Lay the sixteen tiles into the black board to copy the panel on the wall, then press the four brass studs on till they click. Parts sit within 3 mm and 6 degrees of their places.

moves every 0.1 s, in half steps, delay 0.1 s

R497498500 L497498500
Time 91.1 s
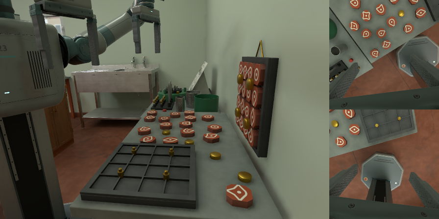C515 R442502385500600500447500415128e420447304 L486494470500600500446500416128e463443550

R497500500
hold
Re503498497 Le506496500
Re504496496 Le507494502
Re506492497 L496500498e508490503
Re507492496 Le508490503
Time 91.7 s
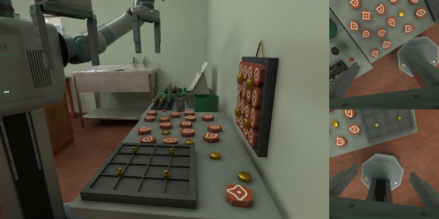C515 R442502385500600500447500415128e421446304 L486494470500600500447500415128e463442550

Re507490496 Le511488503
Re509488495 Le513486505
Re510486496 Le513486505
Re510484496 Le513484505
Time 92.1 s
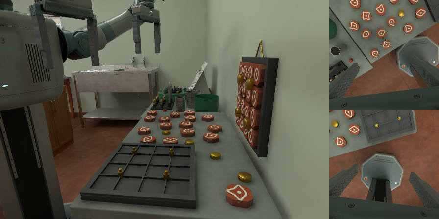C515 R442502385500600500447500415128e422443303 L486494470500600500446500416128e465439551

Re510484496 Le514484503
R496500498e510484496 Le515484505
Re512486495 Le515484505
Re512484495 Le515482505
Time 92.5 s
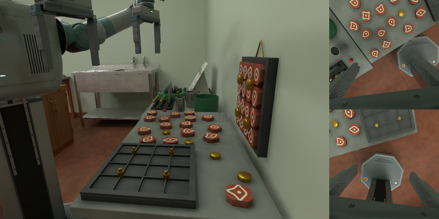C515 R442502385500600500446500416128e423440303 L486494470500600500447500416128e467437552

Re511482498 Le514482503
Re511484498 Le514482503
R497498500e511484498 Le514482503
Re510484496 Le513480502
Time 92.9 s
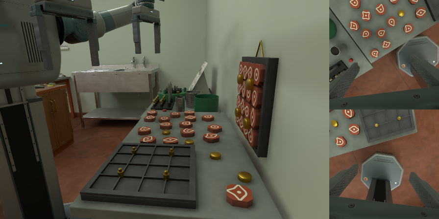C515 R442502385500600500447500415128e425437302 L486494470500600500447500416128e469433553

Re509484498 Le513482502
Re509486498 L497498500e510482502
Re507486499 Le510482502
Re507486499 Le510482502
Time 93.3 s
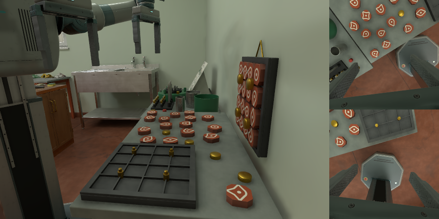C515 R442502385500600500447500415128e427434302 L486494470500600500446500416128e471430553

Re507486499 Le510480502
Re507486499 L497496500e508480500
R497498500e506488500 Le508480500
Re504490499
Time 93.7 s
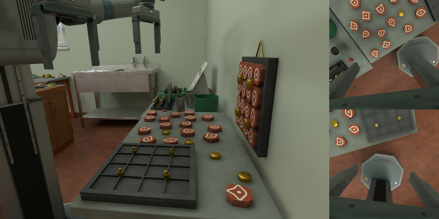C515 R442502385500600500446500416128e428431302 L486494470500600500447500415128e473427554

Re503492500 Le504488499
hold
R496496498e501496499 Le501490499
R496496498
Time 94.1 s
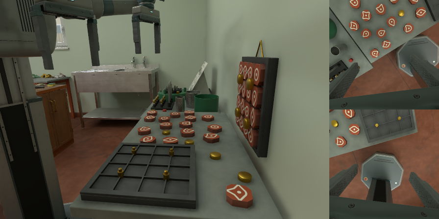C515 R442502385500600500447500415128e428430302 L486494470500600500447500416128e473426554

hold
hold
hold
B500500501
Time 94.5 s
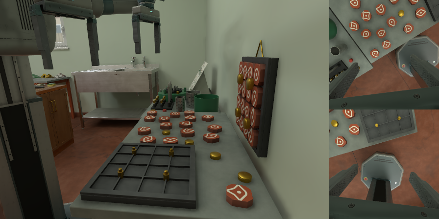C515 R442502385500600500447500415128e428430302 L486494470500600500447500416128e473425554

B500500509
B500500524
B500500542
B500500556
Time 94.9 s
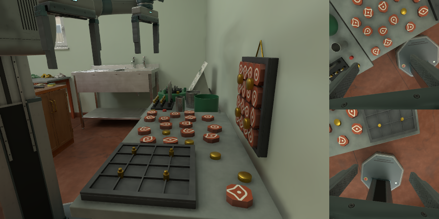C515 R444502390500600500452500412128e436430306 L483494477500600500452500412128e465426561

B500500566
B500500570
L496496498 B500500570
B500500565
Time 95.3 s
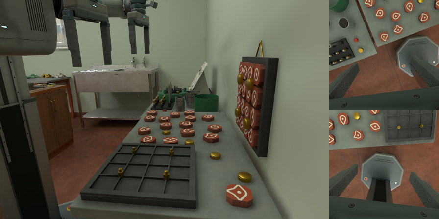C515 R450502407500600500470500405128e458430323 L471494500500600500470500405128e437426578

B500500555
B500500540
B500500522
hold
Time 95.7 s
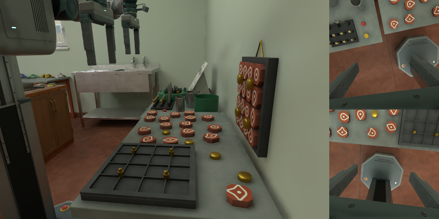C515 R452502418500600500482500402128e471430335 L461494513500600500482500402128e419425586

hold
hold
hold
hold
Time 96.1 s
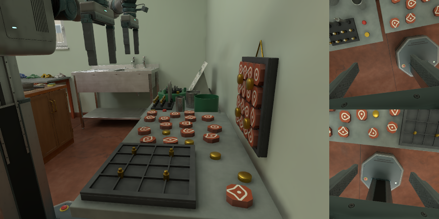C515 R452502417500600500482500402128e471430335 L461494513500600500482500402128e419425586

R497498500
hold
L497498497
L499500499500498500500
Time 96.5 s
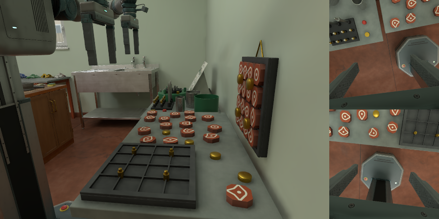C515 R452502418500600500482500402128e471430335 L461494513500600500482500402128e419425586

L499502499497496500500e496512504
L501506499496494501500
L503508497494494500500
L503510497493492501500e494520503
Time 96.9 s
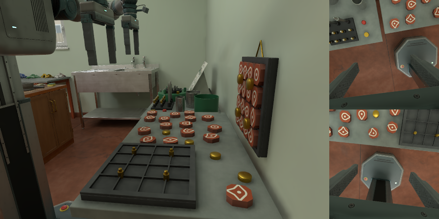C515 R452502418500600500482500402128e471430335 L462495513499600497485497401128e418427587

L503510494493492501500e494528505
L505512493493492501500e497532506
L505514490490492501500e497534503
L509516489490490501500e500540500
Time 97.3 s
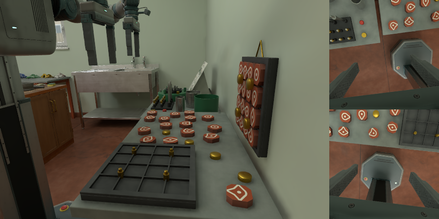C515 R452502418500600500482500402128e471430335 L463498512499600492490492401128e417433587

L509518486490490501500e503544503
L512520484489490502500e507550499
L511522479489490502500e508552500
L515524475487492504500e514550498
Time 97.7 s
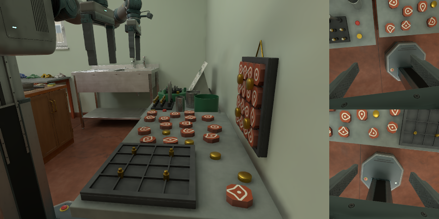C515 R452502418500600500482500402128e471430335 L466501509498599486495486401128e418441587

L516524470487492504500e520552492
L519524464487494504500e526558490
L520524457487494504500e533560486
L523524454487496504500e536558483
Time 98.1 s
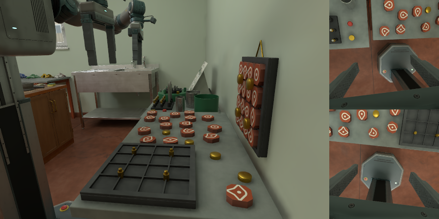C515 R452502418500600500482500402128e470430335 L469506504496598478500478402128e421450586

L524524452490498504500e543554479
L525522447490498504500e549550474
L525520445493500504500e555544471
L527518440493502504500e558540469
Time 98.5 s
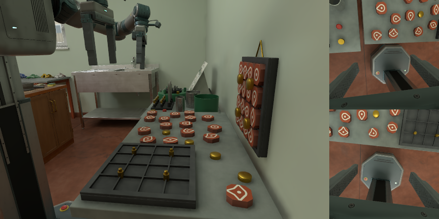C515 R452502418500600500482500402128e471430335 L474510495494596472502472404128e429458582

L526516439494504503500e563530465
L527514438496504501500e566524462
L527512438499506501500e570516461
L526508439500506500500e570510458
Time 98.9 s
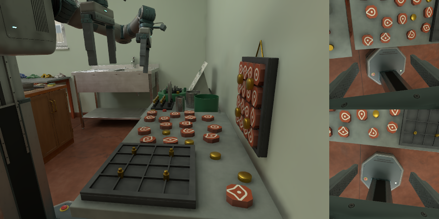C515 R452502418500600500482500402128e471430335 L479513484491595470499470405128e440463576

L527506440503508500500e571502457
L527506443504508499500e570494455
L527504446507508499500e572484454
L525502450507508499500e566480456
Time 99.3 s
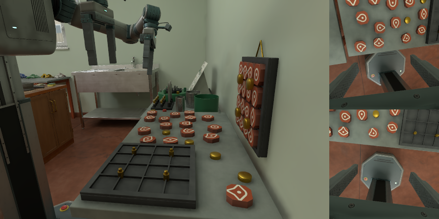C515 R452502418500600500482500402128e471430335 L484515475490596473495472404128e453462568

L523498454509508498500e565478452
L525498459510508496500e562472452
L524496464512506495500e557468453
L527496470513506494500e553460457
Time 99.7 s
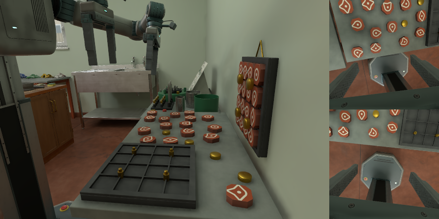C515 R452502418500600500482500402128e471430335 L489515468490597480490479403128e464458560

L525494474513504494500e547460460
L524494478513504494500e543458461
L523492484513504494500e539456462
L523492487515504492500e536454465
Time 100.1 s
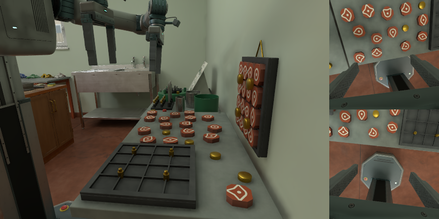C515 R452502418500600500482500402128e471430335 L494514464493599488487487402128e471450554

L522490491513504494500e531458466
L520490492512502492500e527460467
L519490497510502493500e521466473
L516490496510502493500e520472477
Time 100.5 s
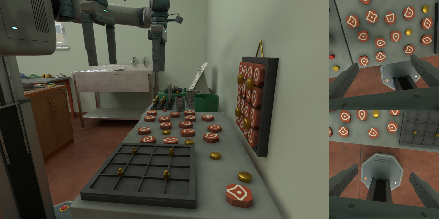C515 R452502418500600500482500402128e471430335 L498513463497600495485495401128e476443549

L514492498509502495500e515478478
L511492498507500496500e512476484
L507494499506500497500
L504492499503500497500
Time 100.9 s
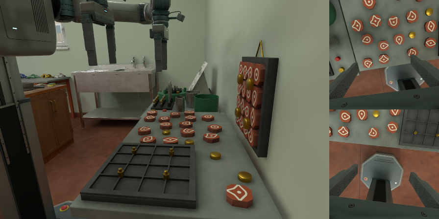C515 R452502418500600500482500402128e471430335 L500512463499600499485499401128e478439546

L501496499503500497500
hold
hold
hold
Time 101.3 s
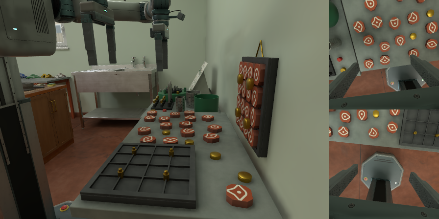C515 R452502418500600500482500402128e470430335 L501512463500600500485500401128e478438545

hold
hold
L496496498
L494496497
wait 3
R504508502500496497460 L497510500500500500460
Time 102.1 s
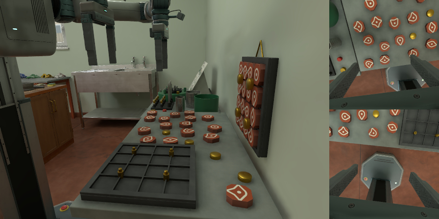C515 R452502418500600500482500402128e471430335 L500512463500600500485500401123e478438545

R515522505499492496460 L497524500500500500460
R529544511499488493460 L497550500500500500460
R543564518498484489466 L499568499500500500474
R554586524499480487500 L497582497e505538493
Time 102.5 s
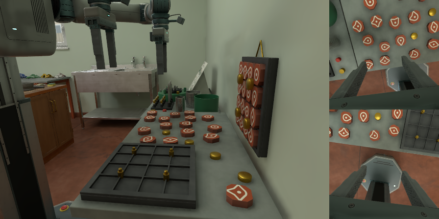C515 R456508419503600499488500401061e472434338 L500519463500600500485500401062e479442545

R561600526499478484500 L499584499
R561610526501478483500 L496584498
R557614524501478483500 L496584498
R554616524502478485500e500568521 L496584498
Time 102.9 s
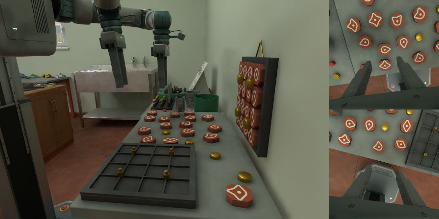C515 R468529425513599500502499400061e473446342 L500536463499600500485500401062e479449543

R553618522502478485500 L497586497
R551618521504478483500 L499586499
R546618521504478483500 L497586500
R537606517503480486500 L499582499
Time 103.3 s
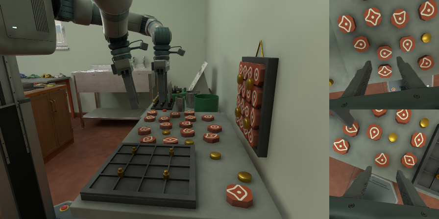C515 R477550429521598503515500401061e472458345 L500551463499600500485500401062e479457542

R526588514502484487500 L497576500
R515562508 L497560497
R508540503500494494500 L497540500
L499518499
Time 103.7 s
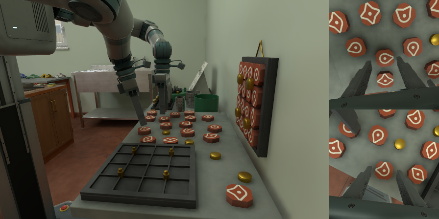C515 R481561430525597505521499402061e471466347 L500561463500600500485500401062e479464540

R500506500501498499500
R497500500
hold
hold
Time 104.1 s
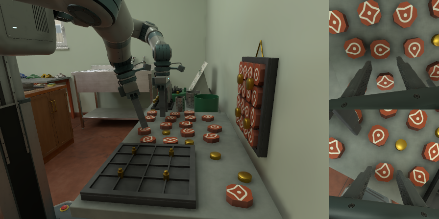C515 R481562430525597506522500402061e471467347 L500562463500600500485500401062e479464540

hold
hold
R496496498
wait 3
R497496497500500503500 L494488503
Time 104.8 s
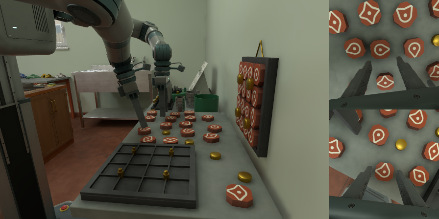C515 R480561430525597506522500402061e471467347 L500561463500600500485500401062e479464540

R496494498498500507500 L491476508
R497494497497500511500 L480464529
R496496498496500517500 L468462548500498500500
R496498498495500518500 L457470566500496500500
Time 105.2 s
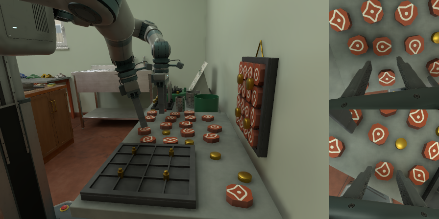C515 R480561430520598504522500402061e471465348 L498557467500600500485500401062e476461545

R497498500496500520500 L451484574500496500500
R497500500496500520500 L451498577500496500500
R497500497496500520500 L451510577
R497500497498500518500 L456522570e449494554
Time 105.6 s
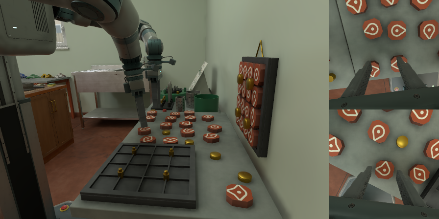C515 R480561430508600502522500402061e472465349 L490556481500600500487500401062e466459557

R499500499498500515500 L460530563500498500500
R500500500498500510500 L472530544
R500502500 L482524527
R499502499499500501500 L491514511
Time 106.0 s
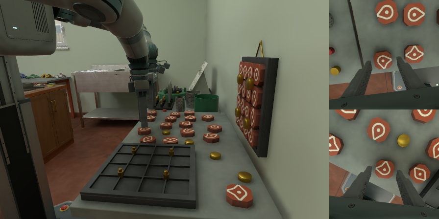C515 R480561430500600500522500402061e472465350 L485561489500600499488499401062e460459564

hold
hold
hold
R497508497500502500500
R497518497
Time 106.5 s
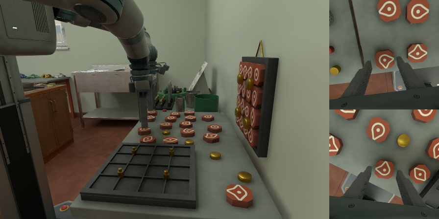C515 R480562430500600500522500402061e472465351 L484562490500600499488499401062e459460564

R499526496
R499524499
R499520499
R497514500
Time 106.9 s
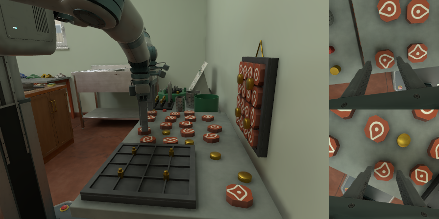C515 R480566430500600500521500402061e471468351 L484562490500600499488499401062e459460564

R499510499
hold
R499502499
hold
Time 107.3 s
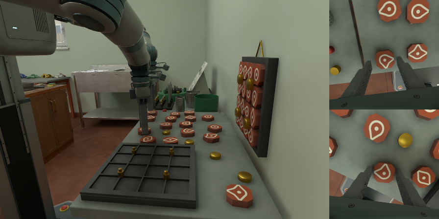C515 R480568430500600500521500402061e471469351 L484562490500600499488499401062e459460564

hold
R497498500500500500460
R497498500500500500460
R499498499500500500460
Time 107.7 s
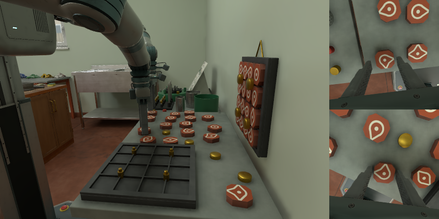C515 R480568430500600500521500402049e471469351 L484562490500600499488499401062e459460564

R497498497500500500490
R497498497500500500490
R497498497500500500490
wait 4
R499486499
R497470497
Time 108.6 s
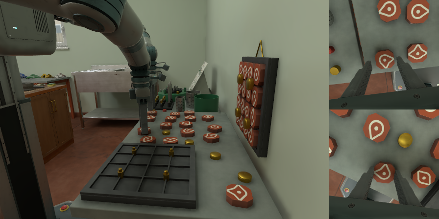C515 R480568430500600500521500402049e471469351 L484562490500600499488499401062e459460564

R496448484500502500500
R492434467500504500500
R486436429500508500500
R481446393500510500500
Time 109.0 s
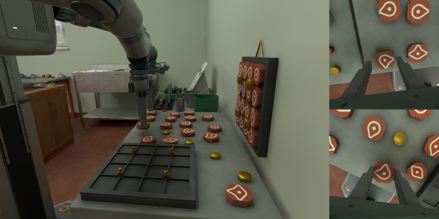C515 R479557423500600500518500402049e471463345 L484562490500600499488499401062e459460564

R477464367500514500500
R475476360501516501500
R474486359499516501500e452474373
R475490360499518501500e444478376
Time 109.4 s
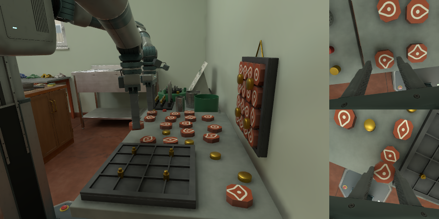C515 R476553402500600501511501401049e465458322 L484562490500600499488499401062e459460564

R475494360499518501500e436478379
R476498357500518500500e425484379
R476500357500516500500
R476502357500516500500
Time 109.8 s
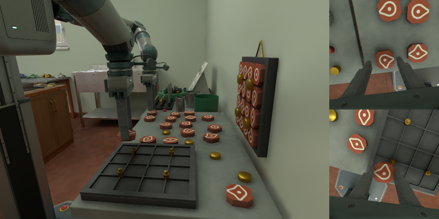C515 R472553375500600501499501400049e453454301 L484562490500600499488499401062e459460564

R475506360499518501500
R477512367499518501500
R479516384499516501500
R483516407499512499500e435496446
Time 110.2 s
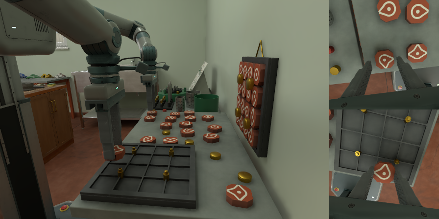C515 R468555355499600500490500401049e436453284 L484562490500600499488499401062e459460564

R489514434499508499500e458492465
R492510459e475496482
hold
hold
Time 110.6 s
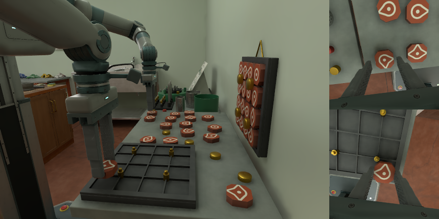C515 R467557345500600500486500401049e430452279 L484562490500600499488500401062e459459564

hold
hold
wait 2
R496510498 L500508497
R496520498 L499518496503498500500
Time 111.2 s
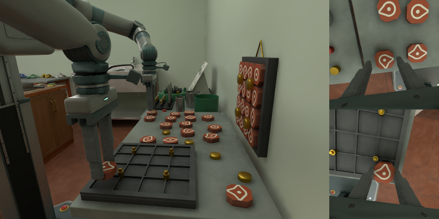C515 R467557345500600500486500401049e430452279 L484562490500600499488500401062e459460564

R496526498 L499526496
R499524499 L499524496
R499518499 L499520499500500500500
R497514500 L497514500
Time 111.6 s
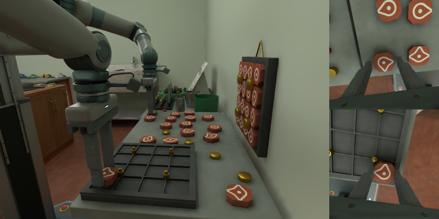C515 R467562345500600500486500401049e430455279 L485566489500600501489501401062e461462562

R497510500 L499508501
R497510500 L497504500
hold
L497500500
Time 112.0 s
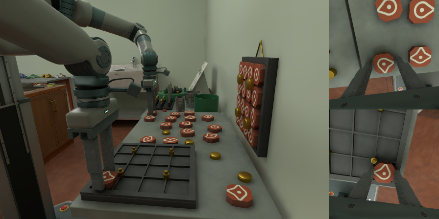C515 R467564345500600500486500401049e430456280 L484568489500600500489500401062e461463562

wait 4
L499498501
hold
hold
hold
R497500500500502500510 L500498500500500500460
L500498500500500500460
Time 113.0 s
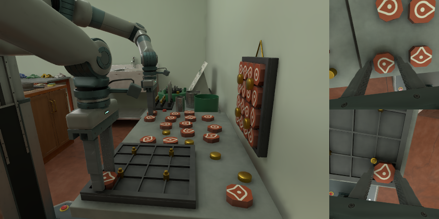C515 R467564345500600500486500401049e430456280 L484568490500600500489500401062e461463562

L499498499500500500460
R500498500 L497498500500500500490
L497498500500500500490
L497498500500500500490
hold
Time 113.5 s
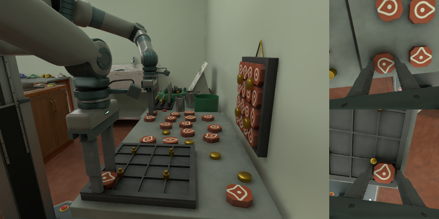C515 R467564345500600500485500401059e430457280 L485568490500600500489500401049e461463562

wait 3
R497486500 L500486500
R494474503 L500472497
R476462519500506500500 L502450485
R453462540500514503500 L502436463
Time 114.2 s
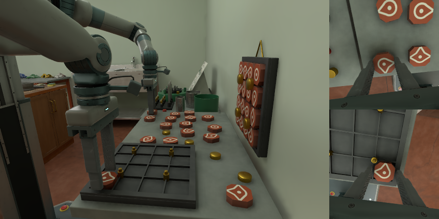C515 R466561346500600500485500401059e430455279 L485564489500600500489500401049e461461562

R427468572501530504500 L507440437
R412476594501544507508e534524529 L510454413
R405482613504558510500e546540545 L513470399
R411486625507566510500e553550555 L514478393500502500500
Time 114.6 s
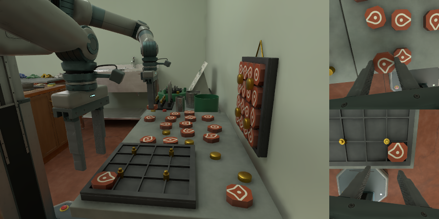C515 R453556360497600501463500407067e434458283 L487556476500600501489501401049e469460554

R421488634507572510500 L514484390
R430490640509574510500 L514486390e565510403
R445492647509576510500 L512490389e563506400
R462494651511576509500 L514492390e556508398
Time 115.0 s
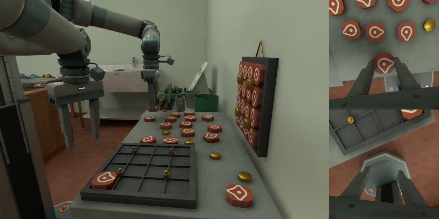C515 R440555384493599508427500431067e444470296 L489554457500600501488501401049e481462538

R481496655511576506500 L512494389
R497498654511576506500 L514494390499502499500
R517500652513576505500 L512496392
R534500650513576502500 L514496390
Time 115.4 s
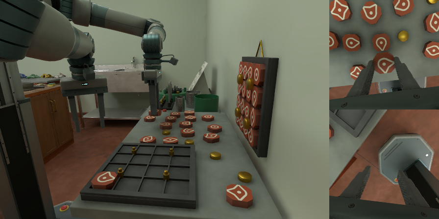C515 R440554414495598518403499475067e452485316 L492553436500600501487501401049e489464520

R554500646514576501500e520564609 L512498389
R568502641514576498500e516556607 L512500389
R584504631513576496500 L512502392
R593506623513576496500 L514502390
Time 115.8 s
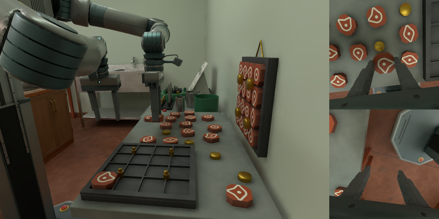C515 R450555435503597524401499515067e456495335 L495553419500600501487501401049e493467502

R603508617513574494500 L514502390
R610508609512574492492 L512504389499502499500
R611510599510576491500 L512506389
R609512590510574491500 L512510392
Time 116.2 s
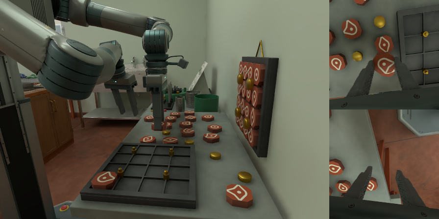C515 R470557457519595526420499561059e455503353 L498555398500600501486501401049e494469483

R593514575508566490500 L513510402
R575514562508552490508 L510512416
R550512543503536492500 L507510437
R530510527503520494500 L503508459
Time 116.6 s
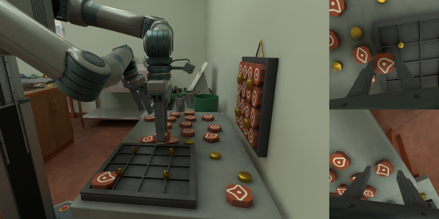C515 R482559467528593522440499580067e453507369 L499557385500600500486500401049e492470467

R515504513 L502504479
hold
hold
R499500499
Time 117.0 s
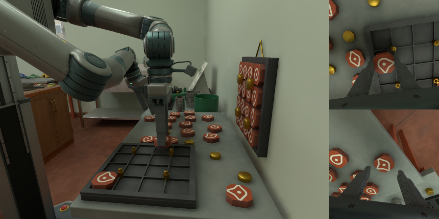C515 R484560469530593522443499582067e453507371 L500558382500600500486500401049e492471465

hold
L497496500
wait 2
R499508496499502499500 L497508500
R499520496 L496516498
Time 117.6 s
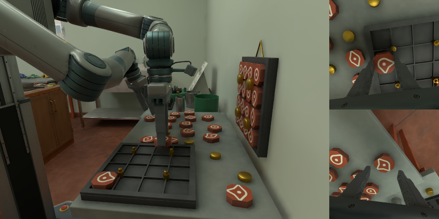C515 R484560468531593521443500582067e453507371 L500558382500600500486500401049e492471465

R499526496 L496522498
R500526497 L496520498
R499520499 L499518499
R497514500 L499514499
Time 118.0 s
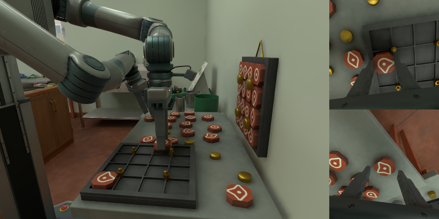C515 R484564468531593521444500583067e452509370 L500561382500600500486500401049e491473464

R497508500 L497512500
R499504499 L497508500
R499502499 L497506500
hold
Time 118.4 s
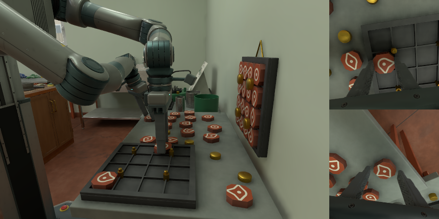C515 R484566468531593521444500583067e451509370 L500564382500600500486500401049e490474464

hold
hold
R497498500500500500460 L497498500500500500510
R497498500500500500460
R497498500500500500460
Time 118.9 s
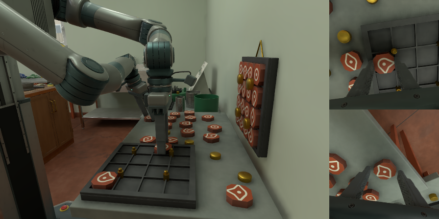C515 R484566468531593521444500583054e451509370 L500564382500600500486500401059e490475464

R499498499500500500490
R499498499500500500490
R499498499500500500490
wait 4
R499486501 L499486501
R497470497 L498474504
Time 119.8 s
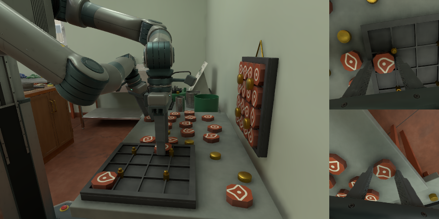C515 R484566468531593521444500583054e451509370 L500564382500600500486500401059e490474464

R495448486 L506460524500496500500
R492438464 L514456554500492500500
R489440429 L528460593500486500500
R485454397500498500500 L535472622500480500508
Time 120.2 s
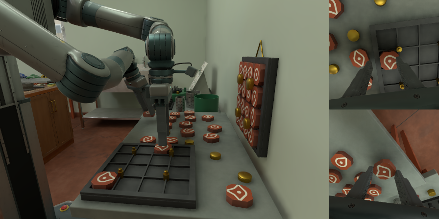C515 R483557463531593521444500583054e454507365 L502557390500600500490500401059e493470472

R482468373 L543482639500472500500
R480478365 L544488646500466500500
R480484362500498500500 L544492646501464501500
R480490362 L543494648501464501500
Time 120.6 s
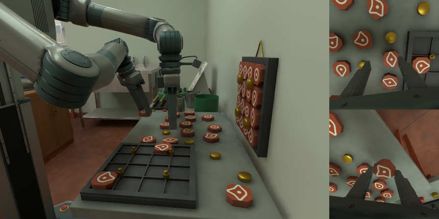C515 R480552438531592522443500582054e451505343 L511555418500600500511500401067e494468496

R480494362e463478361 L543498648501464501500
R480496362499498501500 L543502648500464500500
R480498362499498501500 L543504648500464500500
R481500363 L543506648500464500500
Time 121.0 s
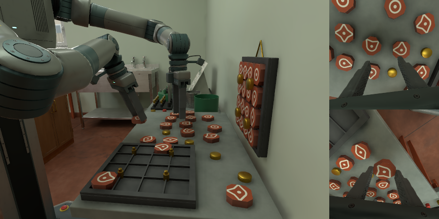C515 R477552417531593522442500581054e444502319 L517555440500600499529499404067e489466518

R480502362500498500500 L543508645503464500500
R478504363500498500500 L543510645503464500492
R480506365500496500500e414454378 L540514639503464500500e464490576
R481510369e412450388 L539516632500464500500
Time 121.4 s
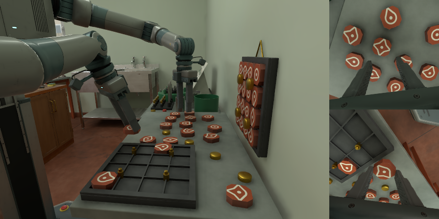C515 R474553393531593522441500581054e430496297 L525557465500600500549500413059e482465534

R484512385e421452407 L532520612500470500500
R486512404 L525520590500476500508
R489510434 L517518560501484499500
R492508459 L511512539501490499500
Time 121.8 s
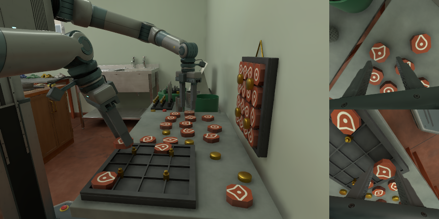C515 R472555376530593523440500580054e417489283 L530561482499600500563500422067e477465542

R497504479 L506506519
hold
hold
R497498500
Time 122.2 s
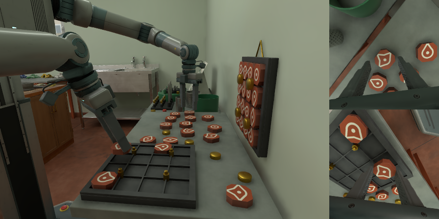C515 R472556373530593523440500580054e415488281 L531562484500600500564500423067e477465543

hold
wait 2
R497510500 L497508497
R497520500 L497518494
R497526500 L497526494
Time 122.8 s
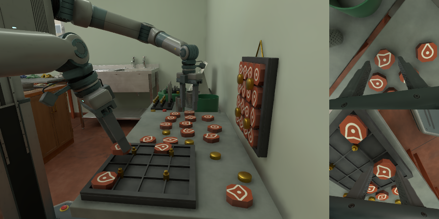C515 R471558373530593522440500580054e414489281 L531564484500600500564500423067e477466543

R497524500 L499524496
R497518500 L499520499
R497514500 L499514499
R499510501 L497508500
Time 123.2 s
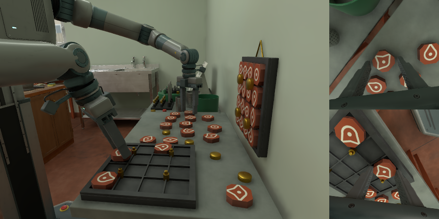C515 R471561373530593523440500580054e413491282 L531567484500600500564500423067e477468541

R499510501 L497504500
hold
hold
hold
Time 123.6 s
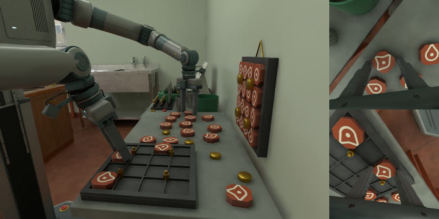C515 R471562373530593523440500580054e413491282 L531568484500600500564500423067e477468541

R497500500500500500510 L499498501500500500460
L500498500500500500460
L500498500500500500460
L499498499499500499490
L497498500499500499490
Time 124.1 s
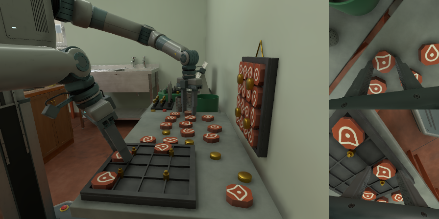C515 R471563373530593523440500580064e413492282 L531568484500600500564500423054e477468541

L497498500500500500490
hold
hold
hold
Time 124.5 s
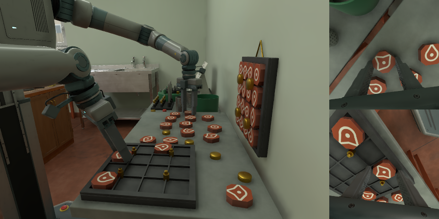C515 R471563373530593523440500580064e413492282 L531568484500600500564500423054e477468541

hold
hold
R497486500 L497486500
R501472499 L497470497
R519460488500498500500 L494448484
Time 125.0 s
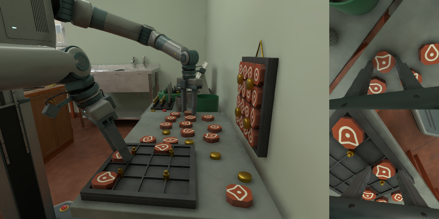C515 R471561373530593523440500580064e413491282 L531566484500600500564500423054e477468541

R542456478499494501500 L488436463
R563464465496490504500 L475438422
R573476461494486508497e544452501 L463452385500502500500
R577486457492480510500 L457466358
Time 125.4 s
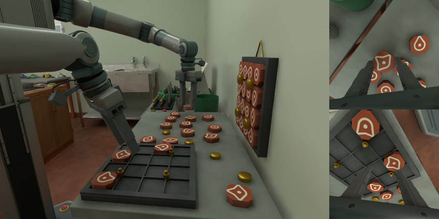C515 R482555367526594522435500576061e418484281 L527556470500600500564500423054e480464538

R580492457492478510500 L455476349500502500500
R579494456490476509500 L453482348500502500500
R579496456490476509500 L452486349e545510389
R577496457488474508500 L452490349e541508384
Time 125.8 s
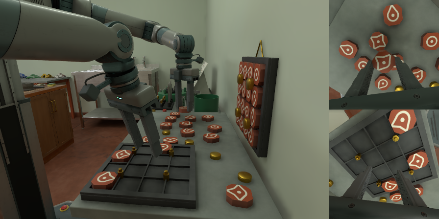C515 R494554361518596520426499567061e426478284 L520553447500600501563500422054e487466522

R579498456488476508500 L452492349497502500500
R579500456487476506500 L452496346
R579502456487476506500 L452498349
R577504457485474508500 L452500349500502500500
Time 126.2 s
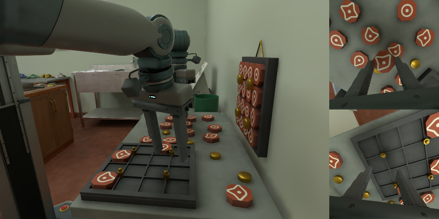C515 R508555353510598516417500556061e436475289 L513553420500600500562500422054e493468501

R580504457485474508500 L452500349
R580506457487476506500 L453502348500504500500
R581508456486476505503 L453506351
R579512456486476505500 L454508358
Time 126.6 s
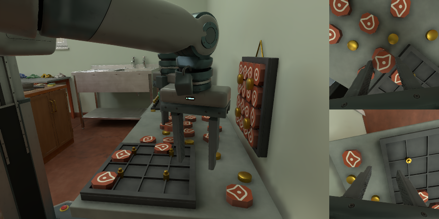C515 R524557344503600509409499541064e446473299 L504554391499600501561501421054e493470476

R577512457484476504500 L457510369499502499500
R573518461486478502500 L464510389
R567520464487482501500 L470512411
R551518473492488500500 L480510440
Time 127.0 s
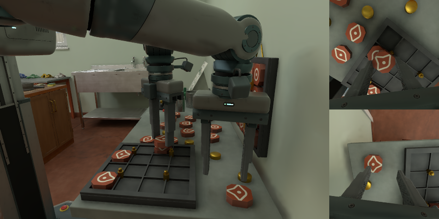C515 R537560337499600502404499529064e456472312 L498556371499600501560501420054e489472456

R533514483494494500497 L486508461
hold
R504504499
R499500501
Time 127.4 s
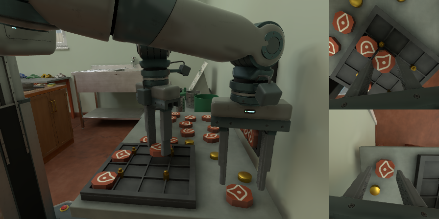C515 R540562335499600500404499527061e459473318 L497557368500600500560500420054e487473451

hold
hold
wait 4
R497496506 L498496504
hold
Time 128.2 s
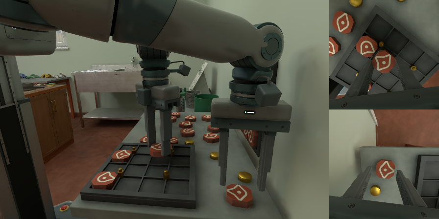C515 R540562335500600500404500527061e459473318 L497557368500600500560500420054e487473451

hold
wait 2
R494506500 L499508501
R493516498 L497518503
R493524498 L497524503
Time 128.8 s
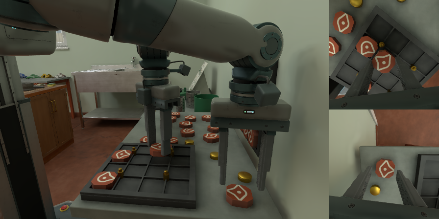C515 R540562336500600500404500527061e459473318 L497558368500600500560500420054e487474451

R494524500 L497522503
R499518501 L499518501
R497514500 L499514501
R497508503 L499510501
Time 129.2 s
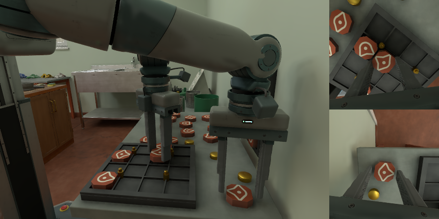C515 R540567335500600500404500527061e459475319 L497563368500600500560500420054e486476450

L498508504
R497500503
L498502504
hold
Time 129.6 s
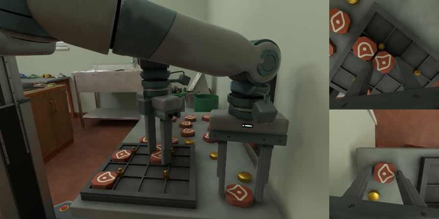C515 R540568335500600500404500527061e459476320 L497564368500600500560500420054e486477450

hold
R497496503499500499460 L499498501500500500510
R497496503499500499460
R497496503500500500460
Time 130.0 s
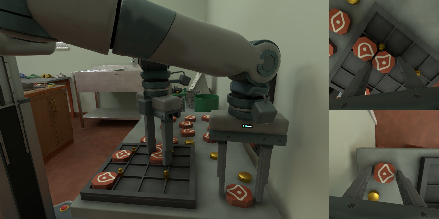C515 R540568335500600500404500527049e459476319 L497564368500600500560501420064e486477450

R497496503500500500490
R497496503500500500490
R497496503500500500490
hold
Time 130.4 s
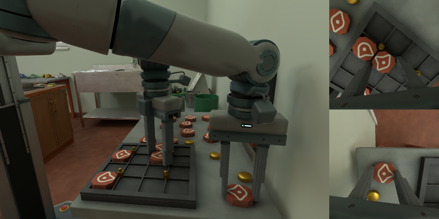C515 R540568335500600500404500527049e459476320 L497564368500600500560501420064e486477450

hold
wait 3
R497484503 L497486503
R496470504 L500472506
R488446511499494499500 L512460525500494500500
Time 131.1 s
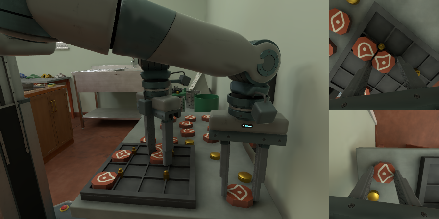C515 R540567335500600500404500527049e459475319 L497563368500600500560501420064e486476451

R474432521500486500500 L526456552500486500500
R457434539500470500500 L545460589500472500500
R441448554501456501500 L562470619500458500497
R430466566501442501500 L573480637500446500500
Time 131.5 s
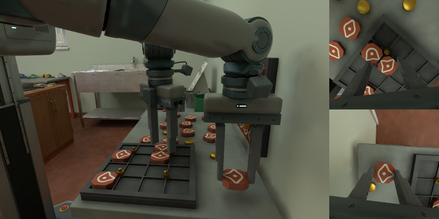C515 R534556340501600500401501513049e456470310 L504556380500600500571500429064e491472463

R426476570501434501500 L577488641500436500500
R423484570501428501500 L577492641500432500500
R423488570500426500500 L577496641500430500500
R423492570500426500500 L575498642500430500500
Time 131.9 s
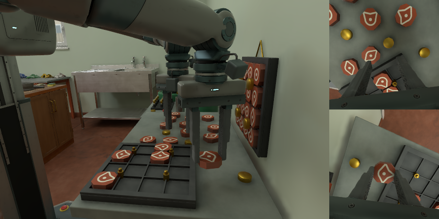C515 R523553350501600500402501478049e452469304 L516554401500600500590500457061e493471485

R424494571499426501500 L575500642500430500500
R423496570500426503500 L575502642500430500500
R423498570500426503500 L577506641501430499500
R423500570501426501500 L576508639501430499500
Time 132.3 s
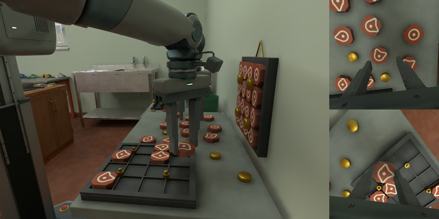C515 R509553364501600500425500434049e451468303 L531555429500600500600500503061e492471503

R425504569501426501500 L574512638501430499503
R425506569501426501500 L572516632500430500500
R425510569501428501500 L565518622500430500500
R429512565500436500500e516502523 L556520603501440499500
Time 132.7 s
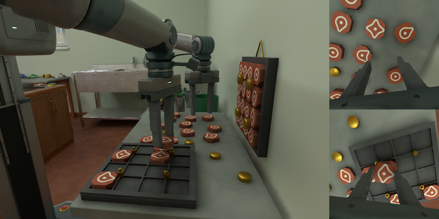C515 R496554376500600500461500408049e452469305 L544558452499600500590501544064e489472514

R438514557500448500500 L544518581501452499500
R453512540500466500500 L529516555501468499500
R468512524500480500500 L517512536501482499497
R482506513 L506506516501492499500
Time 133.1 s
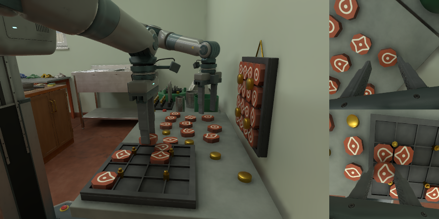C515 R487556384501600500485500401049e454470308 L550561463499600500577501564061e487473517

R491502505
hold
hold
hold
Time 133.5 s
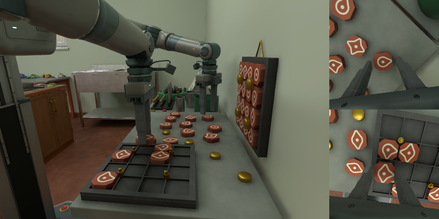C515 R486557385501600500486500401049e454470308 L551562464500600500576500565061e487473518

hold
hold
hold
R499500496 L497496497
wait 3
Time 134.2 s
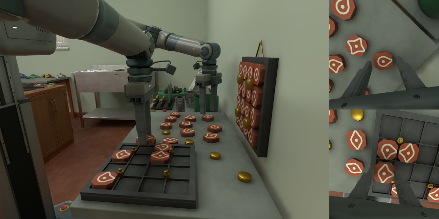C515 R486557384501600500486500401049e454470308 L551561464500600500576500565061e487473517

hold
R497510500 L497510497
R497520500 L497520494
R497526500 L497526494
R500522500 L499524496
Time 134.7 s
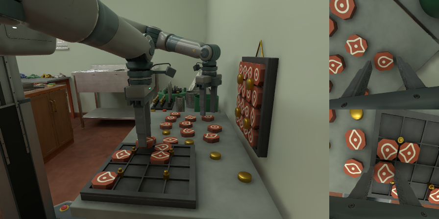C515 R486560384500600500486500401049e453472308 L550564463500600500576500564061e487474516

R499518501 L499518499
R497514500 L497514500
R497512500 L497508500
R497508500 L497504500
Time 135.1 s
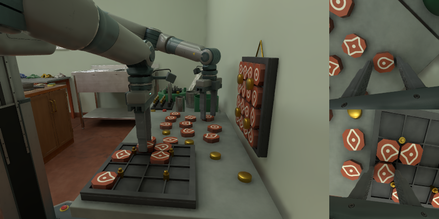C515 R486563384501600500486500401049e453474309 L551567463500600500576500565061e487476515

R499506499 L497502500
hold
R499500499
hold
hold
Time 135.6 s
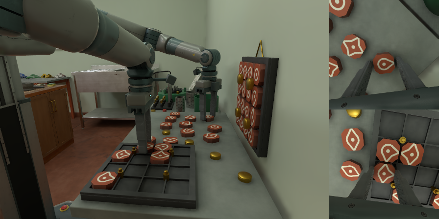C515 R486564384500600500486500401049e453474309 L551568463500600500576500565061e487476515

R499500499500500500510 L499496499500500500460
L499496499499500499460
L497496500499500499460
hold
L497498500500500500500
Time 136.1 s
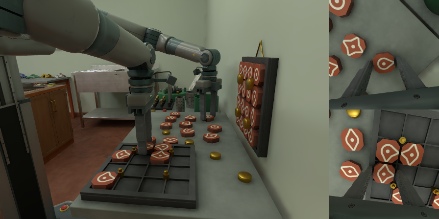C515 R486564384500600500486500401059e453474309 L551568463500600500576500565061e487476515

hold
L499498499500500500460
L497498500500500500490
L497498500500500500490
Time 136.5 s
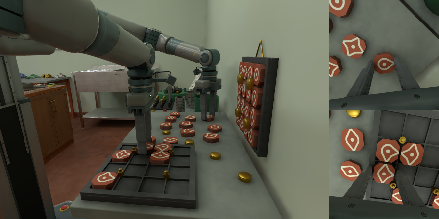C515 R486564384500600500486500401059e453474309 L551568463500600500576500565049e487476515

L497498500500500500490
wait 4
R497488500 L497484500
R497476500 L496470498500502500500
R499466501500498497500 L492446485500510500500
R498466504499496496500 L483434469500520500500
R498468510499492493500 L470436438500540500500
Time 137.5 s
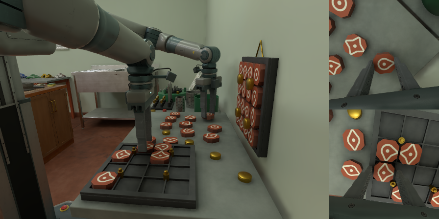C515 R486560384501600500487500401059e453472308 L550561461500600500579500561049e487473517

R499470514499488490508 L458448409500560500500
R499474520499486487500 L447466388501582501500
R500480524499482484500 L445476383501594501500
R500486530499482484500 L443484381500602500500
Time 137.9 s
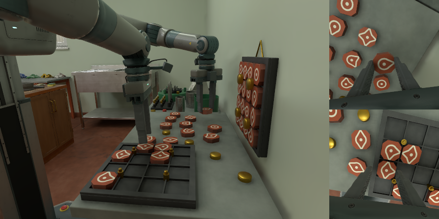C515 R487556387507600500493500400059e455470309 L543555447500600500596500529049e490470510

R500490533499480484500 L445488383500604500500
R498494534501480483500 L445490383500604500500
R498496534501480483500 L446492381499604501500
R498498534502480485500 L443496381499604501500
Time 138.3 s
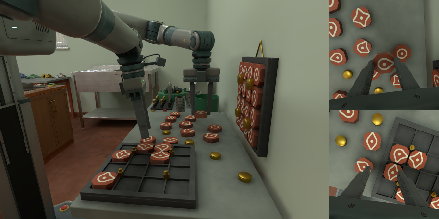C515 R487554392517599501505500400067e456470311 L534553427500600500595500468049e493469497

R500500535502480485500 L443498381499604501500
R500502535502480485500 L443500381500604500500
R500506535504482483500 L445504383500604500500
R498508534504482483500 L446506381499604499500
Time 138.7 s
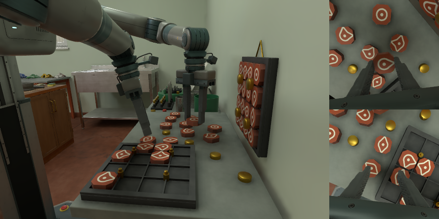C515 R487555399527596505518500402067e457472314 L524553403500600500552501414049e494469481

R498510534504482483492 L446510384499602499500
R499512531503484486500 L451512399499590499500
R499516528503486489508 L459512416500574500500
R498520521502490493500 L470512443500548500500
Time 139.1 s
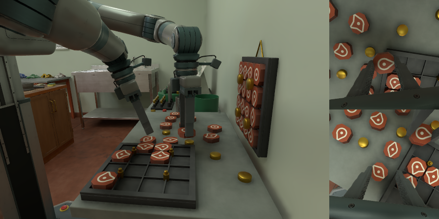C515 R487557404534594510528500404061e457475316 L516556385500600500499500400049e492469465

R498520518 L480508464499528501500
R498512513500498497500 L490504483
L496500496499506499500
L497498500499502499500
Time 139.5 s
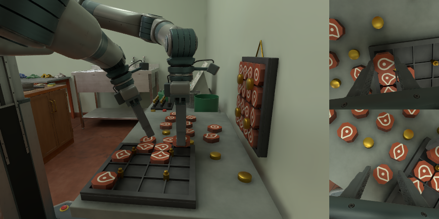C515 R487560406535593511530500405067e457477317 L513557380499600500487500401049e491470460

hold
hold
L499498501
hold
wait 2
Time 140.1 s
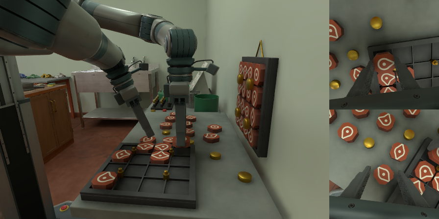C515 R487560407536593511530500405067e457477317 L513557380500600500486500401049e491470460

hold
hold
L498498504
R500500503
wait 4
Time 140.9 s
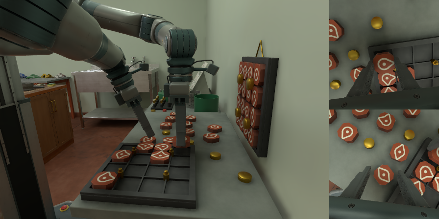C515 R487560407536593511530500405067e457477317 L513557380500600500486500401049e491470461

R497508500 L499508501
R496518498 L499518501
R496526498 L499524501
R497524500 L499522501
R499518501 L496518501
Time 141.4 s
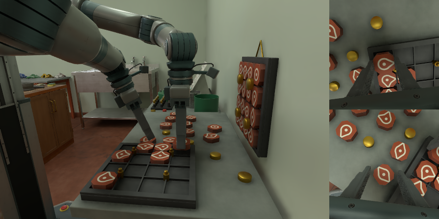C515 R487564406536593511530500405067e456480317 L514560380500600500486500401049e490472460

R500514503 L497514503
R499510501 L499510501
L499508501
L499506501
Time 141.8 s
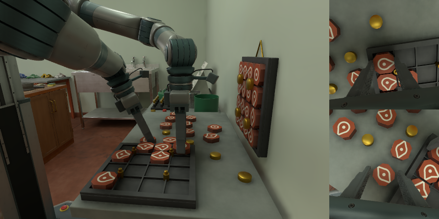C515 R487566406536593511530500405067e456481318 L513564380500600500486500401049e490474459

hold
hold
hold
hold
R499500501500500500460 L499498501500500500510
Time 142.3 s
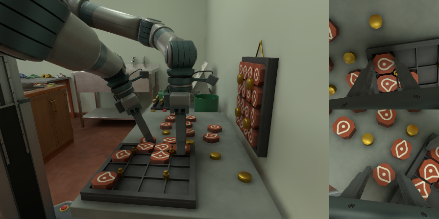C515 R487566406536593511530500405067e456481318 L513564380500600500486500401049e490474459

R499498501500500500460
R499498501500500500460
R499498501500500500490
R499498501500500500490
R499498501500500500490
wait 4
R499486501 L499486501
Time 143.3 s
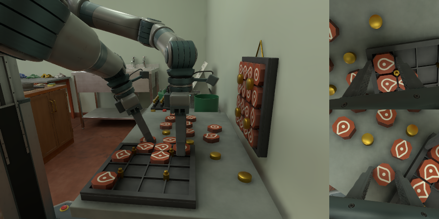C515 R487566406535593511530500405054e455481318 L513564380500600500486500401059e490474459

R497470500500502500500 L498472507
R496448487500508500500 L503456527
R497434467500518500500 L506450554500500500508
R494436427499534499500 L511458593500498500500
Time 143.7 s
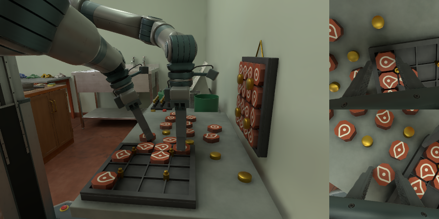C515 R487560404536593510526500404054e456477316 L514558384500600500486500401067e492470464

R491448392500552500500 L514470622
R488466365500568500500 L517484641500496500500
R487478352500580500500 L517492647
R484490349497584500500 L517500647501496501500
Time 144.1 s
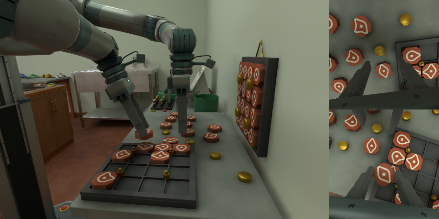C515 R485552380537593495484501401054e448475303 L517555409501600499488499401067e494467486

R483496351497588500500 L518506648501496501500
R482502352497588500500 L517514644501496501500
R483506359500586500500 L516520637501496501492
R483512377500574500500 L513524615
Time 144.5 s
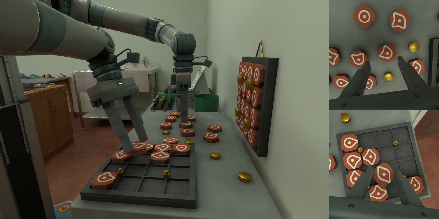C515 R483553358531593479442500418054e438476292 L520557430500600500490500401062e492466508

R485514400500560500500 L510526591500498500505
R489514432497540500500 L507522561500498500500
R494512457499524499500 L505518538
R497506481 L502510520
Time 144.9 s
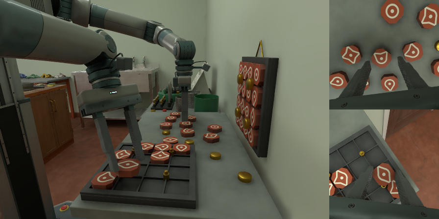C515 R481555344523593471421500438054e432477287 L522561443500600500491500400067e489467518

R498502491500504500500
hold
hold
hold
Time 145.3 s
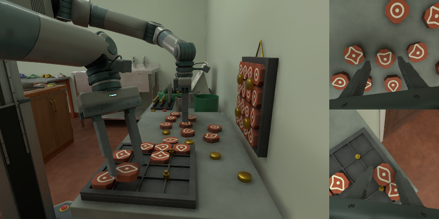C515 R481556343522593470420500440054e431477287 L522562444500600500491500400067e488468518

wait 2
R499508501 L497508497
R499518501 L497518494
R497526500 L496526496
R499522501 L497524497
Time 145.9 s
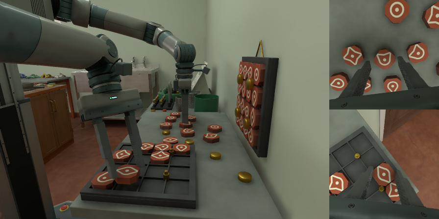C515 R481559343522593470420500440054e431479287 L522565444500600500491500400067e488469517

R499518501 L499520499
R499514501 L500514500
R497512500 L499510501
R497508500
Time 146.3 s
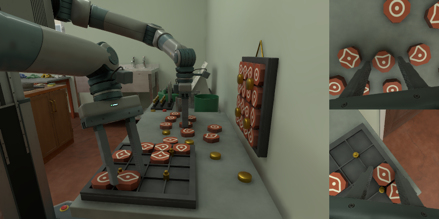C515 R481562343522593470420500440054e431480288 L522567443500600500491500400067e488471516

R499504501
R499502501 L499500501
hold
hold
hold
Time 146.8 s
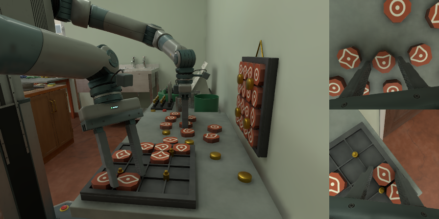C515 R481562342523593470420500440054e430481288 L522568443500600500491500400067e488471516

R499500501500500500510 L497498500500500500460
L497498500500500500460
L497498500500500500460
L499498501500500500490
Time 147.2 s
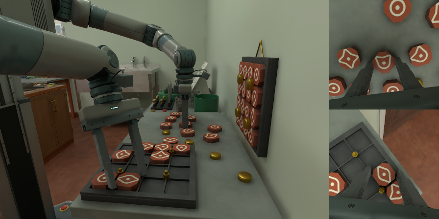C515 R481563343522593470420500440064e431481288 L522568443500600500491500400054e488471516

L499498501500500500490
L499498501500500500490
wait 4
R497484500 L499484501
R497470500 L496470498500502500500
R494452497503500500500 L488446490500506500500
R492444491504500502503 L474434475500510500500
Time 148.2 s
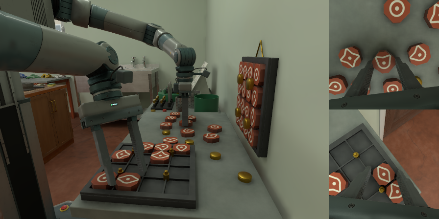C515 R481559343523593471420500440064e431479287 L522564443500600500490500400054e488469517

R485440484507500505500 L450432445500518500500
R481440479510500508500 L425444417500528500500
R477442475514500512500 L407462395500538500500
R479442474516500512500 L400476391500544500500
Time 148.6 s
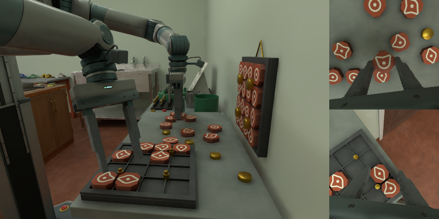C515 R478548339518596477420500440067e427472281 L509554429500600500473500404054e491465511

R476446471518500514500 L398486388500548500500
R476446471518500514500 L399492389500550500500
R472448469518500514500 L398496388500550500500
R472448469518500514500 L399502389500548500500
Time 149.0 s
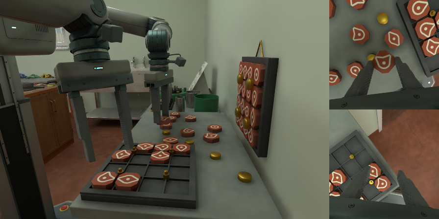C515 R474539333510599487420501440067e419465274 L492553409500600500446501416054e494467494

R470450467518500514500 L400506393499548501500
R471454465518500514500 L407510401499548501500
R471456462515500513500 L420514416499542501500
R469462460512500510500e453464475 L435514432499534501500
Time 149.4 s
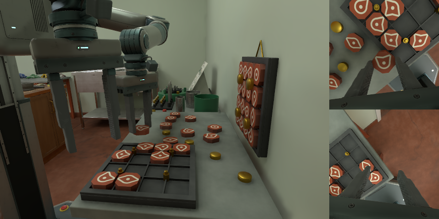C515 R470532327503600497420501440067e409459268 L478555394500600500427500432054e494469475

R473472465e461474481 L454514453499522501500
R480482475504500504500 L472510472500512500500
R488492487 L486506488
L494502497499502499500
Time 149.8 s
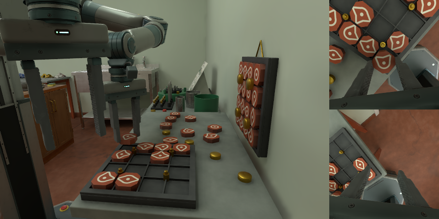C515 R466528322500600500420500440067e403455265 L472557387500600500420500440054e492471467

hold
hold
L497496503500500500500
L497498503
L499508501
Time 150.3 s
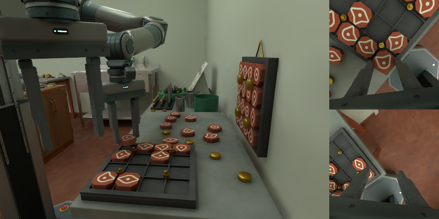C515 R466528322500600500420500440067e403455265 L472557387500600500420500440054e492471467

L500520503
L498526504
L498524504
L499518501
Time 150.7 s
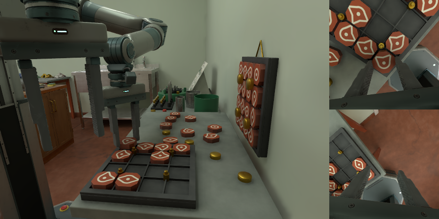C515 R466528322500600500420500440067e403455265 L472562387500600500420500440054e491474467

L499514501
L499512501
L499510501
hold
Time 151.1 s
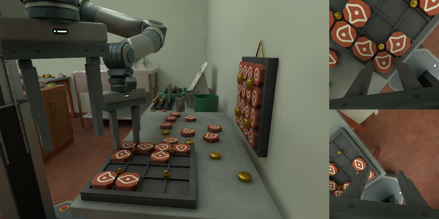C515 R466528322500600500420500440067e403455265 L472564387500600500420500440054e491475467

hold
hold
hold
L497500503500500500510
hold
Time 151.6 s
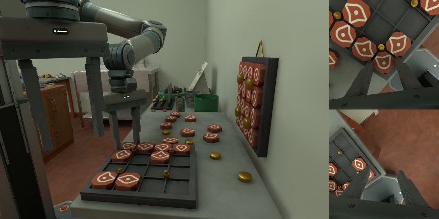C515 R466528322500600500420500440067e403455265 L472564387500600500420500440064e491475467

hold
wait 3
R506498513501506501500 L500486503
R517502525504512502500 L503472506
R535506547507522505500 L515458522499498499500
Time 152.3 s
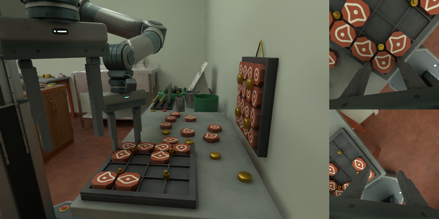C515 R467528323499600501419500441067e405455266 L472563387500600500420500440064e491475467

R551512568510528505500 L532454544497498497503
R573518593511534506500 L553460573493498495500
R591522612511536506500 L568470592492496494500
R603526625513538505500 L577480606490496492500
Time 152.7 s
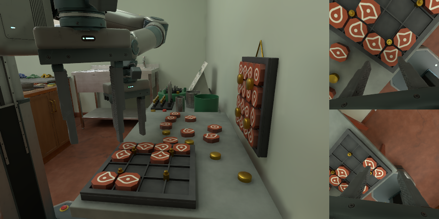C515 R478532337496600508409500458067e420460274 L480556397502600497421500439067e494469480

R607528630511538503500e618536588 L580486609489494491500
R606532628513538502500 L580492609488494490500
R604534627514538501500 L578494607488494490500
R606534625514538501500 L580496606488494490500
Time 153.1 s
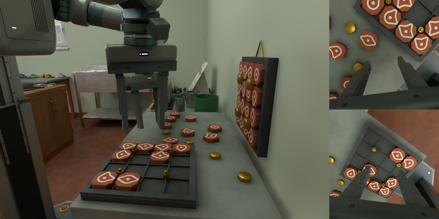C515 R497537359496599516402499479067e439467289 L494554415508599490423500436067e493466504

R606536625514538498500 L581498607488494490500
R609540625514538498500 L581500607488494490500
R609542625514538498500 L581504607486494488500
R609546623514538498500 L580506606486494488500
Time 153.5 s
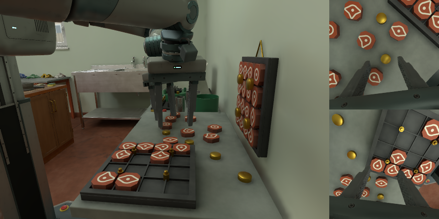C515 R516544380499597525400499502067e452474307 L508555433515598483425500433067e487464525

R606548620514538495500 L580508606488492487500e454488596
R601550611513538494500 L581510607489492488500e455490584
R590550599513536494500 L577512603489494488497
R575548580510532493500 L568516590491494490500
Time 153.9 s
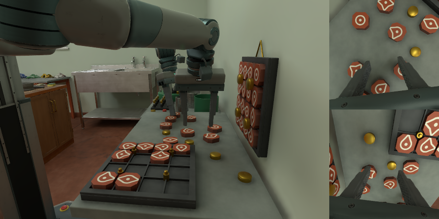C515 R531552398505595531402499521067e461480328 L521556450521595478428500431065e478462541

R559542562510526493500 L555516572492496491503
R539532540506518495500 L537514550
R524522521503512494500 L523510531497498497500
R512510508502506496500 L509506513
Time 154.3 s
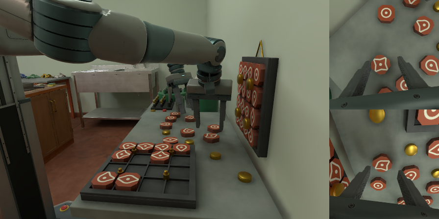C515 R541559409512593535406499535067e463484339 L530559462526593474429499429067e474463548

hold
L500500500500500497500
R497496500 L499498499
hold
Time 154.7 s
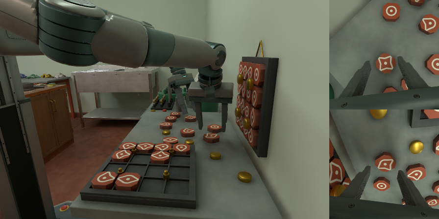C515 R543560410514593535407500537067e463485339 L531560463526593473429500429067e473463548

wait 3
R497498497 L497498497
R496498496 L496498496
hold
hold
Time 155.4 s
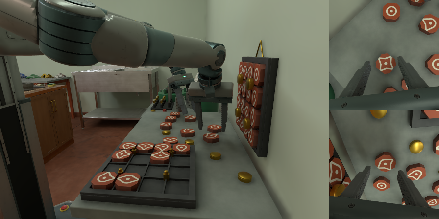C515 R543560410514593535407500537067e463485339 L531560463527593473430500429067e473463548

R497496497
hold
hold
L497508494
L496518493
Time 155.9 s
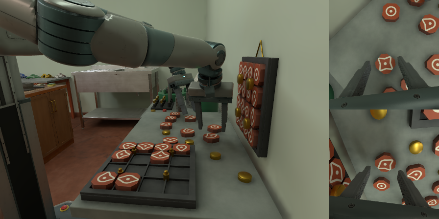C515 R543560410514593535407500537067e463485339 L531561463527593473430500429067e473463548

L496524493
L497522497
L499518499
L497514500
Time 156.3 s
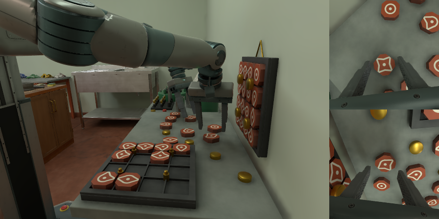C515 R543560410514593535407500537067e463485339 L531565462527593473429500429067e474466547

L499510499
hold
hold
hold
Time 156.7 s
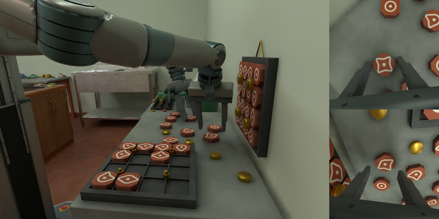C515 R543560410514593535407500537067e463485339 L531566462527593473429500429067e474467546

L496498498500500500460
L496498498500500500460
L497498500500500500460
L497498500500500500490
L497498500500500500490
L499498499500500500490
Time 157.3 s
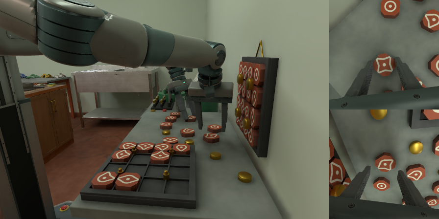C515 R543560410514593535407500537067e463485339 L531566462527593473429500429054e474467546

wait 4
L499486499
L496470496
L491448484
L479436465
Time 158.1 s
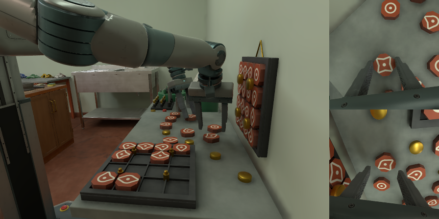C515 R543560410514593535407500537067e463485339 L530561461527593473429500429054e474465547

L461440427501502501500
L445452395501504501500e539492445
L434468371500506500500e547504424
L431476365500506500500
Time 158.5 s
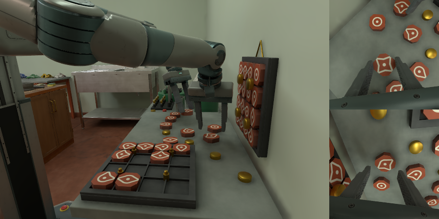C515 R543560410514593535407500537067e463484339 L522554444526593473428500431054e479463540

L430484364500508500500
L430488364500508500500
L430492364
R497498500 L429494362499506499500
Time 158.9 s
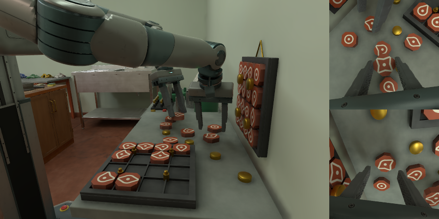C515 R543560410514593535407500537067e463484339 L512552423525593472426500433054e487467523

L429496362500506500500
L429500362500508500500
L430500364
L429504365499506499500
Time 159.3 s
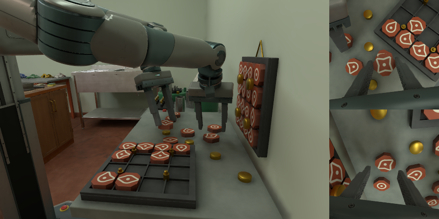C515 R543560410514593535407500537067e463484339 L500552400524593472423500436054e492472501

L431506368497506500500
L436508377497508500500
L444510394
L456510416500504500500
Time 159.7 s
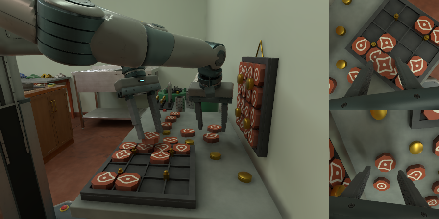C515 R543560410514593535407500537067e463484339 L489554378523593470421500439054e491477480

L467510443
L478506464500502500500
L487504482
hold
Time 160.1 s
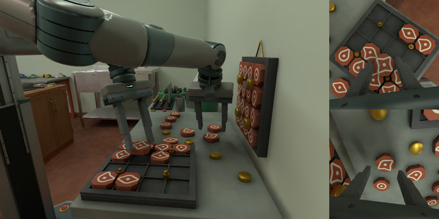C515 R543560410514593535407500537067e463484339 L485556369522593470420500440054e490479471

hold
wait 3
L500498503
hold
hold
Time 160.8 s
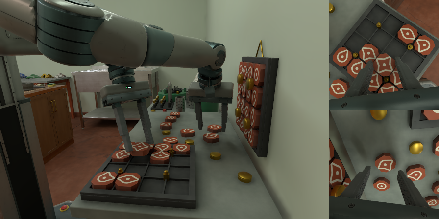C515 R543560410514593535407500537067e463484339 L485556370522593470420500440054e490479471

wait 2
R497508497 L497508503
R495518494 L497518503
R495526494 L497524503
R496524498 L499522501
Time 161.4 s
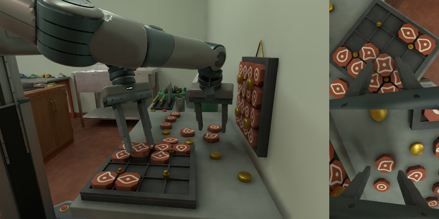C515 R542562409514593535407500537067e462486339 L485558370522593470420500440054e489480471

R499518501 L499518501
R499514501 L499514501
R499508501 L497512500
R497504500 L497508500
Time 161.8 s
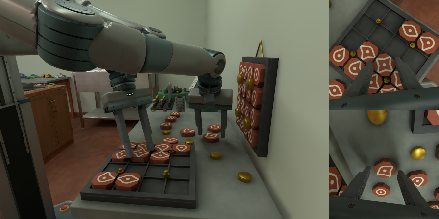C515 R542566409514593535407500537067e462487340 L485561370522593470420500440054e489482471

L497506500
R497500500
hold
hold
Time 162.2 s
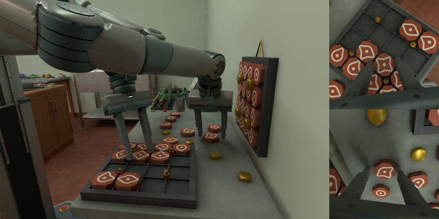C515 R542567409514593535407500537067e462487341 L485563370522593470420500440054e488482471

hold
hold
R497498503
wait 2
R499498501500500500460 L499500501500500500510
R499498501500500500460
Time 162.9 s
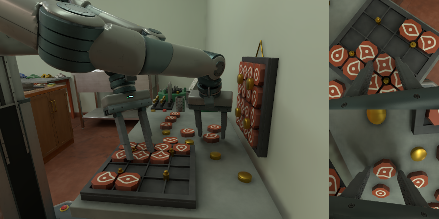C515 R542567409514593535407500537067e462487341 L485563370522593470420500440059e488483471

R499496501500500500460
R497496500500502500490
R497496500500502500490
R497498500500500500490
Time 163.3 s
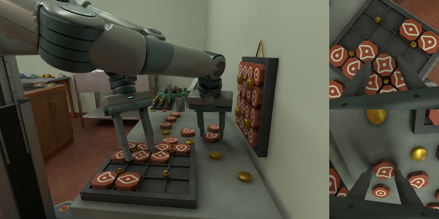C515 R542567409514593535407500537054e462487341 L485563370522593470420500440064e488483471

hold
hold
hold
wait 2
R497484500 L497484500
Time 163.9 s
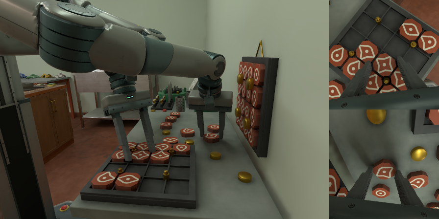C515 R542567409514593535407500537054e462487341 L485563370522593470420500440064e488483471

R497470500 L500472506
R496452496500496500500 L506460527501494501500
R490442492500492500500 L516460559505484506500
R481442479500482500500 L526466603511470509500
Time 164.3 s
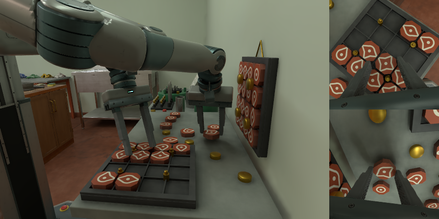C515 R542560408513593535406500535054e463484338 L486558374522593472422500437064e490479474

R469452466500474500500 L536476638515456513503
R461464454500464500500 L541486660517442519500
R456474448500460500500 L542492668517432525500
R453482445500456500500 L539496670517426528500
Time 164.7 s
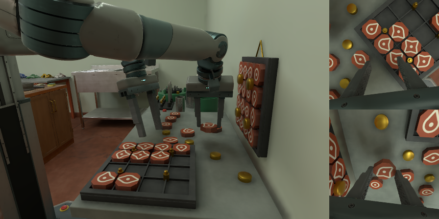C515 R537554402507593537402501518054e461481330 L493554398519597486445499417064e492475490

R453488445500456500500 L539498670515424532500
R452490444501456501500 L536500667511424533500
R452492444500456503500 L537500666508424533500
R453494443499456501500 L535504663504426534500
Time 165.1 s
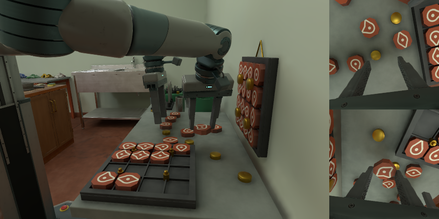C515 R529552392497593538400500491054e458480322 L500554427503600498487499401067e489473512

R453496443500454500500 L535506660501426534500
R453500443500454500500 L535508657496426534500
R453502440500456500500 L535508652493426531497
R453504440499456501500 L534512642490424531500
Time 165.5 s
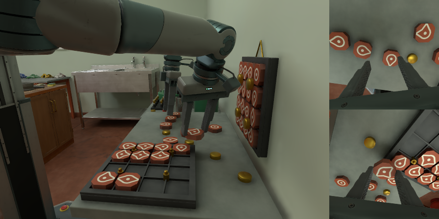C515 R521552382487593535406501465054e456479316 L506556455484599494532499405064e480472534

R453506440499458501500 L532514628487426528500
R455510441499462501500 L528514605486436523500
R457512444500470500500 L522514583486448518503
R467512455500480500500 L516512556491466511500
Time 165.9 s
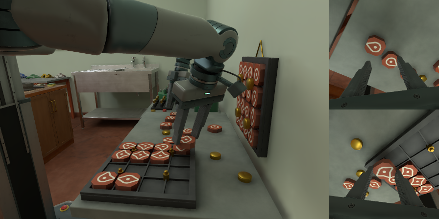C515 R514554372479593531417500444054e453479311 L511559474474594477566500425067e470473548

R476512468500488500500 L508510536494480505500
R487508482 L504506516
L500502506
hold
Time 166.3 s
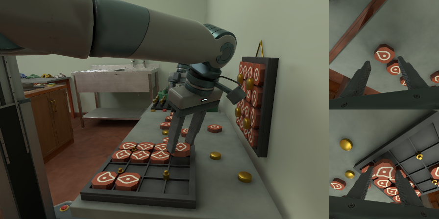C515 R511556368478593530420500440054e451479309 L513560479474593472573500431067e467474551

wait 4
L497498497
hold
hold
hold
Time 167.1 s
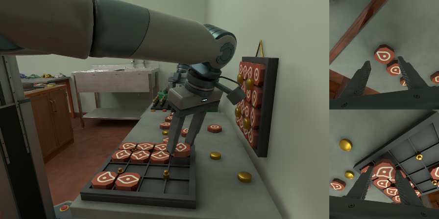C515 R511556368478593530420500440054e451479309 L513560479474593473572500431067e467474551

R496508498
R496518498
R496526498
R499522499
R499518499
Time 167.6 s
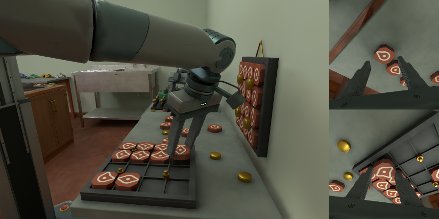C515 R511560368478593530420500440054e451481310 L513560479474593473572500431067e467474551

R499514499
R496512498
R496510498
hold
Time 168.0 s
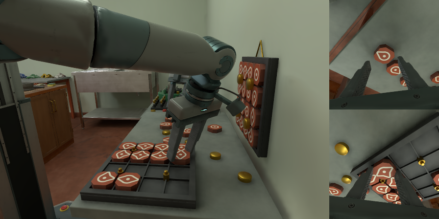C515 R511561368478593530420500440054e451482311 L513560479474593473572500431067e467474551

R497506500
hold
hold
R497498500500500500510
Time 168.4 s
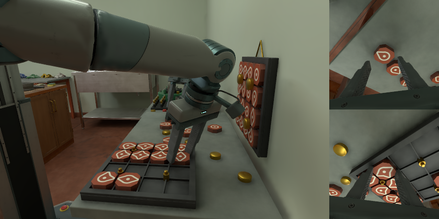C515 R511563368478593530420500440057e451482311 L513560479474593473572500431067e467474551

hold
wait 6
R497498497
hold
hold
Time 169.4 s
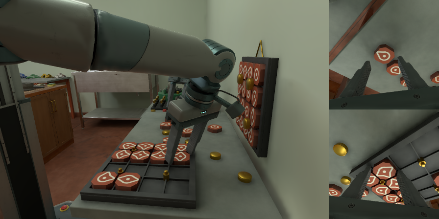C515 R511563368477593530420500440064e451482311 L513560479474593473572500431067e467474551

hold
R499486499
R497472503500498500500
R495460524499494499500
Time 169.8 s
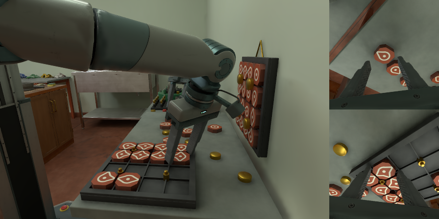C515 R511561368477593530420500440064e451482310 L513560479474593473572500431067e467474551

R489456553497490497500
R486464591493482493500
R482472619491472490497
R479484638488464487500
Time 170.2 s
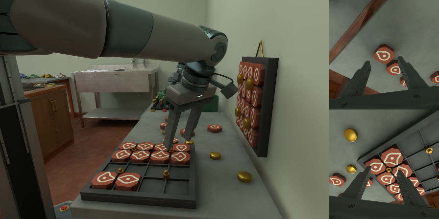C515 R509555380478595524426500433061e455479315 L513560479474593473572500431067e467474551

R479492641487458485500 L499498499
R481498642488454484500
R481502642487452482500
R482506641488452481500
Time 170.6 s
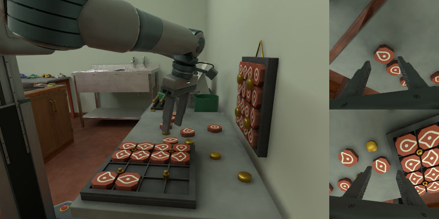C515 R506555408483598510450500414061e463478333 L513560479474593473572500431067e468474551

R482510641490454480503
R484514637492454480500
R485520630494454478500
R488522611497460481500
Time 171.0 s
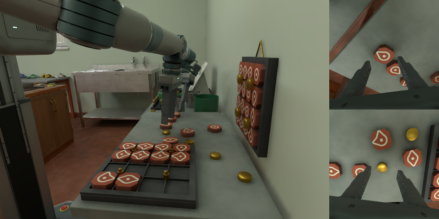C515 R504557429492600502472499404064e468478354 L513560479474593473572500431067e468474551

R489522589498468483500
R492520559499478490500
R495516537500488494497
R496508517500494497500
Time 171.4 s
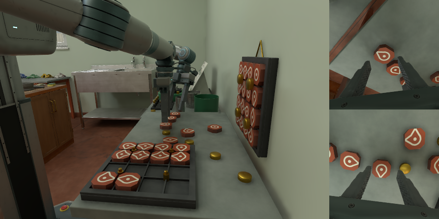C515 R502561442499600500488499401061e469479365 L513560479474593473572500431067e468474551

hold
hold
hold
hold
hold
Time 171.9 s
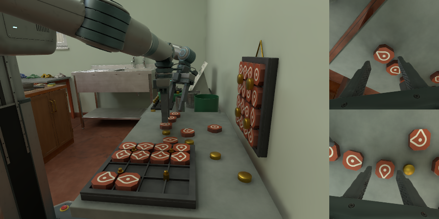C515 R502562443500600500488500401061e469479366 L513560479474593473572500431067e468474551

R497508497
R499520496501502499500
R497526494
R497526497
R497520497500500500500
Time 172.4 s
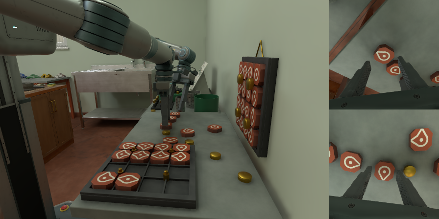C515 R502565442500600500488500401061e468481366 L513560479474593473572500431067e468474551

R497514500
R499508499
R497504500
R499502499
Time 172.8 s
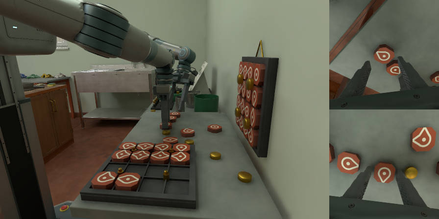C515 R502568442500600500488500401061e468482366 L513560479474593473572500431067e468474551

hold
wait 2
R499498499500500500460
R499498499500500500460
R496498498500500500460
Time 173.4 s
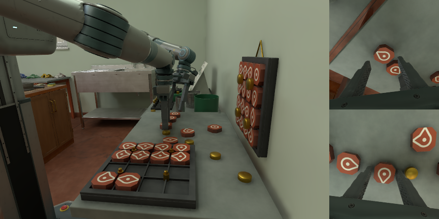C515 R502568442500600500488500401049e467482367 L513560479474593473572500431067e468474551

R496496498500500500490
R496496498500500500490
R499496499500500500490
R499498499
hold
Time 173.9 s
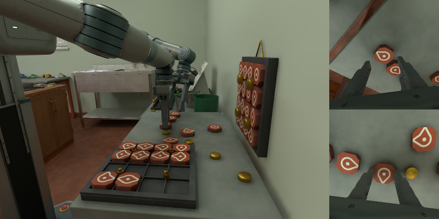C515 R502568442500600500488500401049e467482367 L513560479474593473572500431067e468474551

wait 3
R499484499
R497470497
R498448483
R493436463e508474452
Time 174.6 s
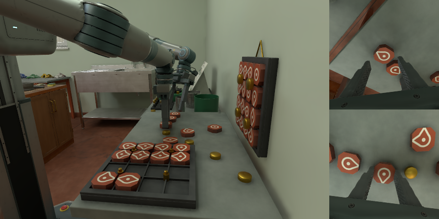C515 R502565442500600500488500401049e468480365 L513560479474593473572500431067e468474551

R489438423e504478418
R488448386e496480385
R487464361
R484476352
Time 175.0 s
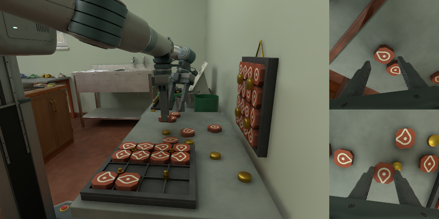C515 R501556429501600500488500401049e468476347 L513560479474593473572500431067e468474551

R483484351
R484488352499502501500
R486492351
R486494351
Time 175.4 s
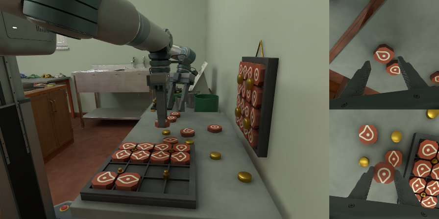C515 R499553403500600500487500401049e462473324 L513560479474593473572500431067e468474551

R484498349
R483500351
R483502351500502500500
R487504352
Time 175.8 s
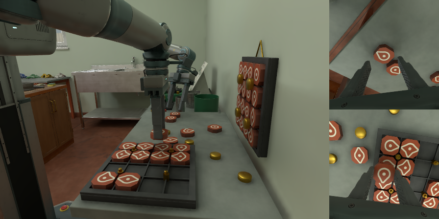C515 R497553375500600500487500401049e451470304 L513560479474593473572500431067e468474551

R487508355
R487510363
R487512382
R489514405
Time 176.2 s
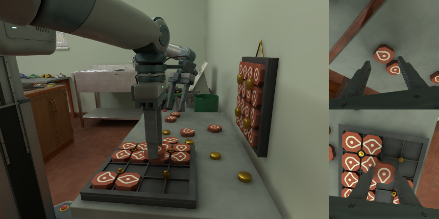C515 R495555353500600500486500401049e439468289 L513560479474593473572500431067e468474551

R492512434
R495510459
R497504479
hold
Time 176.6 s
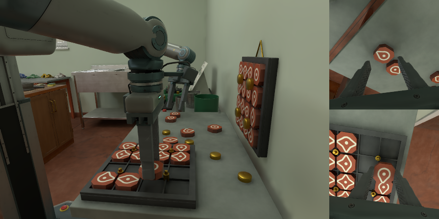C515 R494557342500600500486500401049e434468285 L513560479474593473572500431067e468474551

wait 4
R499498501
hold
hold
hold
R499510501
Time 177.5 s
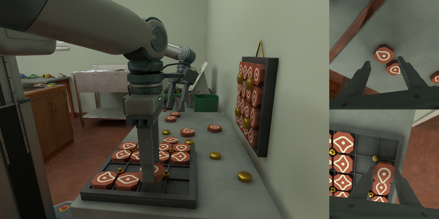C515 R494557342500600500486500401049e434468285 L513560479474593473572500431067e468474551

R500520500
R500526500
R499524499
R497518500
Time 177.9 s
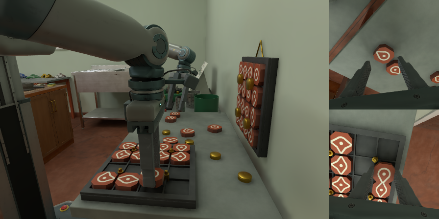C515 R494561342500600500486500401049e434470286 L513560479474593473572500431067e468474551

R497514500
R497512500
R497510500
R497508500
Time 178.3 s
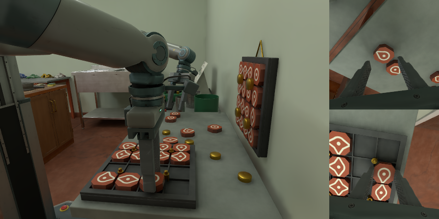C515 R494563342500600500486500401049e434471286 L513560479474593473572500431067e468474551

hold
hold
hold
R500498500500500500510
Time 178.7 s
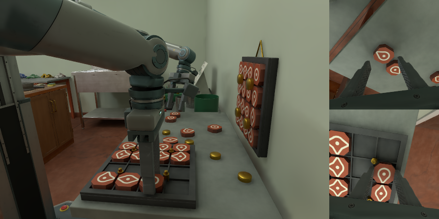C515 R494564342500600500486500401049e434471287 L513560479474593473572500431067e468474551

hold
hold
R497498500
hold
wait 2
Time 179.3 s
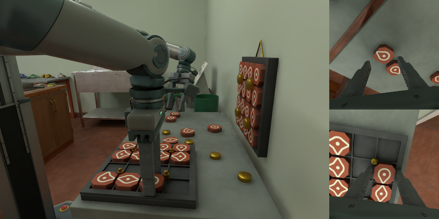C515 R494564342500600500486500401059e434471287 L513560479474593473572500431067e468474551

hold
R497500497
hold
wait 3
R497486500
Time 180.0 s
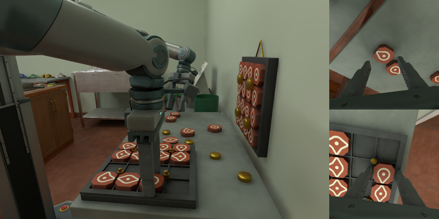C515 R494564341500600500486500401059e434472287 L513560479474593473572500431067e468474551

R501472504
R513458523500500497500
R527454548499502496500
R547462582499502493500
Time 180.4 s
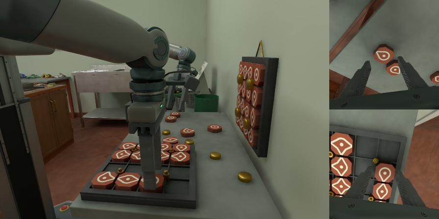C515 R497558346502600500486500401059e436469287 L513560479474593473572500431067e468474551

R566470608499502490508
R576480623499502487500
R580486627498502486500
R580490627498502483500
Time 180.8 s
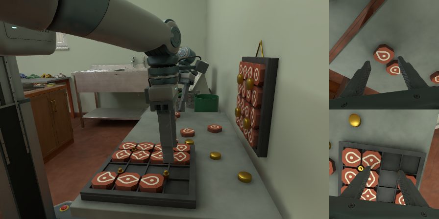C515 R509555364507600499484500401067e449470301 L513560479474593473572500431067e468474551

R579494628498504483500
R580496627497504481500
R580498627497504481500
R580500627497502481500
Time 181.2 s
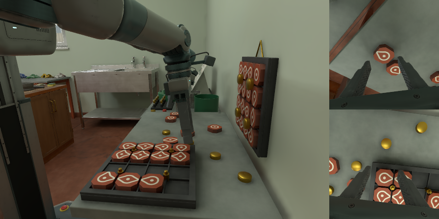C515 R523555386517599496482499402067e461472321 L513560479474593473572500431067e468474551

R580502627498502483500
R579504625498502483500
R579506623498504480500
R576510620498504480500
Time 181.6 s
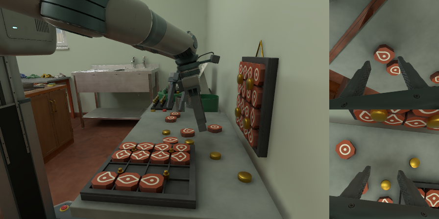C515 R537556408526597494481500402067e469473345 L513560479474593473572500431067e468474551

R573512612497504481492
R562514598496502484500
R549516577498502486508
R533514551
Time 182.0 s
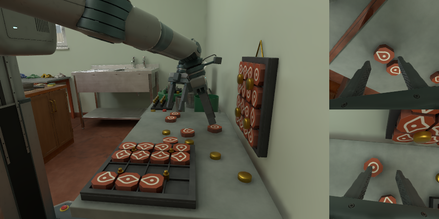C515 R549559428535593492478499402067e470475369 L513560479474593473572500431067e468474551

R520512531
hold
R503502503500500497500
hold
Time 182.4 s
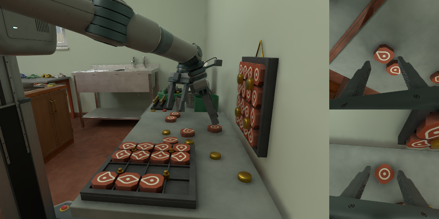C515 R551560430536593492478500402067e470476376 L513560479474593473572500431067e468474551

hold
hold
hold
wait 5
R497508494500496500500
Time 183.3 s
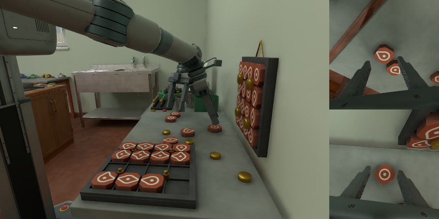C515 R551560431537593492478500402067e470476376 L513560479474593473572500431067e468474551

R496518493500492500500
R496524493500492500500
R496524496
R497518497
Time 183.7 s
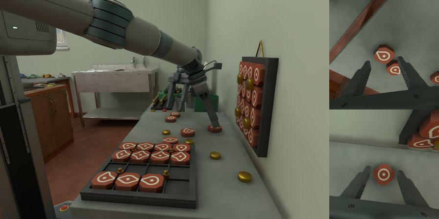C515 R551565430537593493482500402067e469478375 L513560479474593473572500431067e468474551

R496514498
R497508500
hold
hold
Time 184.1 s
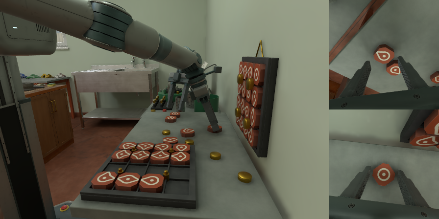C515 R551566430537593493482500402067e468479376 L513560479474593473572500431067e468474551

R497498497
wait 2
R496496498500500500460
R496496498500500500460
R497496500500500500460
R499496499500500500490
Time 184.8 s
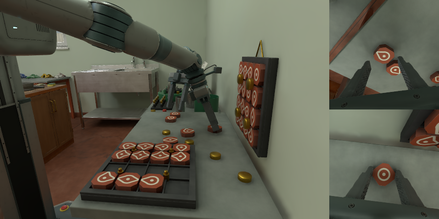C515 R551567430537593493482500402054e468479376 L513560479474593473572500431067e468474551

R497496500501500499490
R496496498501500499490
hold
R497498497500500500500
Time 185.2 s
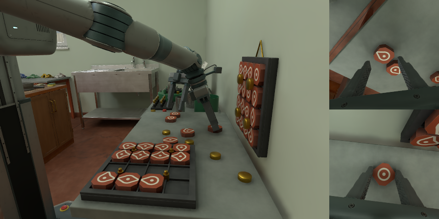C515 R551567430537593494482500402054e468479376 L513560479474593473572500431067e468474551

hold
hold
hold
hold
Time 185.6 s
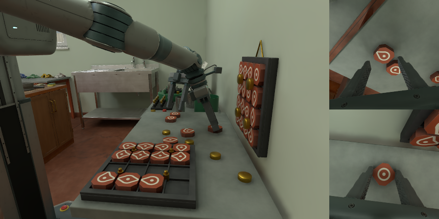C515 R552567430537593493482500402054e468479376 L513560479474593473572500431067e468474551

R496484498
R496470496
R490448483500502500500
R480436464500506500500
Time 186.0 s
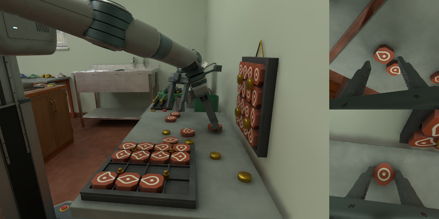C515 R551561429537593493482500402054e469477374 L513560479474593473572500431067e468474551

R464438427500514500500
R451450399500520500500e501484383
R439468374501526501500
R436478367501530501500
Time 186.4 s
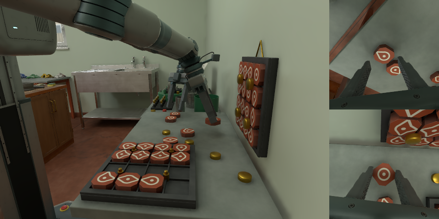C515 R543554412536592489470501405054e470473354 L513560479474593473572500431067e468474551

R436486364500532503500
R434488365499532501500
R434492365499534501500
R433496364499534501500
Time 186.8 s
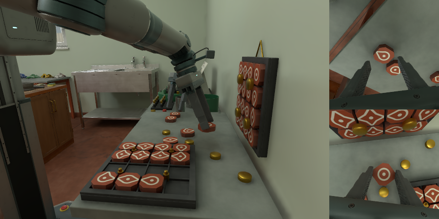C515 R534552392534592483455501411054e466472333 L513560479474593473572500431067e468474551

R433500364500534503500
R433502364500534503500e448508398
R433502364500534500500
R434504365500532500500
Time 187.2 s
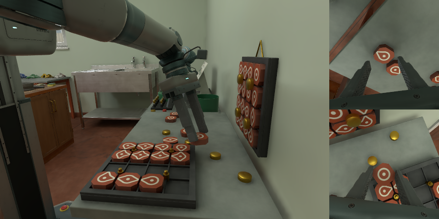C515 R523552369530593477438500421054e457473314 L513560479474593473572500431067e468474551

R434508368500532500500
R437510374499532501500
R444512391499528501500
R455510411499524501500
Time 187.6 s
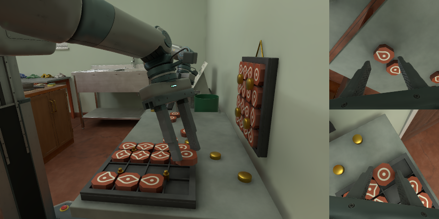C515 R512554347525593472425500434054e446473299 L513560479474593473572500431067e467474551

R469510439500516500500
R481508461
R490504480500504500500
hold
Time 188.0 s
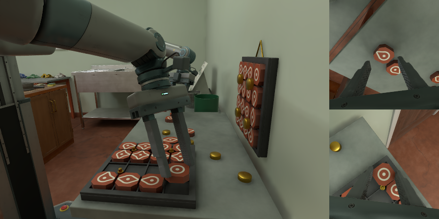C515 R508556339523593470420500440054e441473294 L513560479474593473572500431067e468474551

hold
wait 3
R499498501
hold
hold
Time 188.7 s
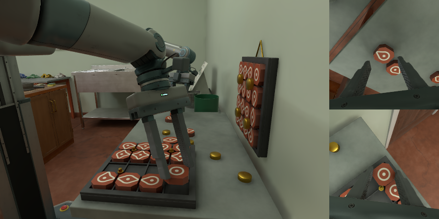C515 R508556339522593470420500440054e441473294 L513560479474593473572500431067e468474551

hold
R497510500500498500500 L497508497
R497520500500496500500 L499518496
R497528500 L499526496
R499524499 L499524496
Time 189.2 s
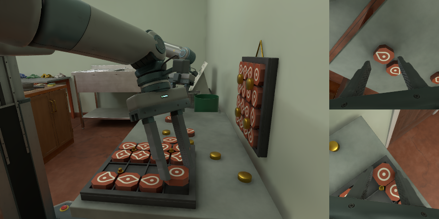C515 R508558339523593470421500439054e441474294 L513562479474593473572500431067e468475550

R499518499 L499520499
R497514500 L499514499
R497512500
R497510500 L499504499
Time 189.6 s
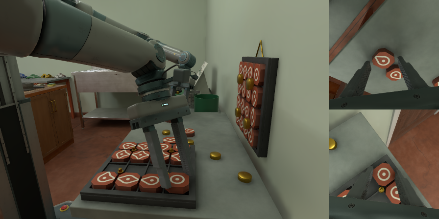C515 R508561339523593470421500439054e441476295 L513566478474593473572500431067e468477549

hold
hold
L497498500
hold
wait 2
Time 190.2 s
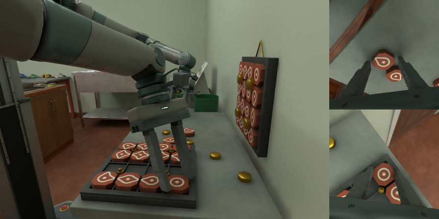C515 R508563339523593470421500439054e441476295 L513567478474593473572500431067e468477549

R499498499500500500510 L497498500500500500460
L497498500500500500460
L499498499500500500460
L499498499500500500490
L499498499500500500490
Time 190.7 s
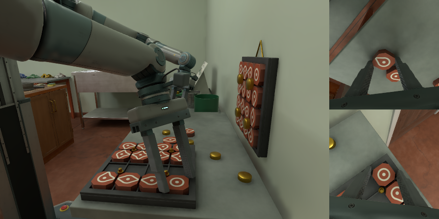C515 R508563339523593470421500439064e441476295 L513567478474593473572500431054e468477549

L497498500500500500490
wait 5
R497486500 L499486499
R497474500 L497470497
R496460498 L495450483
R493456495503500500500 L488438460500502500500
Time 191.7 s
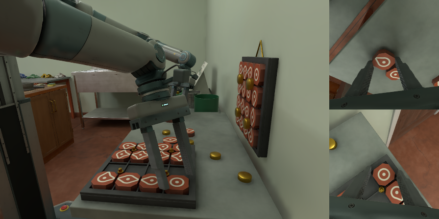C515 R508559339523593470421500439064e441475294 L513563478474593473572500431054e468475549

R489456491506500503500 L477440418
R489456485508500506480 L466452379500504500500
R487458482510500508500 L460466349500506500500e553508422
R485458481511500509500 L458476338500506500500e557512408
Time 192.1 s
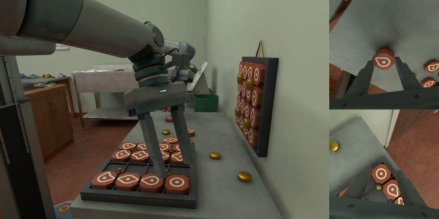C515 R506551337520595475421500439044e439470291 L507554457473593474570500429054e473475543

R483460481511500509500 L455484335500506500500e557516397
R483460481511500509500 L457486337500506500500e552520388
R481460479511500509500 L455492338499506501500e548522381
R481460479511500509500 L455492338497506500500
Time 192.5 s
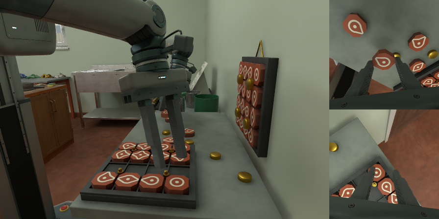C515 R504545334515597480421500439044e436466286 L501552432472593475568501427054e483477525

R481462479511500509500 L455494338499506499500
R481462479511500509500 L455496338499506499500
R480464478512500510500 L455498338500506500500
R478464476512500510500 L455502338500506500500
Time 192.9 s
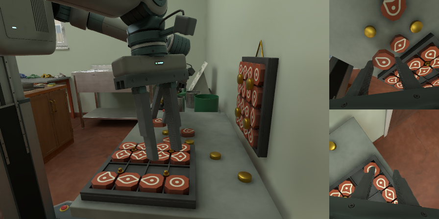C515 R501538329509599488421500438044e432462282 L493552400471593476565501424054e489481501

R480464475512500508500 L455502338499506499500
R478464476511500509500 L457504339499506499500
R477466475511500509500 L459506351499506499500
R477468475511500509500 L463508364499506499500
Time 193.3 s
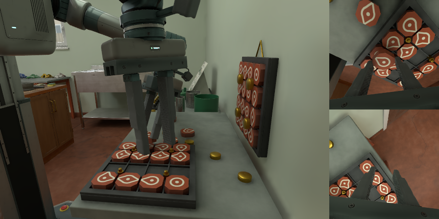C515 R498533325505600494421500438044e427459278 L487553376470593477562501422054e489482474

R477472472510500508500 L468508388
R477474472508500506500 L473508411499504499500
R480478475 L482508441
R484484479503500503500 L488506463
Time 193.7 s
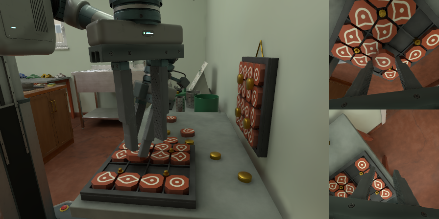C515 R494529319501600500421501438044e422456274 L482555357470593478560501420054e485483456

R489492488
L497500494
hold
hold
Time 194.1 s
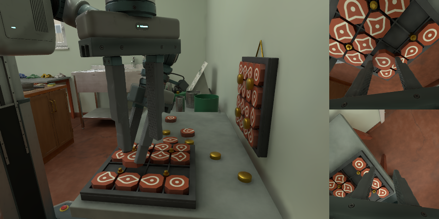C515 R493528318500600500421500438044e421456273 L482556356470593478560501420054e484483454

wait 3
L498496504
R498496504 L500496506
hold
hold
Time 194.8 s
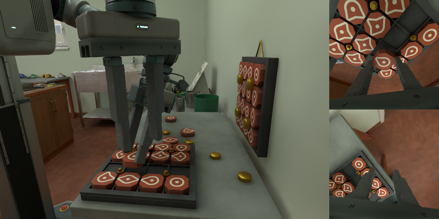C515 R493528318500600500421500438044e421456273 L482556356470593478560500420054e485483454

R498498504
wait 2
L498510504502500493500
L498520504502500487500
L497526503502500487500
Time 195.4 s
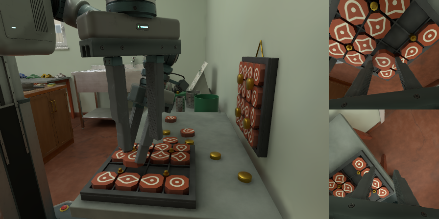C515 R493528318500600500421500438044e421456273 L482557356472593478560500420054e484483454

L497522503
L497518503
L498514504
L499512501
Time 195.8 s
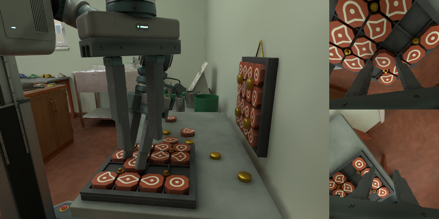C515 R493528318500600500421500438044e421456273 L482561356476595479560498420054e484485454

L499508501
L499506501
hold
hold
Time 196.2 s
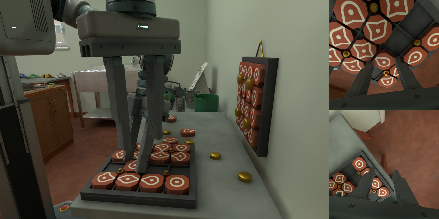C515 R493528318500600500421500438044e421456273 L482562356475595479560498420054e483485454

L497502503499498499510
hold
hold
hold
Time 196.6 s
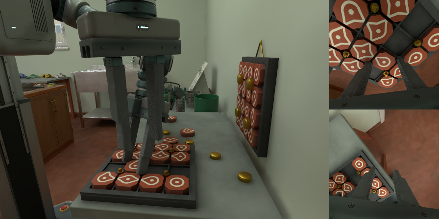C515 R493529318500600500421500438044e421456273 L481563356476595478561497421064e483486454

hold
hold
L500486503
L503472506500502500500
L513458523500508500500
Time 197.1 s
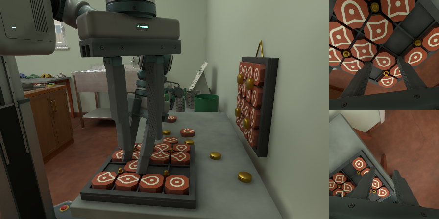C515 R493528318500600500421500438044e421456273 L482560357476595479560497420064e484485455

L527454548500516500500
L547460582501532501500
L559472606500546503503
L568484619500562503500
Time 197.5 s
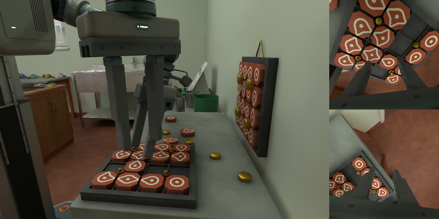C515 R493528318500600500421500438044e421456273 L488555368473595483547498412066e488480462

L569490624501570504500
L569496624501576504500
L571498625501578504500
L572504627501580504500
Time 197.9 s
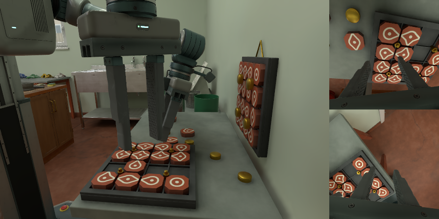C515 R493528318500600500421500438044e421456273 L501554389466594496506498400067e491476469

L573506628503580503500
L575512627504580502500
L571516622504578502497
L562520606504568502500
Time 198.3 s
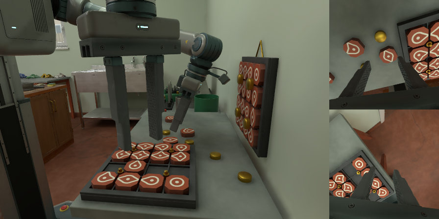C515 R493528318500600500421500438044e421456273 L515557412467593516455499411064e492473471

L551520586503556500500
L535518560501538499503
L522514539501522499500
L510508520501510499500
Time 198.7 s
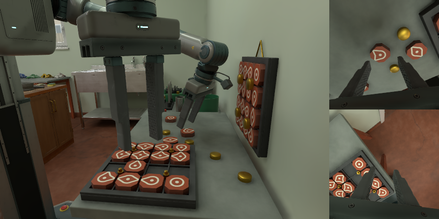C515 R493528318500600500421500438044e421456273 L521559422471593523437500422067e492472473

hold
hold
hold
hold
hold
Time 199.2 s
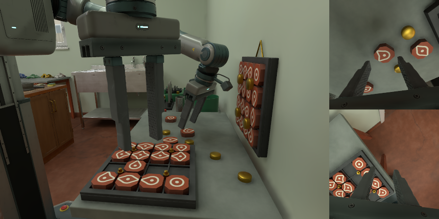C515 R493528318500600500421500438044e421456273 L522560423471593524436500423067e492472472

L497508500
L496518498
L496526498
L497524500
L497520500
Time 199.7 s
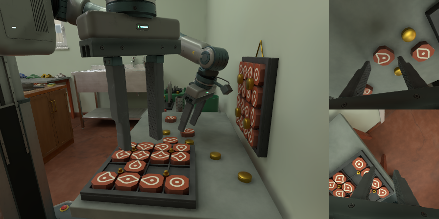C515 R493528318500600500421500438044e421456273 L522564422471593524436500423067e491475471

L497514503
L497508503
L497504503
L499502501
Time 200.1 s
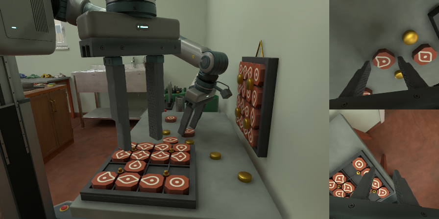C515 R493528318500600500421500438044e421456273 L522566422471593524436500423067e491476470

hold
hold
hold
L497498503500500500460
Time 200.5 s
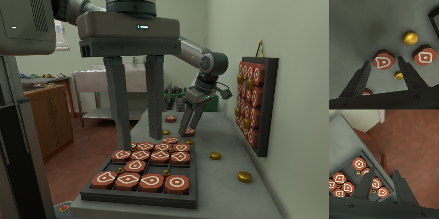C515 R493528318500600500421500438044e421456273 L522567422471593524436500423067e491476470

L497498503500500500460
L497498503500500500460
L497498503500500500490
L497498503500500500490
L497498503500500500490
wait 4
L497484503
L497470500
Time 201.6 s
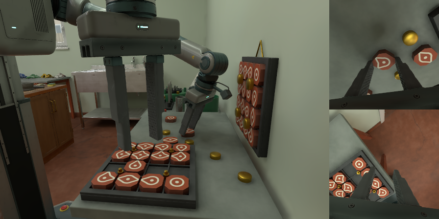C515 R493528318500600500421500438044e421456273 L521566422471593525436500423054e491476470

L496446487500492500500
L490434466499482501500
L480434421499462501500
L470446378500444500500
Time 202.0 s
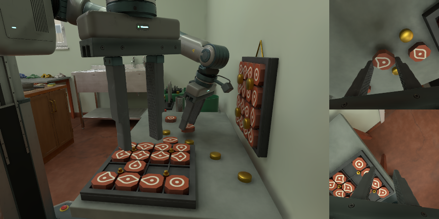C515 R493528318500600500421500438044e421456273 L521558419470593522441500419054e492471469

L465464345500426500500
L464478333500414500500
L464490330499408499500
L466496331499406499500
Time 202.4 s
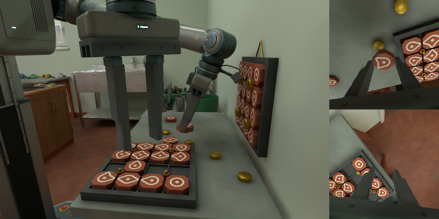C515 R493529318500600500421500438044e421456273 L516552392463592508481501402054e488471451

L468502340499404499500
L472506353499406499500
L477512377499416499500
L483514402499432499500
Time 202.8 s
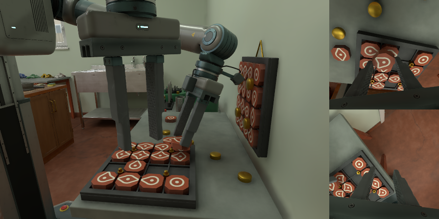C515 R493528318500600500421500438044e421456273 L510553362465593485542501409054e483473439

L489514434499454499500
L493510460499474499500
L495504483
hold
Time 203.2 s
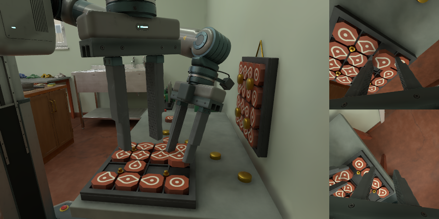C515 R493528318500600500421500438044e421456273 L509556353470593478560501420054e480474435

hold
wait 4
L497498506
hold
hold
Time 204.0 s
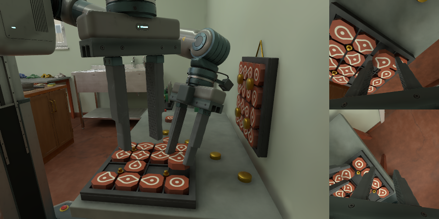C515 R493528318500600500421500438044e421456273 L509556352470593478560501420054e480475435

L497508506500498492500
L494518505501498486500
L494524505
L496520504
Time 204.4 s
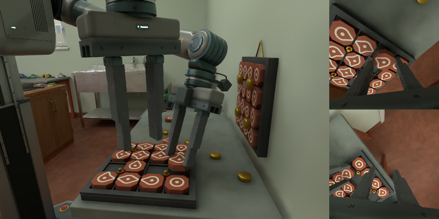C515 R493529318500600500421500438044e421456273 L509558353475594478560498420054e481476439

L497516503
L497514503
L497510503
L498508504
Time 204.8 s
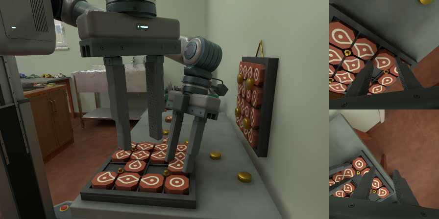C515 R493528318500600500421500438044e421456273 L509562353476595478560497420054e480477438

L498504504
hold
hold
L498502504501500499500
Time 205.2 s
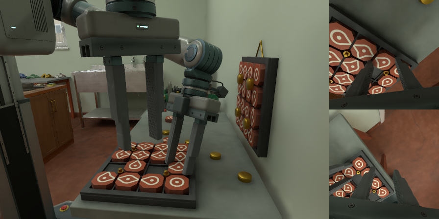C515 R493528318500600500421500438044e421456273 L509562353475594478560497420054e480478437

hold
hold
L498502504500500497510
hold
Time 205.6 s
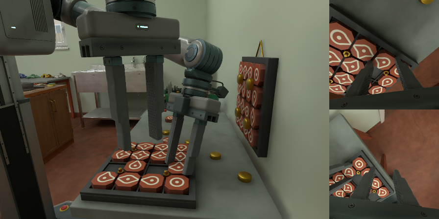C515 R493528318500600500421500438044e421456273 L509562353475594478560497420056e480478437

hold
hold
hold
L496496504500500500500
hold
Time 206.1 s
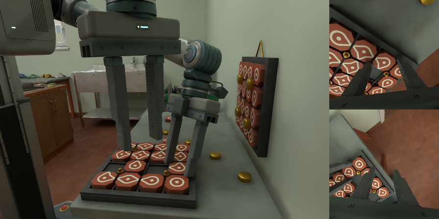C515 R493528318500600500421500438044e421456273 L509563353476595479560497420064e480478438

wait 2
L497484503
L498472507
L497458530
L497456562
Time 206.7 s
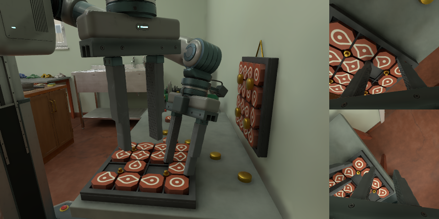C515 R493528318500600500421500438044e421456273 L509560353476595479560497420064e482476440

L498462605
L498474637500502503503
L497484657498504504500
L494488663500504506500
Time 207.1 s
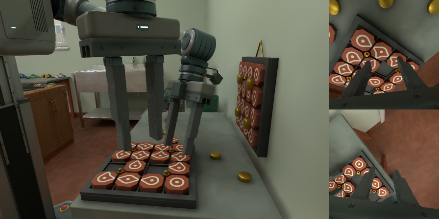C515 R493528318500600500421500438044e421456273 L509555370476595479560497420067e490475465

L494492663500504506500
L494494663500504506500
L495498664
L495502667501504504500
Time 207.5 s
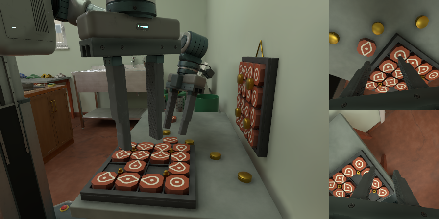C515 R493528318500600500421500438044e421456273 L508554398474594479558498419067e492475493

L495504667501504504500
L495506664500506506500
L495508661
L497510660500504503497
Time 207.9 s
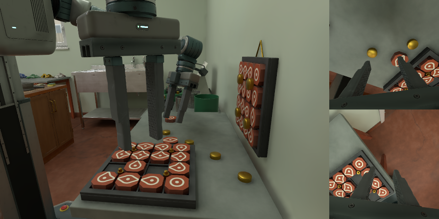C515 R493528318500600500421500438044e421456273 L508554426471594479556499417067e487475517

L496512653500504503500
L496514641500504503500
L496516620501504504500
L497518595500504503503
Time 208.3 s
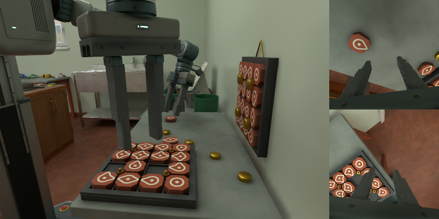C515 R493528318500600500421500438044e421456273 L507557452470593479555499416064e479474535

L497516565
L497512541
L498506521
hold
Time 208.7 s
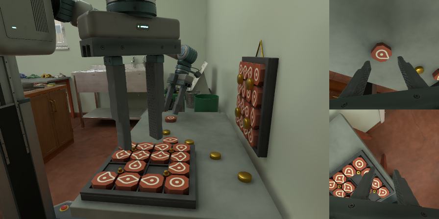C515 R493528318500600500421500438044e421456273 L507560463468593479553499415067e475474540

hold
hold
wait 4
L500500497
hold
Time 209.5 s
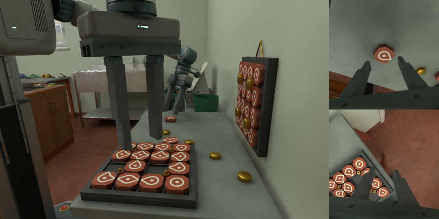C515 R493528318500600500421500438044e421456273 L507560463468593480553500415067e476474540

hold
L499498499
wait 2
L497508500
L497518500
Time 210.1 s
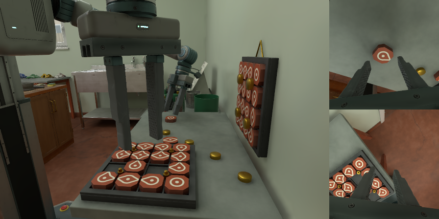C515 R493528318500600500421500438044e421456273 L507560463468593480553500415067e476474540

L497526500
L499526501
L499520501
L499514501
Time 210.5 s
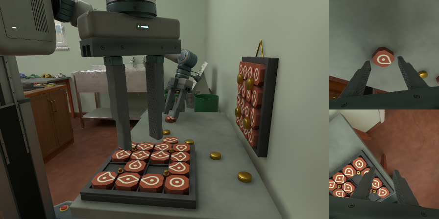C515 R493528318500600500421500438044e421456273 L507565463468593480553500415067e476476539

L499508501
L499506501
hold
hold
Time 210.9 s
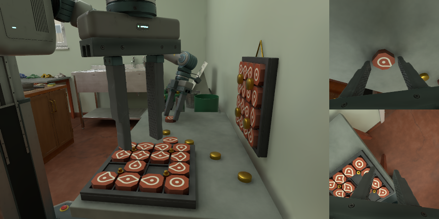C515 R493528318500600500421500438044e421456273 L507566463468593480553500415067e475477538

L497498500
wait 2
L499498501500500500460
L499498501500500500460
L499498501500500500460
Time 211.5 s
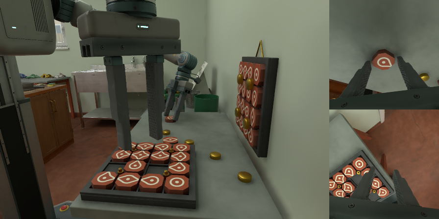C515 R493528318500600500421500438044e421456273 L507567463468593480553500415054e475477538

L497498500500500500490
L497498500500500500490
L497498500500500500490
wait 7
L499486501
L499472499
L498450483500494500500
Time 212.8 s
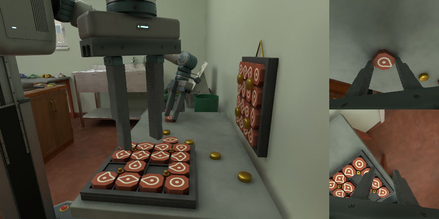C515 R493528318500600500421500438044e421456273 L507565463468593480553500415054e476477539

L493438460500486500500
L488440416500470500500
L483452377500458500500e531494453
L482466346500444500500
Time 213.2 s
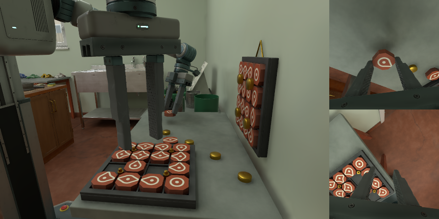C515 R493528319500600500421500438044e421456273 L506556451472593476565500424054e478474536

L481474336500436500500
L480484335500430500500
L481488336497428500500
L482492338497428500500
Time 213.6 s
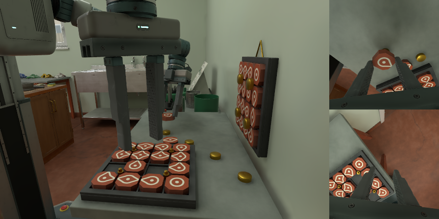C515 R493528318500600500421500438044e421456273 L503552423483593467589500455054e484476523

L482494338497428500500
L482496338500428500500
L482498338500426500500
L484500339499426499500
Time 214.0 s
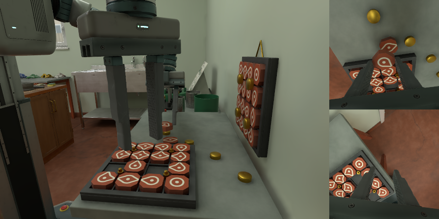C515 R493528318500600500421500438044e421456273 L500552391500593463600501501054e488482503

L483504342499426499500
L484506352499428499500
L485508365499430499500
L490508388499438499500e474526364
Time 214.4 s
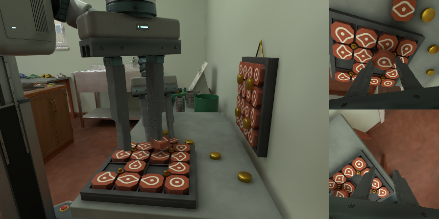C515 R493529318500600500421500438044e421456273 L498553368513593466593501537054e486489476

L490510412500448497500e473518387
L496510442500464497500
L495508464499480499500
L498504486
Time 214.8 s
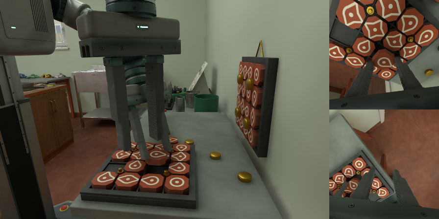C515 R493529318500600500421500438044e421456273 L497556354522593470580500560054e482492461

L497500494500498500500
hold
hold
hold
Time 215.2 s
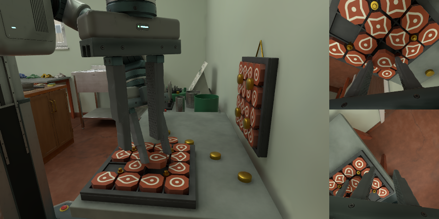C515 R493528318500600500421500438044e421456273 L497556354522593470580500560054e482492459

hold
hold
L498496504
L500496506
hold
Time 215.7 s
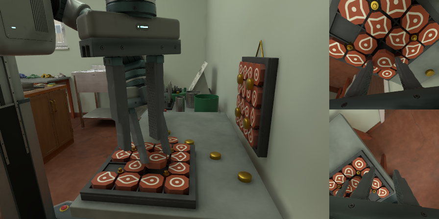C515 R493528318500600500421500438044e421456273 L497556354522593470580500560054e482492459

hold
hold
L497508503494500500500
L497518503489498499500
L497526503
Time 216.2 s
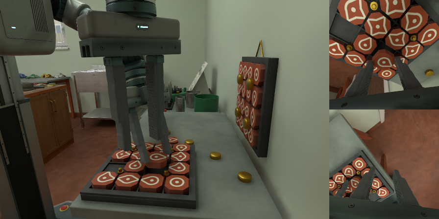C515 R493528318500600500421500438044e421456273 L497556354522592469580501560054e481493461

L498522504
L499518501497500500500
L499514501
L499512501
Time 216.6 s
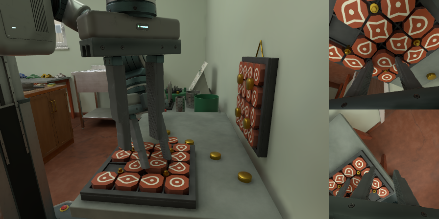C515 R493528318500600500421500438044e421456273 L497561354523591466580503560054e480496463

L497508503
L497506503
hold
L499500501
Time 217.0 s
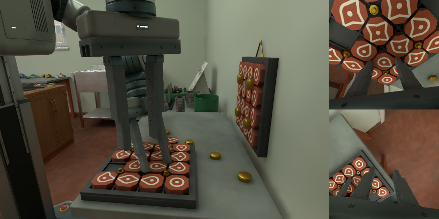C515 R493528318500600500421500438044e421456273 L497562354523591466580503560054e480497463

hold
hold
L499500501500500500510
hold
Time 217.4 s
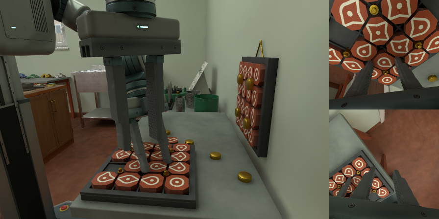C515 R493528318500600500421500438044e421456274 L497562354523591466580503561064e480497463

hold
hold
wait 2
L499486501
L500472506500502500500
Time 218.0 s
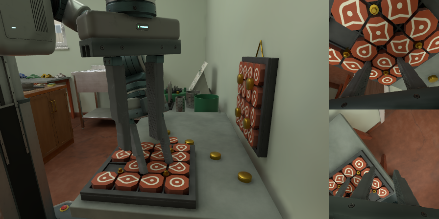C515 R493528318500600500421500438044e421456273 L496563354523591466580503560064e480497462

L502458523503510503500
L505452547508520506503
L508462574519538509500
L508474590531556513500
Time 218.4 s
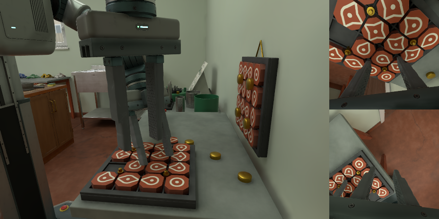C515 R493528318500600500421500438044e421456273 L497555360517593468585502552067e484491467

L508490601543576515500
L509496605552588512500
L513500610558596507500
L518502608559598500500
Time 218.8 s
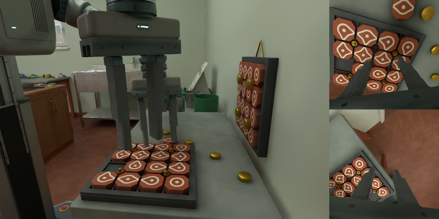C515 R493528318500600500421500438044e421456273 L499555376502599487599500514067e490479468

L520506609560598492500
L526510606556596484497
L528516599546584480500
L527520586536568480503
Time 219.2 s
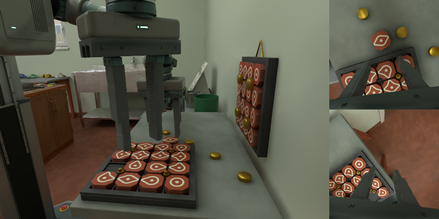C515 R493529318500600500421500438044e421456273 L503556394509598519590500457064e492470464

L518520562523546484500
L509518540515526489500
L503510519506512495500
hold
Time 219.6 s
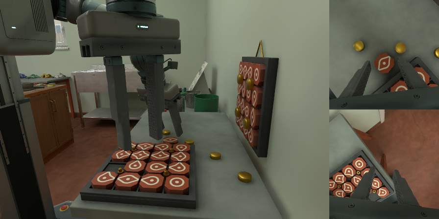C515 R493528318500600500421500438044e421456273 L506560404524593528575500434067e492469465

hold
hold
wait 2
L499510501
L499520499
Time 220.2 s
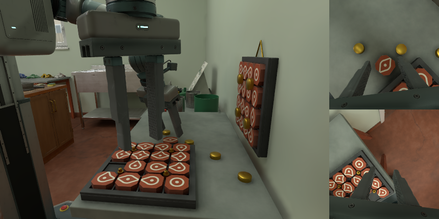C515 R493528318500600500421500438044e421456273 L506560404525593528575500433067e492469465

L499526499
L497524500
L499518501500502500500
L497514503
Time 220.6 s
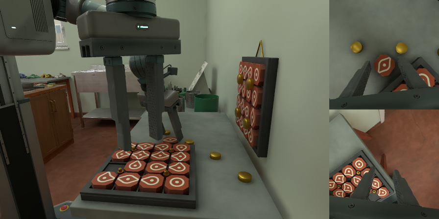C515 R493529318500600500421500438044e421456273 L506564403525593528575500434067e491472464

L499510501
hold
L499502501
hold
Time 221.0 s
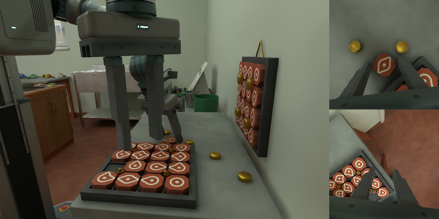C515 R493528318500600500421500438044e421456273 L506566403525593528574500433067e491473464

hold
L497498503500500500460
L497498503500500500460
L499498501500500500460
L499498501500500500490
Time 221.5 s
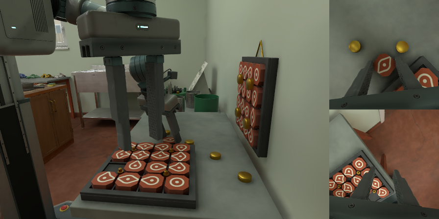C515 R493528318500600500421500438044e421456273 L506567403525593528574501433054e491473464

L499498501500500500490
L499498501500500500490
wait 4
R505500512500506500500 L497486503
R514504525500512500500 L496470501
R532510547500522500500 L490446492499508499500
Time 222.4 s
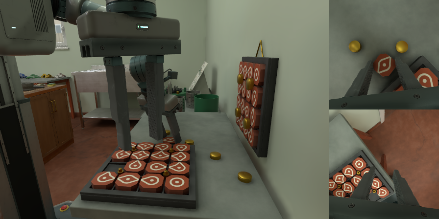C515 R494529320500600500420500441044e422457274 L506565403525593528574500433054e491472464

R546516566500528500500 L483432481500520500500
R562526589500534500500 L466436460500542500500
R573534604500536500500 L452450441500560500500
R581542613499538499500 L441468426500580500500
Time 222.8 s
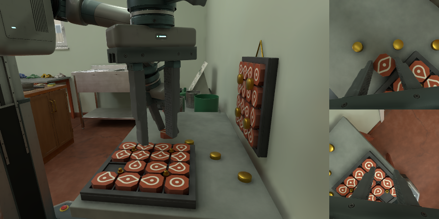C515 R504533333499600500410500457044e435460284 L502555397530593522559500419054e493465462

R582546614499538499500 L439478421500592500500
R582548614499538499500 L434486419500600500500
R581552613500538497500 L433490418500602500500
R580556611500538497500 L430496417499604501500
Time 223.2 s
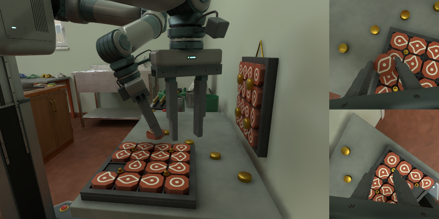C515 R518542352499600500402499478044e451467302 L491552383538592502506500400054e492459456

R578562610500538497500 L429500419500604503500
R576564604500538497500 L429502419500604503500
R569566597500536497500 L427506420500600500500
R557564578500532497500 L430510426500588500500
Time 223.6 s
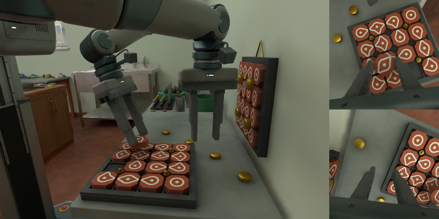C515 R530551368499600500400499498044e462473323 L481553370533593483453500412054e492456451

R544558560500526497500 L435512435500572500500
R528544540500518497500 L451512452499548501500
R516530523 L467510470499528501500
R507516510 L484506485
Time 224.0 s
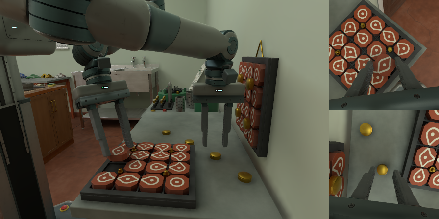C515 R538562378499600501401499513044e465477337 L470555359523593471421500438054e490455446

hold
R500498500499500499500
R499496501
hold
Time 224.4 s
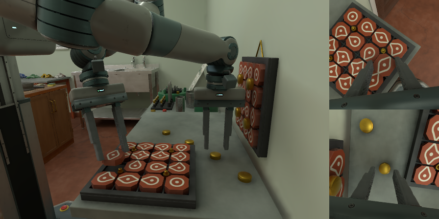C515 R538563379500600500401500513044e465478338 L469556358522593470420500440054e490456446

R499500501 L497500503
R496508498 L497508503
R495518494 L497518503500502500500
R495524494 L499524501
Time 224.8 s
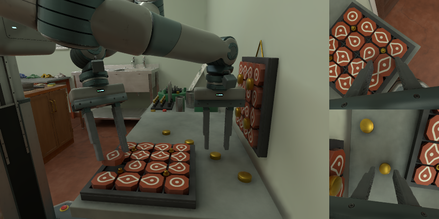C515 R538564378500600500401500513044e465478338 L469557358522593470420500440054e489457445

R497524497 L499522501
R497520503 L499518501
R497514503 L497514503
R497508503 L497512503
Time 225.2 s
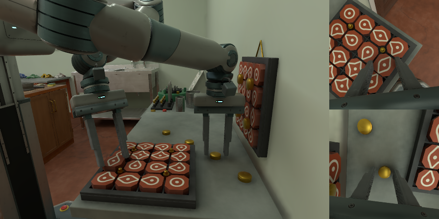C515 R538568378500600500401500513044e465480339 L469561358522593470420500440054e489459445

R499504501 L497510503
hold
hold
hold
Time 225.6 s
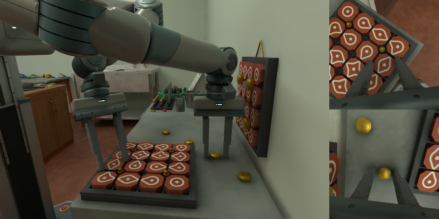C515 R538569378500600500401500513044e465481339 L469562358522593470420500440054e489461445

hold
R497496503500500500460 L499498501500500500510
R496496501500500500460
R496498501500500500469
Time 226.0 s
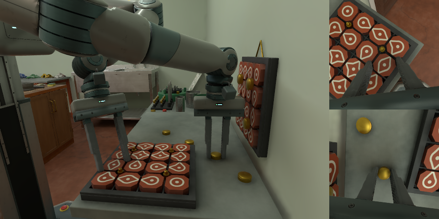C515 R538569378500600500401500513031e465481339 L469562358522593470420500440064e489461445

L499498501
R499498501
hold
hold
R499484501 L499486501
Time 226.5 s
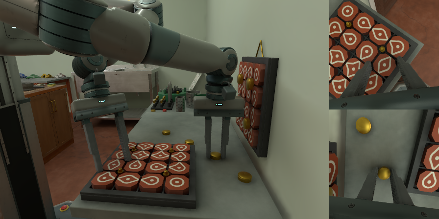C515 R538569378500600500401500513031e465481340 L469562358522593470420500440064e489461445

R496470501 L500472506
R486444497 L510460526501498501500
R469430490 L523456552504496502500
R437430476 L543464586507494505500
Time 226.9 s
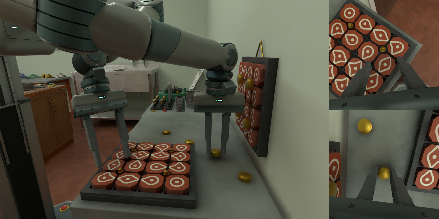C515 R537564377500600500401500513031e464478334 L470558360522593471420500440064e491456448

R408442465 L552474607510492508480
R386460455 L559488625514488512500
R376472450 L559494627516486512500
R374482450 L560500629518484514500
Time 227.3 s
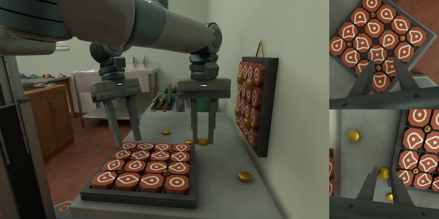C515 R520554370501600500401501513031e456475314 L481554381518596479424500435044e496449465

R372490449 L560504629516484515500
R374496450 L559508630518484516500
R374500450 L559512630518484516520
R372504451 L556518627518484516500
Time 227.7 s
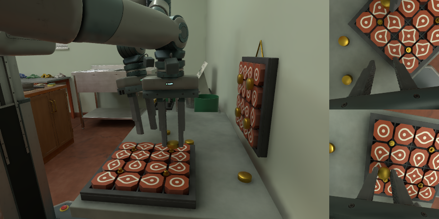C515 R501553362501600500401501513031e443476297 L490555400511599488430500429044e498445482

R375508452 L557522622515484516500
R390512457 L547526606512486513500e497502562
R408514465e440502452 L537528585511488512480e497510544
R437514476 L526526558e498512521
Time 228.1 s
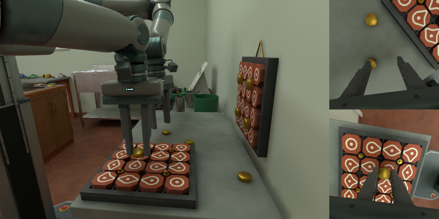C515 R480555354501600500401501513031e430477285 L500560422502600498437500422049e497445494

R460510485 L517518536504496504500e498512513
R478508493 L506512519e498510507
hold
hold
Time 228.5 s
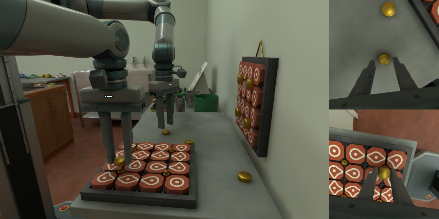C515 R474556351500600500401500513031e426476283 L502563426500600500439499421044e497447496

hold
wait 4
L497498500
hold
hold
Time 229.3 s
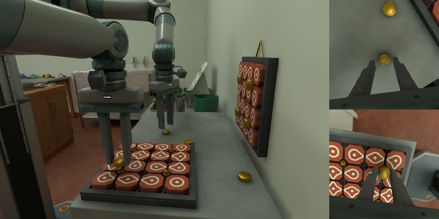C515 R474556351500600500401500513031e426476283 L502563426500600500439500421044e497447496

hold
R499504501 L499510499
R499510499 L497520497
R499514499 L496526498
R500512500 L497524500
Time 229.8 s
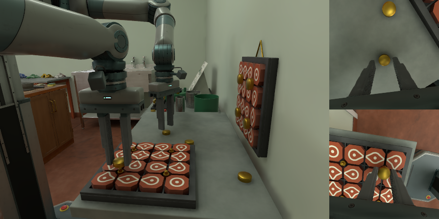C515 R474558351500600500401500513031e426477283 L502565426500600500439500421044e497449495

R499510501 L499520501
R497508503 L499514501
R499508501 L499510501
R499506501
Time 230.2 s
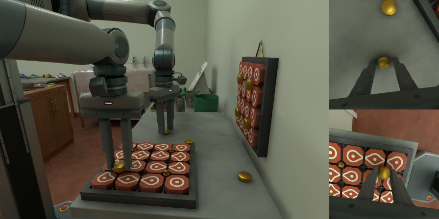C515 R474560351500600500401500513031e426478283 L502569426500600500439500421044e497451495

R499504501 L499502501
hold
hold
hold
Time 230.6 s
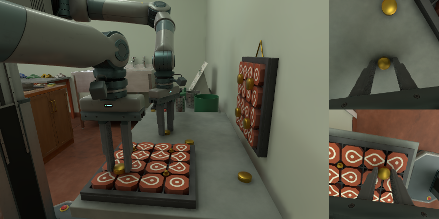C515 R474561351500600500401500513031e426478283 L502569426500600500439500421044e497452494

R499498501500500500510
hold
hold
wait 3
R499488501
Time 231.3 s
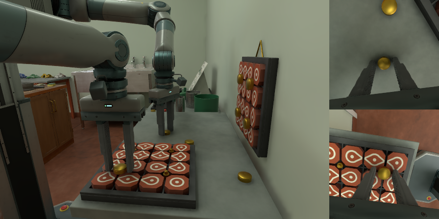C515 R475561351500600500401500513041e426478283 L502569426500600500439500421044e497452495

R499478501
R499474501
R499480501
R499488501
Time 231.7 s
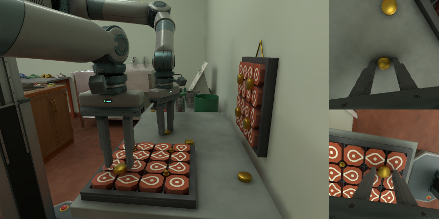C515 R475557351500600500401500513041e426477283 L502569426500600500439500421044e497452495

hold
hold
R499498501500500500460
hold
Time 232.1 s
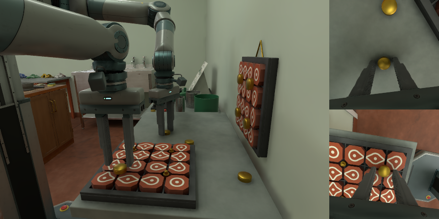C515 R475557351500600500401500513029e426476283 L502569426500600500439500421044e497452495

hold
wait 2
R499504501
R497510503
R497512503
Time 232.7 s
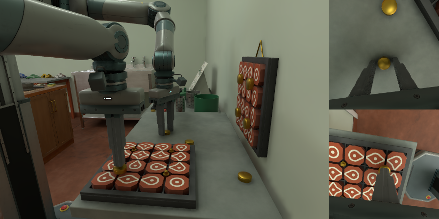C515 R475557351500600500401500513000e426477283 L502569426500600500439500421044e497452495

R499510501
hold
hold
R499516501
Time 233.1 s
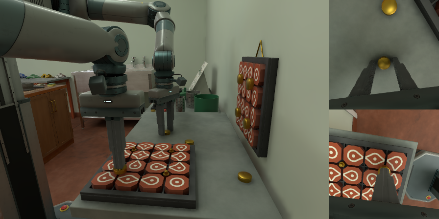C515 R475559351500600500401500513000e426477283 L502569426500600500439500421044e496452495

R499526501
R499536501
R499544501
R499544501
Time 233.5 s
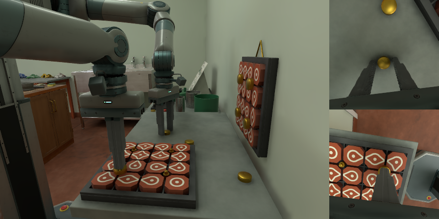C515 R475559351500600500401500513000e426478283 L502569426500600500439500421044e497452494

R499540501
R497524500
R497506500
R499502501
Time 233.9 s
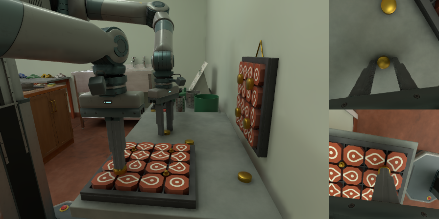C515 R475559351500600500401500513000e426478283 L502569426500600500439500421044e496452494

hold
hold
hold
hold
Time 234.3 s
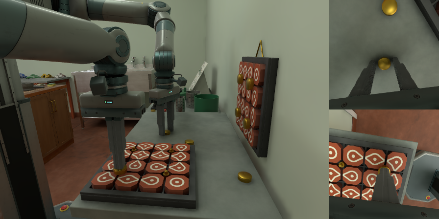C515 R475559351499600500401499513000e426478283 L502569426500600500439500421044e497452495

L499500501500500500460
L499500501500500500460
L499500501500500500464
hold
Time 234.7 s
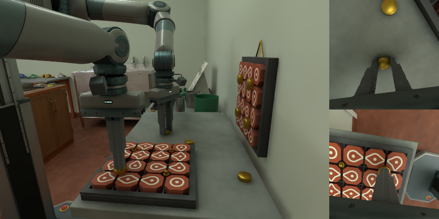C515 R475559351500600500401500513000e426477283 L502569426500600500439500421030e497452494

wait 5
L499502501
hold
hold
R499490501 L499488501
R504478502500498500500 L497474500
R528468501499492499500 L493448493
R558468501497482500500 L487430480
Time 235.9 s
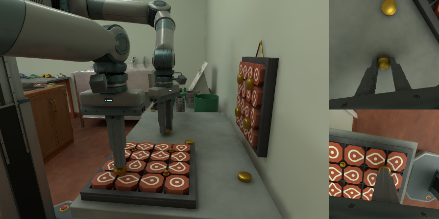C515 R476556351500600500401500512000e427476283 L502566425500600500439500421030e497449495

R592478503494464500500 L476430459
R616486503492446500500 L466444439
R629496502490428498500 L461462425e505482431
R636500501489418497500e583474568 L457474417
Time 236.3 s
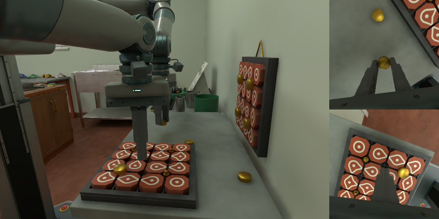C515 R494554351500600496401499484000e438473291 L497555416500600500439500421030e497443489

R636502501489410494500e576476569 L455482414
R637502502489408491500 L453486413
R636508504489408491500 L453494416
R636512504491408490500 L453498416
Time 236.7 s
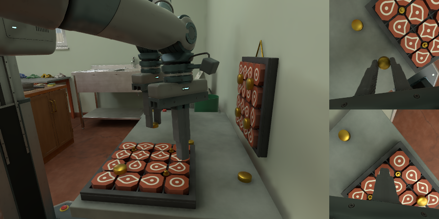C515 R521555351507599492428500431000e450469302 L489553399500600500439500421030e497443474

R639516504492408488500 L455500414
R633520503494408487500 L455504414
R616526505495420486500 L456510419
R592526506496436487540 L461514427
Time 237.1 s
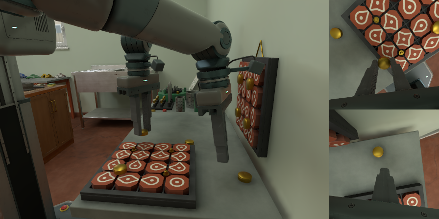C515 R543559352517598495471500404000e458469315 L482555384500600500439500421030e495446460

R561524504498458491540 L470514446
R537518505497474494540 L480510467
R517510504499488496510 L489506485
hold
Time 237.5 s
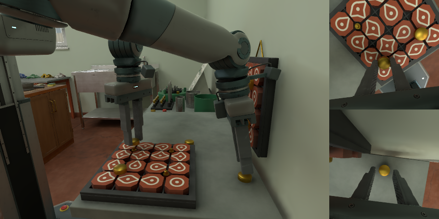C515 R549562352520598497486500401044e461471321 L478556378500600500439500421030e493449452

hold
hold
hold
hold
R499498501
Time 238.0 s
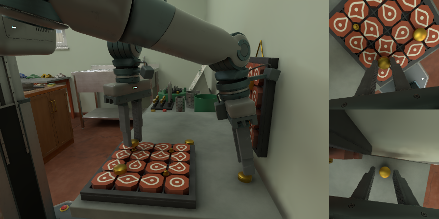C515 R550563352521598497486500401044e461472321 L479556378500600500439500421030e493449452

hold
hold
L500496503
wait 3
R494508500 L497504503
R493518498 L497508503
R493526498 L496512504
R497524500 L497510503
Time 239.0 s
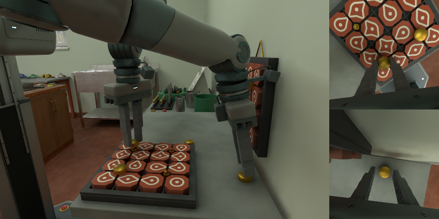C515 R549565352521598497486500401044e460473321 L478557378500600500439500421030e492450452

R497520503 L497510503
R499514501 L499508501
R497508503 L497508503
L497508503
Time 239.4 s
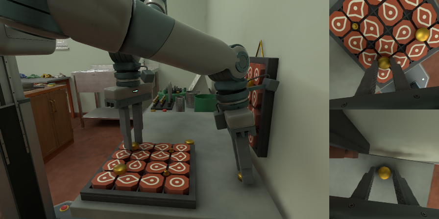C515 R549569352521598497486500401044e460475322 L478560378500600500439500421030e492451452

R497500503
L499502501
hold
hold
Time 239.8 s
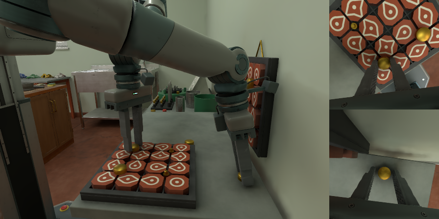C515 R549569352521598497486500401044e460475322 L478561378500600500439500421030e492452452

L499498501500500500511
hold
hold
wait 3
L498488504
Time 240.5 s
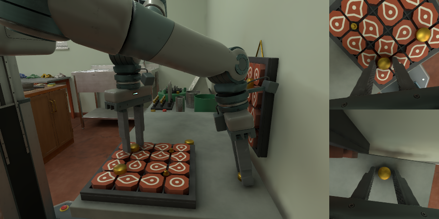C515 R549569352521598497486500401044e460475322 L478561378500600500439500421041e492452452

L498478504
L500476503
L499482501
L499490501
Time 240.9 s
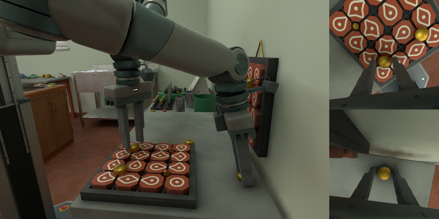C515 R549569352521598497486500401044e460475322 L478558379500600500439500421041e493450452

L499494501
hold
L499498501500500500460
hold
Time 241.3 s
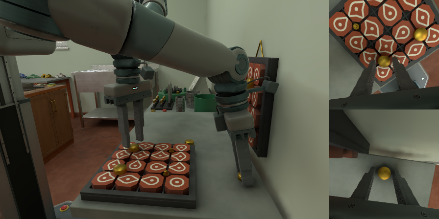C515 R549569352521598497486500401044e460475322 L478557378500600500439500421014e493450452

hold
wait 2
L499504501
L497508503
L497512503
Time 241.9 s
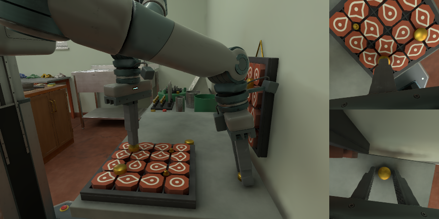C515 R549569352521598497486500401044e460475322 L478557378500600500439500421000e492450452

L497510503
hold
hold
hold
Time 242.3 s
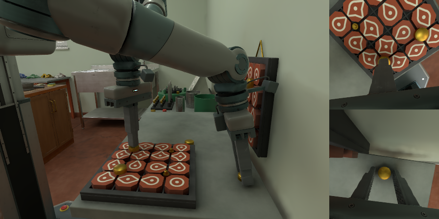C515 R549569352521598497486500401044e460475323 L478559378500600500439500421000e492451452

L499516501
L499526501
L497536503
L500542503
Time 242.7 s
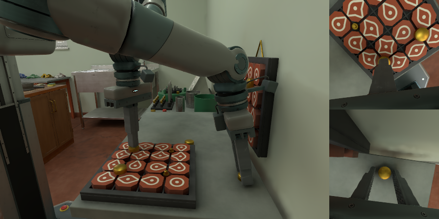C515 R549568352521598497486500401044e460475323 L478559378500600500439500421000e492451452

L500544503
L500540503
L500524503
L500506503e500496497
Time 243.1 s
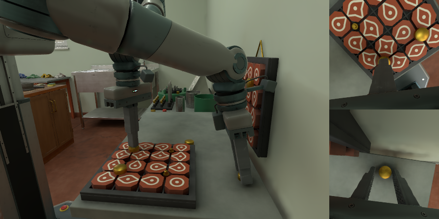C515 R549569352521598497486500401044e461476323 L478559378500600500439500421000e492452452

L500502503e500494497
R499496499 Le500498500
hold
hold
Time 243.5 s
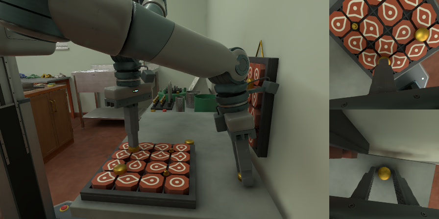C515 R549569351521598497486500401044e460475322 L478559378499600500439500421000e492450452

hold
R499498501500500500460
R499498501500500500460
R497498503500500500460
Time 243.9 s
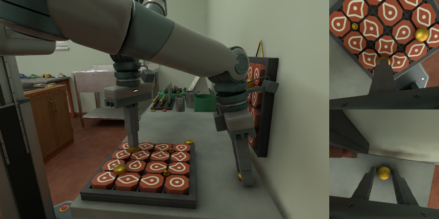C515 R549569351521598497486500401031e460475322 L478559378499600500439500421000e492450452

R497498503500500500490
R497498503500500500490
R499498501500500500490
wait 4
R499486501 L499490501
R496470501 L504478504
R487444501 L523468517
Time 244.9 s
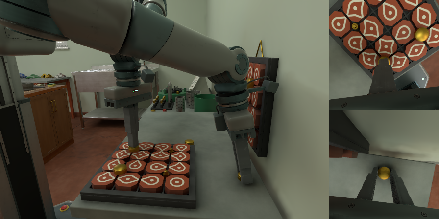C515 R549568352521598497486500401031e460474322 L478558378500600500439500421000e492450452

R470424500 L550468531
R434424495 L581478548
R397436494 L601490557
R367458488 L613502565
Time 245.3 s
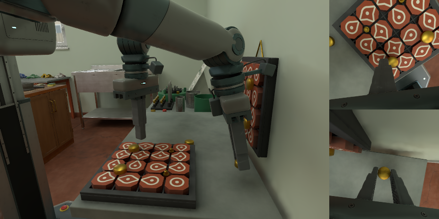C515 R540556351521598497486500401031e456467309 L490554385500600500439500421000e495447460

R358474489 L614510566
R355490489 L614518566
R359502490 L610526565
R377512493 L596532556
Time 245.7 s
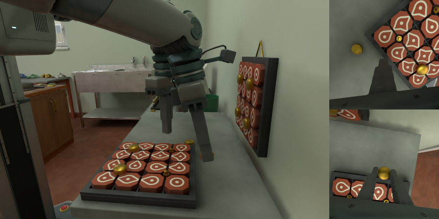C515 R520552349522598497486500401031e443465293 L508556394499600500439499421000e496450470

R400516494 L577534546500500497540
R431516495 L550530531500500497540
R455514498 L530522518500500497529
L512512508
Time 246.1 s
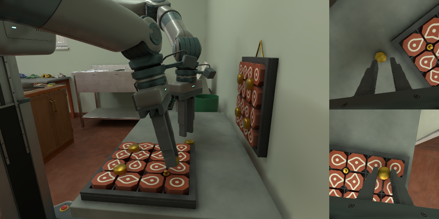C515 R503555347521598497486500401031e436467286 L521562402500600500439500421044e496454473

hold
hold
R499498501
hold
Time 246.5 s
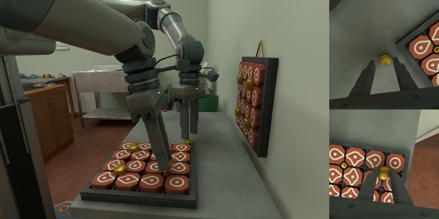C515 R502556347521598497486500401031e435467286 L522563402500600500438500421044e496455473

R499500501 L497500503
R499504501 L497508500
R499510501 L496518498
R500512503 L496524498
R499512501 L496524501
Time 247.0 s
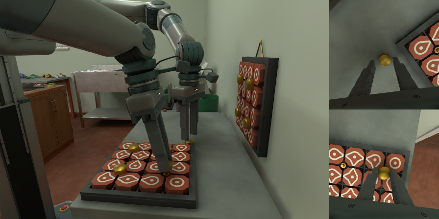C515 R502558347521598497486500401031e435468287 L522565401500600500438500421044e496457472

R499510501 L497520503
R497508503 L498516504
R497508503 L499510501
R497506503
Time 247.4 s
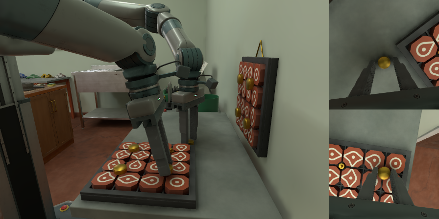C515 R502559347521598497486500401031e435469287 L521569402500600500439500421044e495459471

R499504501 L499500501
hold
hold
hold
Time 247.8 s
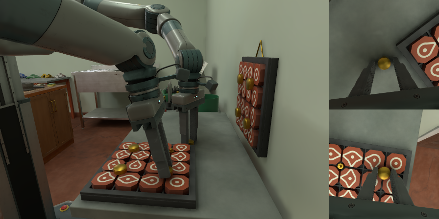C515 R502560347521598497486500401031e435469287 L522569402500600500438500421044e495460471

R500498503500500500510
hold
hold
R497498503
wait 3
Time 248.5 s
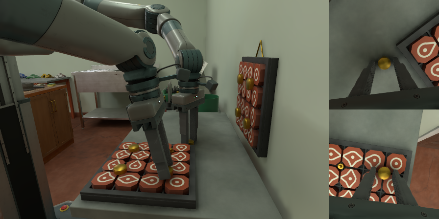C515 R502560347521598498486500401041e435469287 L522569402500600500439500421044e495460471

hold
R499488501
R499478501
R499472501501500510500
R499478501502500523500
R500488503504500531500
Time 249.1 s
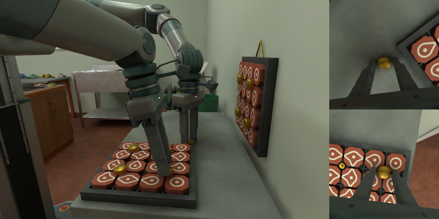C515 R502558347518598498486500401041e437467287 L522569402500600500438500421044e495460471

R498496504504500534500
R498498504503500524500
hold
hold
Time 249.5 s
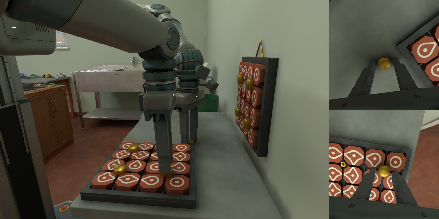C515 R502557347500600500486500401041e442466292 L522569402500600500439500421044e495460471

R496498501500500500460
hold
hold
hold
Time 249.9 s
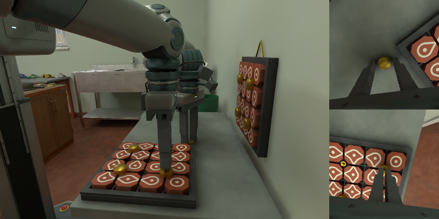C515 R502557347500600500486500401000e442466292 L522569402500600500438500421044e495459471

hold
R499502501
R499508501
R499512501
R498510504
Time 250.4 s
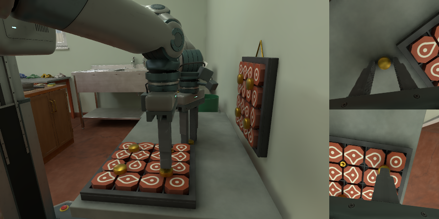C515 R502558347500600500486500401000e442467292 L522569402500600500439500421044e495459471

hold
R497504503
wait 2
R499514501
R499524501
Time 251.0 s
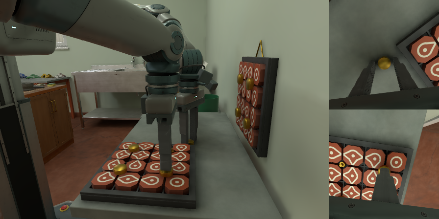C515 R502559347500600500486500401000e442467292 L522569402500600500438500421044e495460471

R499534501
R499542501
R499542501
R499540501
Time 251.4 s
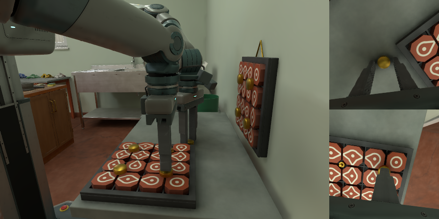C515 R502559347500600500486500401000e442468293 L521569402501600500438500421044e495460471

R499522501
R499506501
R499502501
hold
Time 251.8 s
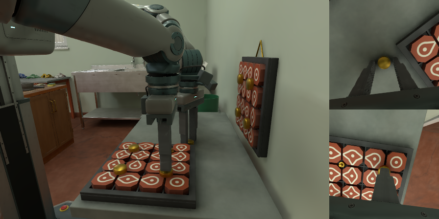C515 R502559347499600500486500401000e442467292 L522569402500600500439500421044e495460471

hold
R500502503
hold
L499500501500500500460
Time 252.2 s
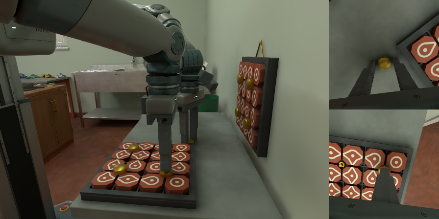C515 R502559347500600500486500401000e442467292 L522569402500600500438500421044e495460471

L499500501500500500460
L499500501500500500469
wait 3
R500488503 L499486501e502490496
R497474500 L497472500
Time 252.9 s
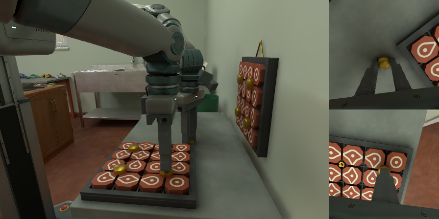C515 R502559347500600500486500401000e442467292 L521569402500600500438500421030e495459471

R491448487 L497446497
R479428471500500500540 L489430491
R468412453500500500540 L480426475
R460408439500500500540 L468438456
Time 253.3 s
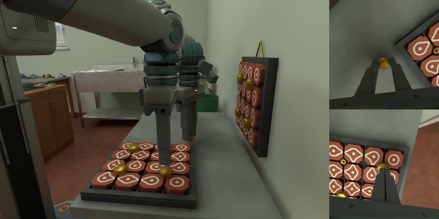C515 R500550344500600500486500401031e438462287 L521560400500600500438500421030e496452472

R457410429500500500540 L460456439
R453414421500500500540 L458472430
R451416420500500500540e433448447 L455484427
R450422418499500501533 L455494427
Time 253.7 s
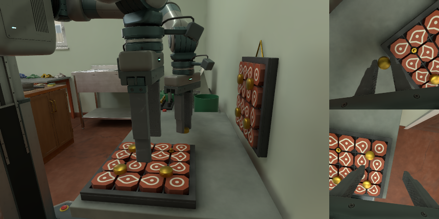C515 R493535332501600500486500401110e426453276 L515553390500600500438501421030e495449463

R453436424 L454506431
R456452434 L458514436
R468472450 L468516453
R479484468 L480516469
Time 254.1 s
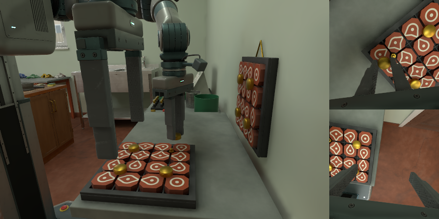C515 R485525319500600500486500401128e415447269 L507554378500600501438501421030e492452453

R488494484 L491510487
hold
R497498503500500500500
hold
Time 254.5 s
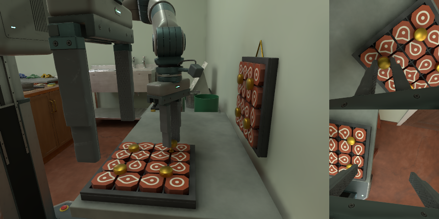C515 R483524315500600500486500401128e413447268 L506556375500600500439500421030e492453451

hold
R499498501 L497502503
L497508503
L497512503
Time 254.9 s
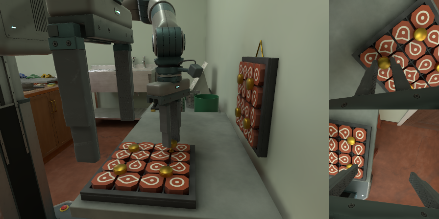C515 R483524315500600500486500401128e413447268 L506557375500600500438500421030e492453451

L497512503
L497510503
L497508503
L497508503
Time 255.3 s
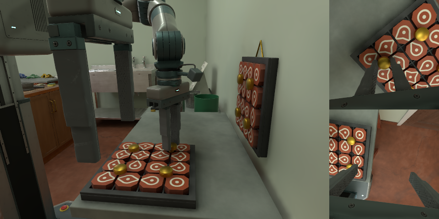C515 R483524315500600500486500401128e413447268 L505559375500600500438500421030e491455450

L499508501
hold
hold
hold
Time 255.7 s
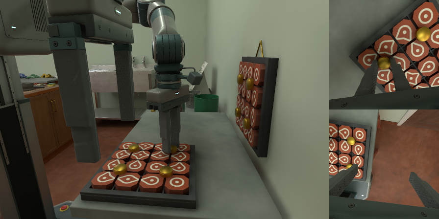C515 R483524315500600500486500401128e413447268 L506561375500600500438500421030e491456450

L497498503500500500510
hold
hold
hold
hold
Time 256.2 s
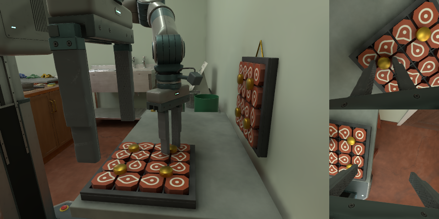C515 R483524315500600500486500401128e413447268 L505561375500600500438500421040e491456450

hold
L500488503
L500478503
L499474501
L499480501
L499488501
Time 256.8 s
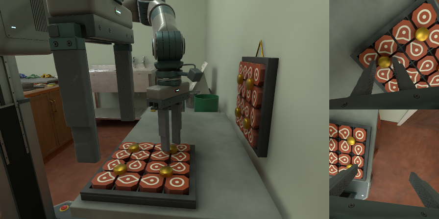C515 R483524315500600500486500401128e413447268 L506558375500600500439500421040e492454451

hold
hold
L497498503500500500460
hold
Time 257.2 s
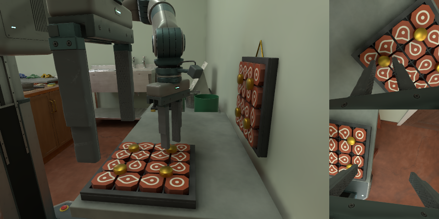C515 R483524315500600500486500401128e413447268 L506557375500600500438500421040e492453451

hold
hold
hold
L499504501e496500493
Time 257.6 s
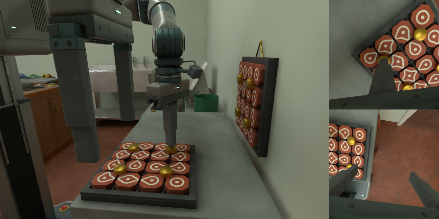C515 R483524315500600500486500401128e413447268 L505557375500600501438500421000e492453451

L500510503e496506493
L500512503
L499510501
hold
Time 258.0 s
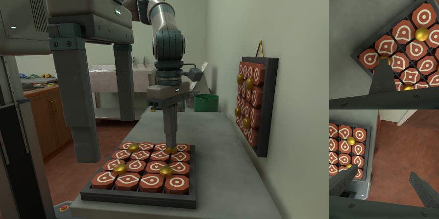C515 R483524315500600500486500401128e413447268 L506558375500600501438501421000e491454450

hold
hold
L497514503
L497526503
L497536503
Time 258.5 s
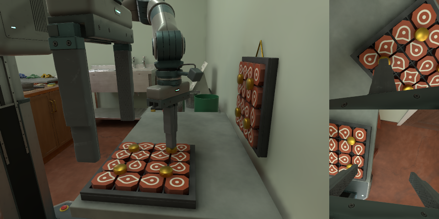C515 R483524315500600500486500401128e413447268 L506559375500600501438501421000e491454450

L497544503
hold
L499540501
L497524503
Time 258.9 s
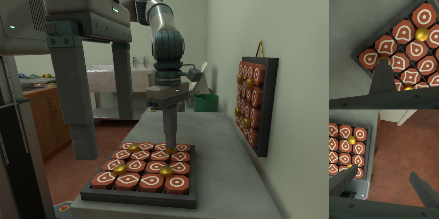C515 R483524316500600500486500401128e413447269 L506559375501600501439501421000e491455449

L497506503499500501500
L497502503
hold
hold
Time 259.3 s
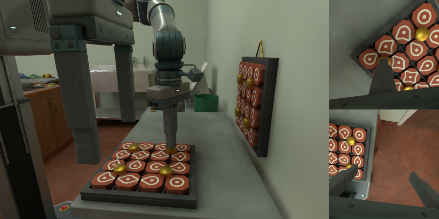C515 R484524315500600500486500401128e413447268 L506559375500600501438500421000e491454450

L499502501
hold
L499500501
L499490501
L497476506
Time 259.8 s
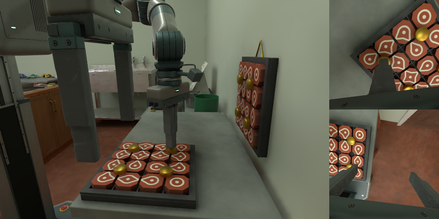C515 R483524315500600500486500401128e413447268 L506559375500600500438500421000e491454450

L494456527
L490444552500500500540
L486440586500500500540
L482444608500500500540
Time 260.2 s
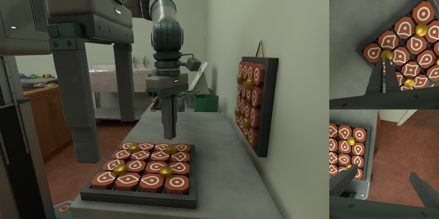C515 R483524315500600500486500401128e413447268 L504549384500600500439500421046e494447458

Re506502503 L481450622500500500540e520444611
L480456624501500501540
L481466612501500501540
L481478595501500501540
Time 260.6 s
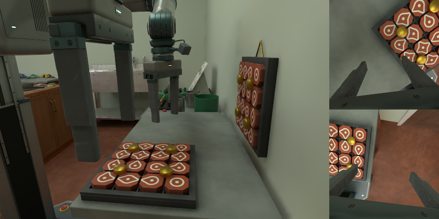C515 R483524315500600500486500401128e413447268 L502543402501600500438500421115e497437478

L487488569501500501512
L491494546
L496496525
hold
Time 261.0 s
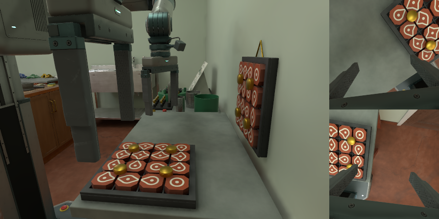C515 R483524315500600500486500401128e413447268 L500541411500600500438500421127e497435487

hold
hold
hold
hold
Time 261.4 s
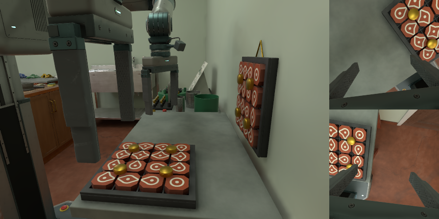C515 R483524315500600500486500401128e413447268 L500541411500600500438500421127e497435487

hold
hold
hold
hold
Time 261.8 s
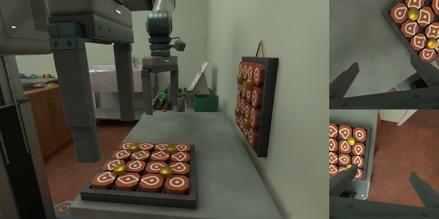C515 R483524315500600500486500401128e413447268 L500541411500600500438500421127e497435487

done
